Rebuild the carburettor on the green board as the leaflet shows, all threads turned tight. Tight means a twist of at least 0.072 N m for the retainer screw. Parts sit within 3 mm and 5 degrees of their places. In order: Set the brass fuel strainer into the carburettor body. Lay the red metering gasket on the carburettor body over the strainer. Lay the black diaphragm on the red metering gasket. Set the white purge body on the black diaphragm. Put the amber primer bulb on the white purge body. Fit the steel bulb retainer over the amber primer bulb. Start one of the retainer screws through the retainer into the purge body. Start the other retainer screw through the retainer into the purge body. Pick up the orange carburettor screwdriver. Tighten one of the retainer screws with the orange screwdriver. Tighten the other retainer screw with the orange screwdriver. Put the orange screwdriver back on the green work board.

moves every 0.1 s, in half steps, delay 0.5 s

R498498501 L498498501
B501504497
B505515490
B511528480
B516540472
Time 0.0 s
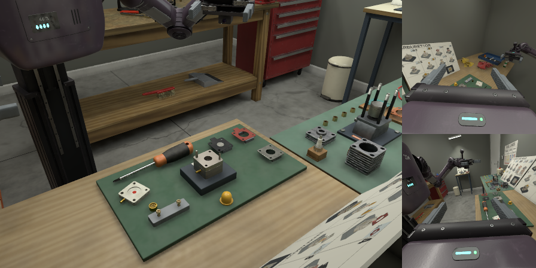C533 R415552368577507563563510423110e306558377 L507533424476507403403498524110e477563540

B520549467
B522554463
R499500503 L499500503 B521553463
B519548466
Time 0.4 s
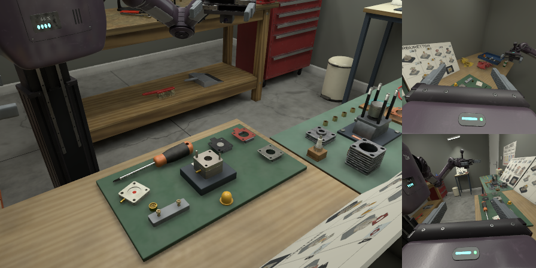C533 R416552368578506562561510421110e308558380 L509532422474508404403499526110e481563540

B516540471
B512530479
B506516489
hold
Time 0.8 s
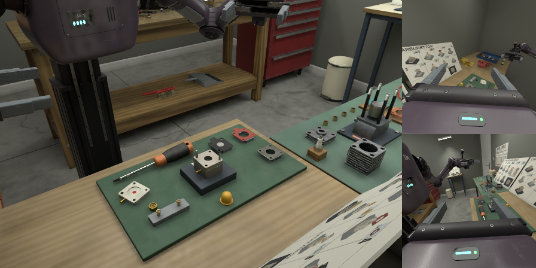C533 R427552375584507555554510416110e320558396 L525533421465507406406498535110e508563539

hold
hold
hold
hold
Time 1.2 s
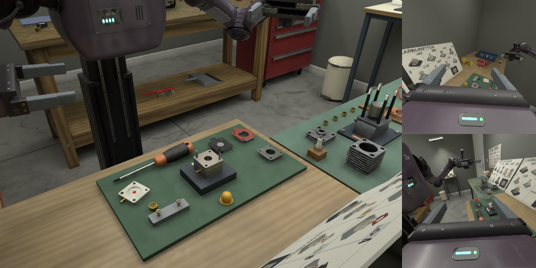C533 R438552380588507546546510412110e332558411 L539533416457507410410498543110e532563536

hold
hold
hold
hold
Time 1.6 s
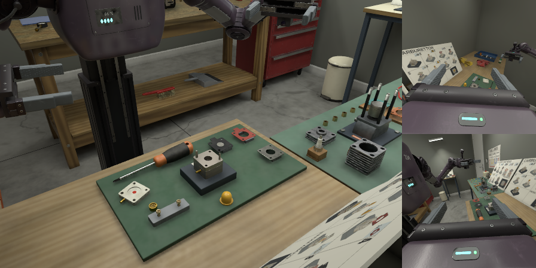C533 R436552380588506546546510412110e332558412 L537532416457507410410499543110e533563536

hold
R505504497500506504460 L504510496506496499460
R514508493501512511460 L512522487514494497460
R521512489503518514460 L516532483521490496460
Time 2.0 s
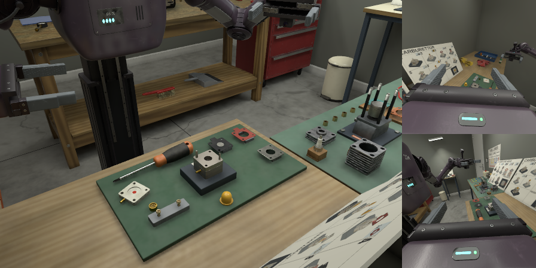C533 R437552380588507546546510412110e332558412 L539533416457507410410498543110e533563536

R528514484502522517500 L520540481524486495500
R530518480502526521500 L521548480529484494500
R530520480503528523500 L521552480532484493460
R530520480503528523500 L519554484534484492500
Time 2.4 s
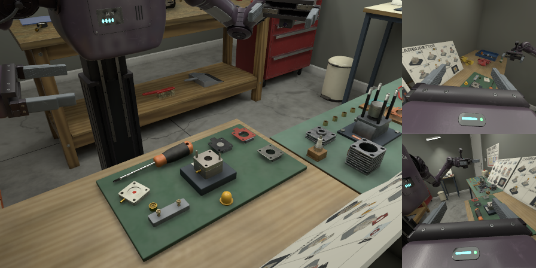C533 R438553380590509544543511410110e332559412 L539534415458511410409497542110e533563536

R531518477503528523500 L514552488532482493500
R529520478503528523460 L509552495532482493500
R528520479503528523460 L505552502532484493500
R529520481503528523460 L501550511533484494500
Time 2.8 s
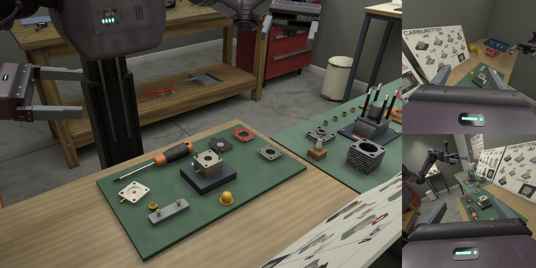C533 R445556376593521528525518405110e334561413 L544544410468530410405493532079e539556536

R529518481503528523472 L494550519533482494500
R528518479503528523500 L488550529532482493500
R526518480502528521500 L484548535530484494500
R523516484501526520500 L481540534527488495500
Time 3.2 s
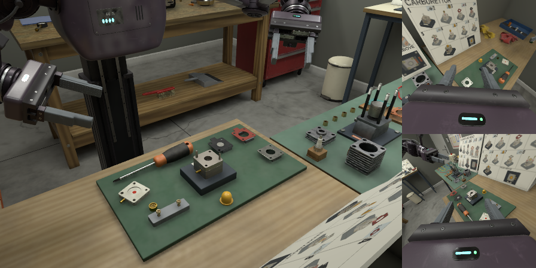C533 R452561371592538510501523403067e335561411 L547556408481553417402493517060e546544535

R518514486502522517500e523456439 L483532529522490495500
R515514486504522516500e537486445 L488526524518492495500e508508476
R516516483504522516500e558514446 L488522522514494497500e505498484
R519514484503522519500 L490520521514494497500e508498485
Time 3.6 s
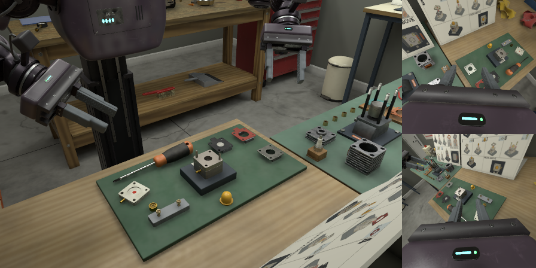C533 R459566366584553492476523406032e335554400 L546567412494572431400495503060e550536532

R522516486502524521500e593526440 L491516518512494496500e510498484
R524518486502526521500e603510437 L493512513508496498500e503498485
R524518486502524521500e593482440 L495506507504498500500e505502488
R523518488503520519500e577446443
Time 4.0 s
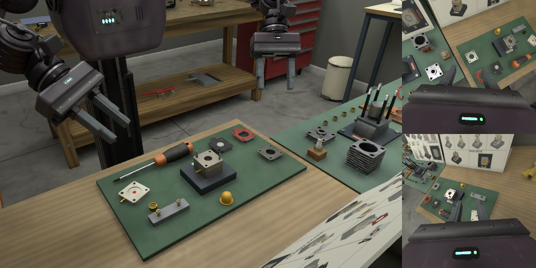C533 R463569362574564479457521412032e340546387 L543575418501582443400498495060e552538527

R520518490502520517500e561422449
R517524489503522519500e566410453 L497500504
R516530487504524521500e577408461
R513542487502522517500e571430477
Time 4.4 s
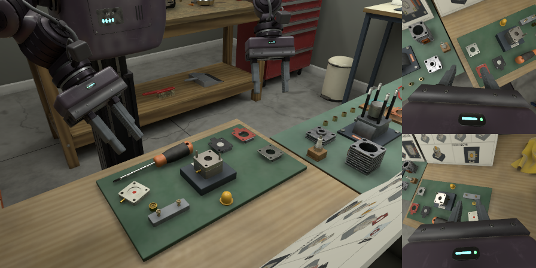C533 R468573359560574470441516421032e359550375 L541578420505586450400500491060e553536524

R510558488500516513500e552462487
R504562494500510509500e535482494
R497554499e514492497
R496540502e504496500
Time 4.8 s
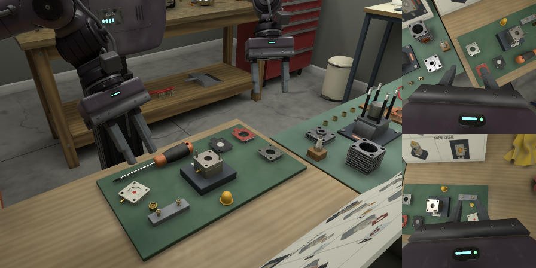C533 R473579355541583462425507434032e374535363 L541578421505587450400500491060e553536524

R496528502e499498498
R499514503
hold
hold
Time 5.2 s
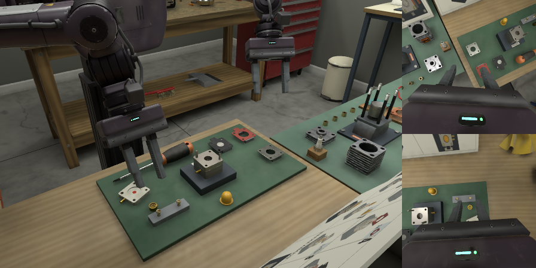C533 R476591353529587459418499442032e385525360 L541578421505587450400500491060e553536524

hold
hold
hold
hold
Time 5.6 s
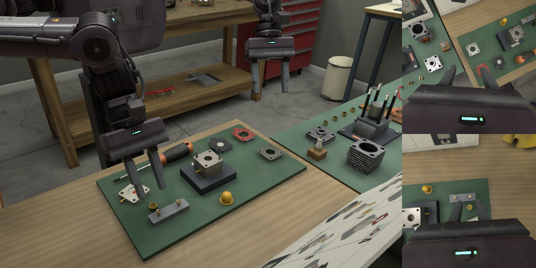C533 R475597353529586459418500442032e386524360 L541578421505587450400500491060e553536524

R496498502 L496498502
L495498503
R496498502
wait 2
R498514501
R496530502
R495538503 L498498501
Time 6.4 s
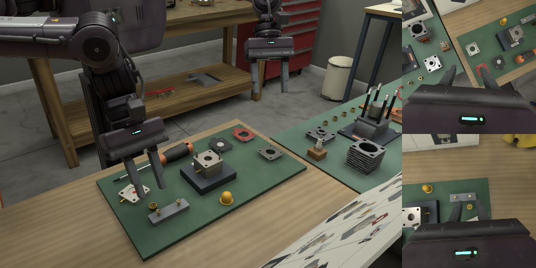C533 R475597353529586459418500442032e386524360 L541578421505587450400500491060e553536524

R496534502500500500497
R498526501500500500497
R498516501
R497508504
hold
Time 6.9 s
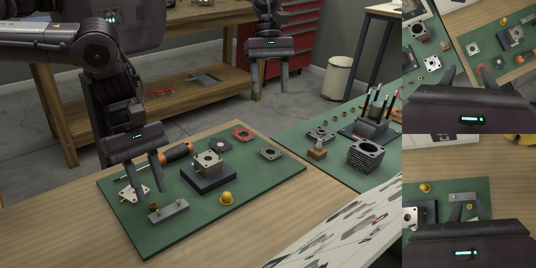C533 R475600353529587459418500442032e385525360 L541578421505587450400500491060e553536524

hold
R498498501500500500471
hold
hold
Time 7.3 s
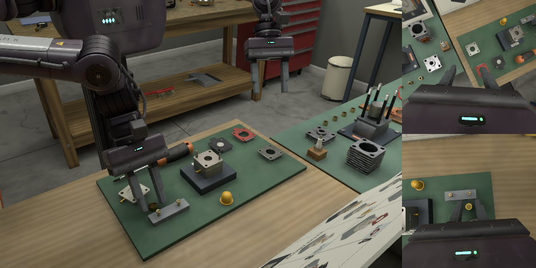C533 R475606353529587459418499442029e385528360 L541578421505587450400500491060e553536524

hold
R499496503
R506482508501498497500
R517466516502494499500
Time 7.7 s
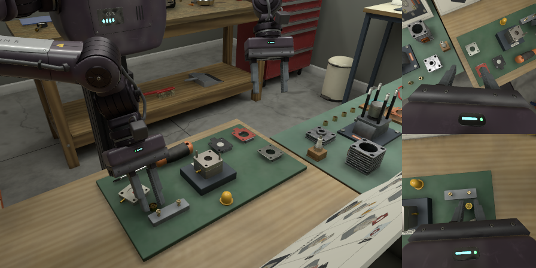C533 R475606354529587459418499442022e385528360 L541578421505587450400500491060e553536524

R537460533500490500500
R559458551498484501500
R572458562500480500500e579464500
R575454563500480500500e585436504
R567456560500482500500e577442510
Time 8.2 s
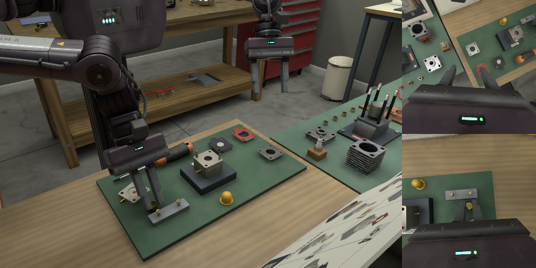C533 R476605354529586459419500442014e386528360 L541578421505587450400500491060e553536524

R557464554500484500500e567464513
R543484541500488500500
R530502528502492499500
R514512515501494497500
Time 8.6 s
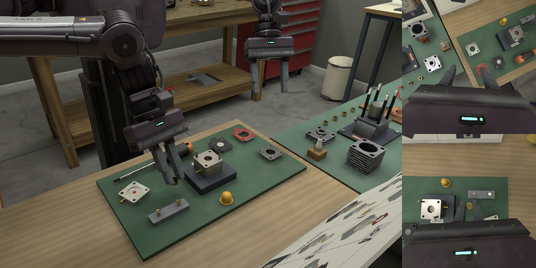C533 R488596364534587463426500433014e398523359 L541578421505587450400500491060e553537524

R503516505
R498512501500500500500
hold
hold
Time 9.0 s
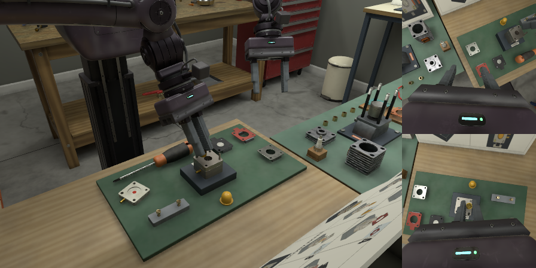C533 R500589375537587466434499425014e412514362 L541578421505587450400500491060e553536524

hold
R496498500
hold
hold
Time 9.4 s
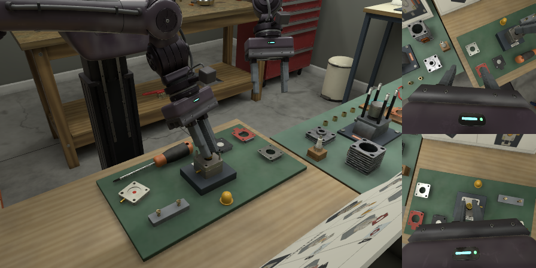C533 R503592377538587468436500423014e414516362 L541578421505587450400500491060e553536524

hold
R496500502
R493502504
R493504504
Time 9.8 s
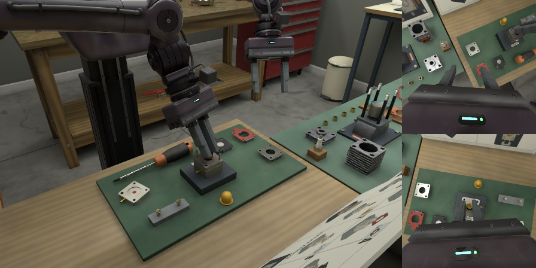C533 R503592377538587468436500423014e414516363 L541578421505587450400500491060e553536524

R496504502
R498504501
R498504501
hold
R496500500
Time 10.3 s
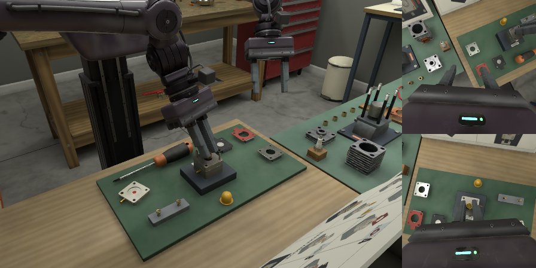C533 R503593378538587468436500423014e414516362 L541578421505587450400500491060e553536524

R496500500
hold
hold
hold
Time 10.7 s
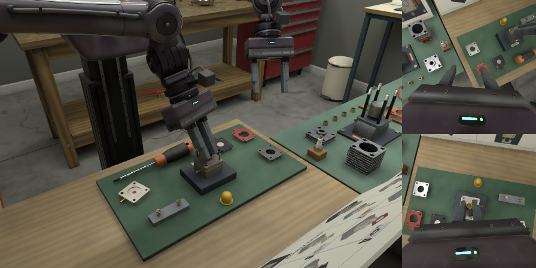C533 R503594378538587468436500423014e414517362 L541578421505587450400500491060e553536524

hold
R496500500
hold
hold
L490506498500492500504e503502492
R496500500500500500510 L483514497502486499500e506502481
R496500500500500500506 L487510497502490499500
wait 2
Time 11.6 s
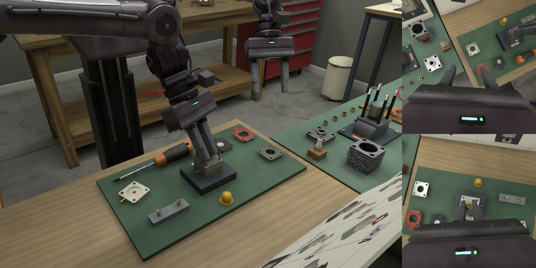C533 R503594378538587468436500423014e414517362 L541578421505587450400500491060e553536524

hold
hold
R497496499 L496502500500498500500
R493480499 L483516497500486500500e503510479
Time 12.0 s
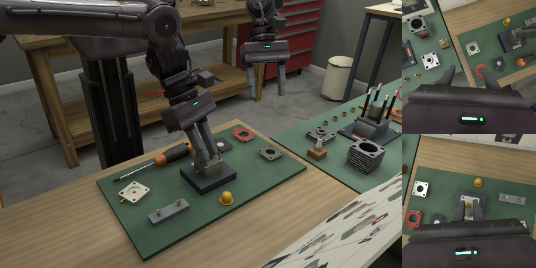C533 R502595378538587468436500423024e414517362 L539580420508587451401500484064e554537522

R485464497500498500510 L470532493500474500500e505518462
R459462485500494500500 L463540489503466501500e511518443
R433468474500492500500 L461542490503464501500e514498430
R416474466500490500500 L463540489502466499500e518476428
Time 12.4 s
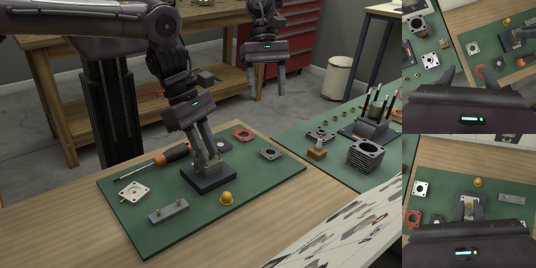C533 R502595378538587468436500423020e414517362 L539580420508587451401500484064e554537522

R408478464500488500500 L468536494502470499500e515466427
R404480466500486500500 L474532497503474501500e510466432
R406480465500486500500 L480528501503480501500e505476444
R408480464500488500500 L487526502502488499500e503488465
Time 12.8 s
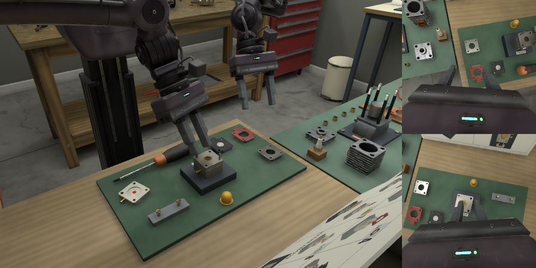C533 R496588375539587469438500421031e408514361 L533588419517588455407499464064e555539514

R409482466500488500500 L495522503500496500500e498496487
R415482469500488500500 L499512503
R426486473500490500500
R442486478500492500500
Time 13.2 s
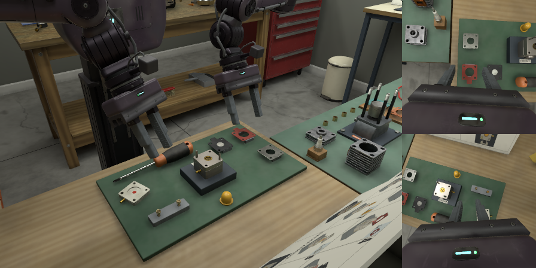C533 R476583367542587473446500416030e382513360 L527596417526588461417500445064e558533499

R453490483501494502500
R467494488501496502500
R480498492500498500500
R490500498
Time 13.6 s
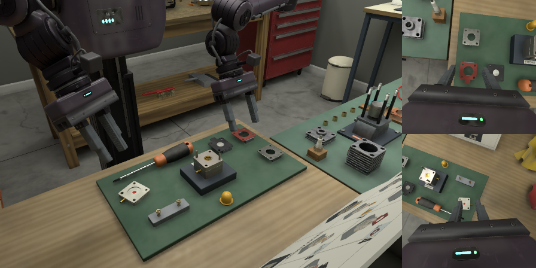C533 R457579359545586477454500411030e355515369 L526600417527588462418500442064e558531495

R496500502
hold
hold
hold
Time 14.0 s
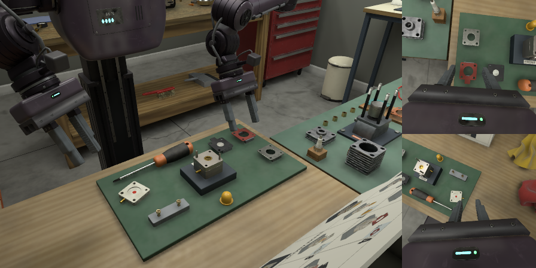C533 R448578356545587479458500409030e344517377 L526600417527588462418500442064e558531496

hold
R502498504
L501500502
R502498504
hold
L499498503
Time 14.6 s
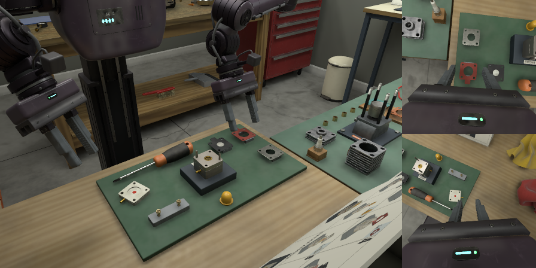C533 R447578355546586479458500409030e342517378 L526600417527588462418500442064e558531496

L499500503
L499514503e499496498
L501528502500500500497e499494498
L501526502
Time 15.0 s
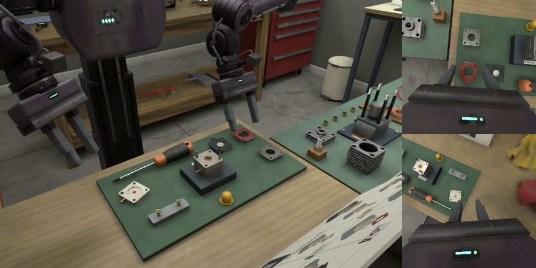C533 R448578356546586479458500409030e343517378 L527600417527588462418500442064e558531496

L499520503
L499512503
hold
hold
L499498503500500500497
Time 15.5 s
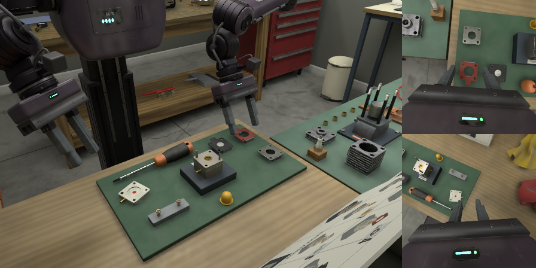C533 R448578356546586479458500409030e343517378 L527603417527588462418500442064e559531496

hold
L499498503500500500497
hold
L500498500500500500497
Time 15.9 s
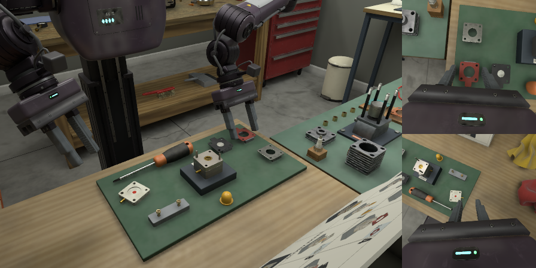C533 R448578356546586479458500409030e343517378 L527606417527588462418500442061e558532496

hold
L499498503500500500497
hold
L499500503500500500497
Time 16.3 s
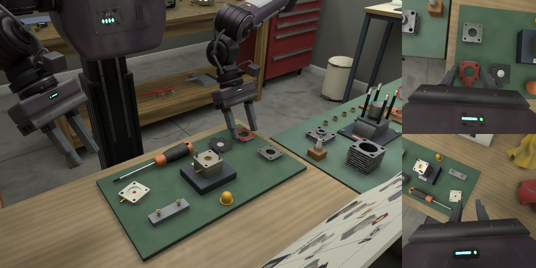C533 R448578356546586479458500409030e343517378 L527606417527588462418500442055e558532496

hold
L499500503500500500497
hold
L498496501
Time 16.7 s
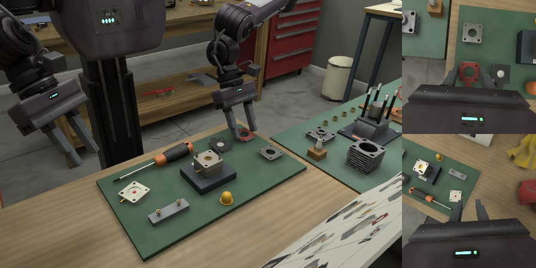C533 R448578356546586479458500409030e343517378 L527606417527588462418500442049e558532496

L496480497e504482487
L492460488e504462469
L476454465e499450431
L459458440e487438395
L450462424e471428380
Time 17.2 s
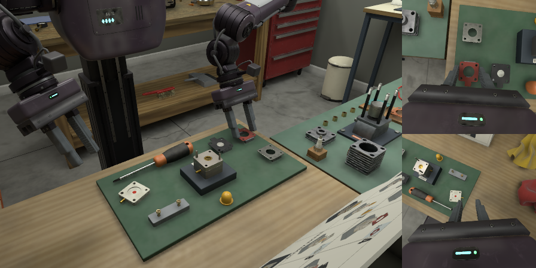C533 R448578356546586479458500409030e343517378 L527606417527588462418500442047e558532496

L447464417e456422383
L444464416e445420396
L445464418e433416408
L450468424e430426423
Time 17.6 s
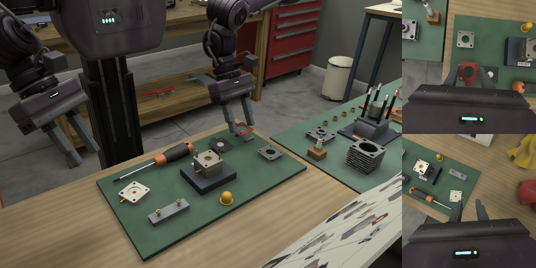C533 R448578356546586479458500409030e343517378 L523598411527588462418500442047e559525488

L458470434e439454441
L468488451e459488458
L478506466498500501500
L490518485
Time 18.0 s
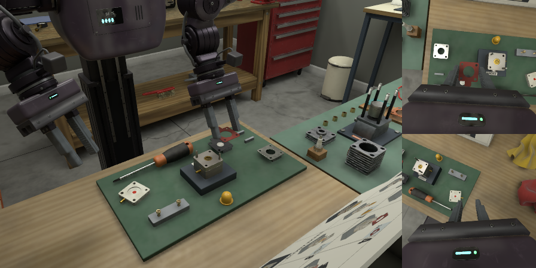C533 R448578355545587479458500409030e343517378 L511591393527589462418500442047e550508463

L497520499
L499510503
hold
hold
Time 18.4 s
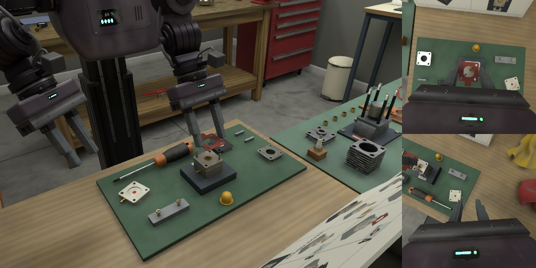C533 R448578355546586479458500409030e343517378 L503587379527589462419501442047e537497450

hold
L502502504
L501506502
L501508502
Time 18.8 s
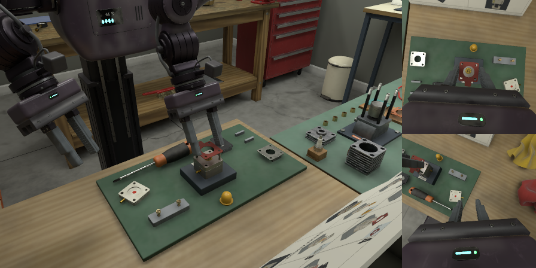C533 R448578356546586479458500409030e343517378 L502590378527588462419500442047e535499447

L501508502
L499498503
hold
hold
hold
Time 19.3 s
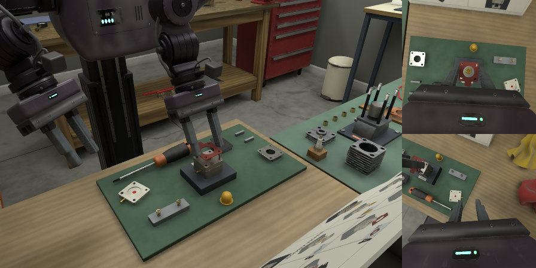C533 R448578355546586479458500409030e343517378 L502591377527588462418500442047e535500447

hold
hold
hold
hold
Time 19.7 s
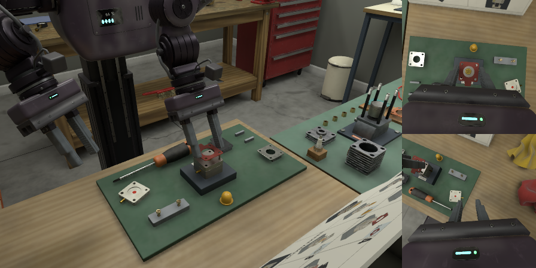C533 R448578355546587479458500409030e343517378 L502591377527588462418500442047e535500447

L501500502
hold
L502500504
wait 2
L499504503
L499508503
L499508503
L499508503
L499508503
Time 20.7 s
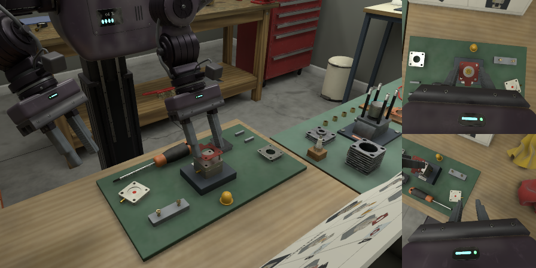C533 R448578355546586479458500409030e343517378 L502591377527588462418500442047e535500447

L500508504
L500508504
L499508503
hold
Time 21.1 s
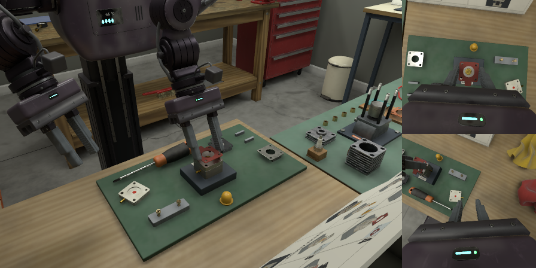C533 R448578355546586479458500409030e343517378 L502593377527588462418500442047e535501447

hold
L500500504
L500498504501500502507
hold
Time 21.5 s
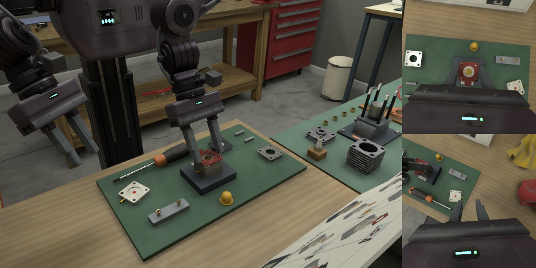C533 R448578355546586479458500409030e343517378 L502595377527588462418500442047e535502446

hold
hold
hold
L501498502
L501496502
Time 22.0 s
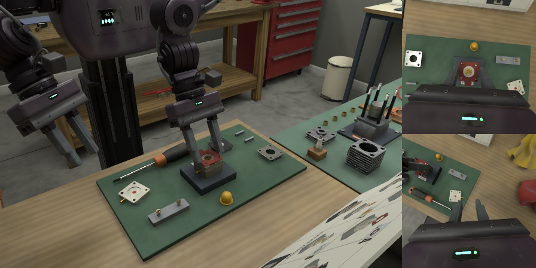C533 R448578355546586479458500409030e343517378 L502595377527588462418500442047e535502446

L502480504
L503462510
L509460531
L516470554499500498510e520468535
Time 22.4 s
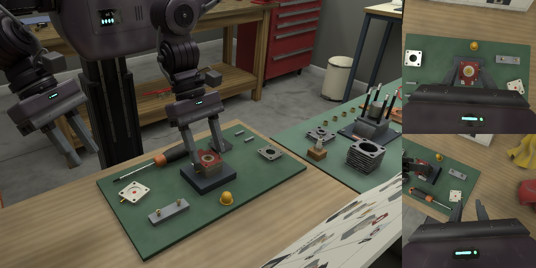C533 R448578356546586479458500409030e343517378 L502595377527588462418500442054e535502446

L522500574e531480543
L525528584e538504544
L525538579e536516540
L521534568e528514533
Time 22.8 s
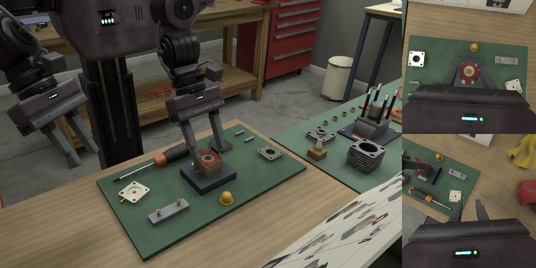C533 R448578355546586479458500409030e343517378 L502591378527589462418500442054e536500448

L515530555
L510526542
L505524524
L503520510
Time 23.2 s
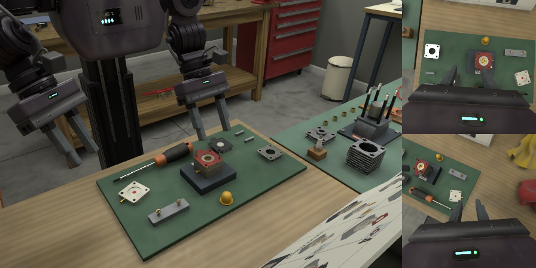C533 R448578356546586479458500409030e343517378 L507590392527588462418500442064e542497457

L501510502
L501502502
hold
hold
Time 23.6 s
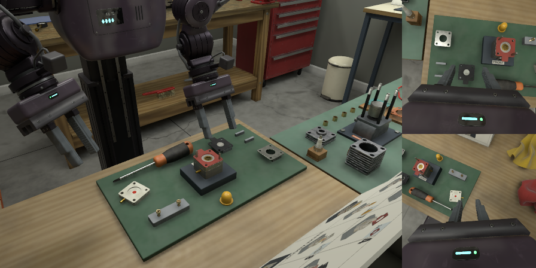C533 R448578355546586479458500409030e343517378 L510597404528588462418500442064e547500462

hold
hold
hold
hold
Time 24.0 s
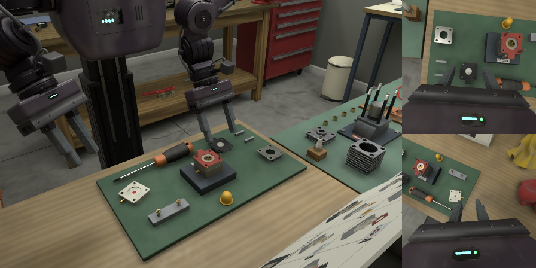C533 R448578355546586479458500409030e343517378 L511600405528588462418501442064e548502462

L501514502
L501528502500500500497
L501528502
L501520502
L500512504
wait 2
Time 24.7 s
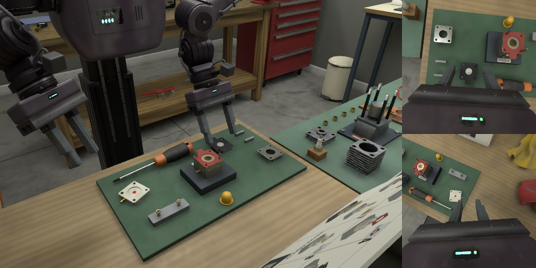C533 R448578356546586479458500409030e343517378 L511602405528588462419501442064e548502462

L501498502498500501497
hold
L499498503500500500497
hold
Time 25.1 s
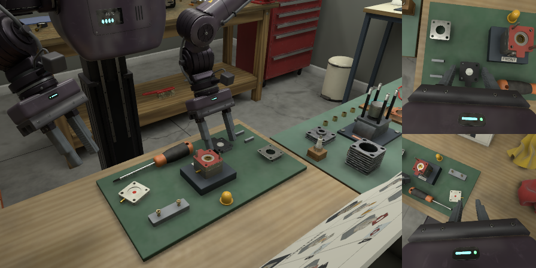C533 R448578355546586479458500409030e343517378 L511606405528588462418501442061e548506461

L499498503500500500497
hold
L501500502500500500497
hold
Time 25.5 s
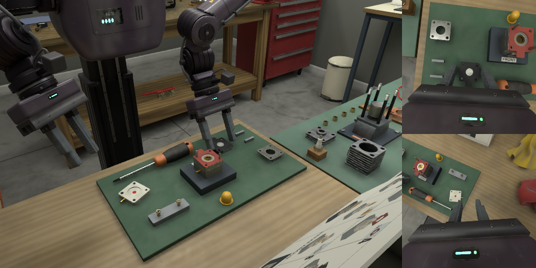C533 R448578355546586479458500409030e343517378 L511606405527588462419500442055e548506461

L499498503500500500497
hold
L501498502500500500497
L502500504
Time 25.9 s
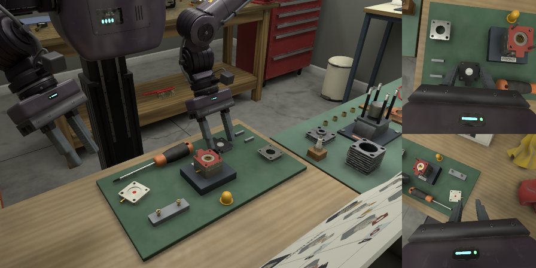C533 R448578355546586479458500409030e343517378 L511606405528588462418500442049e548506461

L502496504
L498480501
L497460495
L493446477
L485440454e479468481
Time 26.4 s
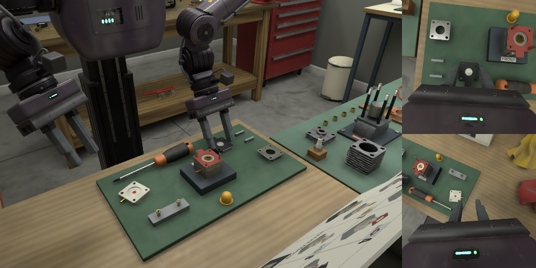C533 R448578355546586479458500409030e343517378 L511606405528588462418501442047e548506461

L478446430e466470464
L475456419e460478455
L474462421
L479468432
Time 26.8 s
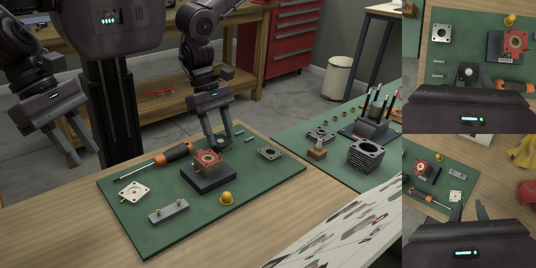C533 R448578355546586479458500409030e343517378 L511603405528588462418501442047e548503462

L486486451
L490504467
L495516485
L499518498
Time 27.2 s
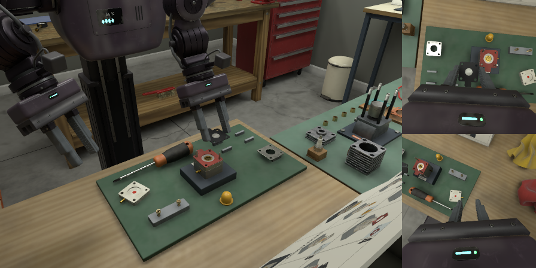C533 R448578356546586479458500409030e343517378 L507592393528588462419501442047e541497455

hold
L499502503
hold
hold
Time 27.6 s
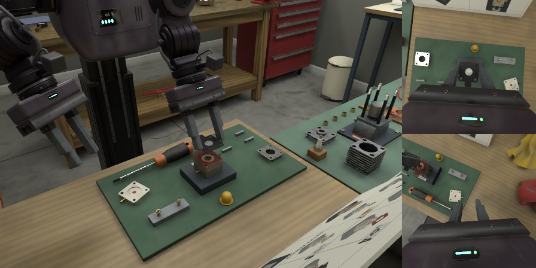C533 R448578355546586479458500409030e343517378 L502588378528588462419501442047e535497448

hold
L502502504
L502506504
L501508502
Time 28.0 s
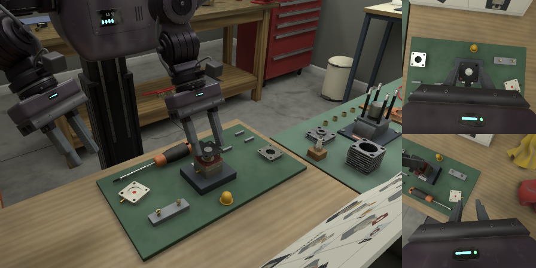C533 R448578355546586479458500409030e343517378 L502590377528588462419501442047e534498447

L501510502
L502510504
L500510504
L499510503
L501510502
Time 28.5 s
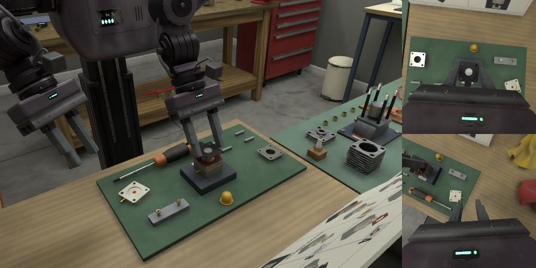C533 R448578355546586479458500409030e343517378 L502591377528588462418501442047e534499447

L501506502
L501498502
hold
L501498502
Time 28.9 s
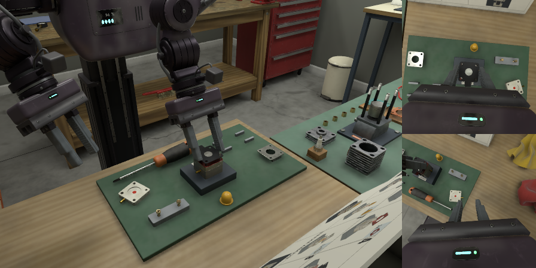C533 R448578355546586479458500409030e343517378 L502593377528588462418501442047e534500446

hold
hold
hold
hold
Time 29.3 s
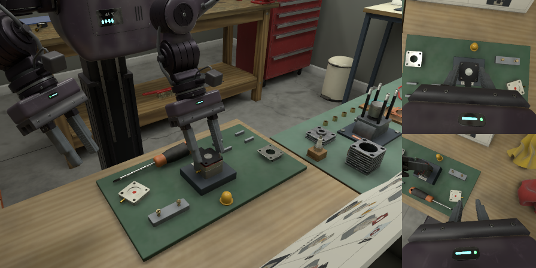C533 R448578356546586479458500409030e343517378 L502594377527588462418500442047e534501446

L500498504500500500507
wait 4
L501500502
R503502505500500500534 L501494502
R513514509500504500500 L504478507498502501500
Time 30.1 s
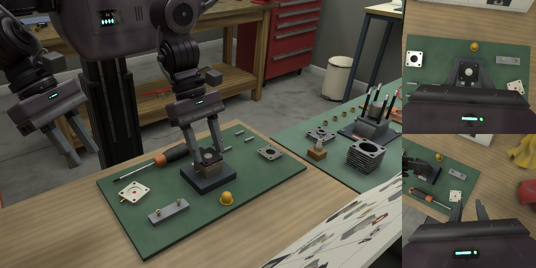C533 R448578355546586479458500409030e343517378 L502594377528588462418501442047e534501446

R528528515500510500500 L512462514498504501500
R544544520501514502500 L531464536500510500500
R553554525501518502500 L549470556500518500500
R554556527498518501500 L562478569498524501500
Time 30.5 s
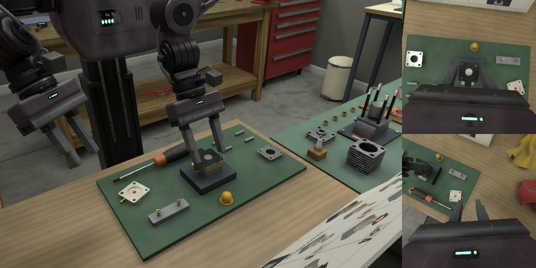C533 R448578355546586479458500409030e343517378 L502594377528588462418501442054e534501446

R548552525498516501500 L566480577497524499500
R538544521500514500500 L564480577499524498500e555502631
R525536514500510500500 L563480576499526498500e543508642
R513526507 L563482576498526501500
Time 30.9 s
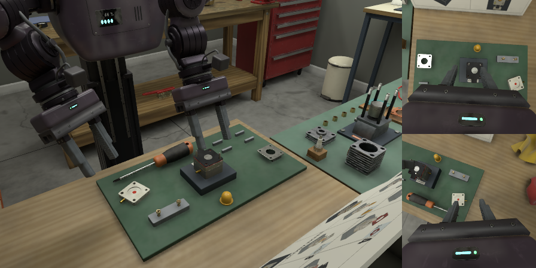C533 R453584358544587477452501412049e349518373 L505588380526588461416500445054e539497452

R502520504 L560482575498524501500
R499510503500500500500 L557484568499522498500
L549486558499520498500
L541490549500516500500
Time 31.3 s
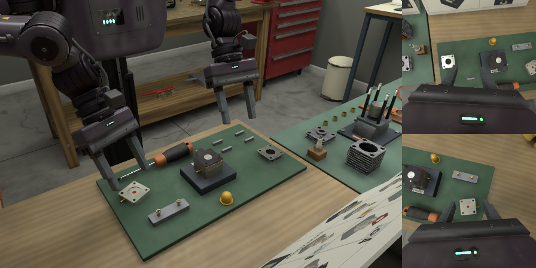C533 R464596362540587471442500419064e365521364 L520584396519588455408500461054e553497478

L531492538500514500500
L520494526500510500500
L512498514
L505500506
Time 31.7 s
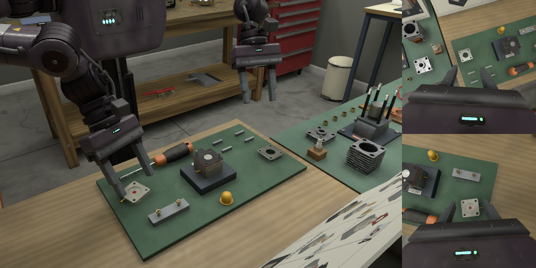C533 R466601363539587471440500420064e368523363 L534579413509587451402500481054e557504511

hold
hold
hold
hold
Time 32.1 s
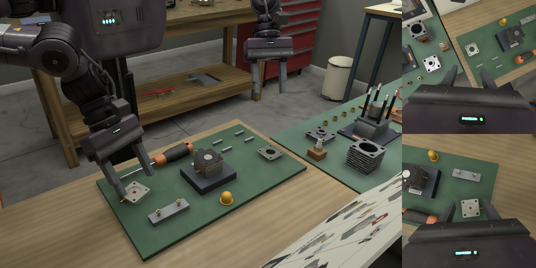C533 R466601363539587471440500420064e368523363 L541578421505586450400500490054e554512527

hold
L496498502
L496498500
hold
L498498501
hold
R498502501
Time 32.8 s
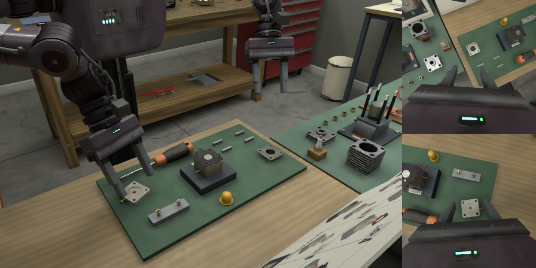C533 R466601363539587471440500420064e368523363 L541578421505587450400500490054e553512528

R496516502500496500500
R494528501500492500497
R496526500500494500500
R496520502e502502499
R498510501
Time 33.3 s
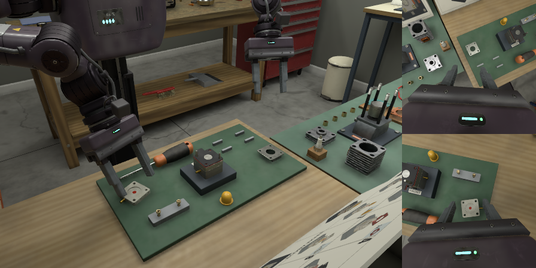C533 R466601363539587471440500420064e368523363 L541578421505587450400500490054e554512528

hold
hold
R496500502500500500497
hold
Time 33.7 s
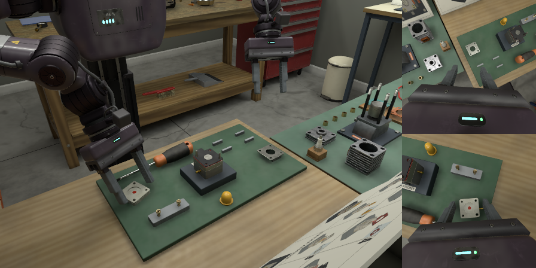C533 R465606363540587472443500418061e367525364 L541578421505587450400500490054e554512528

R498498501500500500497
hold
R498498501500500500497
hold
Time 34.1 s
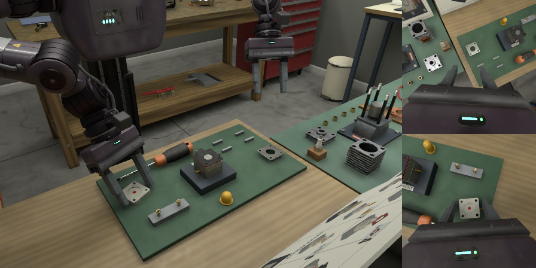C533 R466607363540587472443500418058e367525364 L541578421505587450400500490054e554512528

R498500501500500500497
hold
R499498503500500500497
hold
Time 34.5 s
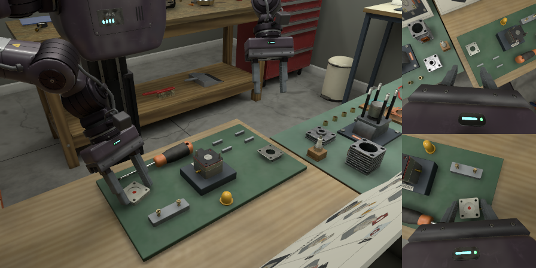C533 R465607363540587472443500418052e367525364 L541578421505587450400500490054e554512528

R498498501499500498497
hold
R498496501
R504476503
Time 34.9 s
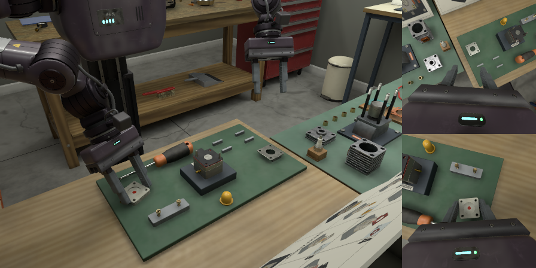C533 R465607363540588472443500418047e367525364 L541578421505587450400500490054e554512528

R513458507500504500500
R537450515500510500500
R561448523500516500500
R579448527500520500500
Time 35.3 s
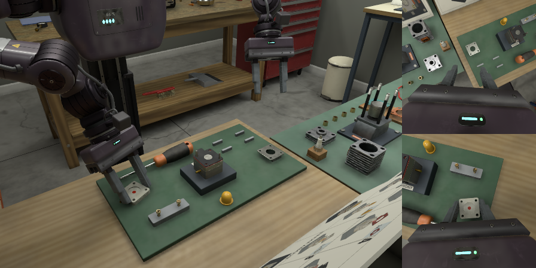C533 R465607363540587472443500418047e367525364 L541578421505587450400500490054e554512528

R588450532500524500500e646454491
R589450534500524500500e648424508 Le501494497
R583450532500524500500e635412528
R573456530500522500500e617418541
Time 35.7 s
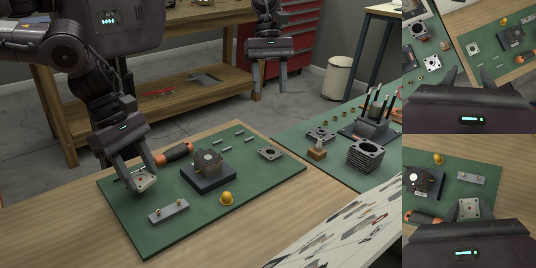C533 R471598365539587470439500421047e372522362 L541578421505587450400500490054e554512528

R562472525500518500500e594440544
R542498517500512500500e567466535
R520524508500506500500e544484525
R505528502e522498512
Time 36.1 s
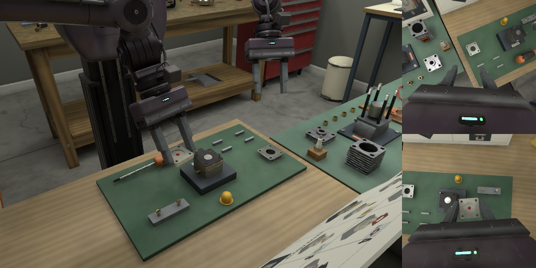C533 R490588372533587464426500432047e402512360 L541578421505587450400500490054e553512528

R498522501
hold
R496502502
hold
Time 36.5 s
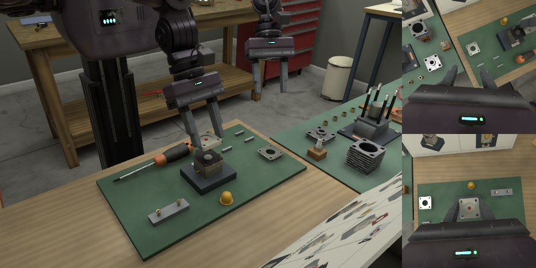C533 R503585377528588460419500442047e422498369 L541578421505587450400500490054e554512528

hold
hold
hold
hold
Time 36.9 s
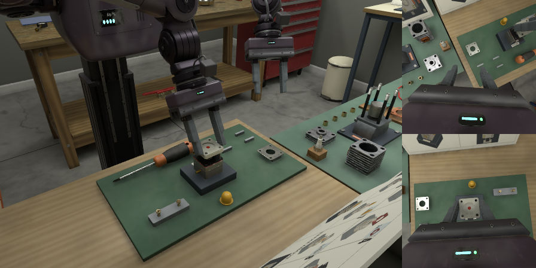C533 R503589376528587460418500442047e425499370 L541578421505587450400500490054e554512528

R496498500
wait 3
R497502499500502500500
R497504499
R498508501
R498508501
R496508502
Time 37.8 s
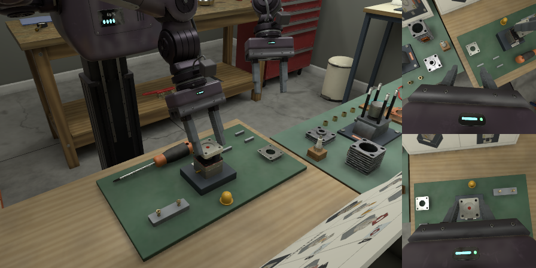C533 R503589376528587460419500442047e425499370 L541578421505587450400500490054e553512528

R496508500
R497508499
R497508499
R496508500
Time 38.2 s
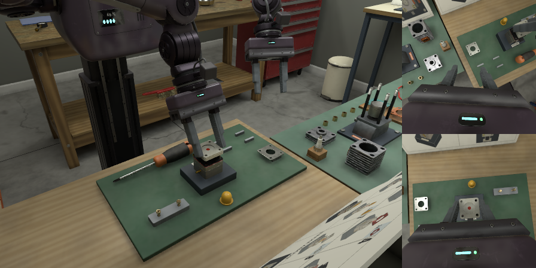C533 R503590376528588460418500443047e425499370 L541578421505587450400500490054e553512528

R496508500
R497506499
R496498502
hold
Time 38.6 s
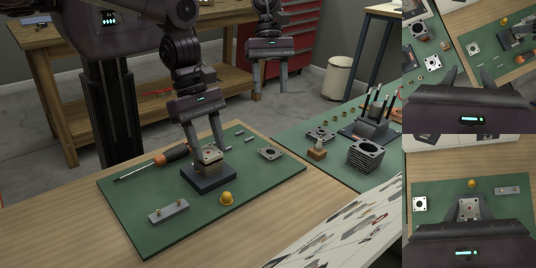C533 R503592376528588460418500443047e426500370 L541578421505587450400500490054e553512528

hold
hold
hold
R497498499
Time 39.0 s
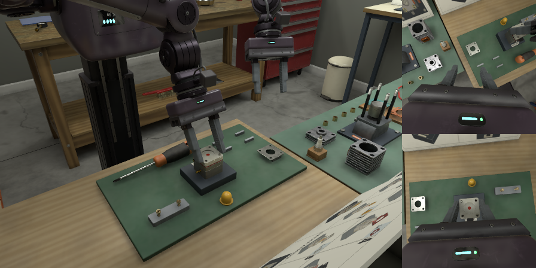C533 R503594376528587460418500443047e426501370 L541578421505587450400500490054e554512528

R497498499500500500506
hold
hold
hold
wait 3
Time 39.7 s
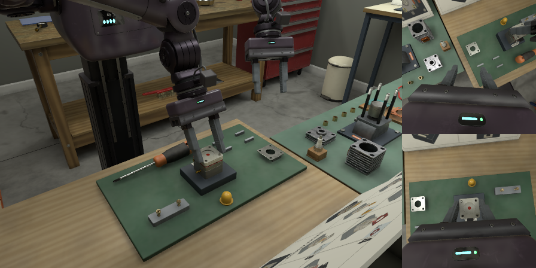C533 R503593376528588460418500443047e426501370 L541578421505587450400500490054e553512528

R498486501499498498500
R499468498499494498500
R501464493499484498500
R504472489500474500500
R507484487499468498500
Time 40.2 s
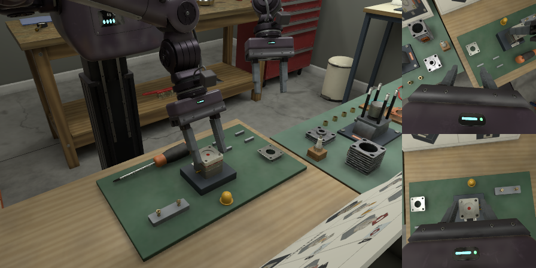C533 R503593376528588460418500443053e426501370 L541578421505587450400500490054e553512528

R508492485501464497500
R506498486501462497500
R506500486499462498497
R506504486499462498500
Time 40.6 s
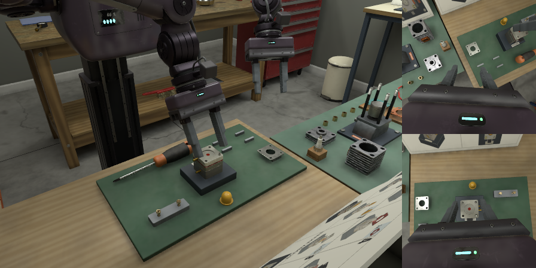C533 R503589376530587461420500440053e423499369 L541578421505587450400500490054e553512528

R506504486501462497500
R506504486500462496500e474506493
R506506486498464496500
R506504486499464498497
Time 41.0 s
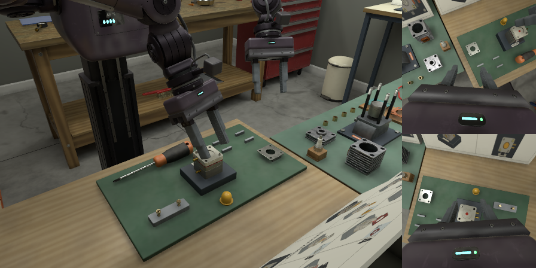C533 R506586372541587471441501419053e413499365 L541578421505587450400500490054e553512528

R504506487499462498500
R504506487499462498497
R503506485499462498500
R503506485501462497497
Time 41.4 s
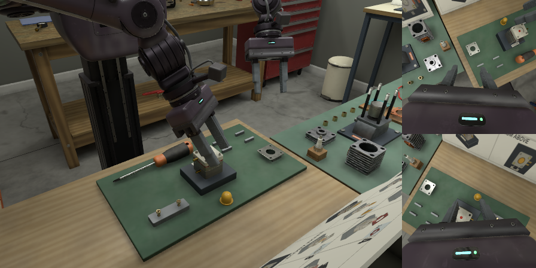C533 R508588369549586484466501406050e406500363 L541578421505587450400500490054e553512528

R504510487501464497500
R503512487499466498497
R502514490499468498500
R501522493499476498500
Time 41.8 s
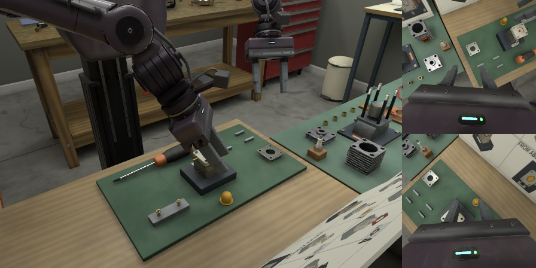C533 R509589366552585497494501400044e403502362 L541578421505587450400500490054e553512528

R500534496499486498500
R499534498499492498500
R497526499
R496514500
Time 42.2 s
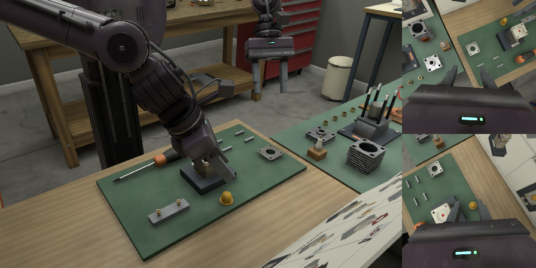C533 R511592362552584512522500402038e404503362 L541578421505587450400500490054e553512528

hold
hold
R497514499
R498528496500502500496
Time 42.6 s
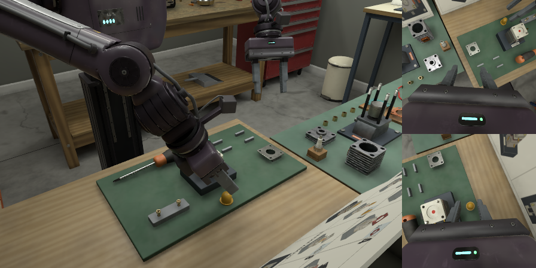C533 R511597361551584518534500406038e407507362 L541578421505587450400500490054e553512528

R497530499
R497520499
R497510499
R496502502
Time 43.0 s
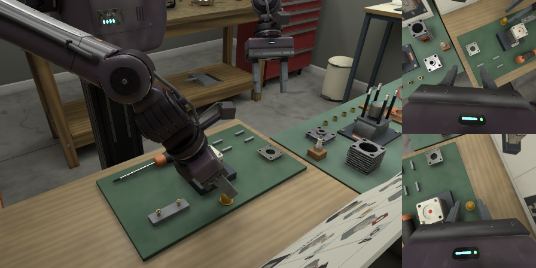C533 R511600361551584519535499406038e407508362 L541578421505587450400500490054e553512528

hold
R496498502500500500496
hold
R498498501500500500496
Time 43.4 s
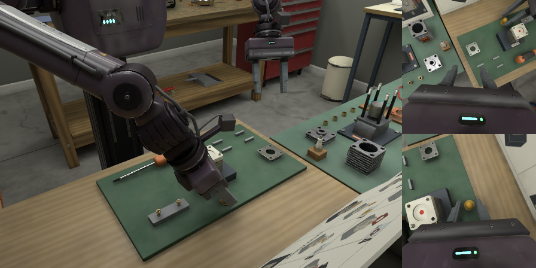C533 R511606360551584518534499406034e409511361 L541578421505587450400500490054e553512528

hold
R498498501500500500496
hold
R496498500500500500496
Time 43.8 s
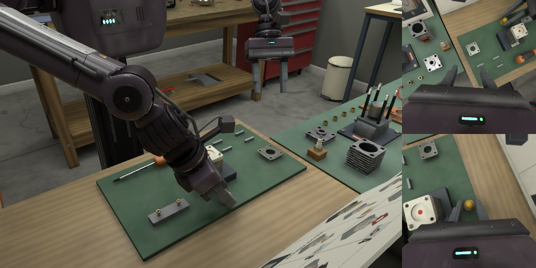C533 R511606361551584518534499406030e409512361 L541578421505587450400500490054e553512528

hold
R498498501502500499496
R498498501
R498496501500500500496
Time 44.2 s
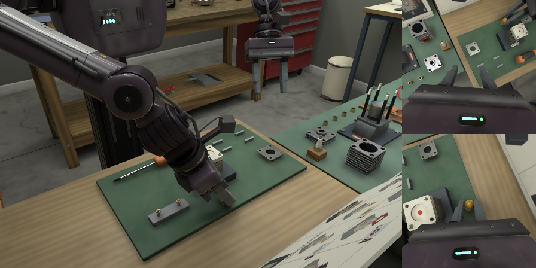C533 R512606361551584518534500406022e409512361 L541578421505587450400500490054e553512528

R496478502
R496456502
R493434508499506498500e486464503
R489424519499514498500e475456504
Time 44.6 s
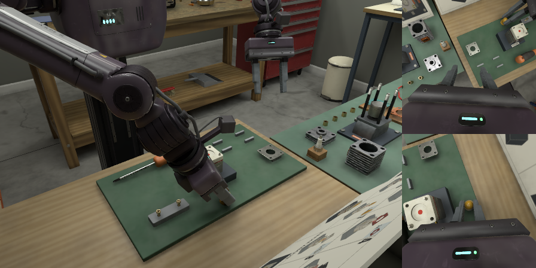C533 R511606361551584519534500406020e409512361 L541578421505587450400500490054e553512528

R482436531500526500500
R478456540500534500500
R478476545500536500500
R477490543500534500500
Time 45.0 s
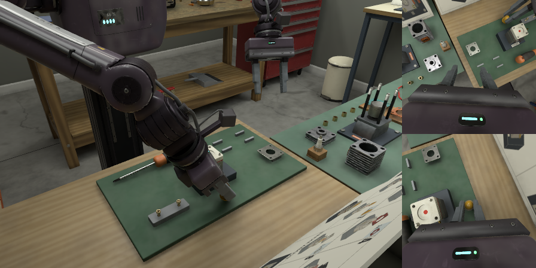C533 R511602361551584519534500406020e408509361 L541578421505587450400500490054e553512528

R480496539500532500500
R481496534500528500500
R483496529500524500500
R488500524500518500500
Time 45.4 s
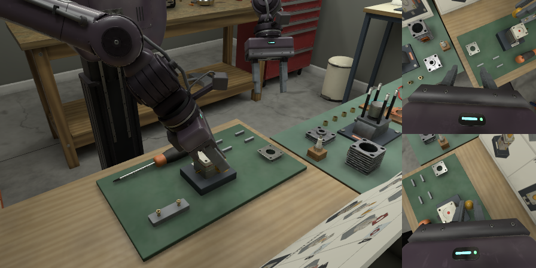C533 R508588367554584509517499401020e400501362 L541578421505587450400500490054e553512528

R492508515500510500500
R494514505
R496512500
hold
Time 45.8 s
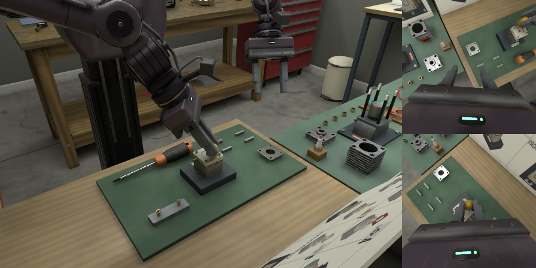C533 R504587375554584495492499400020e398500362 L541578421505587450400500490054e553512528

hold
hold
hold
R496500502
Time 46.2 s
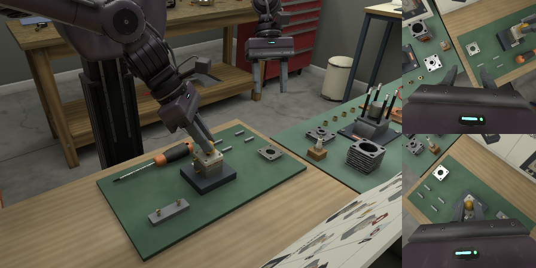C533 R503589379554584490483499401020e400501362 L541578421505587450400500490054e553512528

R496504500
R496506500
R497508499
R497506499
hold
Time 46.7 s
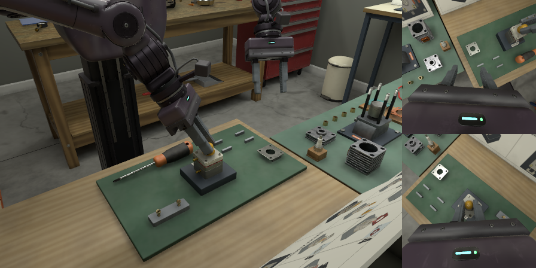C533 R503589379554584491483500401020e400501362 L541578421505587450400500490054e553512528

R496498502
hold
hold
hold
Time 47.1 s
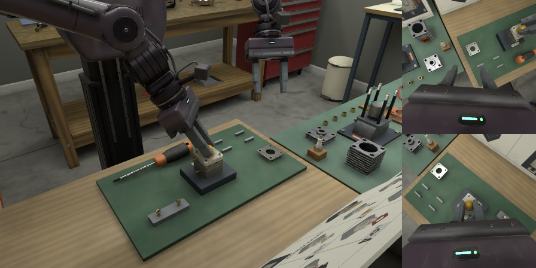C533 R503591378554584491483500401020e400502362 L541578421505587450400500490054e553512528

hold
hold
R497498499500500500510
R497498499500500500507
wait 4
R496492502 L498502496500498500510
R496472500 L497510486500490500500
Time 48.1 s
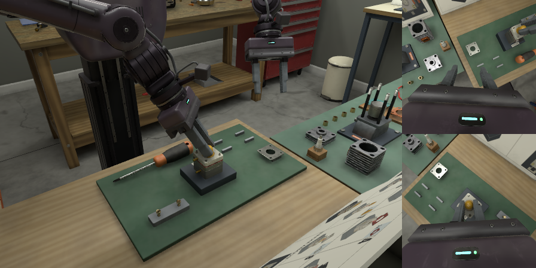C533 R503591378554584491483500401020e400502362 L541578421505587450400500490054e553512528

R487454496500502500500 L496520471500482500500
R464446487500506500500 L496530457500474500500
R439452477501508502503 L497536450500468500500
R416470466501512502500 L496540444499466498500
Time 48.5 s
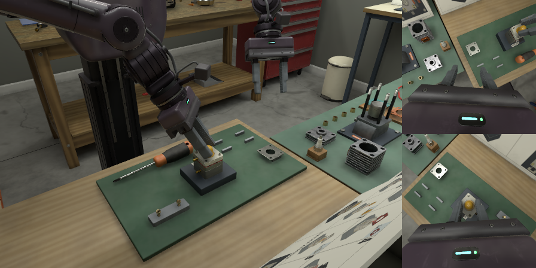C533 R503591378554584491483500401030e400502362 L541578421505587450400500490054e553512528

R404488461501514502500e406502509 L496542444499464498500
R399496459501514502500e401510517 L494538449500466500500
R399496459502512504500e399520522 L495532455500472500500
R400498461502512504500e400528528 L498528465499476498500
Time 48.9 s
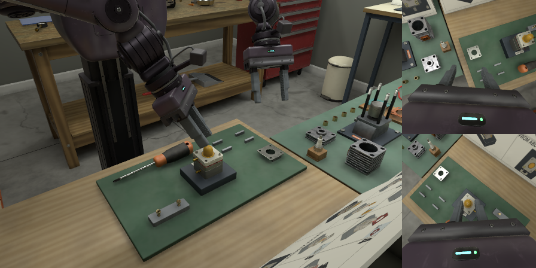C533 R499583377553584489482499402027e395498362 L541583415511587451403499477064e556508518

R406498465501514502500e410528534 L499526476499484498500
R414498467500512504500 L499524489500492500500
R425498471500510504500 L500516500
R439498477501508502500 L500508504
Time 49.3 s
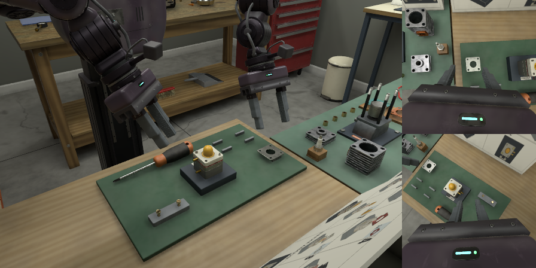C533 R480578369551585485472500404030e374498365 L541592403523587456412500453064e558505495

R455498482501506502500
R470500489499504503500
R483502493498504501500
R493502499500502500500
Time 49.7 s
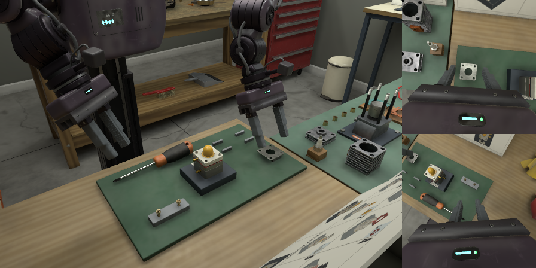C533 R459578360548586481463500407030e352505372 L540598396529587460419500442064e556506482

R499500503
hold
hold
R499498503
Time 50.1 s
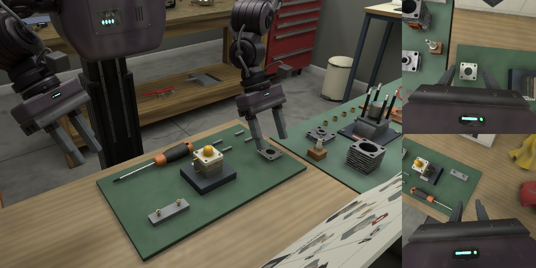C533 R449578356546586480459500409030e343511378 L540600397529587460419500442064e556507482

hold
R502498504 L501498502
hold
L502500504
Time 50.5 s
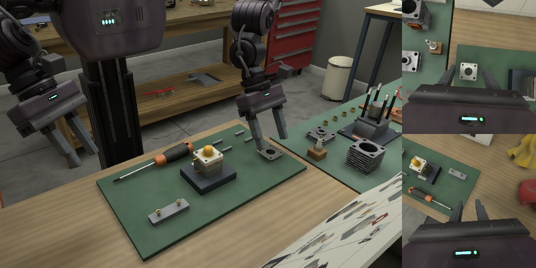C533 R448579355546586479458500409030e342512379 L540600397529587460419500442064e556507482

R499498503
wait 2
L500510500
L502524499500500500497
L502528499
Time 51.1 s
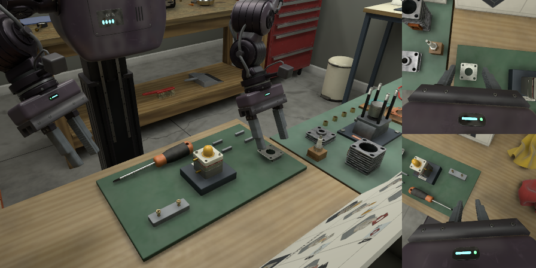C533 R448578355546586479458500409030e343511379 L541600397529587460419500442064e557507482

L501524502e498508487
L499512503
hold
hold
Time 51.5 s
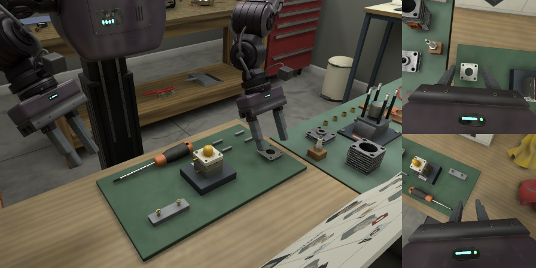C533 R448578356546586479458500409030e342511379 L541601397529587460419500442064e557507482

L499500503500500500497
hold
L499500503500500500497
L499498503
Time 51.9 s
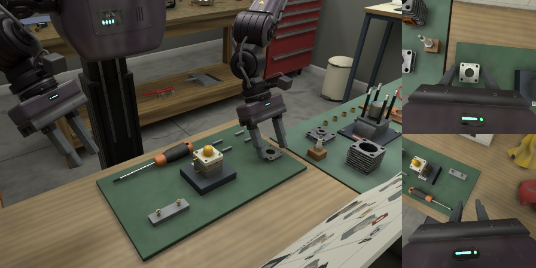C533 R448578355546587479458500409030e342512379 L541606396529587460419500442061e556509480

L499498503498500501497
hold
L501498502500500500497
hold
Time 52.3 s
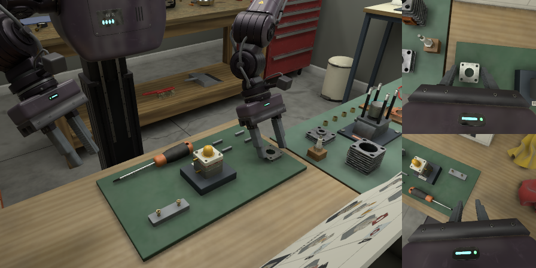C533 R448578356546586479458500409030e342512379 L541606396529587460419500442055e556509480

L498498501500500500497
L499500503
L499500503500500500497
hold
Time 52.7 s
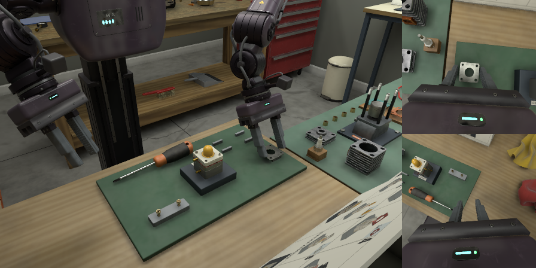C533 R448578356546586479458500409030e342512379 L541606397529587459419500442049e557509481

L499492503
L498472501
L488452495
L464442482
L438444471
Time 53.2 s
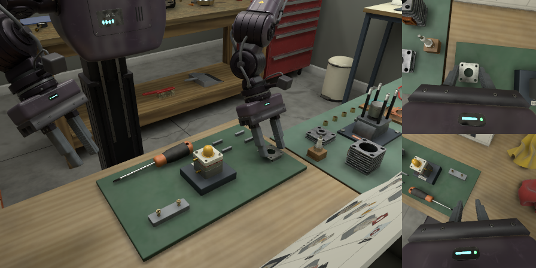C533 R448578356546586479458500409030e342512379 L541606396529587459419500442047e556509481

L422450461e467470425
L413458457e458472416
L410460456e448474414
L412464459
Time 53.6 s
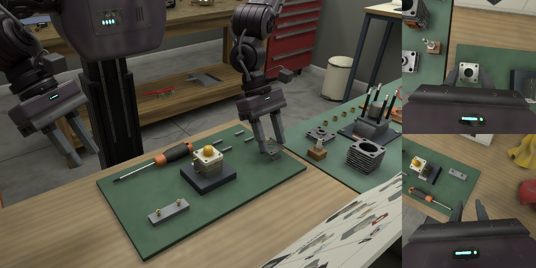C533 R448578355546587479458500409030e342512379 L541602396529587460419500442047e556507481

L420466462
L433474469e445472445
L451492478e452472459
L469508487e467492470
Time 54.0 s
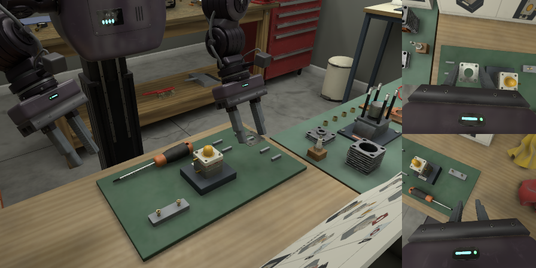C533 R448578355546586479458500409030e343511379 L524590388529587459419500442047e550501467

L487518496
L498516501
L502508504
hold
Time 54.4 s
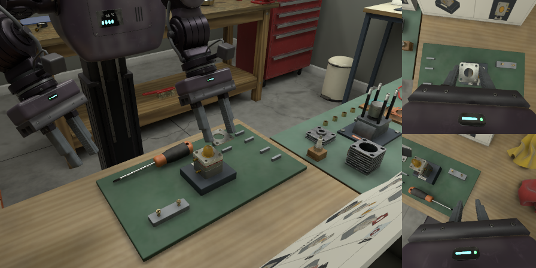C533 R448578355546586479458500409030e343511379 L508583379529587460419500442047e538495452

hold
hold
L502502504
L502508504
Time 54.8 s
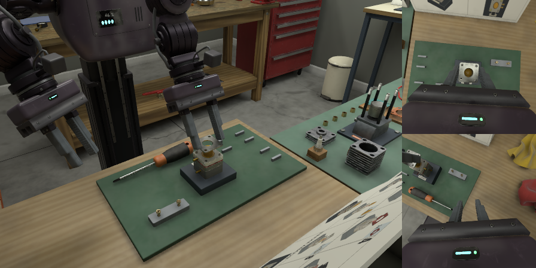C533 R448578355546586479458500409030e343511379 L502586376529587460419500442047e533495448

L502510504
L500510504
L499510503
L499510503
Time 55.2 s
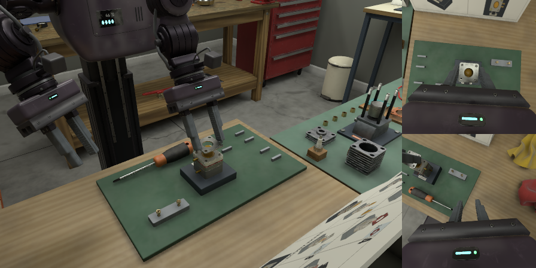C533 R448578355546586479458500409030e343511379 L502586377529587460419500442047e533495448

L499508503
L500508504
L502510504
L501510502
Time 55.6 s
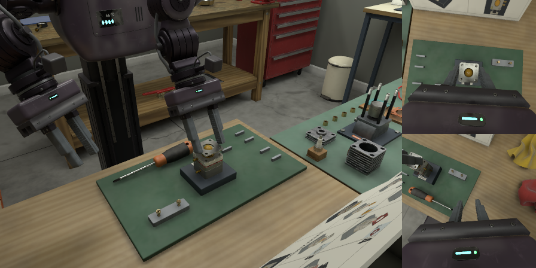C533 R448578355546586479458500409030e343511379 L503588377529587460419500442047e534496447

hold
L499498503
hold
hold
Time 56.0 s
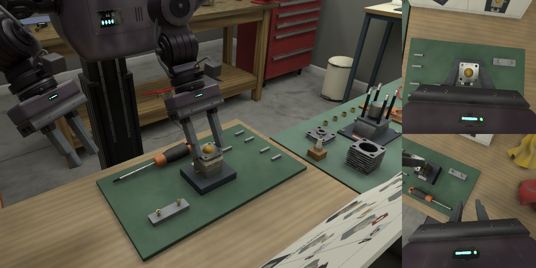C533 R448578355546586479458500409030e343511379 L502591377529587460419500442047e534497447

hold
hold
hold
L499498503500500500507
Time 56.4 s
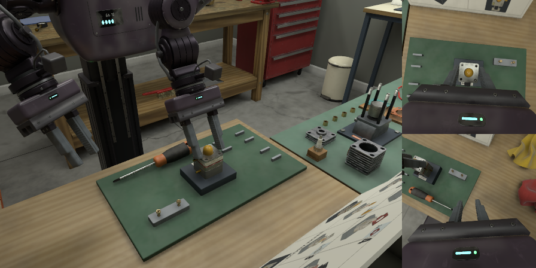C533 R448578356546586479458500409030e343511379 L503592377529587459419500442047e534498447

hold
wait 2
R501500502500500500496 L502496504
R509504500502504504500 L503480505
R520510499506510508500 L507460510500502500500
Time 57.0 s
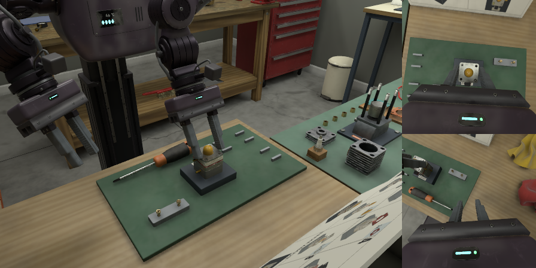C533 R448578355546586479458500409030e343511379 L502592377529587460419500442047e533498446

R531514495511516512500 L525454528500510500500
R541520493513520516500 L545460549500516500500
R548524493514522518496 L561472568498522501500
R551524494514522518500 L566486577498524501500
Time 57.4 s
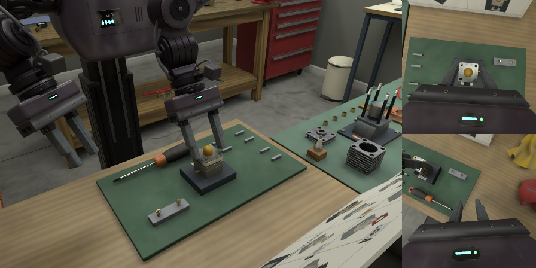C533 R448579355546586479458500409030e343511379 L502591377529587460419500442054e533498447

R550524493514524520500 L566492581500526500500e561508630
R546526490516524519500 L565490579500526500500
R546526490516524519500 L565490579500526500500
R546526493514524520500 L564492577500526500500
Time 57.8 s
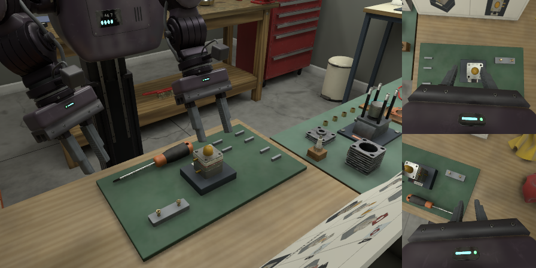C533 R454582354536592481448503415026e357504370 L507583382526587458415500447054e540493456

R544522494513522516500 L559492571500524500500
R538518494512518514500 L552494563502520499500
R529518496510514511500 L542494553502516499500
R521518496506512508500 L532496540500514500500
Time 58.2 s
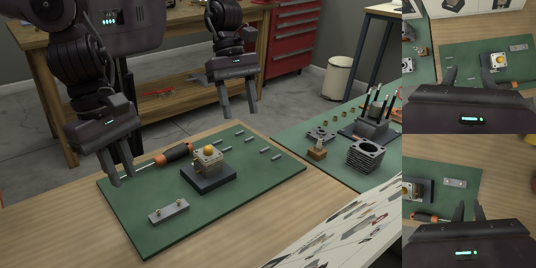C533 R465588351519597488433504426022e381499363 L522580399517587453406500465054e554495486

R510518497 L520498526500510500500
R499516498501502502500 L511500517
R496512500 L505498509499502498500
L499498503
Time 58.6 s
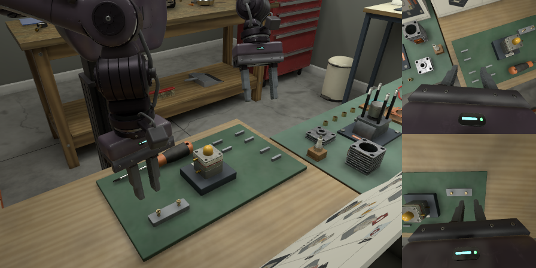C533 R474593350506600496423502437022e402500362 L534579413509586451402499481054e556506516

R498498501
hold
hold
hold
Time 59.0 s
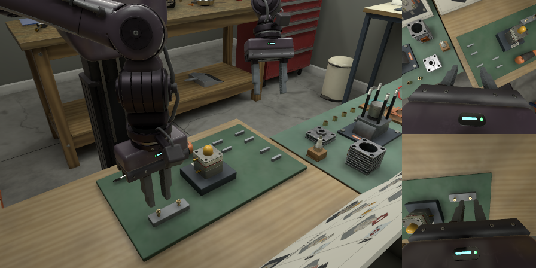C533 R478598349500600500418500442022e409503363 L541579421505587450401499490054e554512528

hold
R496498500 L496498500
R495500498
hold
L497498499
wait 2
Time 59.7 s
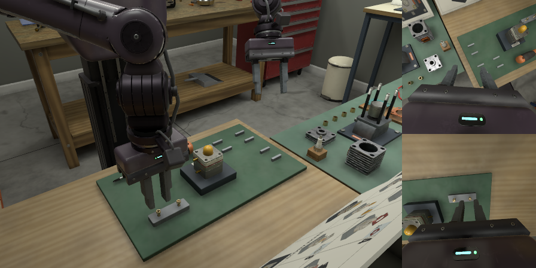C533 R478598349500600500418500442022e409503363 L541579421505586450400500490054e553512528

R497512499
R496526497
R496528497
R496522497
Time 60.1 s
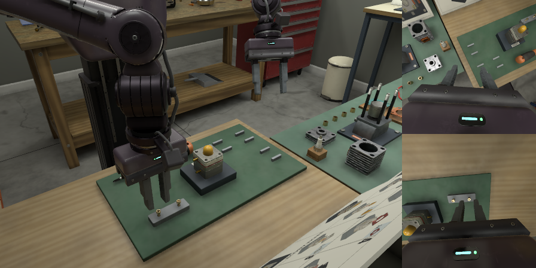C533 R478598349500600500418500442022e409503363 L541579421505586450400500490054e553512528

hold
R496502502
hold
R496500502500500500478
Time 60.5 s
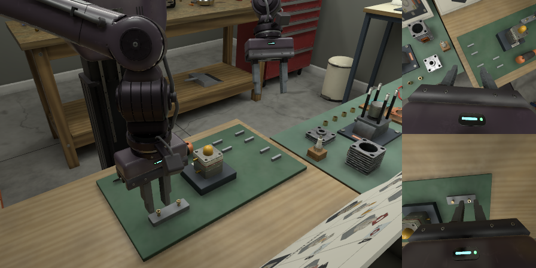C533 R478601349500600500418500442022e410505363 L541579421505586450400500490054e553512528

hold
hold
hold
hold
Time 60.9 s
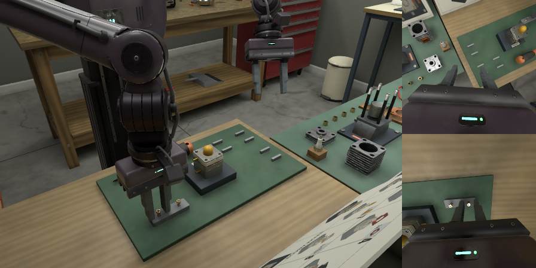C533 R478604348500600500418500442022e410506362 L541579421505586450400500490054e553512528

hold
R498488501
R498470501e500482504
R504456507499506498500e503478505
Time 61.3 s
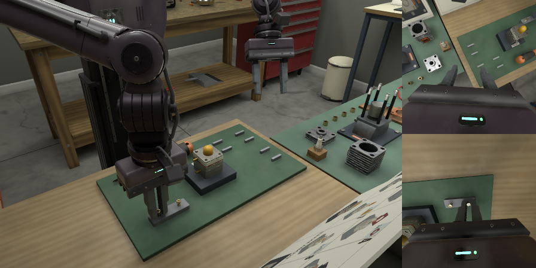C533 R478605348500600500418500442008e410506362 L541579421505586450400500490054e553512528

R514450520500514500500e511478508
R526454534500522500500
R535464543500528500500
R540470547500532500500e540482518
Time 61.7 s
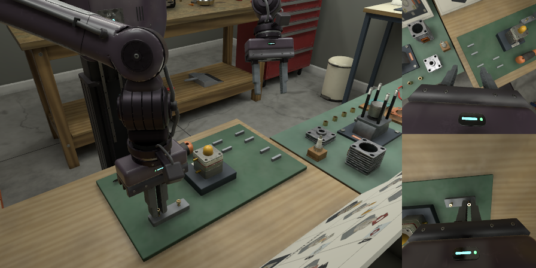C533 R478603348500600500418500442008e410506363 L541579421505586450400500490054e553512528

R541472546500534500500e543474523
R540472547502534499500e544474525
R539474545502532499500e540484522
R535476543500530500500e538488521 L496498502502500499500
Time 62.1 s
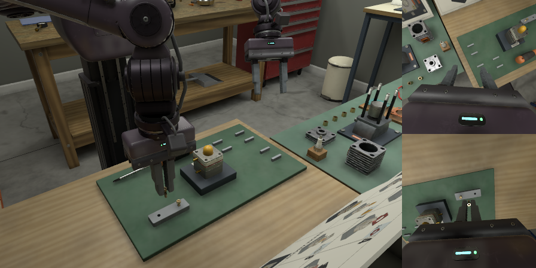C533 R482593353500600499412500453008e411501364 L541579421505586450400500490054e553512528

R531478538500526500500e534484523
R525482532500522500500e529486521 L497498499500500500500
R520488526499518498500e523496515
R513496516499512498500e518504509
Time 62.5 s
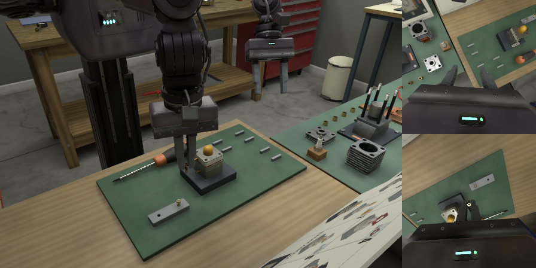C533 R492587364500600500403500477008e419496368 L541579421505586450400500490054e553512528

R504508507e513510503
R498512501e510508502
hold
L496498502
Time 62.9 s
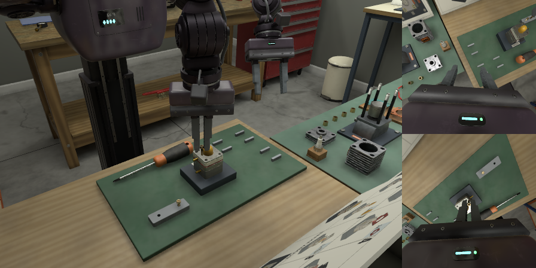C533 R499583371500600500400500496008e426493373 L541579421505587450400500490054e554512527

hold
R496498502
hold
hold
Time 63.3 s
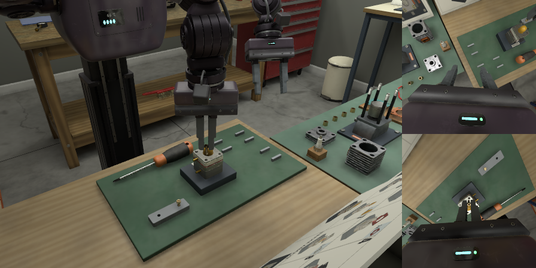C533 R500585373500600500400500500008e428493374 L541579421505587450400500490054e554512527

hold
R496502500501500502500
R496506500500500504500
R496508502
R496510502
R496510502
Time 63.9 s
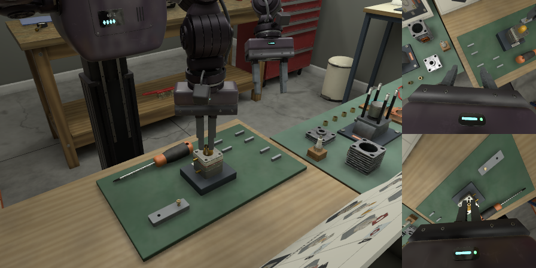C533 R500585373500600499400500499008e428493374 L541579421505587450400500490054e554512528

R496508500
R497508499
R498508501
R498508501
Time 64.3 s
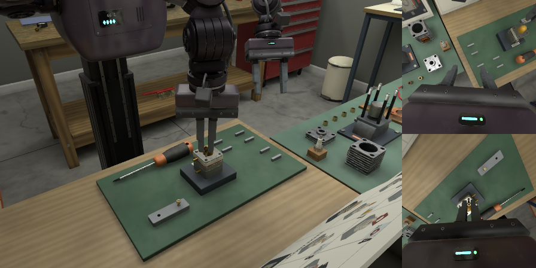C533 R500586373498600499400498499008e430494374 L541579421505587450400500490054e554512528

R496508502
R496508500
R496508500
R498508501
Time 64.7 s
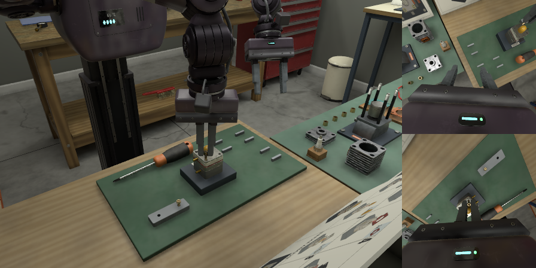C533 R500589373498600500400498499008e430495374 L541579421505587450400500490054e554512528

R498510501
hold
R496498502
hold
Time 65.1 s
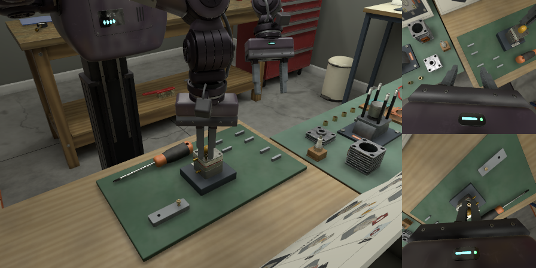C533 R500590373498600499400498499008e430496374 L541579421505587450400500490054e554512528

hold
hold
hold
hold
R496498502500500500510
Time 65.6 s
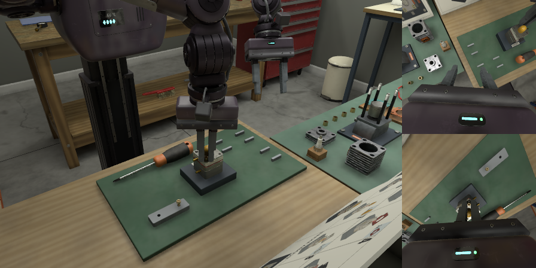C533 R500592373498600499400498499008e430497374 L541579421505587450400500490054e554512528

R496498502501500502505
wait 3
R495482498
R492464493499500498509
R478474473499496498500
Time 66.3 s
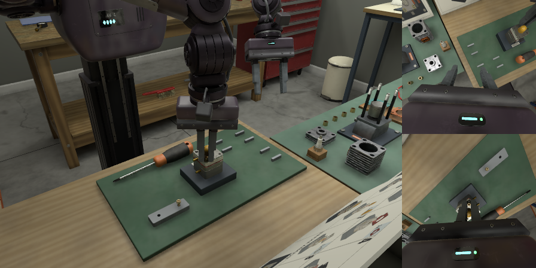C533 R500592373498600500400498499008e431497374 L541579421505587450400500490054e554512528

R458500452501494497500
R449520439501492497500
R450534438501492497500
R461536450499492498500
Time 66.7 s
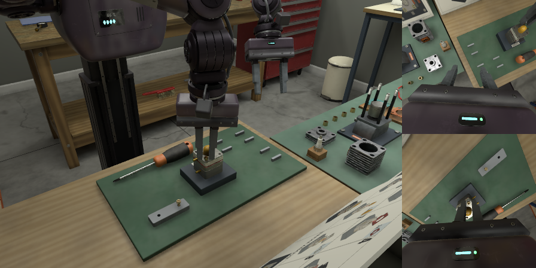C533 R500589372498600500400498499013e431497374 L541579421505587450400500490054e554512528

R468532463499494498500
R481524480
R490520494
R497512499
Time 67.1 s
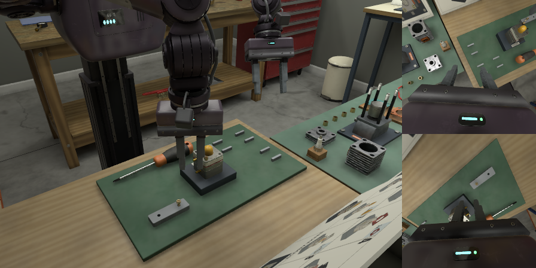C533 R492590362499600500400499494022e423496370 L541579421505587450400500490054e554512527

hold
R496500502
R496500502
hold
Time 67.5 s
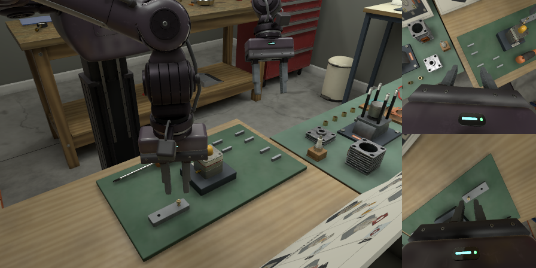C533 R487597355500600500400500491022e417499367 L541579421505587450400500490054e553512528

hold
R498514501
R498528501500500500497
R496528502
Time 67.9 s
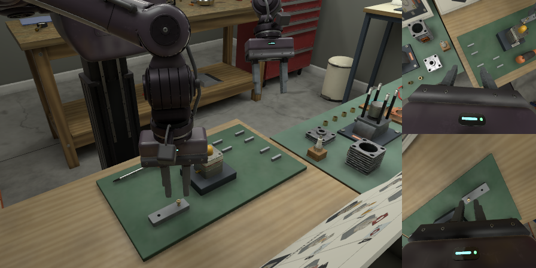C533 R487598355500600500400500491022e418500366 L541579421505587450400500490054e553512528

R496520502
hold
hold
R498498501500500500481
hold
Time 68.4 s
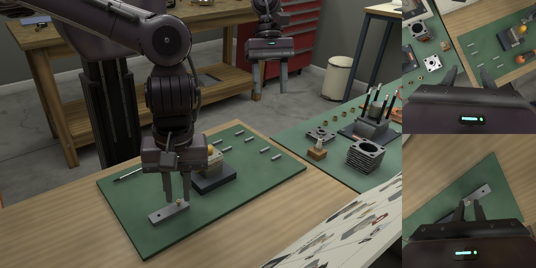C533 R487602355500600500400500491022e418502366 L541579421505587450400500490054e553512528

hold
hold
R496496500
R496480500e504488504
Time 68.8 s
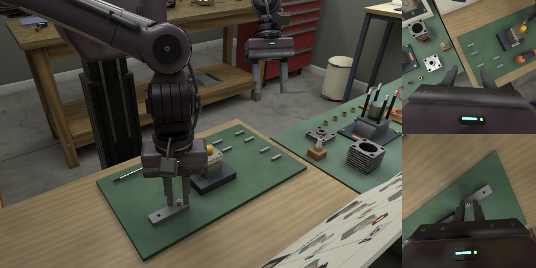C533 R487604355500600500400500491012e419503366 L541579421505587450400500490054e553512528

R500460504e501478506
R509446522500502500500e505472511
R517440543500504500500e512470514
R528442560500504500500
R535446574500506500500
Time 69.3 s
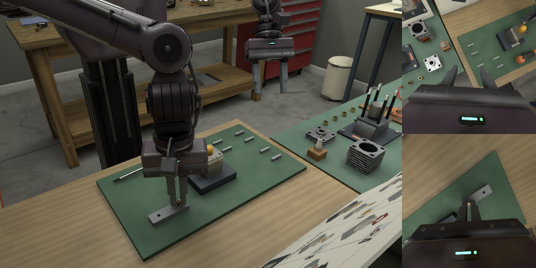C533 R487604355500600500400500491008e419503366 L541579421505587450400500490054e553512528

R537448578500506500500
R536450576500506500500e539470532
R533458569502506499500e536466536
R528470560502504499500e534478532
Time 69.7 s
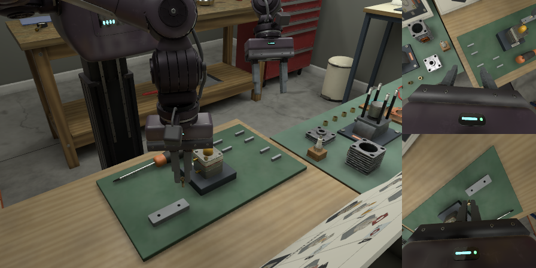C533 R490592361500600500400500493008e419497368 L541579421505587450400500490054e553512528

R516500541
R508524521500502500500
R501530506
R498522501
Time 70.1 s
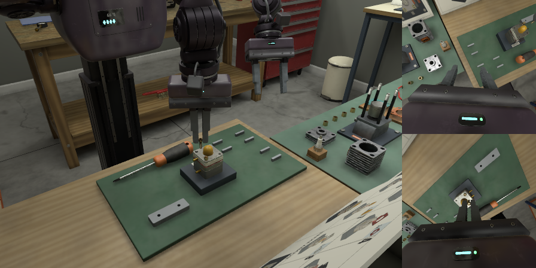C533 R498582375500600499400500497008e425491373 L541579421505587450400500490054e554512528

R496510500
R496502502
hold
hold
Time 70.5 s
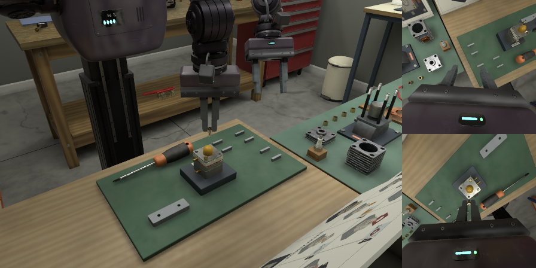C533 R503582385500600500400500500008e431489377 L541579421505587450400500490054e554512527

hold
hold
hold
R496500500
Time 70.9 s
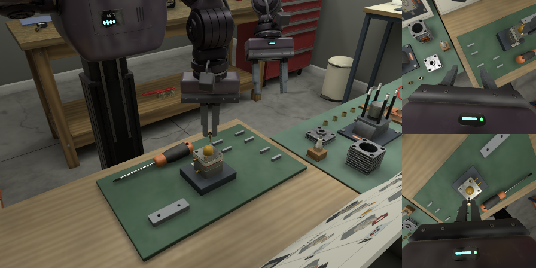C533 R502585385500600500400500500008e431491377 L541579421505587450400500490054e554512527

R496504500
R496508502
R496510502
R496510502
R498508501
R497508499
R496508500
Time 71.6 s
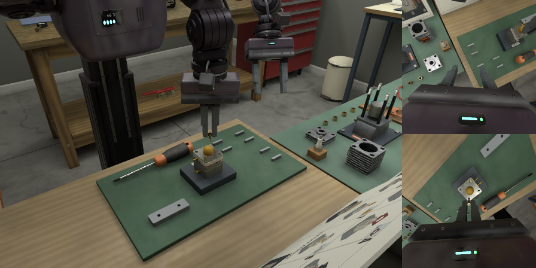C533 R502585385500600500400500500008e431492377 L541579421505587450400500490054e554512527

R496508500
R496508502
R498508501
R498508501
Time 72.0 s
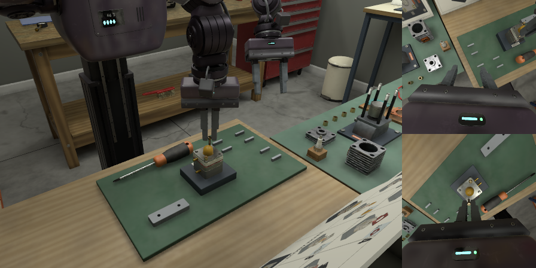C533 R502588385500600500400500500008e432493376 L541579421505587450400500490054e554512527

R496510500
R496510500
R497506499
R496498500
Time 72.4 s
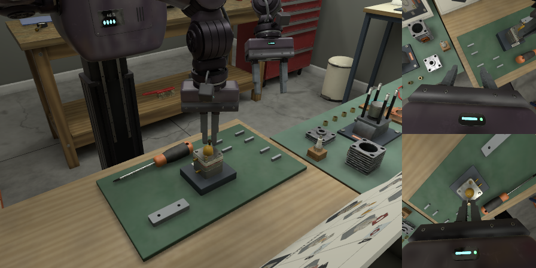C533 R502589385500600500400500500008e432494376 L541579421505587450400500490054e554512527

hold
hold
hold
hold
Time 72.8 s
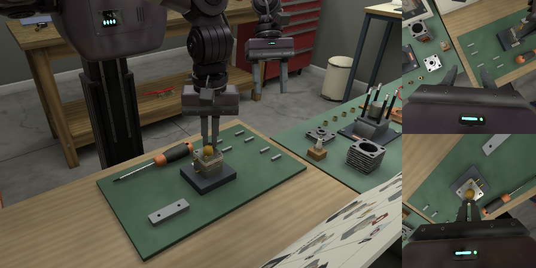C533 R502592385500600500400500500008e432495376 L541579421505587450400500490054e554512528

hold
R496498500500500500510
R496498500500500500505
hold
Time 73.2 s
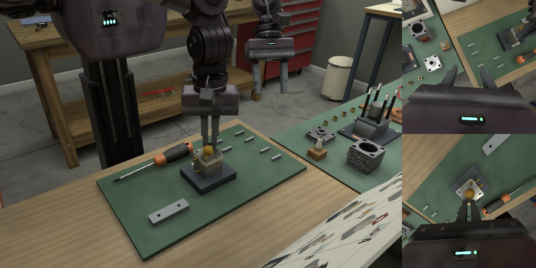C533 R502592385500600500400500500008e432495376 L541579421505587450400500490054e554512527

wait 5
R498492501500498500500
R496478502499494498500
R492472502496486497500
R485480501495476498500
R482490500495470498500
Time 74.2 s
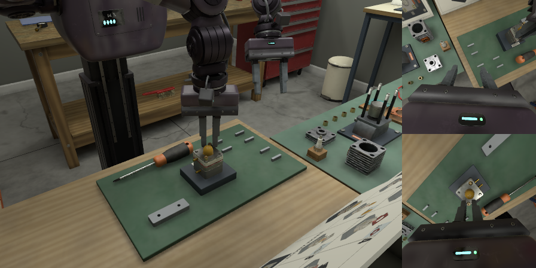C533 R502592385500600500400500500013e432495376 L541579421505587450400500490054e554512527

R480498501494466496500
R480500501494464496533
R480502501494464496500
R479504502496464496500
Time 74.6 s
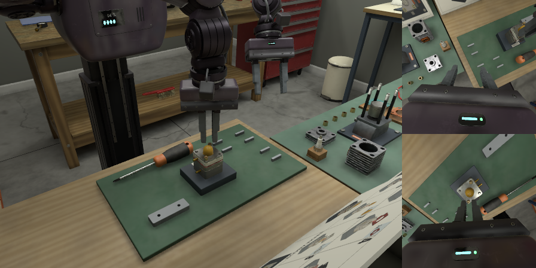C533 R502588385501600499400501494013e431493376 L541579421505587450400500490054e554512527

R480504501495464494500
R480504501493464495500e483488497
R480506501494464496500e484488499
R481504503494464496500
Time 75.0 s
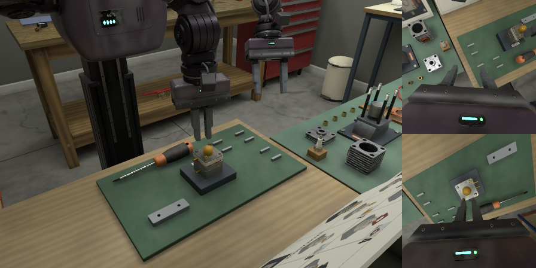C533 R498587385504600495405502469013e427489375 L541579421505587450400500490054e554512527

R481504503495464494500
R481504503495464494500
R480506501496464496500
R480506501497464495500
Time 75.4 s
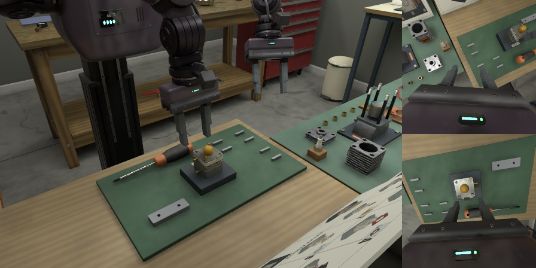C533 R495588385509599492415503447046e422487374 L541579421505587450400500490054e554512527

R481504503496464493500
R479504504496464493500
R480504505496464493500e472496494
R482504505498464492500e473496496
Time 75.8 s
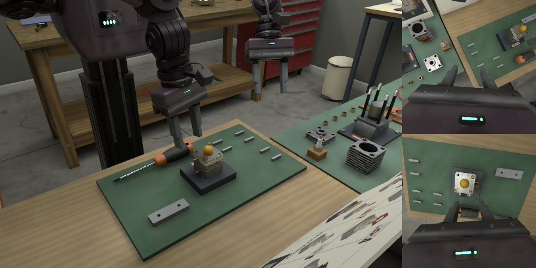C533 R491590385515598491436503423046e417485372 L541579421505587450400500490054e554512528

R481504503499464494500e470502493
R479506504499464494500
R480504505498464492500e462520483
R480504505500466491500e459528481
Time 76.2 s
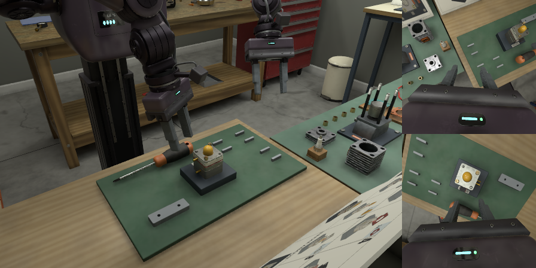C533 R487591386522597493460503409046e410485370 L541579421505587450400500490054e554512528

R480506505501466493500e461526484
R479506504501464493500e459532485
R480504505501464493500e460530487
R480504505501464493500e463528489
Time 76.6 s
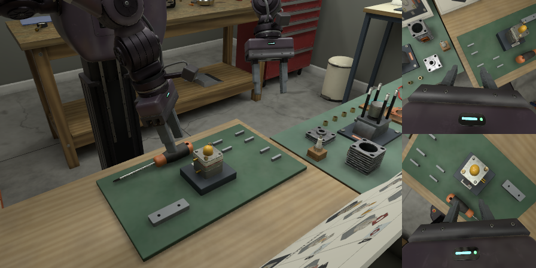C533 R483592386528596499487503401046e403485369 L541579421505587450400500490054e554512528

R479504506501464493500e464532491
R480504505500464491500e468526494
R481504507501468493500e476518497
R485504505500474496500e482518496
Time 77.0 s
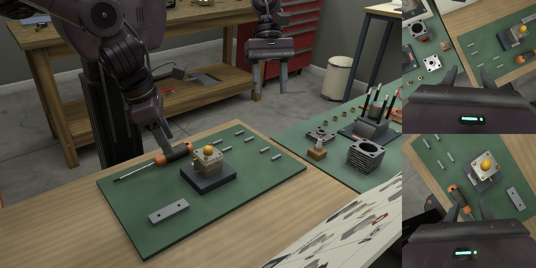C533 R480593387533594507514503401046e393491365 L541579421505587450400500490054e554512528

R486502503500478496500e485520497
R490502503500484496500e487514497
R492504502499490498500e496510497
R495506503500494500500e504506498
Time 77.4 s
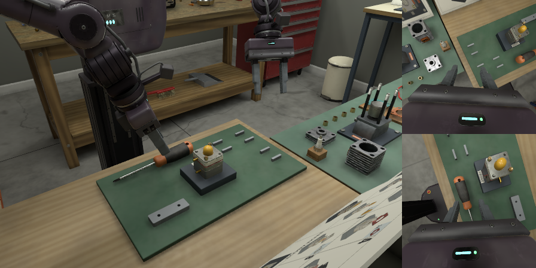C533 R476594388535592516537502407046e385497363 L541579421505587450400500490054e554512528

hold
hold
hold
hold
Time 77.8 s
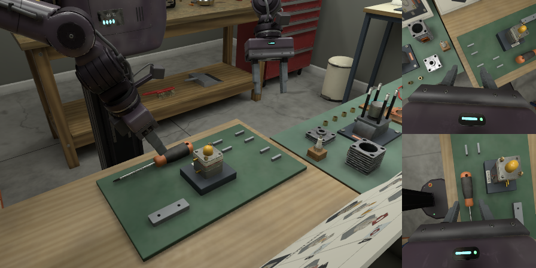C533 R473595389535591523554500416046e381500363 L541579421505587450400500490054e554512528

R497516499
R497534499500500500496
R497540499
R498538501
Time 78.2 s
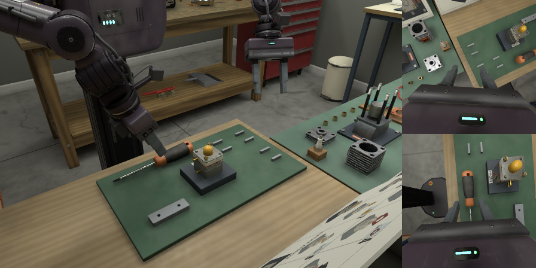C533 R473596389535591524557500418046e381501363 L541579421505587450400500490054e554512528

R498530501
R498520501
Re501514497
hold
hold
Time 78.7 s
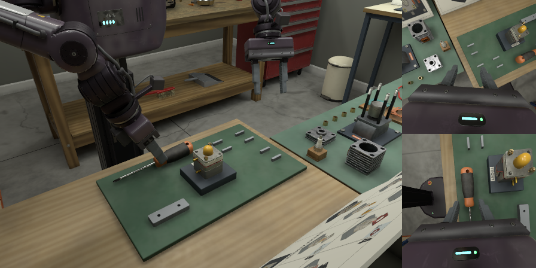C533 R473602389534591524557500418043e383504362 L541579421505587450400500490054e554512528

R498500501500500500460
R498500501500500500460
R498500501500500500460
hold
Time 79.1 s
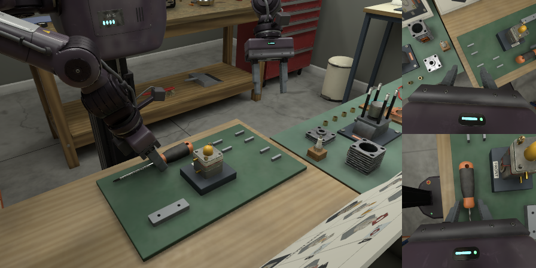C533 R473607389534591524557500418042e384507361 L541579421505587450400500490054e554512528

R496498502499500498465
hold
R498496501 L496498500500502500496
R498480501 L487496497498506501500
R498462501502500499500 L478492493495514503500
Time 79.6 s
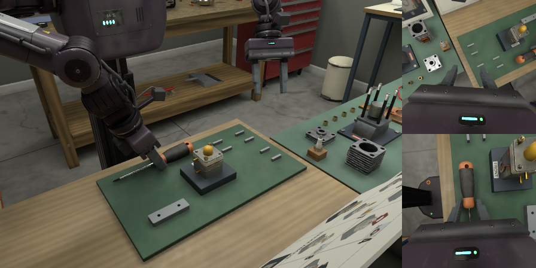C533 R473607389534591524557500418028e384507361 L541579421505587450400500490054e554512528

R504446503508500489500 L468488489490522503500
R507440505513500482500 L461486484487528505500
R510448506517500476500 L452486481488530506500
R516460505520500472500 L450486481488534506500
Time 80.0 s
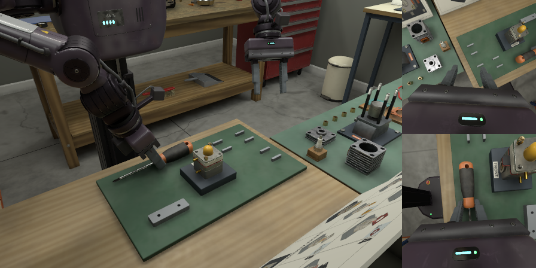C533 R473607389535591524557499418026e383507361 L540578421504587450400500491054e554512528

R516468505521498471500 L449484479486536507500
R514472506520498472500 L452484480486534507500
R512474505516500474500 L451484482486534507500
R512476505515500477500 L449484483485534505500
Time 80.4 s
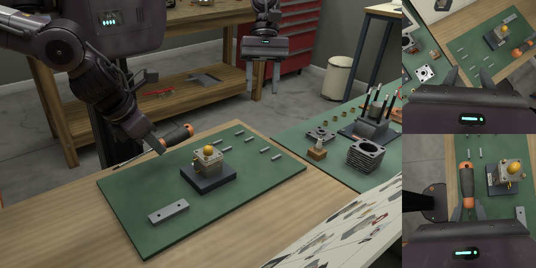C533 R474595390543585530557500418026e376506362 L534576418492582444400497509050e553514529

R509480504513500482500 L449484483485534505500
R506486504511500486500e495506503 L450484485486534507500e509488473
R504490503506500490500 L452484484486534507500e510484470
R501492502504500494500 L453484486486534507500
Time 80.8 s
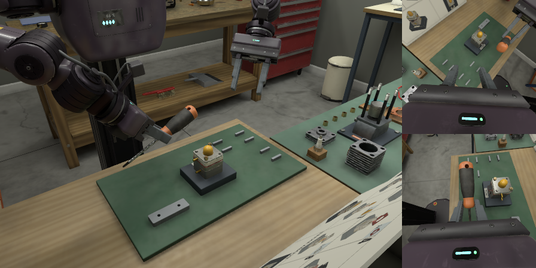C533 R478589391559569542558500418026e366511364 L523573413473576441407494535050e553514529

R499496503503500496500 L456486489488532506500
L459486489489528505500
L466488490489522505500
L474490493491518505500
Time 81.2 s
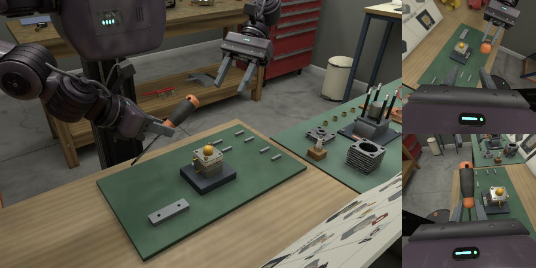C533 R480585391567557547558500418026e362514366 L512570409454568442419495558050e555513525

L481494498495514503500
L488496499496508502500
L494496501
L496498502
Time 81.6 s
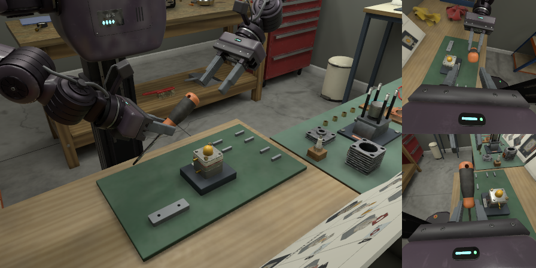C533 R480584391568555548558500418026e361515366 L503567406439560449435498576050e557510518

hold
hold
hold
hold
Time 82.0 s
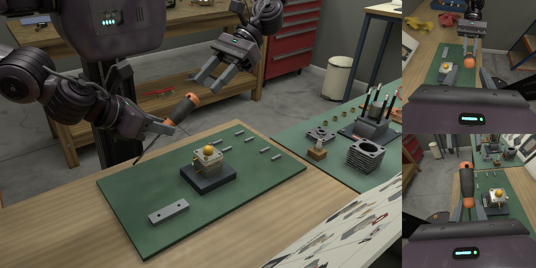C533 R480585391568555548558500418026e361515366 L500566405433557452442500581050e557510514

R501498502
L499500503
R499498503
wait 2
L487508493500500500496
L474518484
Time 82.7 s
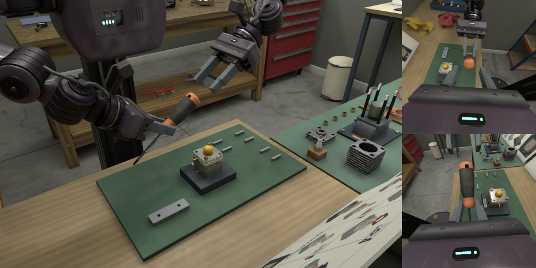C533 R480584392568555548558500418026e362515366 L499566405433557452442500581050e557510514

L463530476
L457536468e506496436
L455536469
L458534474
L465528480
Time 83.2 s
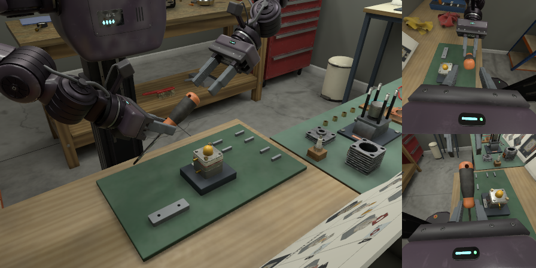C533 R480584392568555548558500418026e362515366 L498568404433557452442500581050e558510513

L474520484
L481514489
L486510494
L492504497
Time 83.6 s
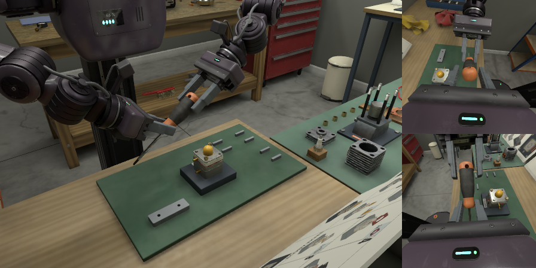C533 R480584391568555548558500418026e362515366 L489576397433557453442499581046e559510501

hold
hold
L501498502499500498460
L501500502499500498460
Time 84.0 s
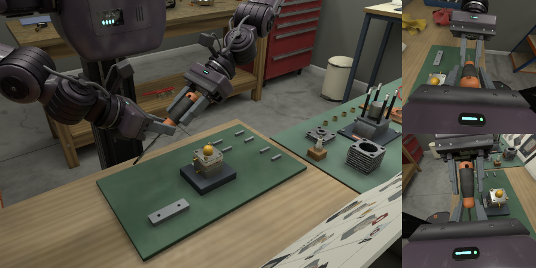C533 R480584392568555548558500418026e362515366 L484580393433557452442500581046e559512492

L499500503500500500460
hold
hold
L501498502500500500467
R499498503500500500518
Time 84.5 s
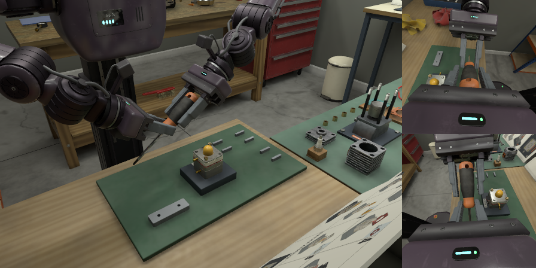C533 R480584392568555548558500418026e362515366 L483581393434557452442500581046e559512491

hold
hold
hold
L498498501
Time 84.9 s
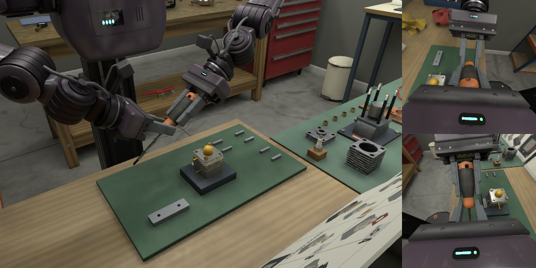C533 R480584391568555548558500418026e362515366 L483581393433557452442500581033e559512491

hold
R498498501
R489492496
R481484489
R471476483
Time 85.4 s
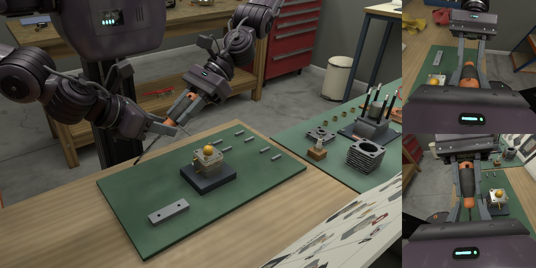C533 R480584392568555548558500418044e362515366 L483581393434558452442500581033e559512491

R468474480 L499498503
R471476483
R478480487
R487488493
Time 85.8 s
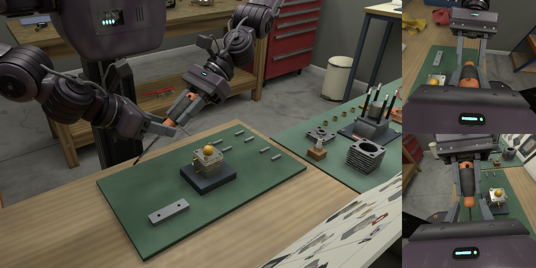C533 R479583391568555548558500418044e361515366 L483581393434557452442500581033e559512491

hold
hold
hold
hold
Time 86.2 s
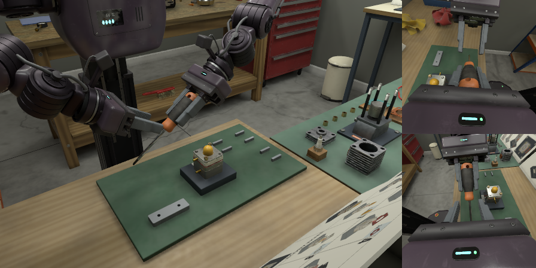C533 R473578387568555548558500418044e354514370 L483581393434558452442500581033e559512491

R482496491497500504500 L498492501505496502500
R465492480495500507500 L497482499515490503500
R450488467494500510500 L496468497527480504500
R436486458492500511500 L497454495541470506500
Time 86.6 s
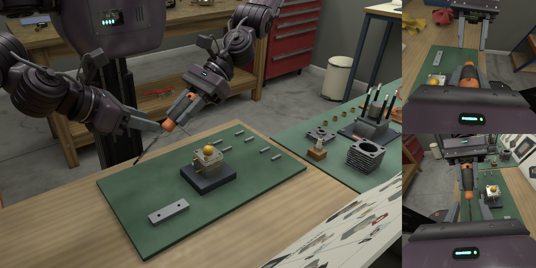C533 R472577386568555548558500418044e352514371 L483581393434558452442500581033e559512491

R435486457490500512500 L505444488554458509500
R439486459491500513500 L514438484563446509500e480444461
R449488465493500513500 L526440480564436508500e475442455
R457490472496500509500 L534444478564430506500e470446450
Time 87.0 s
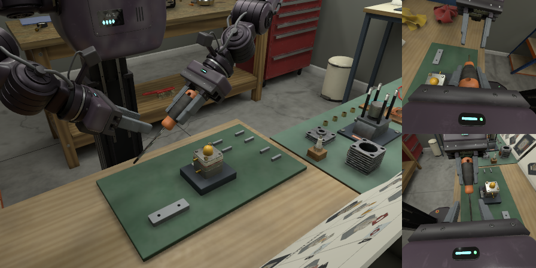C533 R467577382566559547558500418044e349514373 L483578392435560453437492577033e559511491

R470494481496498506500 L539450476561426505500e466450446
R481496489496498504500 L541458475559424501500e460452439
R491496496 L543466474553422498500e454456436
L541472475548418493500
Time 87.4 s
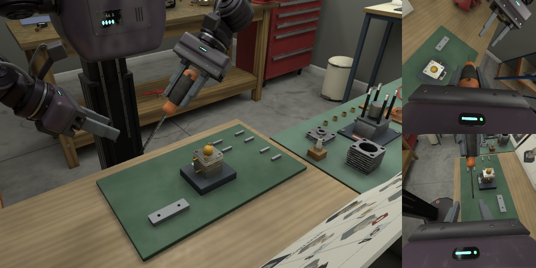C533 R453574373561567542557500418044e343515378 L485566389446575461417462541033e556502485

L537480475545416491500
L530488476541416488500e429460431
L521500476536416486500e414452436
L512504476529418483500e405456441
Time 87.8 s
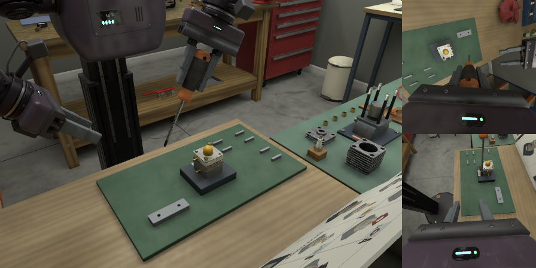C533 R447573368558570541558500418044e341515380 L493556383463589473415456472033e549491474

L503506483522428482500e412472446
L496508488514442484500e428486456
L496508493508460489500e450498467
L497504499506478495500e466502477
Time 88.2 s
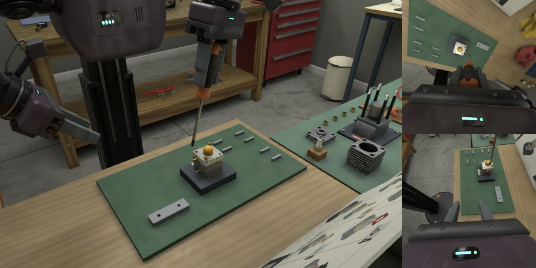C533 R447573368558571541558500418044e341514380 L501553377482598488450480416033e536482460

L501502502503490496500
L499500503
hold
hold
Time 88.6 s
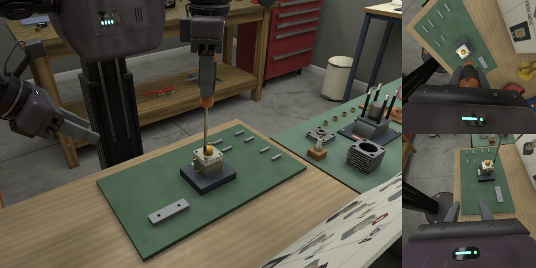C533 R447573368558571541558500418044e341515380 L500555373498600498496498400033e519475450

hold
hold
hold
R502498504 L503498505
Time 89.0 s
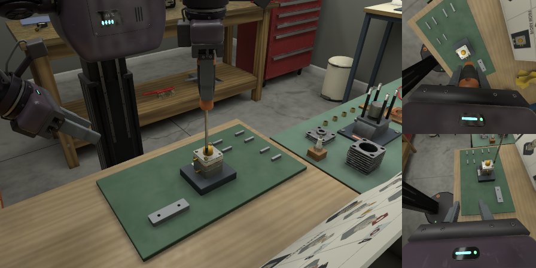C533 R447573368558571541558500418044e341514380 L500555372500600500503500400033e514475447

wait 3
L500502504
L498506505
L498510505
L500512504
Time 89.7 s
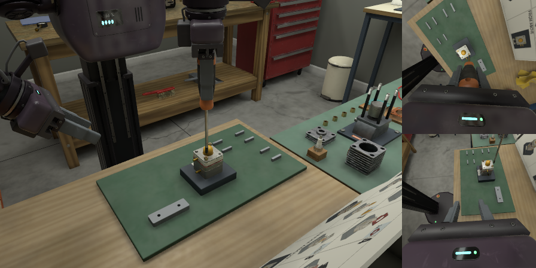C533 R447573368558571541558500418044e341514380 L501555372500600500503500400033e515475447

L500514504
L500512504500506500500
L500508504500544500500
L500508504500586500500e481486503
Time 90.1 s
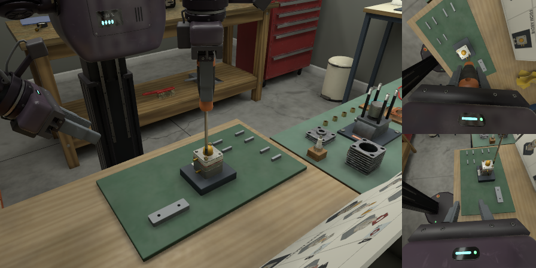C533 R447573368558571541558500418044e341514380 L500556372500600500503500400033e515475447

L502506504500604500500e475480504
L502506504500608500500
L500506504502608499500
L500506504502608499500
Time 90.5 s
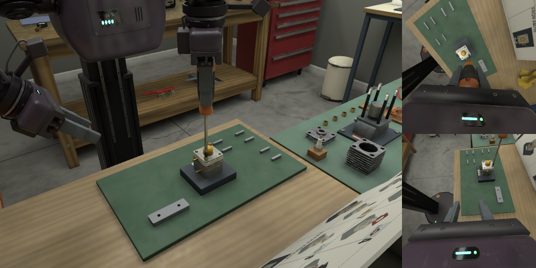C533 R447572369558571541558499418044e341514380 L500558373500600500497500400033e516476447

L500506504500608500500
L501506506500608500500
L500506504502608499500e489498496
L500506504502608499500e500508491
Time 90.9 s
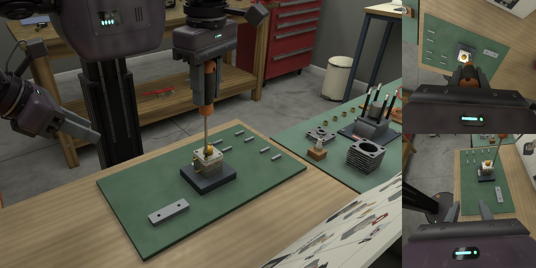C533 R447573369558571541558500418044e341515380 L500558372500600499428500431033e512472449

L502506504502608499500e500508491
L503506505503608501500e499506494
L503506505500608500500e499506494
L501506506500608500500e495504494
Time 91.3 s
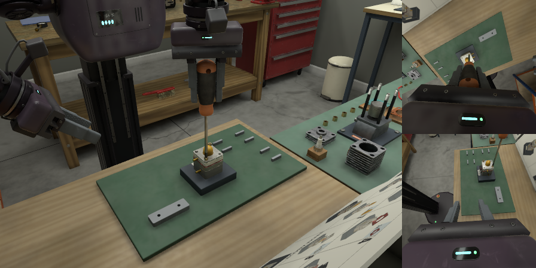C533 R447573369558571541558500418044e341515380 L500558372500600499400500504032e508467451

L500506504502608499500e494504492
L500506504502602499500e495506489
L502506504502564499500
hold
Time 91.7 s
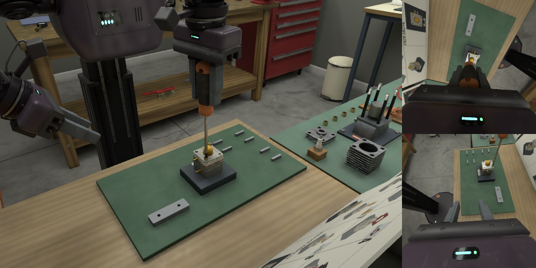C533 R447573368558571541558500418044e341514380 L500558372500600500427500568032e508467451

hold
hold
L500496504
L500490504500488500500
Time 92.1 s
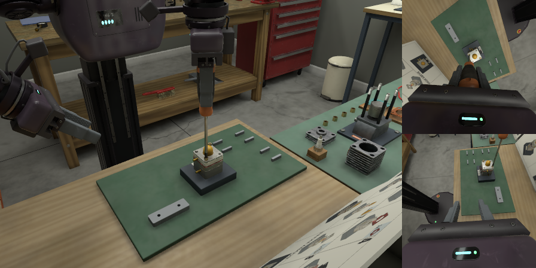C533 R447573368558571541558499418044e341514380 L500559372500600499498501600032e507467451

L500488504500448500500
L500492504500406500500
L500496504500386500500
L501498502500382500500
L502500504500384500500
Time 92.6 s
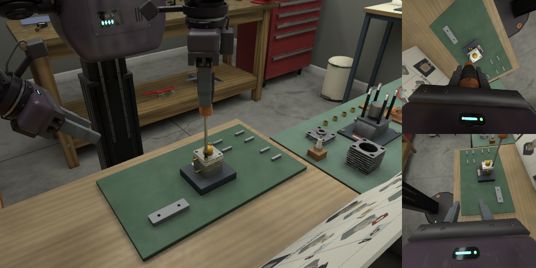C533 R447573368558571541558500418044e341514380 L500558372500600500506500600032e507467451

L502500504500384500500
L500498504500382500500e513524487
L500498504500382500500e506516490
L500498504500384500500e499508494
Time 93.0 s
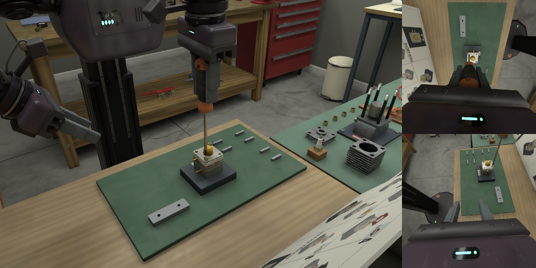C533 R447573368558571541558500418044e341514380 L500557372500600500440500580033e510470450

L500498504500384500500e494502496
L500498504499382498500e492498497
L499498503499382498500e497504495
L500498504500382500500e497506495
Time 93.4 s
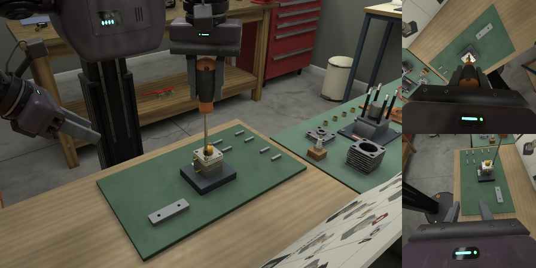C533 R448573368558571541558500418044e341514380 L500557372500600500400500503033e515475447

L500500504500382500500e496504496
L500500504500382500500e494500496
L499498503500382500500e496502496
L499498503498382501500e497504495
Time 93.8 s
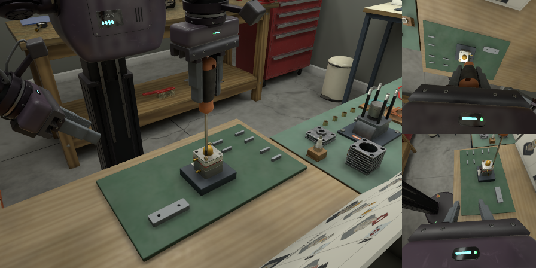C533 R447572368558571541558500418044e341515380 L500557372500600500434500424033e515475447

L499498503498382501500e496502496
L500498504500384500500e496504496
L500498504500382500500e495504494
L499500503500382500500
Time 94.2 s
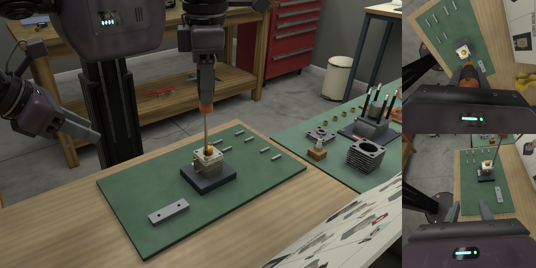C533 R447573368558571541558500418044e341514380 L500557372500600500518500402033e515476447

L500500504500392500500
L502506504500432500500
L502512504498484501500
L500510504498546501500
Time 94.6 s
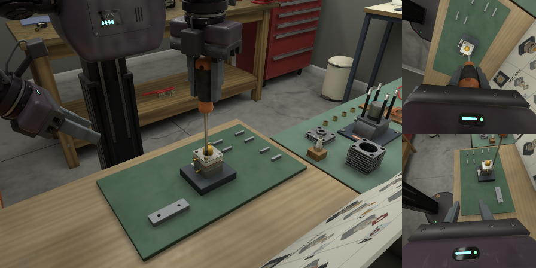C533 R447573368558571541558500418044e341514380 L500557372500600500588500453033e515476447

L500506504500594500500e483484502
L500504504500616500500
L500504504500620500500
L500504504500620500500e473478505
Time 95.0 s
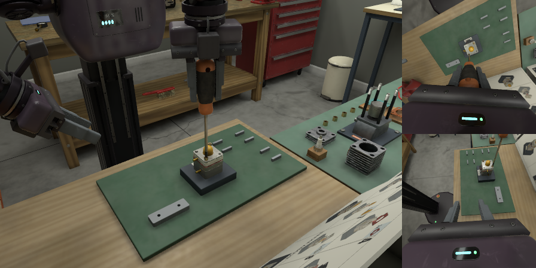C533 R447573368558571541558500418044e341515380 L500558372500600500599500514033e518479445

L500504504500620500500
L500504504500620500500
L499504503499620498500
L499504503500620500500e467478506
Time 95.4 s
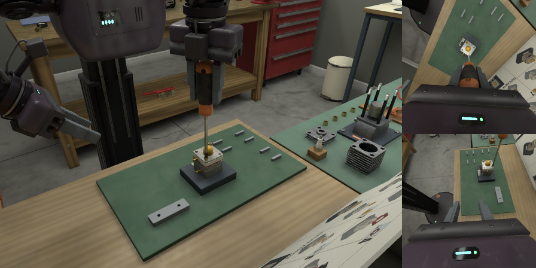C533 R447573368558571541558500418044e341514380 L500559372500600500585500448032e516476447

L500504504500620500500
L500504504500620500500e487492500
L500504504500620500500e496502496
L502504504500620500500e499506494
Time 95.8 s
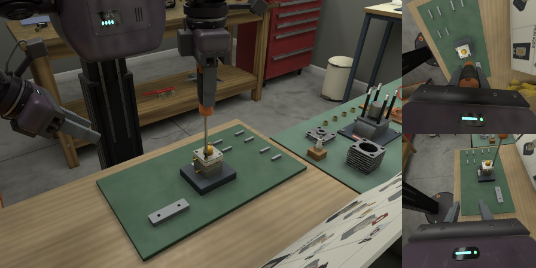C533 R447573369558571541558500418044e341515380 L500559372500600500512500401032e511471449

L500504504500620500500e499504494
L500504504500620500500e499504494
L499504503500620500500e497504495
L499504503500620500500e499506494
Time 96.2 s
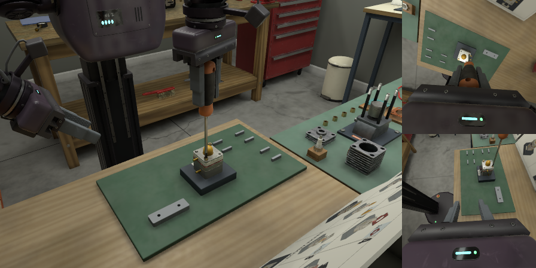C533 R447573368558571541558500418044e341514380 L500559372500600500430500428032e506467451

L499504503500620500500e502508495
L501504502501620502500e504508494
L502504504501620502500e502506495
L500504504500620500500e500504496
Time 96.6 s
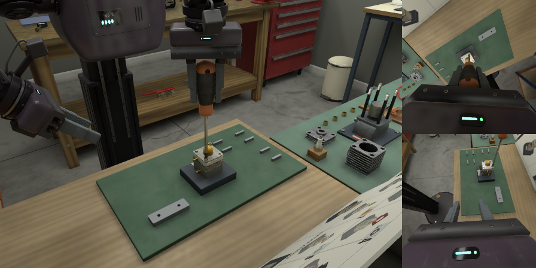C533 R447573368558571541558499418044e341514380 L500559372500600500401500510032e506466451

L498504505500612500500e498504496
L499504503500570500500
L499504503501526502500
hold
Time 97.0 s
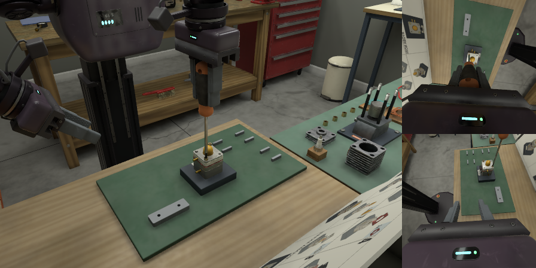C533 R447572368558571541558500418044e341514380 L500559372500600500446500584032e506467451

hold
L500496504500498500500
L500488504500488500500e509508495
L500488504498448501500e522518491
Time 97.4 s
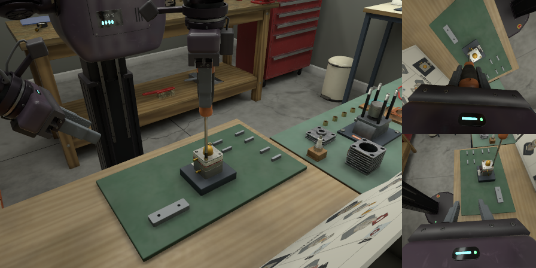C533 R447573369558571541558500418044e341515380 L500559372500600500507500600032e506466451

L500494504498406501500e526524485
L502498504500386500500
L502498504500384500500
L500498504500384500500
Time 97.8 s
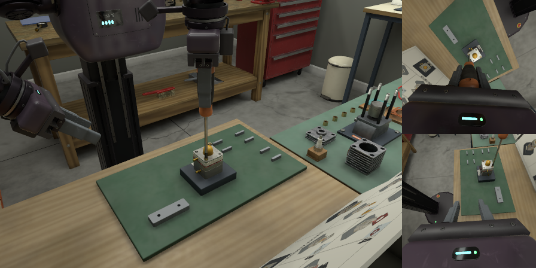C533 R447573368558571541558500418044e341515380 L500558372500600500506500600032e505466451

L500498504500382500500e513524487
L500498504500382500500
L500498504500384500500e506516490
L500500504500384500500e497506495
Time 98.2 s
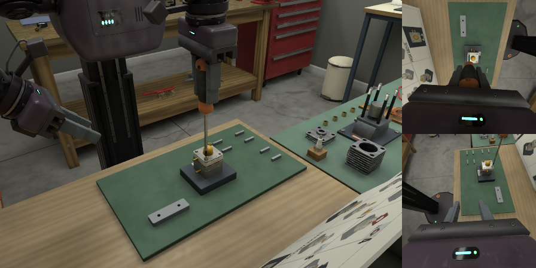C533 R448572368558571541558499418044e341514380 L500557372500600500449500586032e511470449

L500500504500382500500e494500496
L500498504500382500500e494500496
L500498504499382498500e496502496
L500498504499382498500e496504496
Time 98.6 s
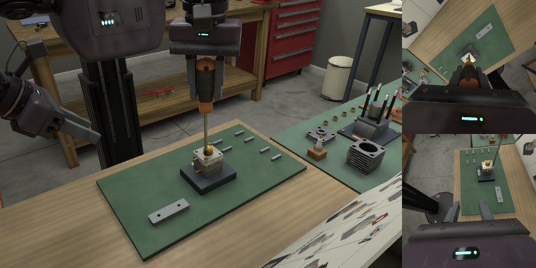C533 R447573368558571541558500418044e341514380 L500557372500600500400500503032e515475447

L499498503500382500500e494502496
L499498503498384501500e497504495
L499498503500384500500e497504495
L500500504501382502500e495502494
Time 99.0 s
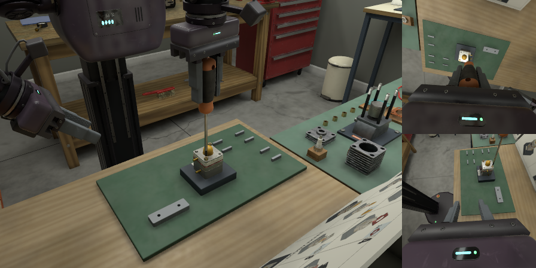C533 R447573368558571541558500418044e341514380 L500557372500600500435500424033e516476447

L500500504500382500500e494500496
L500498504500382500500e496506496
L499498503500382500500e497508495
L501498502500382500500e496504496
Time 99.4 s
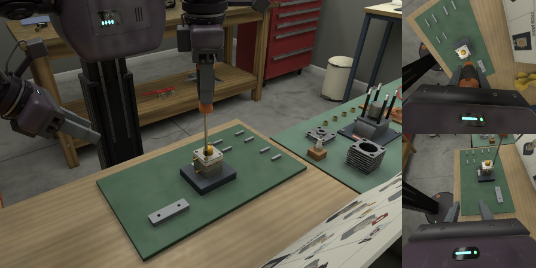C533 R447573368558571541558500418044e341514380 L500557372500600500518500402033e516476447

L502498504500390500500
L500506504498432501500
L500514504500484500500
L500510504500546500500
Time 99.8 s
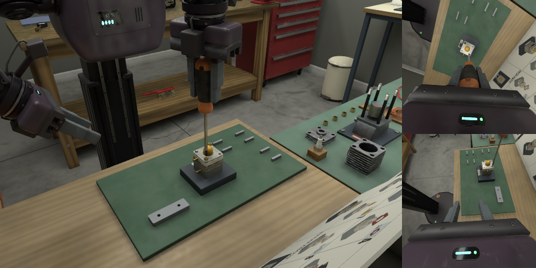C533 R447573368558571541558500418044e341515380 L500557372500600500588500453033e515476447

L500504504500596500500
L500504504500616500500
L500504504500620500500e473476505
L500504504500620500500
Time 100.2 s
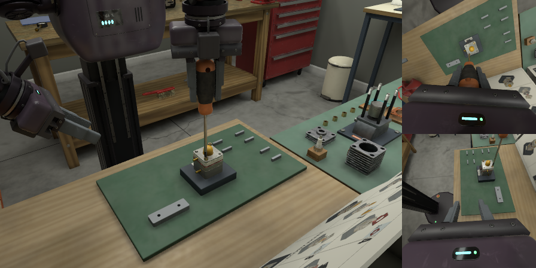C533 R447573368558571541558500418044e341515380 L500558372500600500599500514033e517478446

L500504504500620500500
L500504504499620498500
L500504504499620498500e467478506
L500504504500620500500
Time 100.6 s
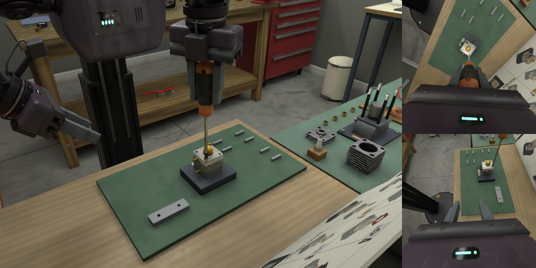C533 R447573368558571541558500418044e341515380 L500559372500600500585500448032e515475447

L500504504500620500500e479492499
L500504504500620500500e495502494
L502504504500620500500e499504494
L502504504500620500500e499506494
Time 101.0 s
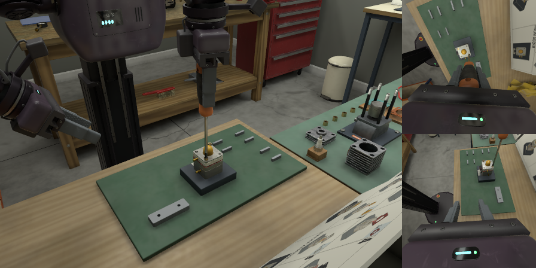C533 R447573368558571541558500418044e341514380 L500559372500600500512500401032e510470449

L500504504500620500500e497504495
L499504503500620500500e499504494
L501504502500620500500e499504494
L501504502500620500500e500506496
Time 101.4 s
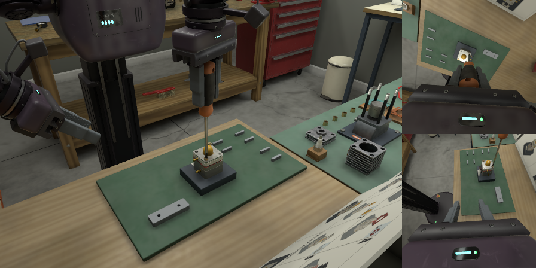C533 R447573368558571541558500418044e341514380 L500559372500600500439500421032e506467451

L499504503500620500500e502508495
L499504503500620500500e502506495
L502504504501620502500e500504496
L502504504501620502500e500504496
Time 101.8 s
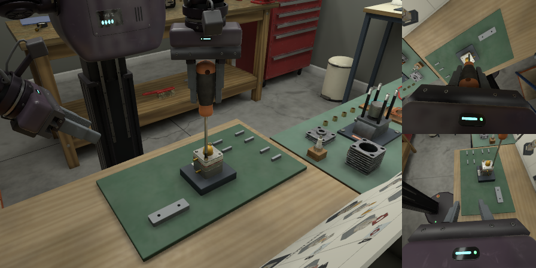C533 R447573369558571541558500418044e341514380 L500559372500600500401500510032e506466451

L500504504500612500500e500506496
L500504504500570500500
hold
L500502504500506500500
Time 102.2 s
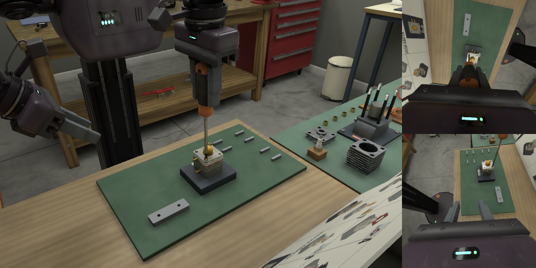C533 R447572368558571541558500418044e341514380 L500559372501600500446500584032e506467451

L500502504500502500500
hold
hold
L500496504501498502500
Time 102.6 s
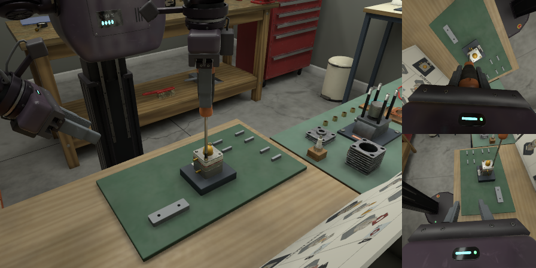C533 R447573368558571541558500418044e341515380 L500559372500600500507500600032e506467451

L500488504501488502500e507508492
L500488504500448500500e519518488
L500494504500406500500
L502498504500386500500
L501498502500384500500
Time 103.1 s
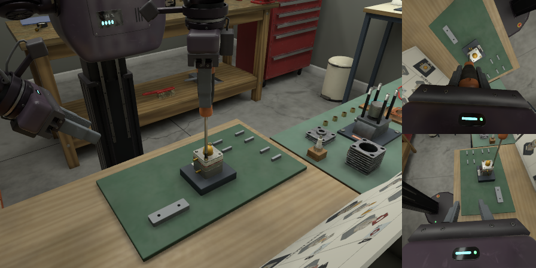C533 R447573368558571541558500418044e341515380 L500559372500600500508500600032e506466451

L499498503500384500500
L500498504499382498500
L500498504499382498500e512522487
L500498504500384500500e504514491
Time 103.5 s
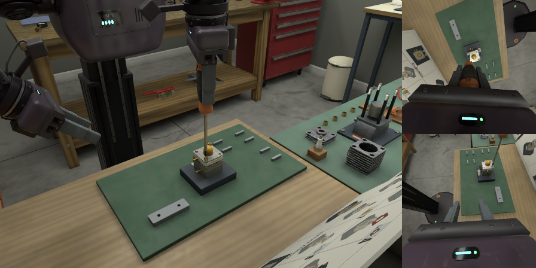C533 R447573368558571541558500418044e341515380 L500557372500600500470500595032e510469450

L500498504500382500500e497504495
L500500504500382500500e496502496
L500498504500382500500e496502496
L499498503500384500500e494502496
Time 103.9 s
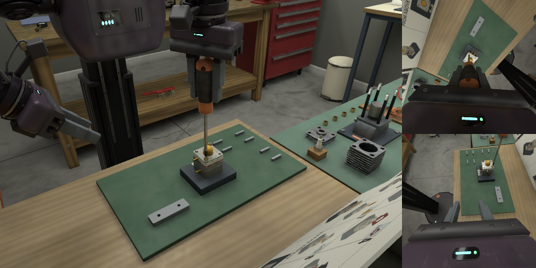C533 R447573368558571541558500418044e341515380 L500557372500600500407500536032e515475447

L499498503500384500500e492500497
L500498504499382498500e496502496
L500498504499382498500e497504495
L499500503498382501500e497504495
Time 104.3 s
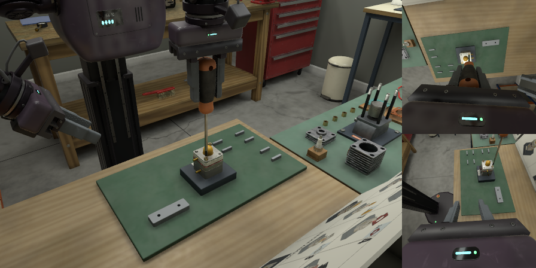C533 R447573368558571541558500418044e341514380 L500557372500600500414500450032e516476447

L499500503498382501500e494502496
L502498504500382500500e493502495
L500498504501382502500e496506493
L500498504501382502500e497506495
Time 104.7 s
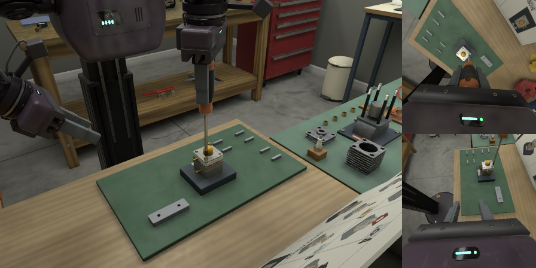C533 R447573368558571541558500418044e341514380 L500557372500600500474500404032e515476447

L502498504500382500500e496502496
L501500502499392498500
L499506503500432500500
L500512504500484500500
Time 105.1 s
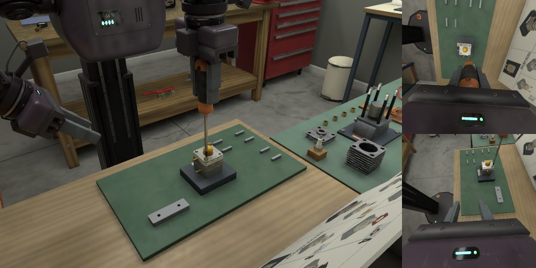C533 R447573368558571541558500418044e341515380 L500557372500600500567500426032e515476447

L502510504498546501500
L500504504500596500500
L500504504500616500500
L500502504500618500500e474476506
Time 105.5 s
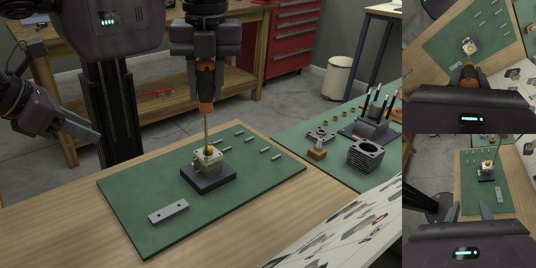C533 R447572368558571541558500418044e341514380 L500557372500600500600500504032e516477446

L500502504500620500500
L500502504499620498500
L500502504499618498500
L500502504500620500500e470478506
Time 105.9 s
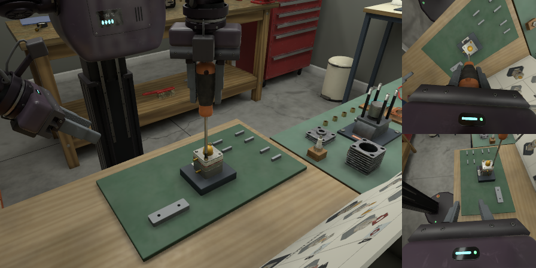C533 R447573369558571541558499418044e341514380 L500559372500600500598500478032e516476446

L502502504500620500500
L500502504500620500500e482492500
L500502504499618498500e496502496
L502502504500618500500e497504495
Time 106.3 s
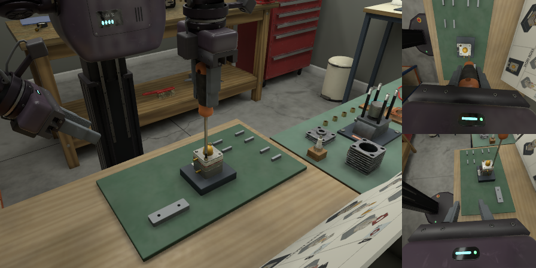C533 R447573368558571541558500418044e341514380 L500559372500600500554500416032e511471449

L502502504500618500500e497506495
L502502504498620501500e498504496
L500502504498620501500e500504496
L499502503500618500500e499504494
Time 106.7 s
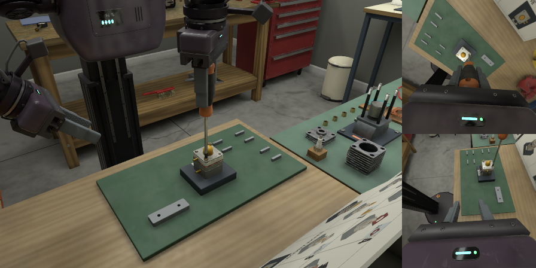C533 R447573368558571541558500418044e341514380 L500559372500600500457500410032e506467451

L499502503500618500500e498504492
L501502502500620500500e501506493
L501502502501620502500e500506496
L501502502501618502500e500506496
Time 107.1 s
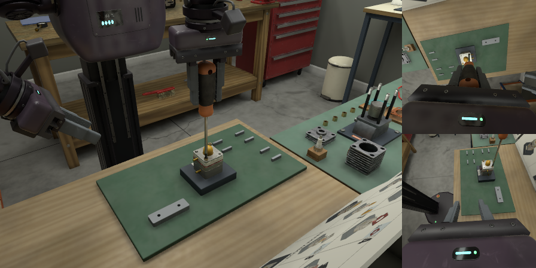C533 R447573368558571541558500418044e341515380 L500559372500600500403500477032e506467451

L500502504498618501500e500504496
L500502504498610501500e502504495
L499502503500570500500
hold
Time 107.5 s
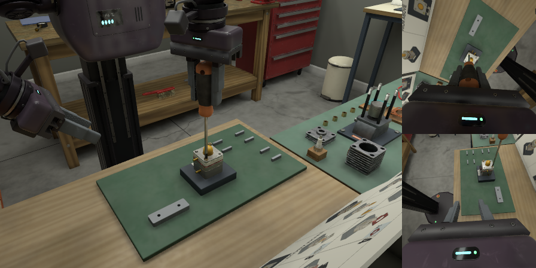C533 R447573368558571541558500418044e341514380 L500559372501600500422500562032e506467451

L500502504501504502500
hold
hold
L500494504500498500500
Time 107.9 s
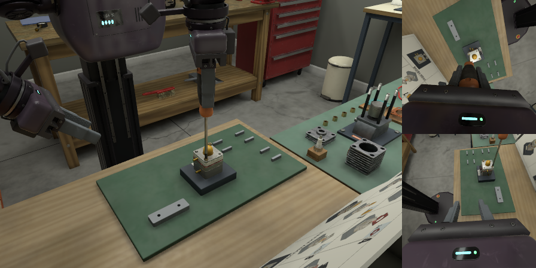C533 R447573368558571541558500418044e341514380 L500559372500600500487500599032e506466451

L499488503500488500500e507510492
L499488503500448500500e521522487
L500494504500406500500
L503498505500386500500
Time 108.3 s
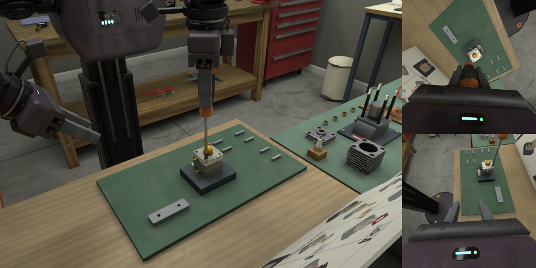C533 R447573368558571541558500418044e341514380 L500559372500600500508500600032e506466451

L500498504500382500500
L500498504500382500500
L500498504500384500500e513522487
L500498504500384500500
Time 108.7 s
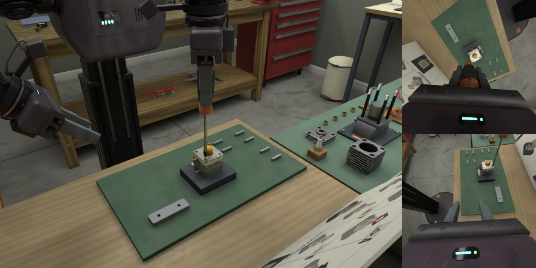C533 R447573368558571541558500418044e341514380 L500558372500600500490500600032e508468450

L500500504499382498500e506516490
L499500503499382498500e497506495
L497498504500382500500e494502496
L497498504500382500500e494502496
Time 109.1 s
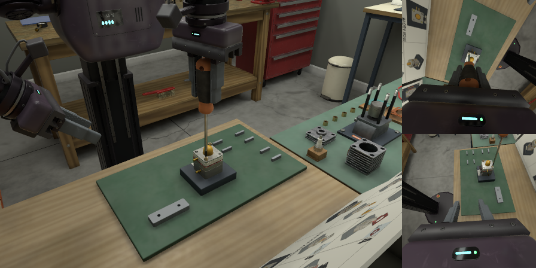C533 R447573368558571541558500418044e341515380 L500557372500600500417500556032e514473448

L500498504500384500500e496502496
L502498504500384500500e496502496
L501498502500382500500e494502496
L499498503500382500500e496504496
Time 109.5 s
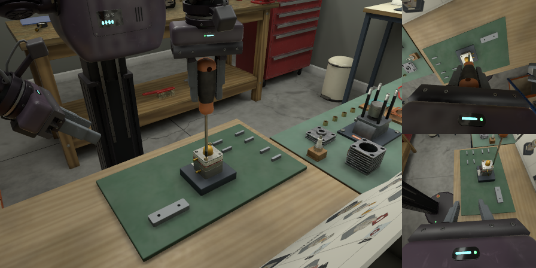C533 R447573368558571541558500418044e341514380 L500558372500600500402500481032e516476447

L499498503499382498500e496504496
L500500504500382500500e496502496
L500498504500382500500e494500496
L502498504500382500500e497504495
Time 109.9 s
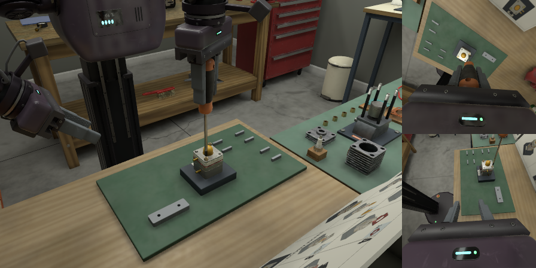C533 R447573368558571541558500418044e341514380 L500557372500600500463500407032e516476447

L501498502500382500500e497506495
L501498502498382501500e497504495
L500500504500390500500
L500506504500432500500
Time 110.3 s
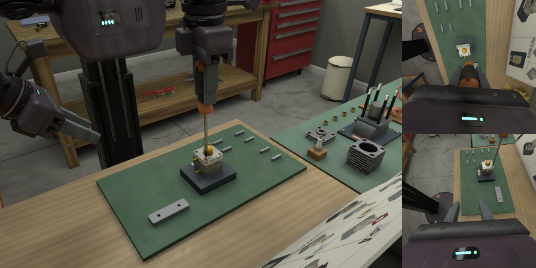C533 R447573368558571541558500418044e341514380 L500558372500600500549500413032e515476447

L502512504500484500500
L502510504500546500500
L500504504500596500500
L498504505500616500500
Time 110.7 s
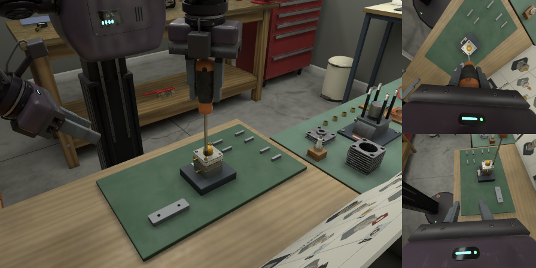C533 R447573368558571541558500418044e341514380 L500557372500600500599500484032e515476447

L500502504500618500500e474476506
L500502504500620500500
L500502504499620498500
L500502504499620498500
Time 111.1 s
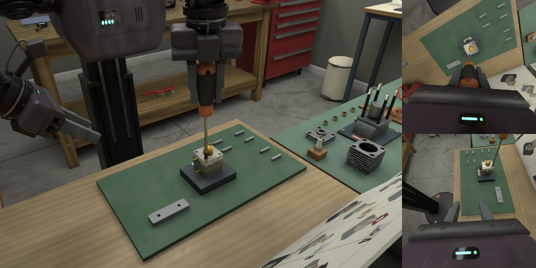C533 R447573368558571541558500418044e341514380 L500559372500600500600500500032e517478446

L500502504500618500500e468478507
L500502504500618500500
L500502504499620498500e482492500
L500502504499620498500e496502496
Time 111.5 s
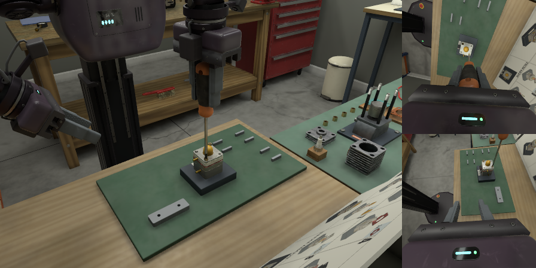C533 R447573369558571541558500418044e341514380 L500559372499600500563501422032e512472448

L502502504500618500500e497504495
L502502504500618500500e500504496
L502502504498618501500e500504496
L501502502498618501500e500504496
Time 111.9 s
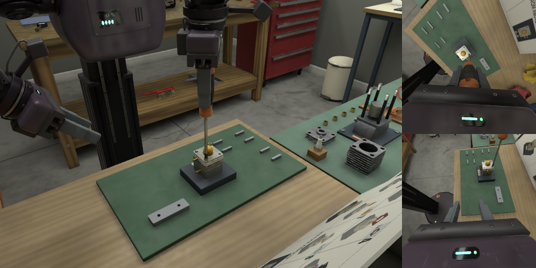C533 R447573368558571541558500418044e341514380 L500559372499600500490500401032e507467451

L501502502500620500500e497504495
L501502502500620500500e499506494
L501502502500618500500e500504496
L499502503500618500500e500504496
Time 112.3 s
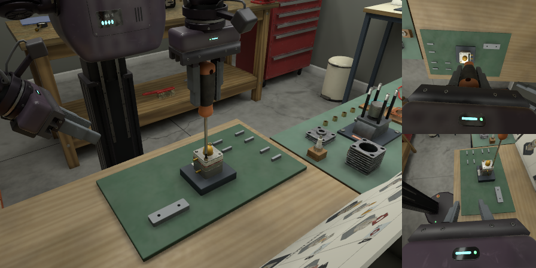C533 R447573368558571541558500418044e341514380 L500559372500600500410500456032e506467451

L499502503498618501500e500504496
L502502504501618502500e502506495
L501502502501610502500e504508494
L499502503501570502500
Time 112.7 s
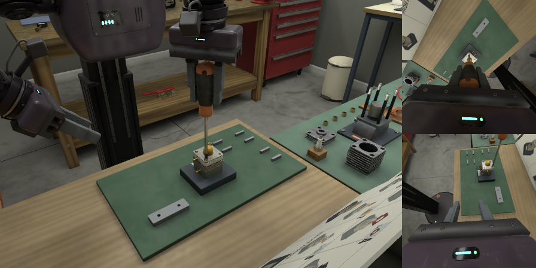C533 R447573369558571541558500418044e341515380 L500559372500600500406500533032e506467451

hold
hold
hold
L500494504
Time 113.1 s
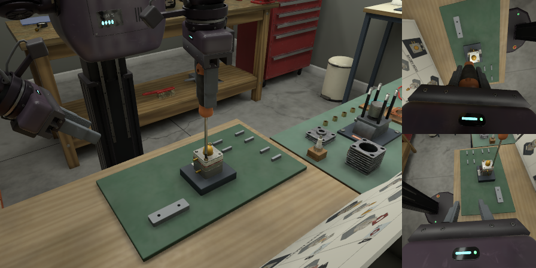C533 R447573369558571541558500418044e341514380 L500559372501600500477500597032e506466451

L500488504500488500500e511508495
L500488504500446500500e521520489
L500494504500404500500
L500498504500386500500
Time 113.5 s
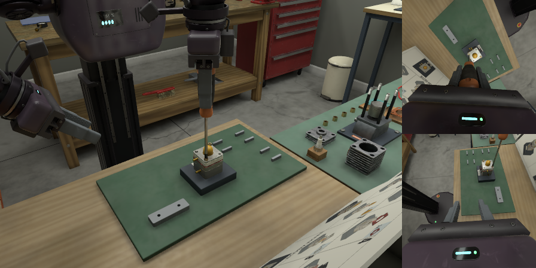C533 R447573368558571541558500418044e341515380 L500559372500600500508500600032e505466451

L500498504500384500500
L500498504498384501500
L500498504500384500500e516522487
L500498504500382500500
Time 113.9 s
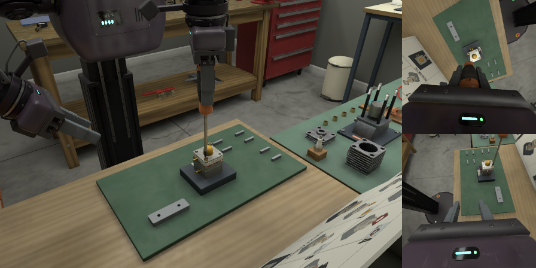C533 R447573368558571541558500418044e341514380 L500558372500600500480500598032e508468450

L499498503499382498500e504516489
L500500504500382500500e495506494
L497498504500384500500e493502495
L497498504500384500500e495502494
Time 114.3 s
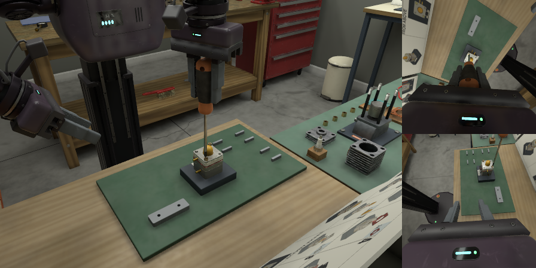C533 R447573368558571541558500418044e341515380 L500558372500600500412500547032e514473448

L500500504500382500500e496502496
L502500504500382500500e494502496
L501498502500382500500e495504494
L499498503500382500500e496506493
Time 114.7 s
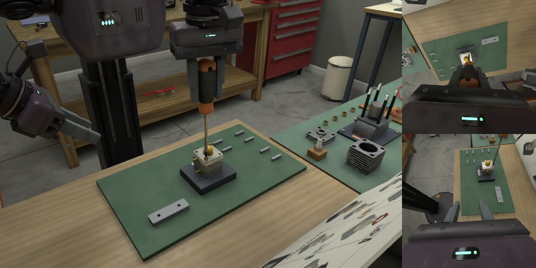C533 R447573368558571541558500418044e341515380 L500558372500600500405500470032e516476447

L499498503500382500500e496502496
L502498504500382500500e494500496
L502498504500384500500e496504496
L499498503500382500500e496506493
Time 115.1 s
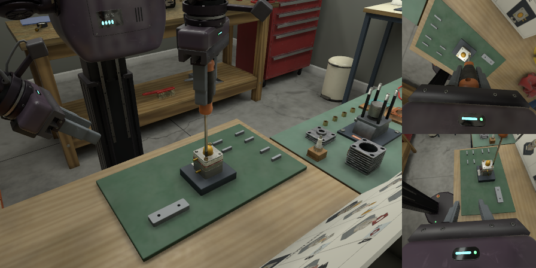C533 R447573368558571541558500418044e341515380 L500558372500600500474500403032e516476447

L499498503500382500500e495504494
L502498504500382500500e494502496
L502498504500390500500e497504495
L500498504500432500500
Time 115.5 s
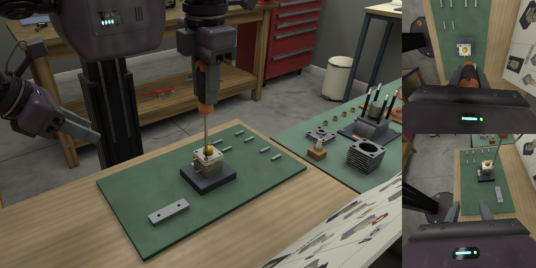C533 R447573368558571541558500418044e341514380 L500558372500600500559500419032e515476447

L500498504500476500500
hold
hold
L500508504
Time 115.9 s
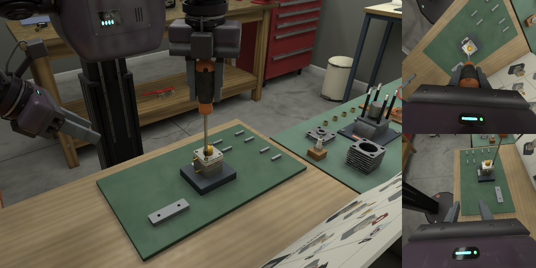C533 R447573368558571541558500418044e341515380 L500558372500600500600500495032e515476447

L500514504500508500500
L502510504500548500500e489494501
L500504504500592500500e479482504
L498502505500610500500
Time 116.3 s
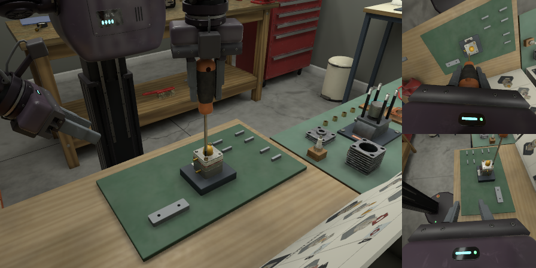C533 R447573368558571541558500418044e341514380 L500557372500600500599500515032e516476446

L498502505500614500500
L500502504500614500500e470478506
L500502504500614500500
L500502504499614498500
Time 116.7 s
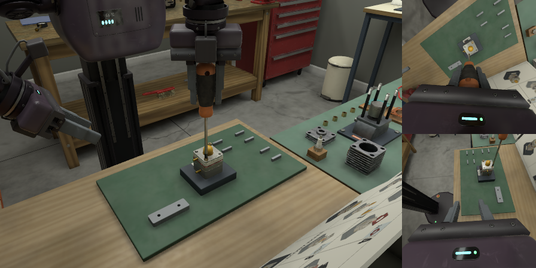C533 R447573368558571541558500418044e341514380 L500559372500600500600500499032e515476447

L500502504499614498500e483492497
L500502504500614500500e495502494
L502502504500614500500e499506494
L502502504500614500500e497504495
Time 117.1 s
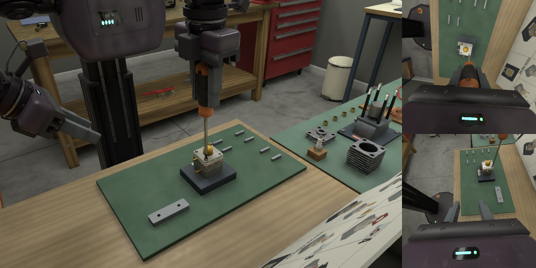C533 R447573368558571541558500418044e341514380 L500559372499600500557500418032e511471449

L500502504500614500500e499504494
L500502504500614500500e500504496
L502502504500614500500e498504496
L502502504500614500500e500504496
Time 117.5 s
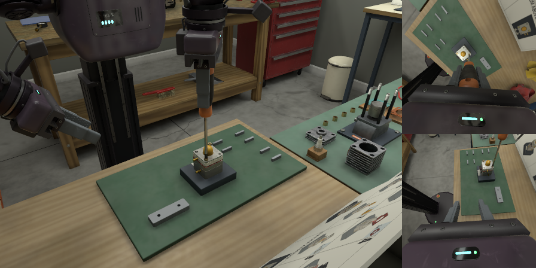C533 R447573368558571541558500418044e341514380 L500559372500600500474500403032e508468450

L502502504500614500500e500504496
L501502502500614500500e497504495
L501502502500612500500e497506495
L501502502500600500500e502508495
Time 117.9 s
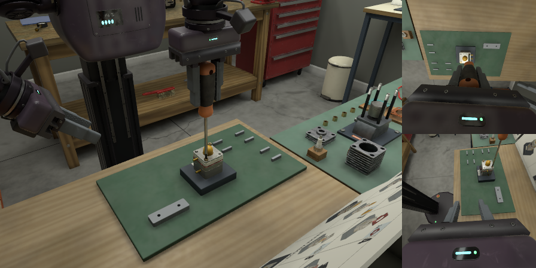C533 R447573368558571541558500418044e341514380 L500559372500600500410500457032e508468450

L501502502500584500500
L499502503500568500500e500504496
L500502504498556501500
L502502504501546502500
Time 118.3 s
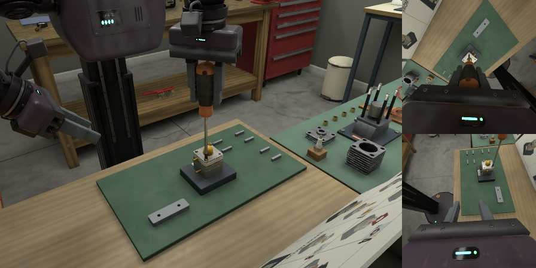C533 R447573368558571541558500418044e341514380 L500559372500600500409500541032e507468450

L499502503501538502500e496506493
L499502503500528500500
L499502503500522500500
L500502504500518500500
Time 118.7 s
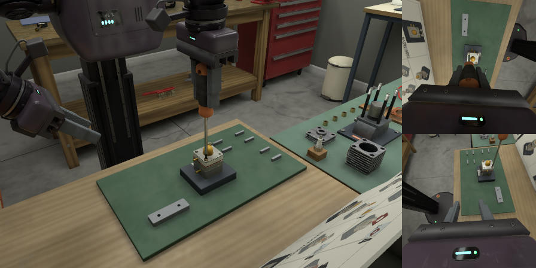C533 R447573368558571541558500418044e341514380 L500559372501600500447500585032e507468450

L500502504500512500500e504508494
hold
L499502503501504502500
hold
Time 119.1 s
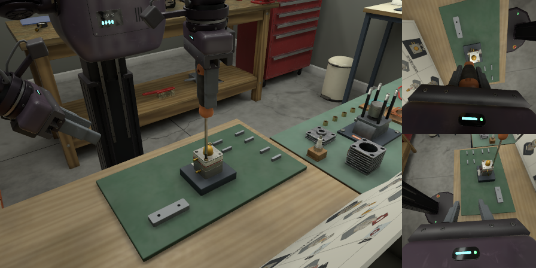C533 R447573368558571541558500418044e341514380 L500559372500600500469500595032e507467450

hold
L500502504500494500500
L500500504500488500500
L500492504500488500500
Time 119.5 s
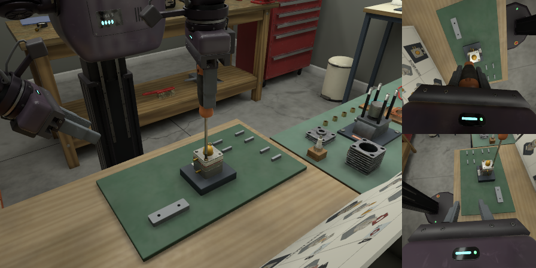C533 R447573368558571541558500418044e341514380 L500559372500600500475500597032e508468450

L500486504500490500500
L500484504500486500500
R500498504 L500488504498480501500
L500490504498466501500
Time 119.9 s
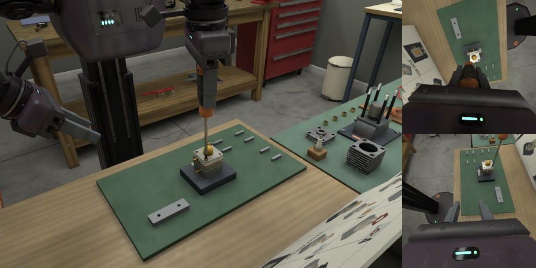C533 R447573368558571541558500418044e341514380 L500559372500600500473500596032e507468450

L501488506500450500500
L501484506500432500500
L500482509500418500500
L503484514500412500500
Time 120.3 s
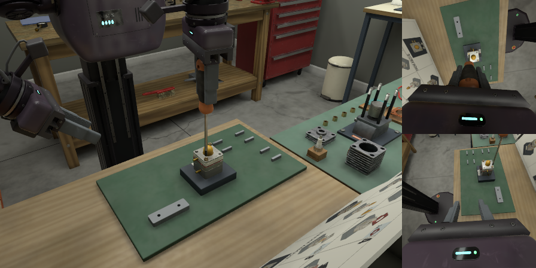C533 R447573368558571541558500418044e341515380 L500557372500600500464500593032e507467451

L502488517500408500500
L503490519500406500500
L503492519500408500500e518510500
L502494521500408500500e512502505
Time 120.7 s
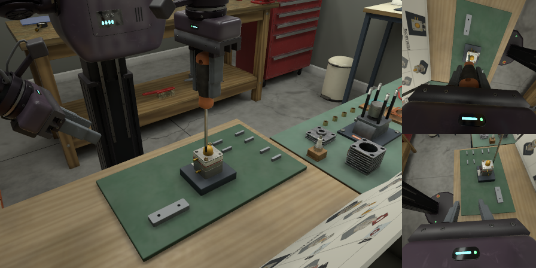C533 R448573368558571541558500418044e341514380 L500554373500600500428500569032e510468451

L502496521500408500500e509498509
L502498521500408500500e511500508
L502500521500406500500e508498507
L503502519500406500500e508500507
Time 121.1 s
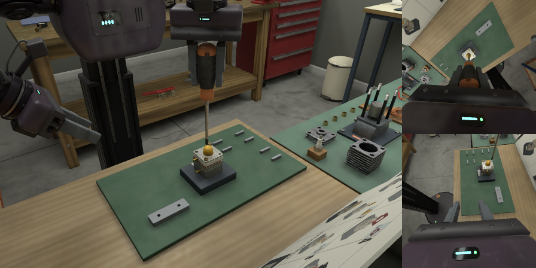C533 R448573368558571541558500418044e341515380 L501552376500600500400500506032e515471451

L503504519500408500500e507500505
L502506517500408500500e507500505
L503504514500408500500e508504503
L501506515500408500500e509508500
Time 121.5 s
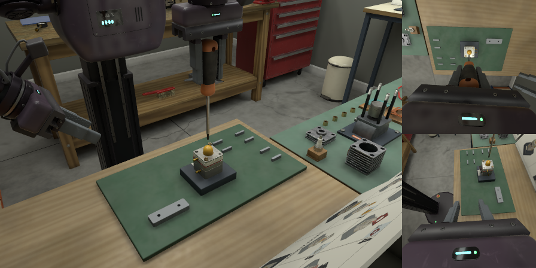C533 R447573369558571541558500418044e341514380 L501552380500600500420500440032e519471454

L502508513500412500500e506506499
L502506508500426500500e504508496
L501504506500440500500e500506496
L500502504500458500500e495498498
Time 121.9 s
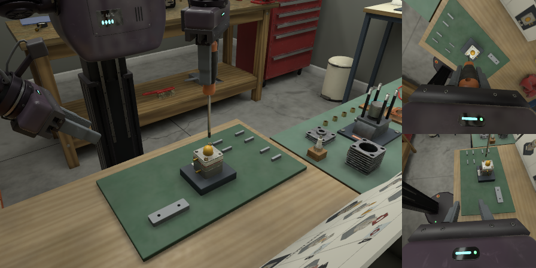C533 R447573368558571541558500418044e341514380 L502553383500600500478500403032e521470456

L499502503500476500500
L499500503500488500500
hold
hold
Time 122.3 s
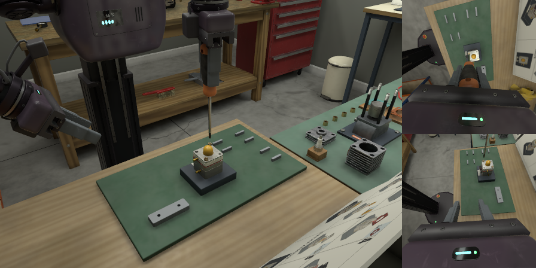C533 R447573368558571541558500418044e341514380 L502555384500600500537500407032e523471457

L502500504
L502502504
L502506504
L499510503
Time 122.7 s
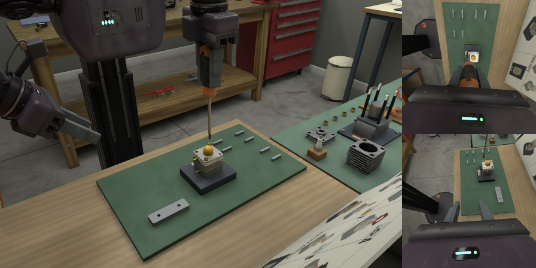C533 R447573368558571541558500418044e341514380 L502555384500600500553500415032e523471457

L499514503
L500514504498508501500
L500506504498546501500e491492500
L500504504500588500500
L500502504500608500500
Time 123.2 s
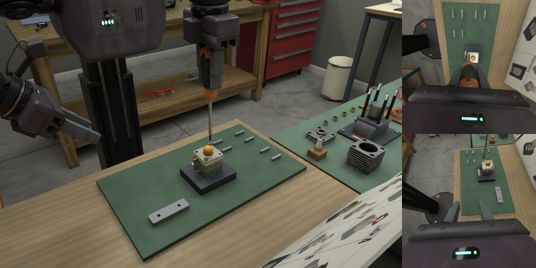C533 R447573368558571541558500418044e341514380 L502556384500600500553500415032e523472457

L500502504500610500500e473478505
L502502504500610500500
L502502504499612498500
L502502504499612498500
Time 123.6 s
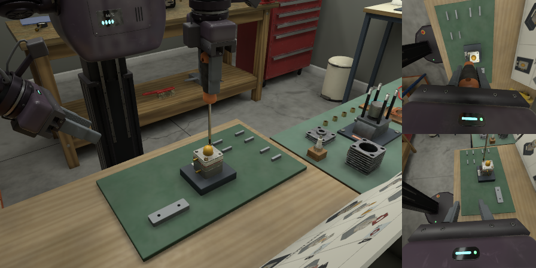C533 R448573369558571541558500418044e341514380 L502558384500600500531500405032e523472457

L502502504500610500500
L502502504500610500500e487492500
L502502504500612500500e498502496
L502502504498610501500e502504495
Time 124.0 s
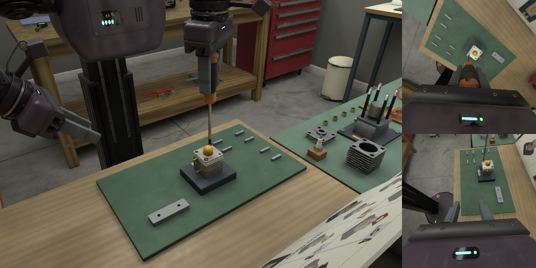C533 R447573369558571541558500418044e341514380 L502558385500600500450500413032e518467458

L502502504498610501500e503504496
L501502502500610500500e502504495
L501502502500612500500e497504495
L501502502500612500500e496502496
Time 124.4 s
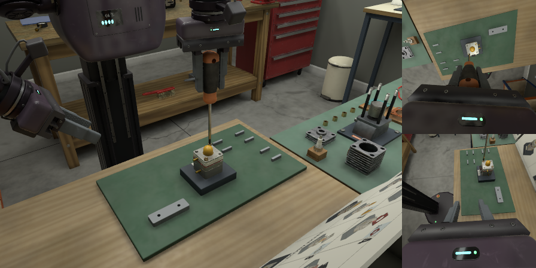C533 R447573368558571541558500418044e341514380 L502558385500600500402500479032e514463460

L499502503500610500500e500504496
L499502503500610500500e502504495
L501502502501604502500e502504495
L501502502501564502500
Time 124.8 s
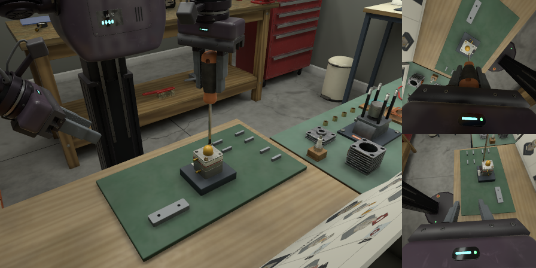C533 R448573369558571541558500418044e341514380 L503558385500600500419500559032e514463460

L499502503498522501500
L500502504498504501500
hold
L499500503
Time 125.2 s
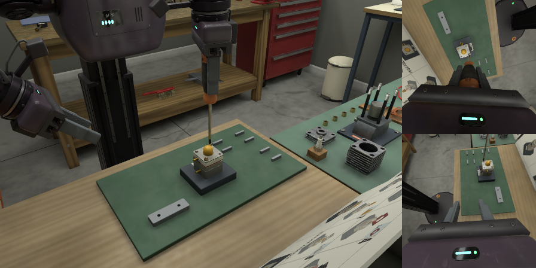C533 R447573368558571541558500418044e341515380 L503559384501600500489500599032e513463460

L499494503500496500500
L501488502500488500500
L502488504498448501500
L501494506498404501500
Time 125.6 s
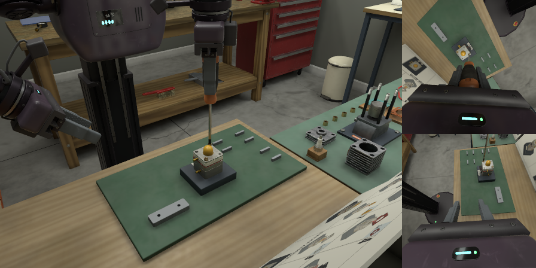C533 R447573369558571541558500418044e341514380 L503559384500600500508500600032e513463460

L501498506501386502500
L502498504500384500500
L501498502500382500500
L498498505500382500500
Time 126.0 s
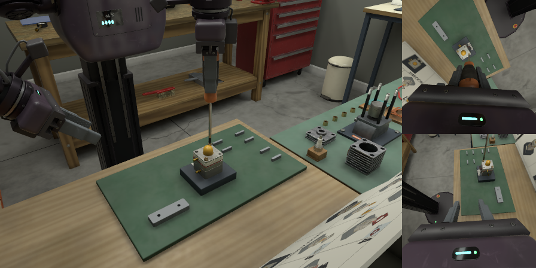C533 R447573368558571541558500418044e341514380 L503558384500600500504500600032e513463460

L498498505500384500500
L500498504500384500500e512522487
L500500504500384500500e503510492
L499498503500382500500e496500496
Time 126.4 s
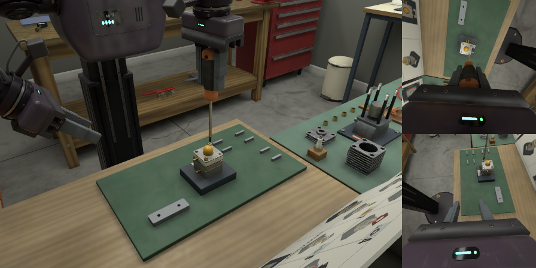C533 R448573368558571541558500418044e341514380 L503557384500600500424500565032e520467459

L499498503500382500500e493498495
L499498503500382500500e496502493
L499498503500382500500e497502495
L499500503500384500500e497502495
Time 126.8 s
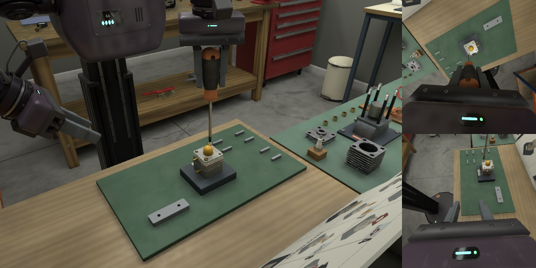C533 R448573368558571541558500418044e341515380 L503557385500600500402500481032e524473457

L499500503500384500500e497502495
L499498503500382500500e493500495
L501498502500382500500e496504493
L501498502500382500500e497504495
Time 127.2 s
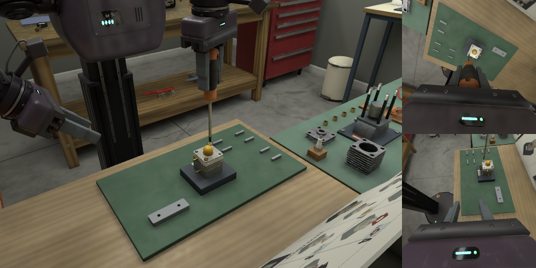C533 R447573368558571541558500418044e341514380 L502557384500600500453500412032e524473457

L502498504500382500500e496500496
L502498504500382500500
L501498502500382500500
L501500502500390500500
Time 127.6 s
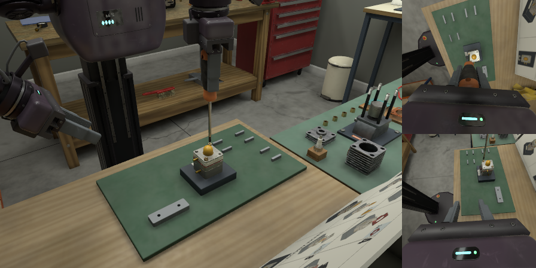C533 R447573368558571541558500418044e341514380 L502557384500600500539500408032e524472456

L502506504500432500500
L500512504500486500500
L498510505500546500500e491492500
L500504504500594500500e482480505
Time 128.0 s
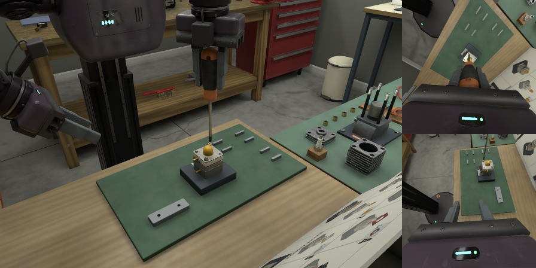C533 R447573369558571541558500418044e341514380 L502557384500600500596500473032e525474456

L500502504500616500500
L500502504500620500500
L500502504500618500500e476474505
L500502504500618500500
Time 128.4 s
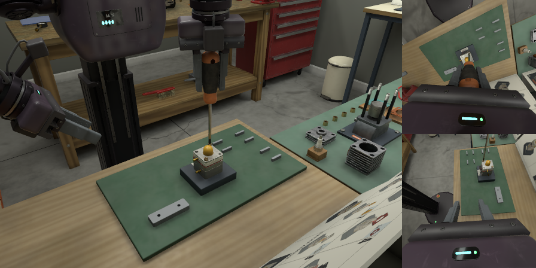C533 R448573368558571541558500418044e341514380 L502558384500600500600500507032e528478454

L498502505499618498500
L500502504499618498500e471476506
L502502504500620500500
L502502504500618500500
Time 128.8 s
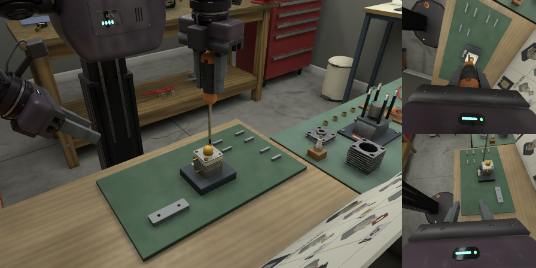C533 R447573368558571541558500418044e341515380 L502559384499600500571501430032e525474456

L502502504499618498500e467478506
L502502504499620498500
L502502504499618498500
L502502504500618500500e490496498
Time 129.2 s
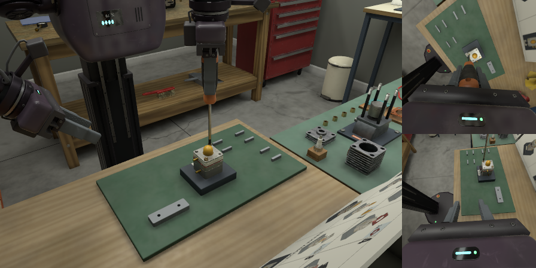C533 R447573369558571541558500418044e341515380 L502559384500600500489500401032e519467458

L502502504500618500500e503502496
L504502503498618501500e500502496
L504502503498618501500e498502496
L501502502500618500500e499504494
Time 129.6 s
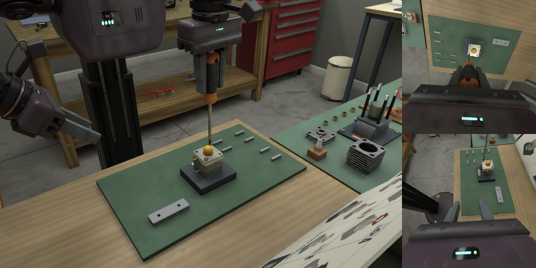C533 R447573369558571541558500418044e341515380 L502559385500600500415500447032e513462460

L501502502499618498500e499504494
L501502502500618500500e501504493
L501502502500618500500e504506494
L501502502500610500500e499504494
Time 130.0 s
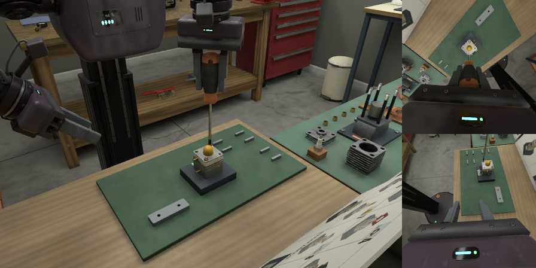C533 R447573368558571541558500418044e341514380 L503559385500600500403500522032e511461460

L501502502500568500500
L499502503500524500500
hold
hold
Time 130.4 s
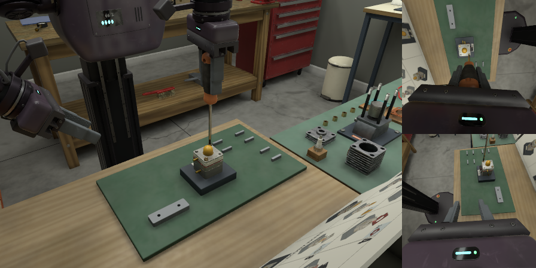C533 R447573368558571541558500418044e341514380 L503559384500600500467500594032e511461460

L502494504498496501500
L502488504498488501500e514508497
L500488504500448500500e527518491
L500494504500404500500
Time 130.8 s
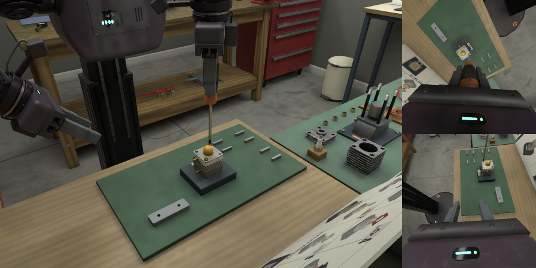C533 R447573369558571541558500418044e341514380 L503559384500600500508500600032e511461460

L500498504500384500500
L500498504500382500500
L499498503500382500500
L499498503500384500500
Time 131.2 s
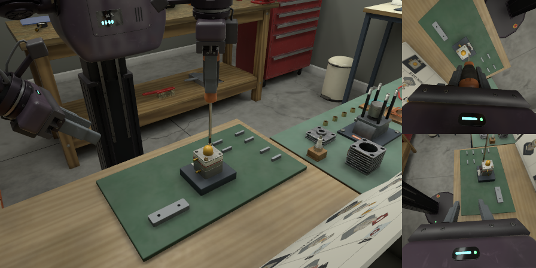C533 R447573368558571541558500418044e341514380 L503557384500600500500500600032e512462461

L500498504500384500500e515520490
L500498504499382498500
L498498505499382498500e511518490
L497500504500382500500e505512493
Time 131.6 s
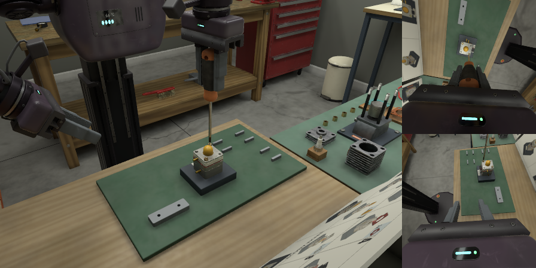C533 R448573368558571541558500418044e341514380 L503557384500600500424500565032e519467459

L499500503500384500500e499506494
L499498503500382500500e494498496
L499498503500382500500e497502495
L499498503500384500500e497504495
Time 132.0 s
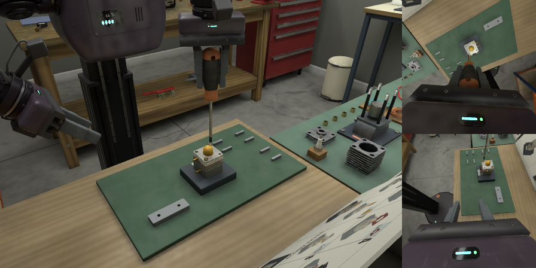C533 R447573368558571541558500418044e341514380 L503557385500600500402500481032e524472457

L501498502500382500500e494500496
L501498502500382500500e496500496
L501498502500382500500e497502495
L501498502500382500500e497502495
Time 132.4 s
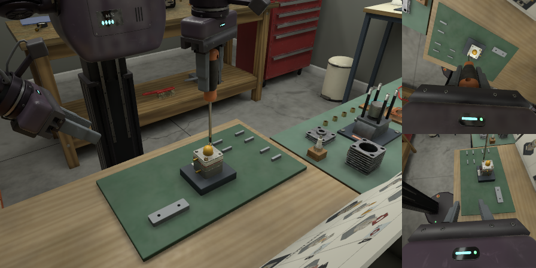C533 R447573368558571541558500418044e341514380 L502557384500600500453500412032e524473456

L501498502500382500500e497504495
L500498504500384500500e498502496
L500500504500384500500
L502500504500390500500
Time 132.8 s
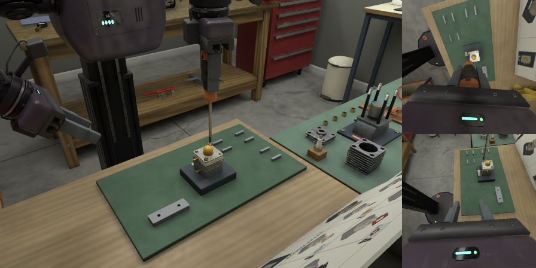C533 R447573368558571541558500418044e341514380 L502557384500600500539500408032e524473456

L502508504500432500500
L502512504500484500500
L499508503500546500500
L498504505499594498500
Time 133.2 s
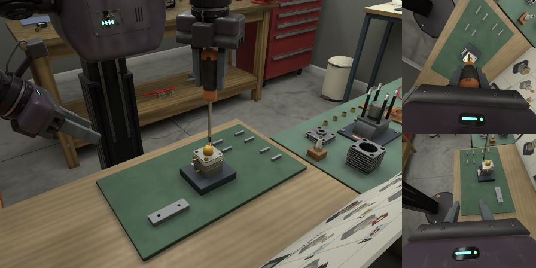C533 R447573368558571541558500418044e341515380 L502557384500600500596500473032e524473456

L498502505499614498500e478476505
L500502504500618500500
L502502504500620500500
L500502504500620500500e472474503
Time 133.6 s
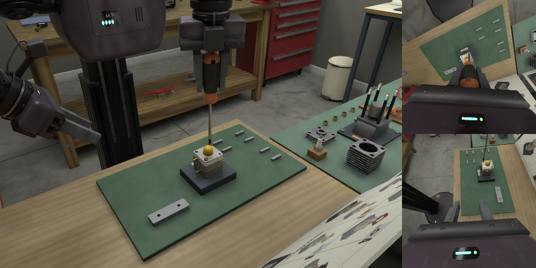C533 R448573368558571541558500418044e341514380 L503558384499600500600501508032e527477455

L500502504499618498500
L500502504499618498500
L502502504499618498500e466478504
L502502504500618500500
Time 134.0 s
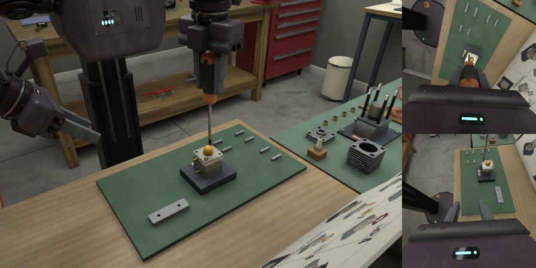C533 R447573369558571541558500418044e341515380 L502559384500600500571500430032e524472456

L502502504499620498500
L502502504499618498500
L502502504499618498500e480490501
L502502504500618500500e492498497
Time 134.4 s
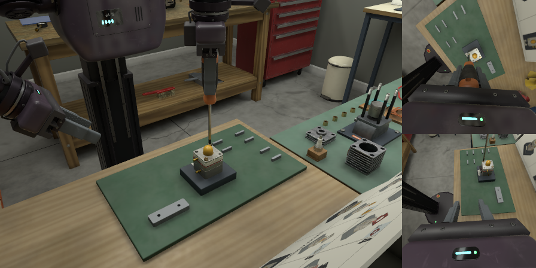C533 R447573369558571541558500418044e341514380 L502559384500600500490500401032e519467458

L504502503500618500500e498502496
L504502503500618500500e500504496
L502502504498618501500e502504495
L501502502498618501500e499502494
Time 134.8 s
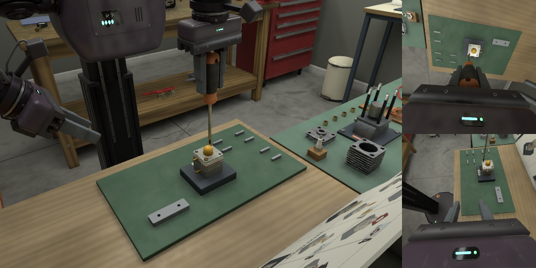C533 R447573369558571541558500418044e341514380 L502559385500600500422500437032e512462460

L501502502500618500500e496502493
L501502502500618500500e499504494
L501502502500618500500e504506494
L501502502500610500500e505508493
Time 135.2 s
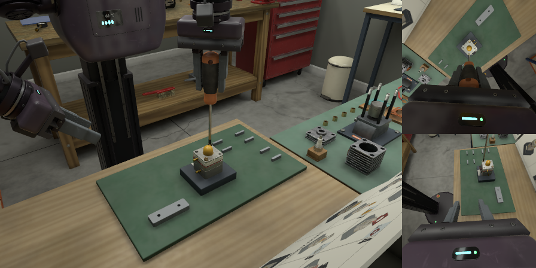C533 R447573368558571541558500418044e341515380 L503559385500600500405500533032e511462460

L499502503498570501500
hold
L499502503500504500500
hold
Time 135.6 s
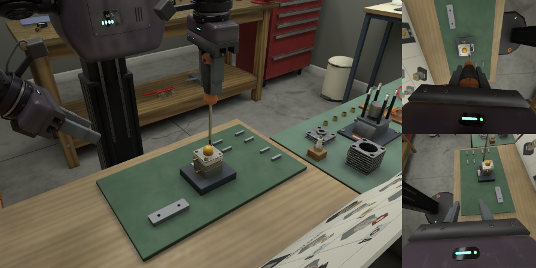C533 R447573368558571541558500418044e341514380 L503559384500600500466500594032e511461460

hold
L502494504500496500500e509506495
L502488504498486501500e516510496
L502488504498446501500e525518492
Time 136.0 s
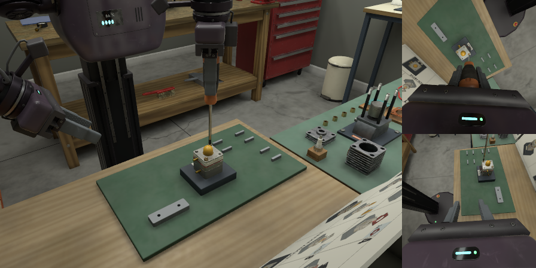C533 R448573369558571541558500418044e341514380 L503559384500600500508500600032e511462460

L500494504500404500500
L498498505500386500500
L499498503500384500500
L500498504500382500500
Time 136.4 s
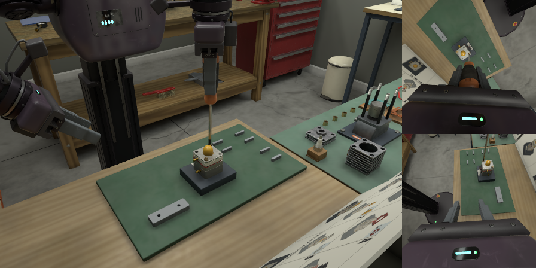C533 R447573368558571541558500418044e341514380 L503558384500600500507500600032e512462460

L498498505500382500500
L500498504500384500500e512520489
L499498503500384500500
L497498504500382500500e508516489
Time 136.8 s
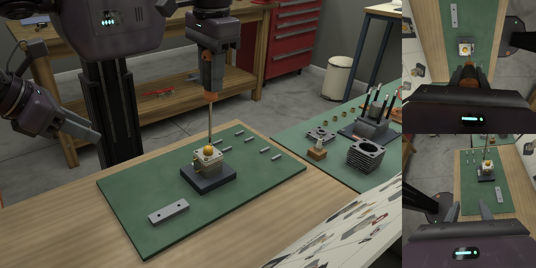C533 R448573368558571541558500418044e341514380 L503557384500600500440500580032e518466459

L497500504500382500500e499504494
L499500503499382498500e494498496
L500498504499382498500e497502495
L499498503500382500500e497502495
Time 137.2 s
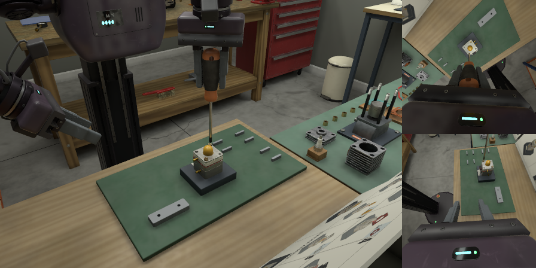C533 R448573368558571541558500418044e341515380 L503557385500600500400500504032e523471457

L501498502500384500500e497502495
L501498502500384500500e497504495
L499498503500382500500e494500496
L499498503500382500500e498502496
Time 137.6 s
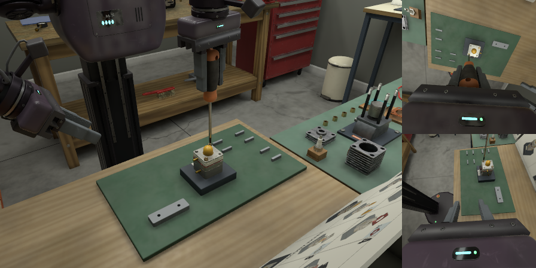C533 R447573368558571541558500418044e341515380 L502557384500600500435500424032e524473456

L501498502500382500500e500504496
L502500504498382501500e496500497
L502500504500382500500
L502498504500382500500
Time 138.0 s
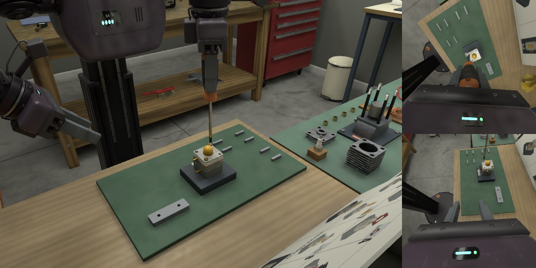C533 R447573368558571541558500418044e341514380 L502557384500600500518500402032e524473456

L501500502500390500500
L502506504500432500500
L502512504498484501500
L500508504498546501500e493492499
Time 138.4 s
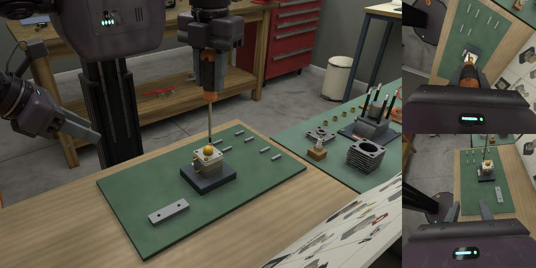C533 R447573368558571541558500418044e341515380 L502557384500600500588500453032e524473456

L500504504500594500500e480480501
L499504503499616498500
L499502503499620498500
L500502504500620500500e475474504
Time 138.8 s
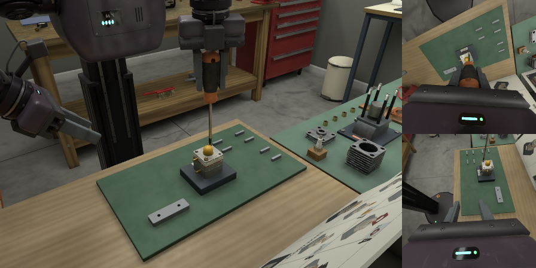C533 R448573368558571541558500418044e341515380 L503558384500600500599500514032e527478454

L500502504500618500500
L500502504499618498500
L500502504499620498500e471476506
L502502504499618498500
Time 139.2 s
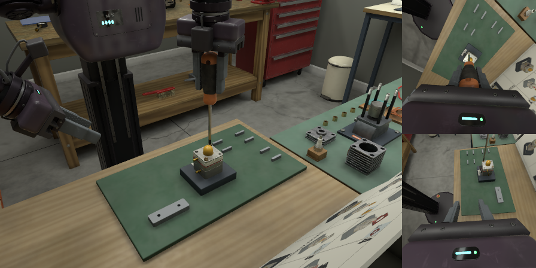C533 R447573369558571541558500418044e341515380 L502559384500600500585500448032e526475456

L502502504499618498500
L502502504499618498500e467478506
L502502504499618498500
L502502504499618498500
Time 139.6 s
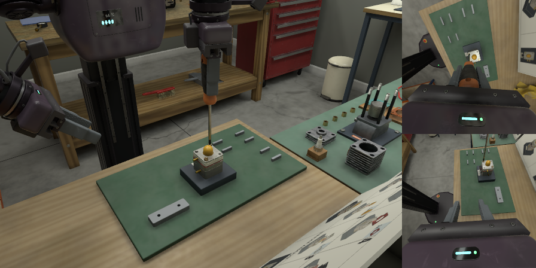C533 R447573369558571541558500418044e341514380 L502559384499600500512500401032e521469457

L504502503500620500500e488496499
L504502503500618500500e502504495
L504502503498618501500e500502496
L502502504498618501500e498502496
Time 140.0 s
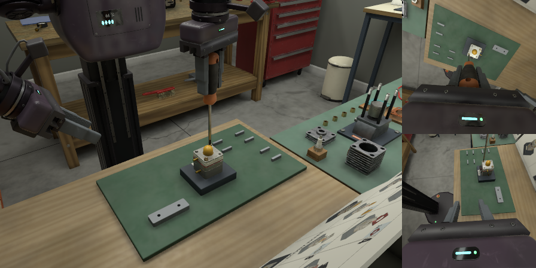C533 R447573369558571541558500418044e341514380 L502559385500600500430500429032e515464459

L501502502497618499500e499504494
L501502502499618498500e499504494
L501502502500618500500e498504492
L501502502500618500500e503506492
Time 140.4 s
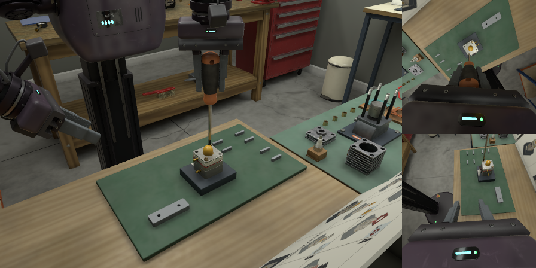C533 R447573368558571541558500418044e341515380 L502559385500600501401500511032e511462460

L501502502500610500500e501504493
L501502502500568500500
L501502502500524500500
hold
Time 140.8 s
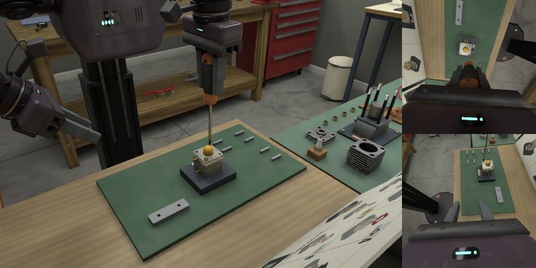C533 R447573369558571541558500418044e341515380 L503559384500600500447500585032e511461460

hold
L500494504
L500488504498488501500e513508498
L500488504498446501500e528518493
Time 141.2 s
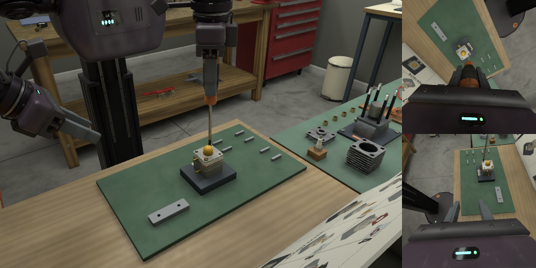C533 R447573368558571541558500418044e341514380 L503559384500600500506500600032e511461460

L500494504500404500500e531526486
L500498504500386500500
L500498504500382500500
L500498504500382500500
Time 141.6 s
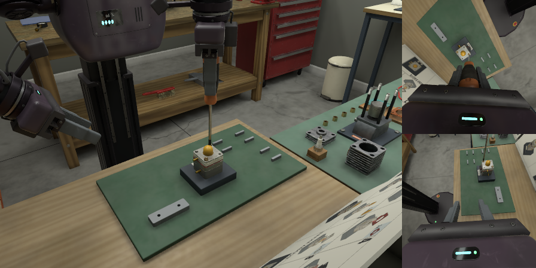C533 R447573368558571541558500418044e341514380 L503558384500600500507500600032e511461460

L500498504500382500500
L499498503500382500500e513520487
L499498503500384500500
L497500504499384498500e510518488
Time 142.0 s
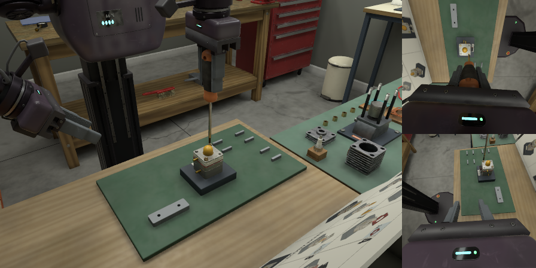C533 R448573368558571541558500418044e341515380 L503557384500600500440500580032e518466459

L497500504500382500500e503510492
L499498503500382500500e497504495
L500498504500382500500e494500496
L499498503500382500500e497502495
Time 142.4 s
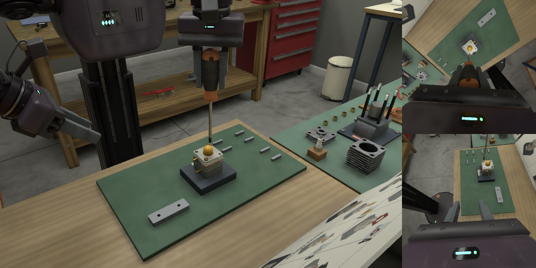C533 R448573368558571541558500418044e341515380 L503557384500600500400500503032e523471457

L501498502500384500500e499502494
L501498502500382500500e496500496
L501500502500382500500e496502496
L499498503500382500500e497502495
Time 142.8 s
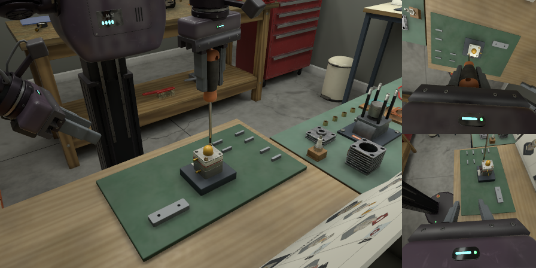C533 R447573368558571541558500418044e341515380 L502557384500600500435500424032e524473456

L499498503500382500500e497502495
L502498504500382500500e497504495
L502498504500384500500e498502496
L501498502500384500500
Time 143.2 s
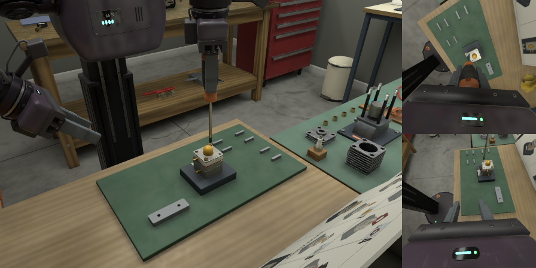C533 R447573368558571541558500418044e341514380 L502557384500600500518500402032e524473456

L502500504500390500500
L502508504500430500500
L502512504500484500500
L499508503498546501500
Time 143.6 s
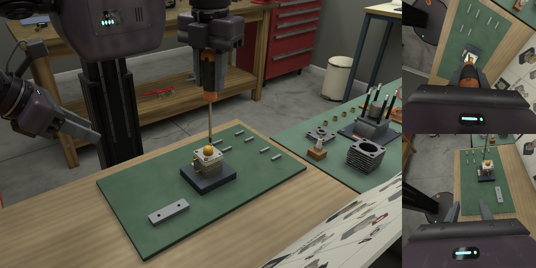C533 R447573368558571541558500418044e341514380 L502557384500600500588500453032e524473456

L498504505500596500500e486484503
L498502505500616500500
L500502504500620500500e476476505
L500502504500620500500
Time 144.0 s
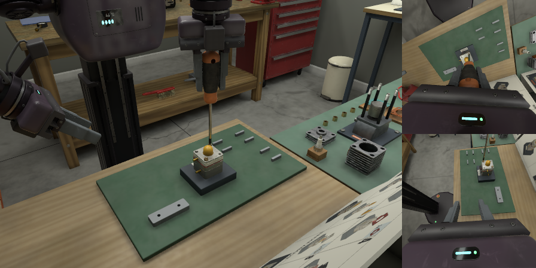C533 R448573368558571541558500418044e341514380 L503559384500600500599500514032e527477455

L500502504499620498500
L500502504499618498500e471476504
L502502504499618498500
L502502504499620498500
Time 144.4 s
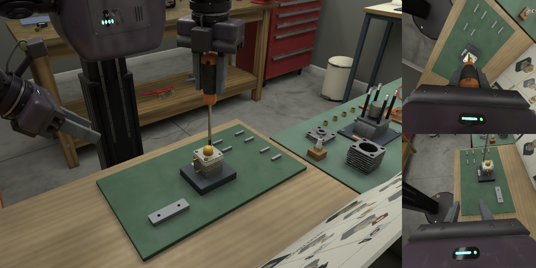C533 R447573369558571541558500418044e341514380 L502559384500600500585500448032e525474456

L502502504499618498500e467476506
L502502504499618498500
L502502504499618498500
L502502504499618498500e482490500
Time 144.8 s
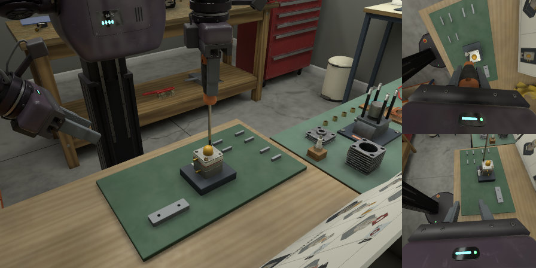C533 R447573369558571541558500418044e341515380 L502559384499600500523500403032e520468458

L504502503500620500500e495498498
L504502503500620500500e498502496
L504502503498618501500e501504497
L502502504497618499500e500504496
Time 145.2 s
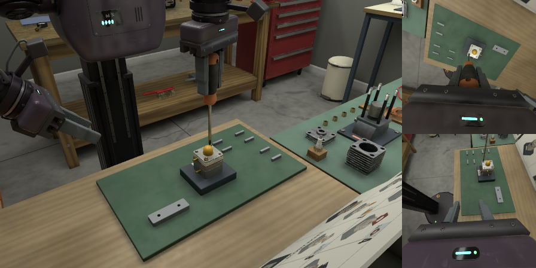C533 R447573369558571541558500418044e341514380 L502559385500600500430500429032e514463460

L501502502497618499500e500504496
L501502502500618500500e496502493
L503502501500620500500e501504493
L501502502500620500500e504506494
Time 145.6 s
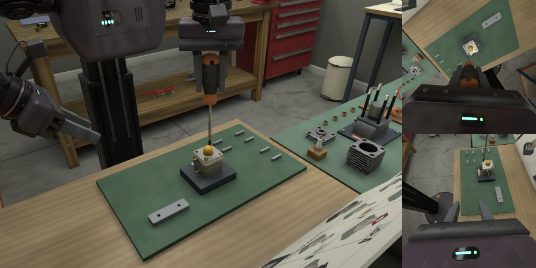C533 R447573368558571541558500418044e341514380 L502559385500600501401500511032e511462460

L501502502500610500500e505508493
L501502502500568500500
L501502502500524500500
hold
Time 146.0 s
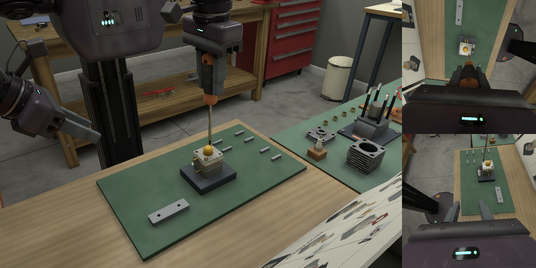C533 R447573369558571541558500418044e341514380 L503559384500600500446500584032e511461460

L500502504
hold
hold
L502494504500498500500e506506495
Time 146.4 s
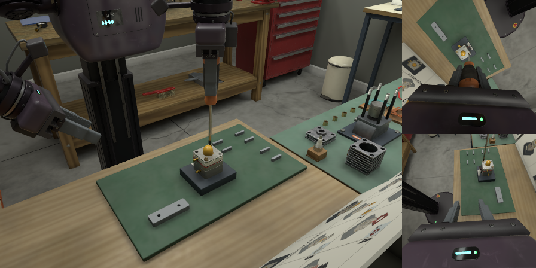C533 R447573369558571541558500418044e341514380 L503559384500600500507500600032e512462460

L501488502500488500500e513510495
L500488504500446500500e522518491
L498494505500404500500
L500498504500386500500
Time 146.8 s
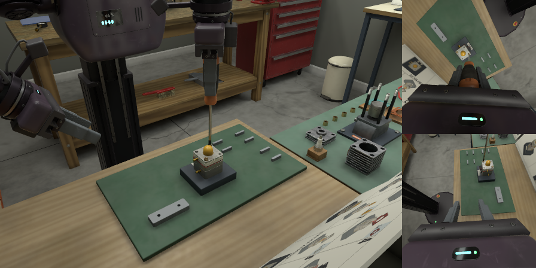C533 R447573368558571541558500418044e341514380 L503559384500600500508500600032e511462460

L500498504500384500500
L500498504498382501500
L499498503500382500500
L499498503500384500500e510518488
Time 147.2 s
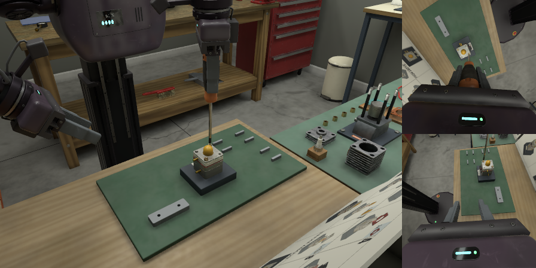C533 R447573368558571541558500418044e341515380 L503558384500600500480500598032e515464460

L497500504499384498500
L497498504499382498500e509516491
L500498504500382500500e499504494
L500498504500384500500e497502495
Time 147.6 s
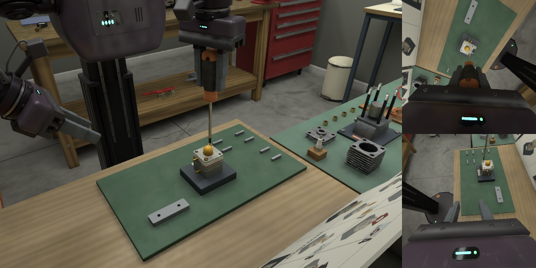C533 R447573368558571541558500418044e341515380 L503558385500600500411500546032e522469458

L499500503500384500500e497504495
L499500503500382500500e496500496
L499498503500382500500e496500496
L501498502500382500500e497502495
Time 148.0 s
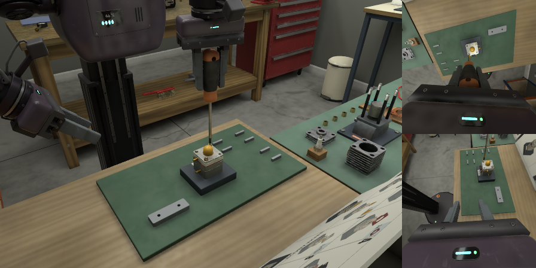C533 R447573368558571541558500418044e341515380 L502557384500600500408500460032e525473456

L501498502500382500500e497502495
L501498502500382500500e497504495
L501498502500382500500e496502496
L501498502500382500500e494498496
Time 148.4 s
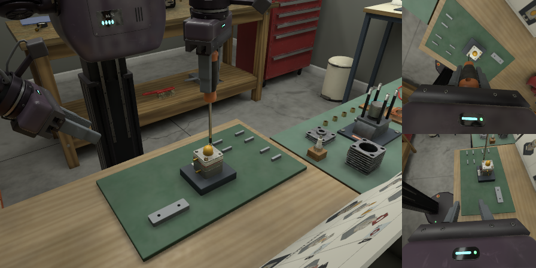C533 R448573368558571541558500418044e341515380 L502558384500600500474500404032e524473456

L502498504500382500500e500504496
L502498504500382500500e500504496
L502500504500390500500
L500500504500432500500e504508494
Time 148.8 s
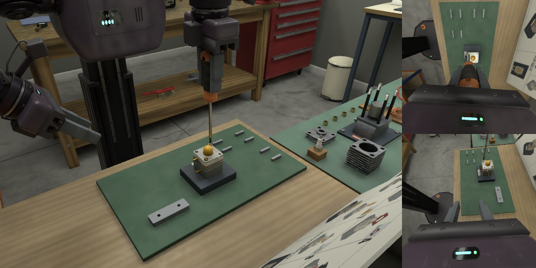C533 R447573368558571541558500418044e341514380 L502558384500600500559500419032e524473456

L500500504
hold
L499496503497500499500
hold
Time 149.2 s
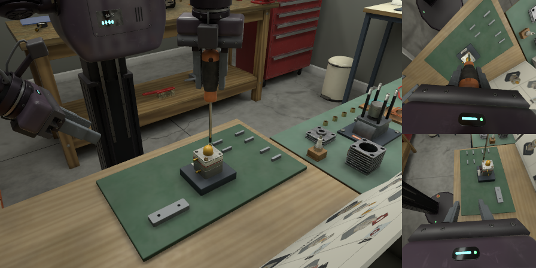C533 R447573368558571541558500418044e341514380 L503557384500600500600500495032e524473456

L502498504500500500500
hold
hold
L499506503
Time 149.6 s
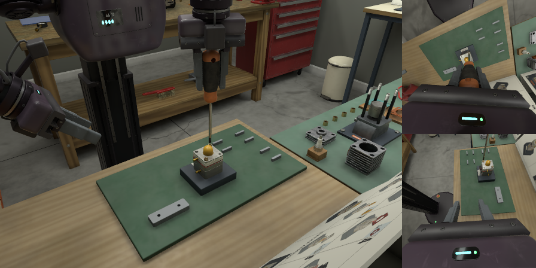C533 R447573368558571541558500418044e341514380 L503558384500600500599500514032e525474455

L500512504500506500500
L500510504500546500500
L500504504500590500500
L500504504500608500500e475478504
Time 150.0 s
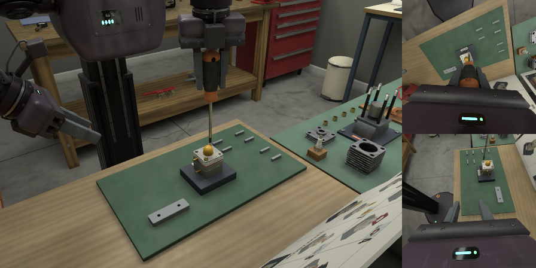C533 R447573368558571541558500418044e341514380 L503558384500600500599500515032e525474456

L500502504500610500500
L500502504499612498500
L500502504499612498500e470478502
L500502504499612498500
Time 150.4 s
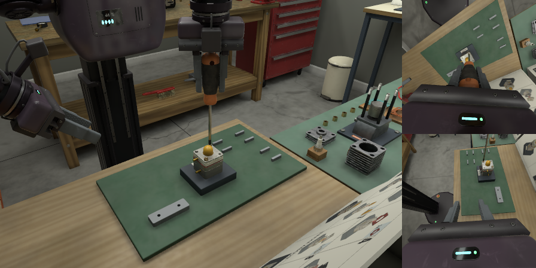C533 R447573369558571541558500418044e341514380 L502559384500600500600500491032e525474455

L500502504499612498500
L502502504499612498500
L502502504499612498500e481488498
L502502504499612498500e492496497
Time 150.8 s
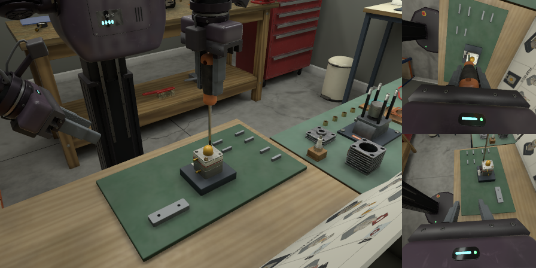C533 R447573369558571541558500418044e341515380 L502559384499600500568500426032e521469457

L502502504499612498500e500504496
L502502504500612500500e500504496
L504502503500610500500e498502496
L504502503498612501500e498500496
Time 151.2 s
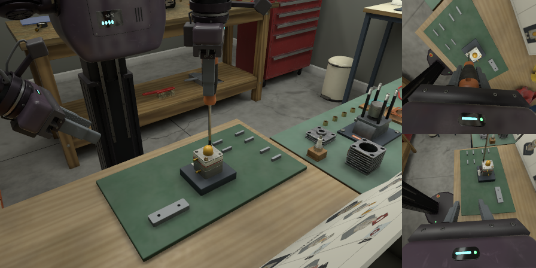C533 R447573369558571541558500418044e341515380 L502559384499600500479500402032e515464459

L502502504497610499500e501502497
L502502504497598499500e500504496
L501502502500582500500e500504496
L501502502500568500500
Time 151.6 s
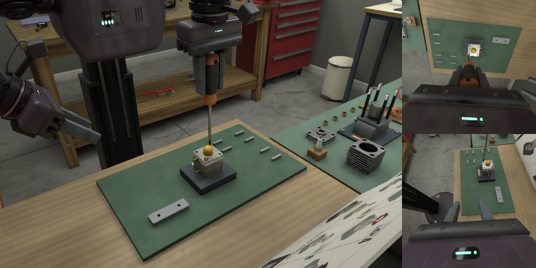C533 R447573368558571541558500418044e341514380 L502559385500600501413500451032e514464459

L501502502500556500500e504506494
L502502504497546499500
L502502504498538501500
L501502502500530500500
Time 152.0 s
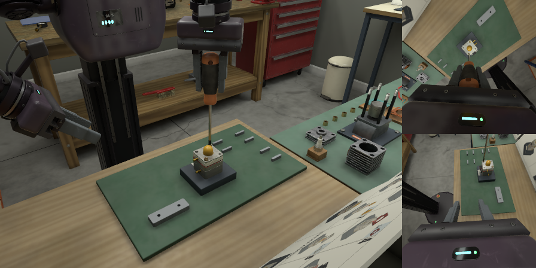C533 R447573369558571541558500418044e341514380 L503559385500600500403500525032e514464460

L499502503499522498500e498506492
L499502503499516498500
L501502502500512500500e508508494
L502502504498508501500
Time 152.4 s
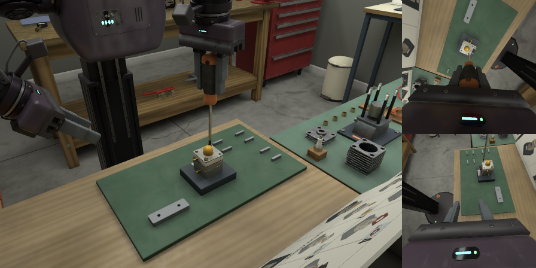C533 R447573368558571541558500418044e341514380 L503559385500600500420500560032e515464459

hold
hold
hold
L501502502500520500500
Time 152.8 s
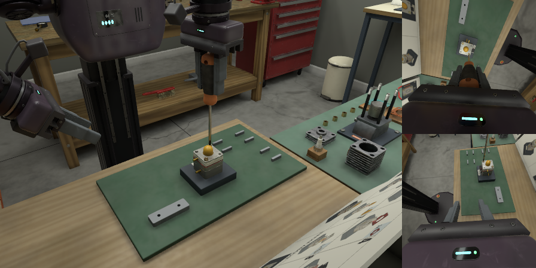C533 R447573368558571541558500418044e341515380 L503559385500600500429500571032e514464459

L501502502500536500500
L499502503500538500500
L499502503499536498500
L499502503499530498500e499506494
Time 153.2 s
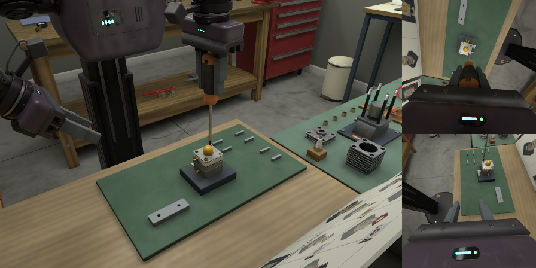C533 R447573369558571541558500418044e341514380 L503559385500600500431500572032e516464460

L499502503500524500500
L502502504500518500500
L502502504498514501500
hold
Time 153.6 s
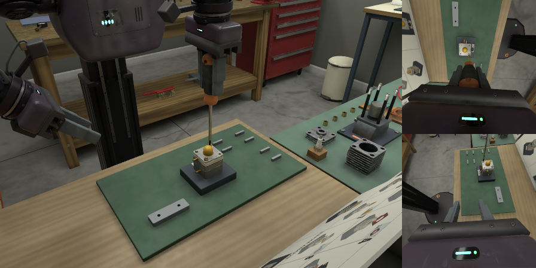C533 R447573368558571541558500418044e341514380 L503559384500600500448500585032e514463460

L499502503
hold
hold
L499500503500496500500
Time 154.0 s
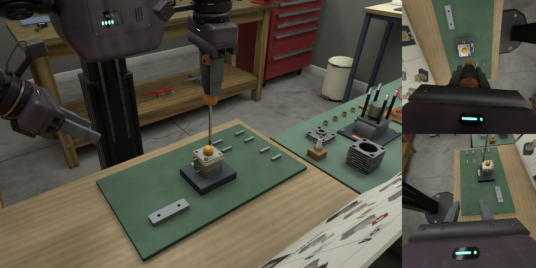C533 R447573368558571541558500418044e341515380 L503559384500600500460500592032e514464459

L499498503500488500500
L499492503500488500500
L500484504498492501500
L503482505497496504500
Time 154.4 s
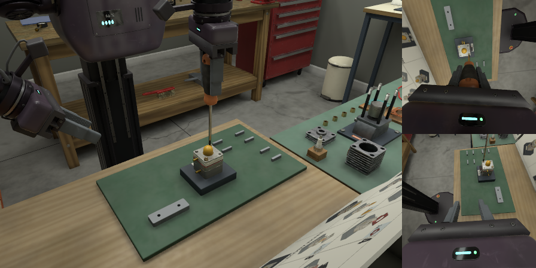C533 R447573369558571541558500418044e341515380 L503559385500600500462500592032e514463460

L506486508496498506500
L508484512492498511500
L505480515487496518500
L496482518483494524500
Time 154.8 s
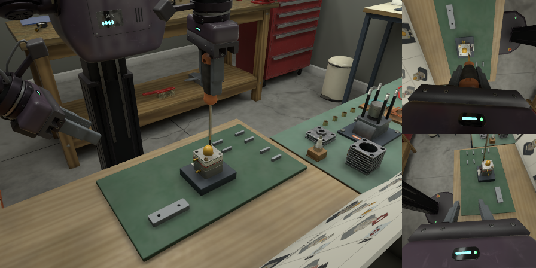C533 R448573368558571541558500418044e341515380 L503558384500600500456500590032e514464460

L485488519480494528500
L472500516480496531500
R502500504 L460512514479494533500
R515502512503500496500 L451524514480494535500
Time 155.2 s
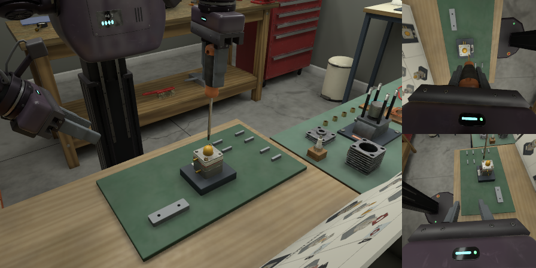C533 R447573368558571541558500418044e341515380 L504556385495600497455501589032e518463464

R533506526505500493500 L447534511481496534500
R548508538507500492500e520488483 L449546510481496534500
R561510545508500489500 L452556511480494535500
R565510548507500487500 L460562514479494533500
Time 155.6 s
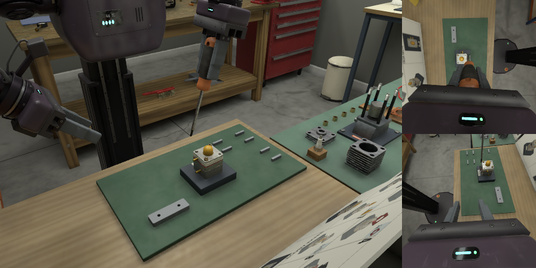C533 R448573369558571541558499418044e341515380 L499554389473594480450504587032e534468476

R562512547507502487500 L471566513480496532500
R552508541508502489500 L484560513485496528500e532588515
R540506531506500490500 L495552512488498522500e526578516
R529504521503500492500 L502536508492498515500e516554514
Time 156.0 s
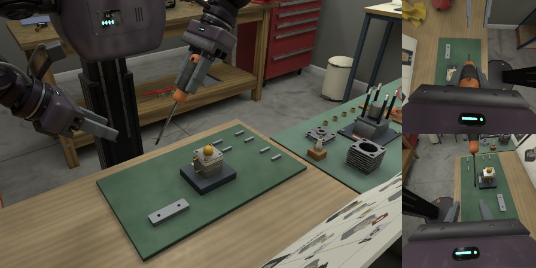C533 R456574374561566544558500419044e343514378 L488563390451581466446503584032e547481483

R517504516 L503522505494498510500e505534506
R507500510501500497500 L500510504e504518504
hold
hold
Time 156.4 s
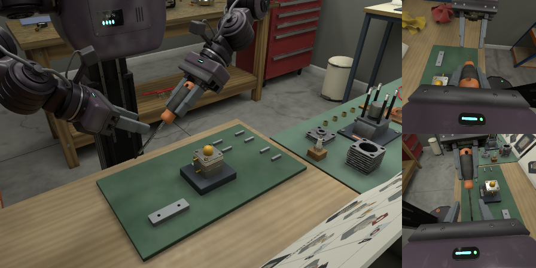C533 R468577383566558547558500418044e349513373 L483576393437563455442501582032e556499488

hold
hold
hold
hold
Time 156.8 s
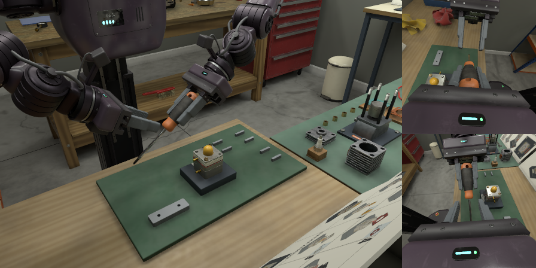C533 R472577386568555548558499418044e352514371 L483580393434557452441500581032e558508490

hold
L497498499
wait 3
R513510512
R526520520
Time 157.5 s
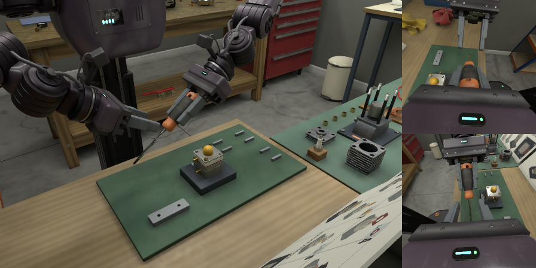C533 R472577386568555548558499418044e352513371 L483581393434557452441500581032e558508490

R532524524
R532522524500502500497
R523518520
R514512515500500500500 L497498504
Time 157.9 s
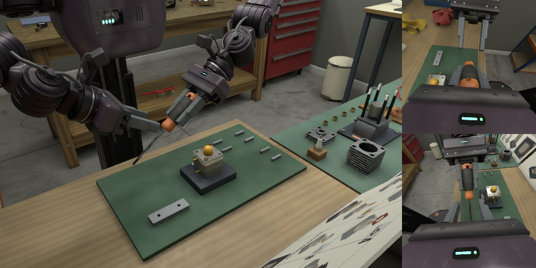C533 R472578386568555548558499418044e352513371 L483581393434557452442500581032e558508490

hold
R500500504
hold
R499500503500500500460
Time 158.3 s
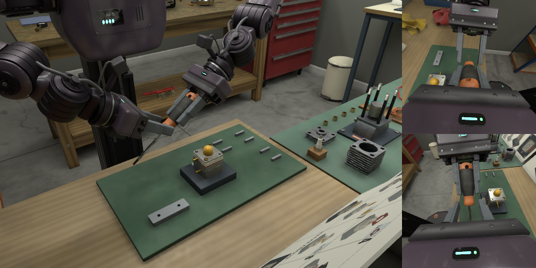C533 R479583391568555548557500418044e359514367 L483581393434557452441500581032e558508490

hold
hold
R499498503
L501498502500500500516
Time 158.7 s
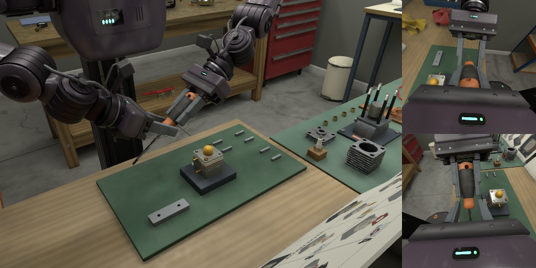C533 R480584392568555548558500418041e362515366 L483581393434557452441500581032e558508490

hold
hold
hold
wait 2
L504494507
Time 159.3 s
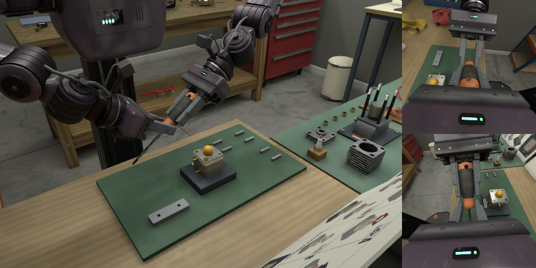C533 R481584392568555548558500418026e362515366 L483581393433557452442500581032e558508490

L517482516
L531470527
L546458537e501506569
R498502501497500504500e510494497 L558450544
R496508500493500508500 L565444548
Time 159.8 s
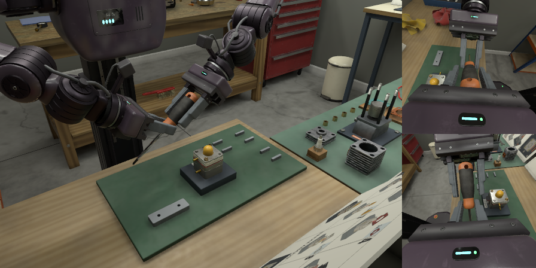C533 R481584392568555548558500418026e362515366 L483581393434557452442500581048e558508490

R493516499489500514500 L571454547502494499500
R486528498486500521500 L579480545507484496500
R485530497481500525500 L582502542511476495500
R482532496480500528500 L580518534512472494500
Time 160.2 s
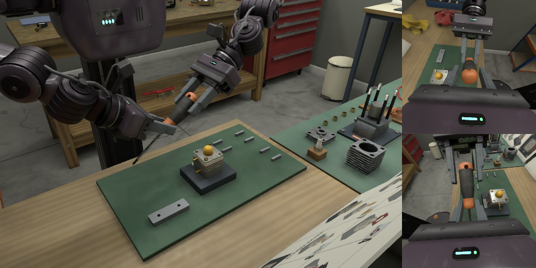C533 R481584392568555548558500418026e362515366 L490575398434557452441500581048e558508501

R481534494479500529500 L576528531513470495500
R481534494479502529500 L575530529513468495500
R482532496482502527500 L570528527512470494500
R485532497485500523500 L560524526512474492500
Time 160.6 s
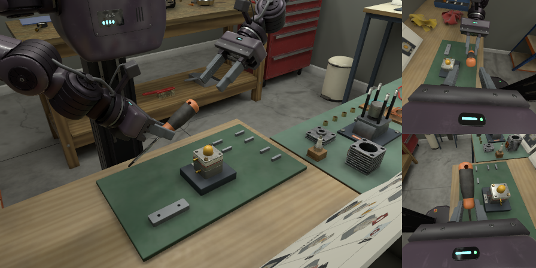C533 R479588391562565544558500418026e365512365 L505566408437559449437499577048e556510520

R487534497488500515500e546488494 L551520521511478495500
R492536497493500508500 L542516517507482496500
R495532498 L529512512505486497500
R496524502 L519508511505490497500
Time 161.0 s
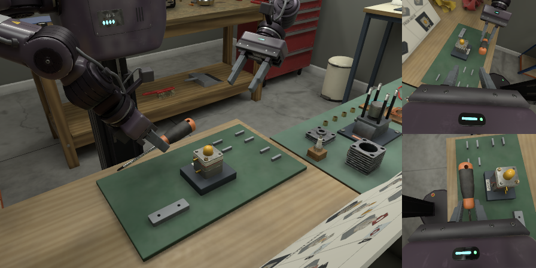C533 R475596390546583532557500418026e374507363 L523571415452566443421495561048e552516531

R496512502 L510504506504494498500
hold
hold
hold
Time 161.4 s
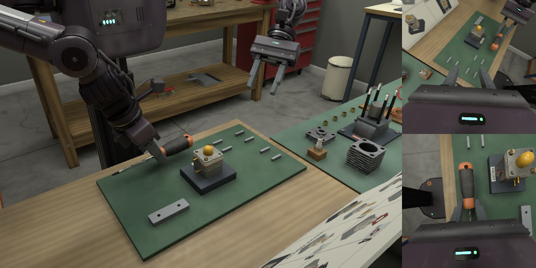C533 R473604389535591524557500418026e383505361 L535576419464572440411494546048e550519536

hold
hold
R495498498 L496498500
hold
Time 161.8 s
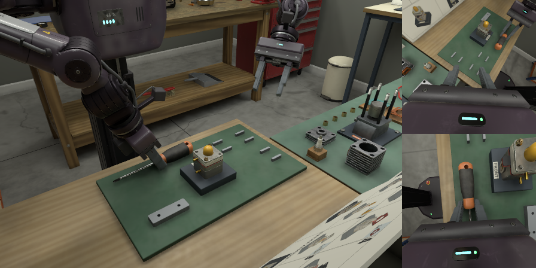C533 R473607389535591524557500418026e384507361 L538578421468574440409494541048e549519537

L496498500
R498498501
hold
R498498501500500500516 L498498501
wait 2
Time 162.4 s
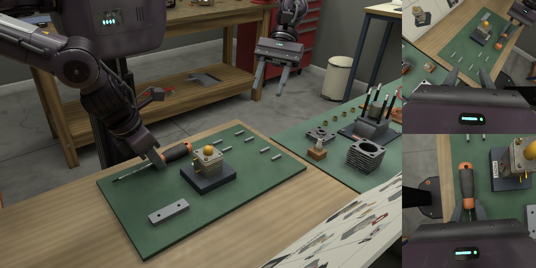C533 R473607389535591524557500418026e383507361 L538578421468574440409494541048e549519537

hold
R498496501
R498482501
R496464500
R493442499
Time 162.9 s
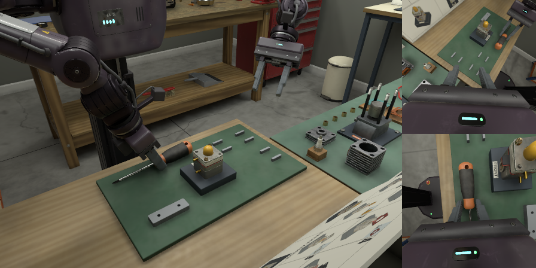C533 R473607389535591524557500418039e384507361 L538578421468574440409494541048e549519537

R488428495
R471428483
R456436471
R450450467
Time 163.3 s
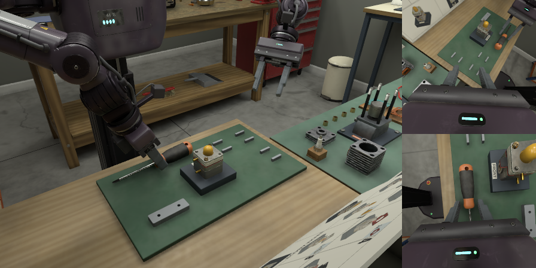C533 R473605389535591524557500418042e383506361 L538578421468574440409494541048e549519537

R451460469e448492522
R457470472e458494519
R467476479
R477484485
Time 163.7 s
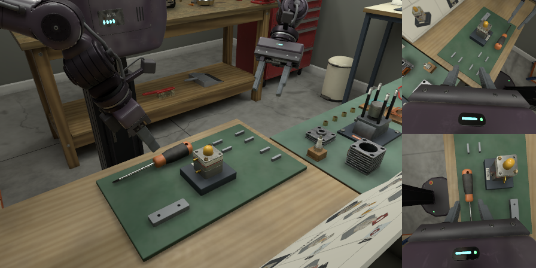C533 R469590386535591524557500418042e375501364 L538578421468574440409494541048e549519537

R484488490
hold
R496498500
hold
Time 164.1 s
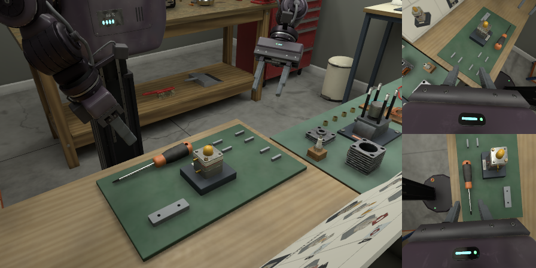C533 R460582380535590524557499418042e362499369 L538578421468574440409494541048e549519537

R498498501
R498498501
hold
hold
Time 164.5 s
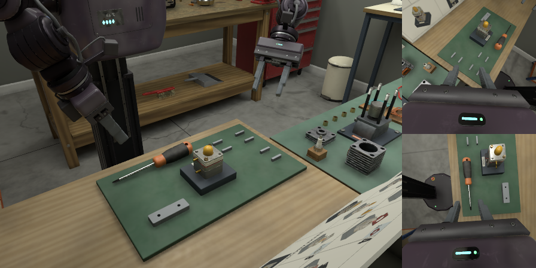C533 R456580378535591524557500418042e359500370 L538578420468574440409494541048e549519537

hold
hold
hold
hold
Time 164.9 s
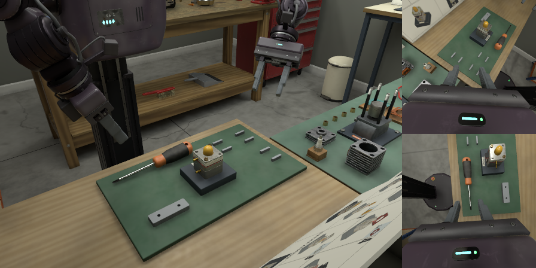C533 R456580377535591524557500418042e358500370 L538578421468574440409494541048e549519537

hold
hold
hold
hold
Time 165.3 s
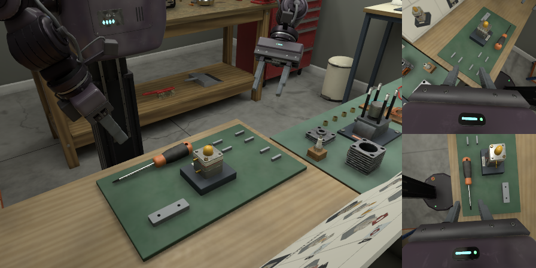C533 R456580377535591524557500418042e358500370 L538578421468574440409494541048e549519537

done
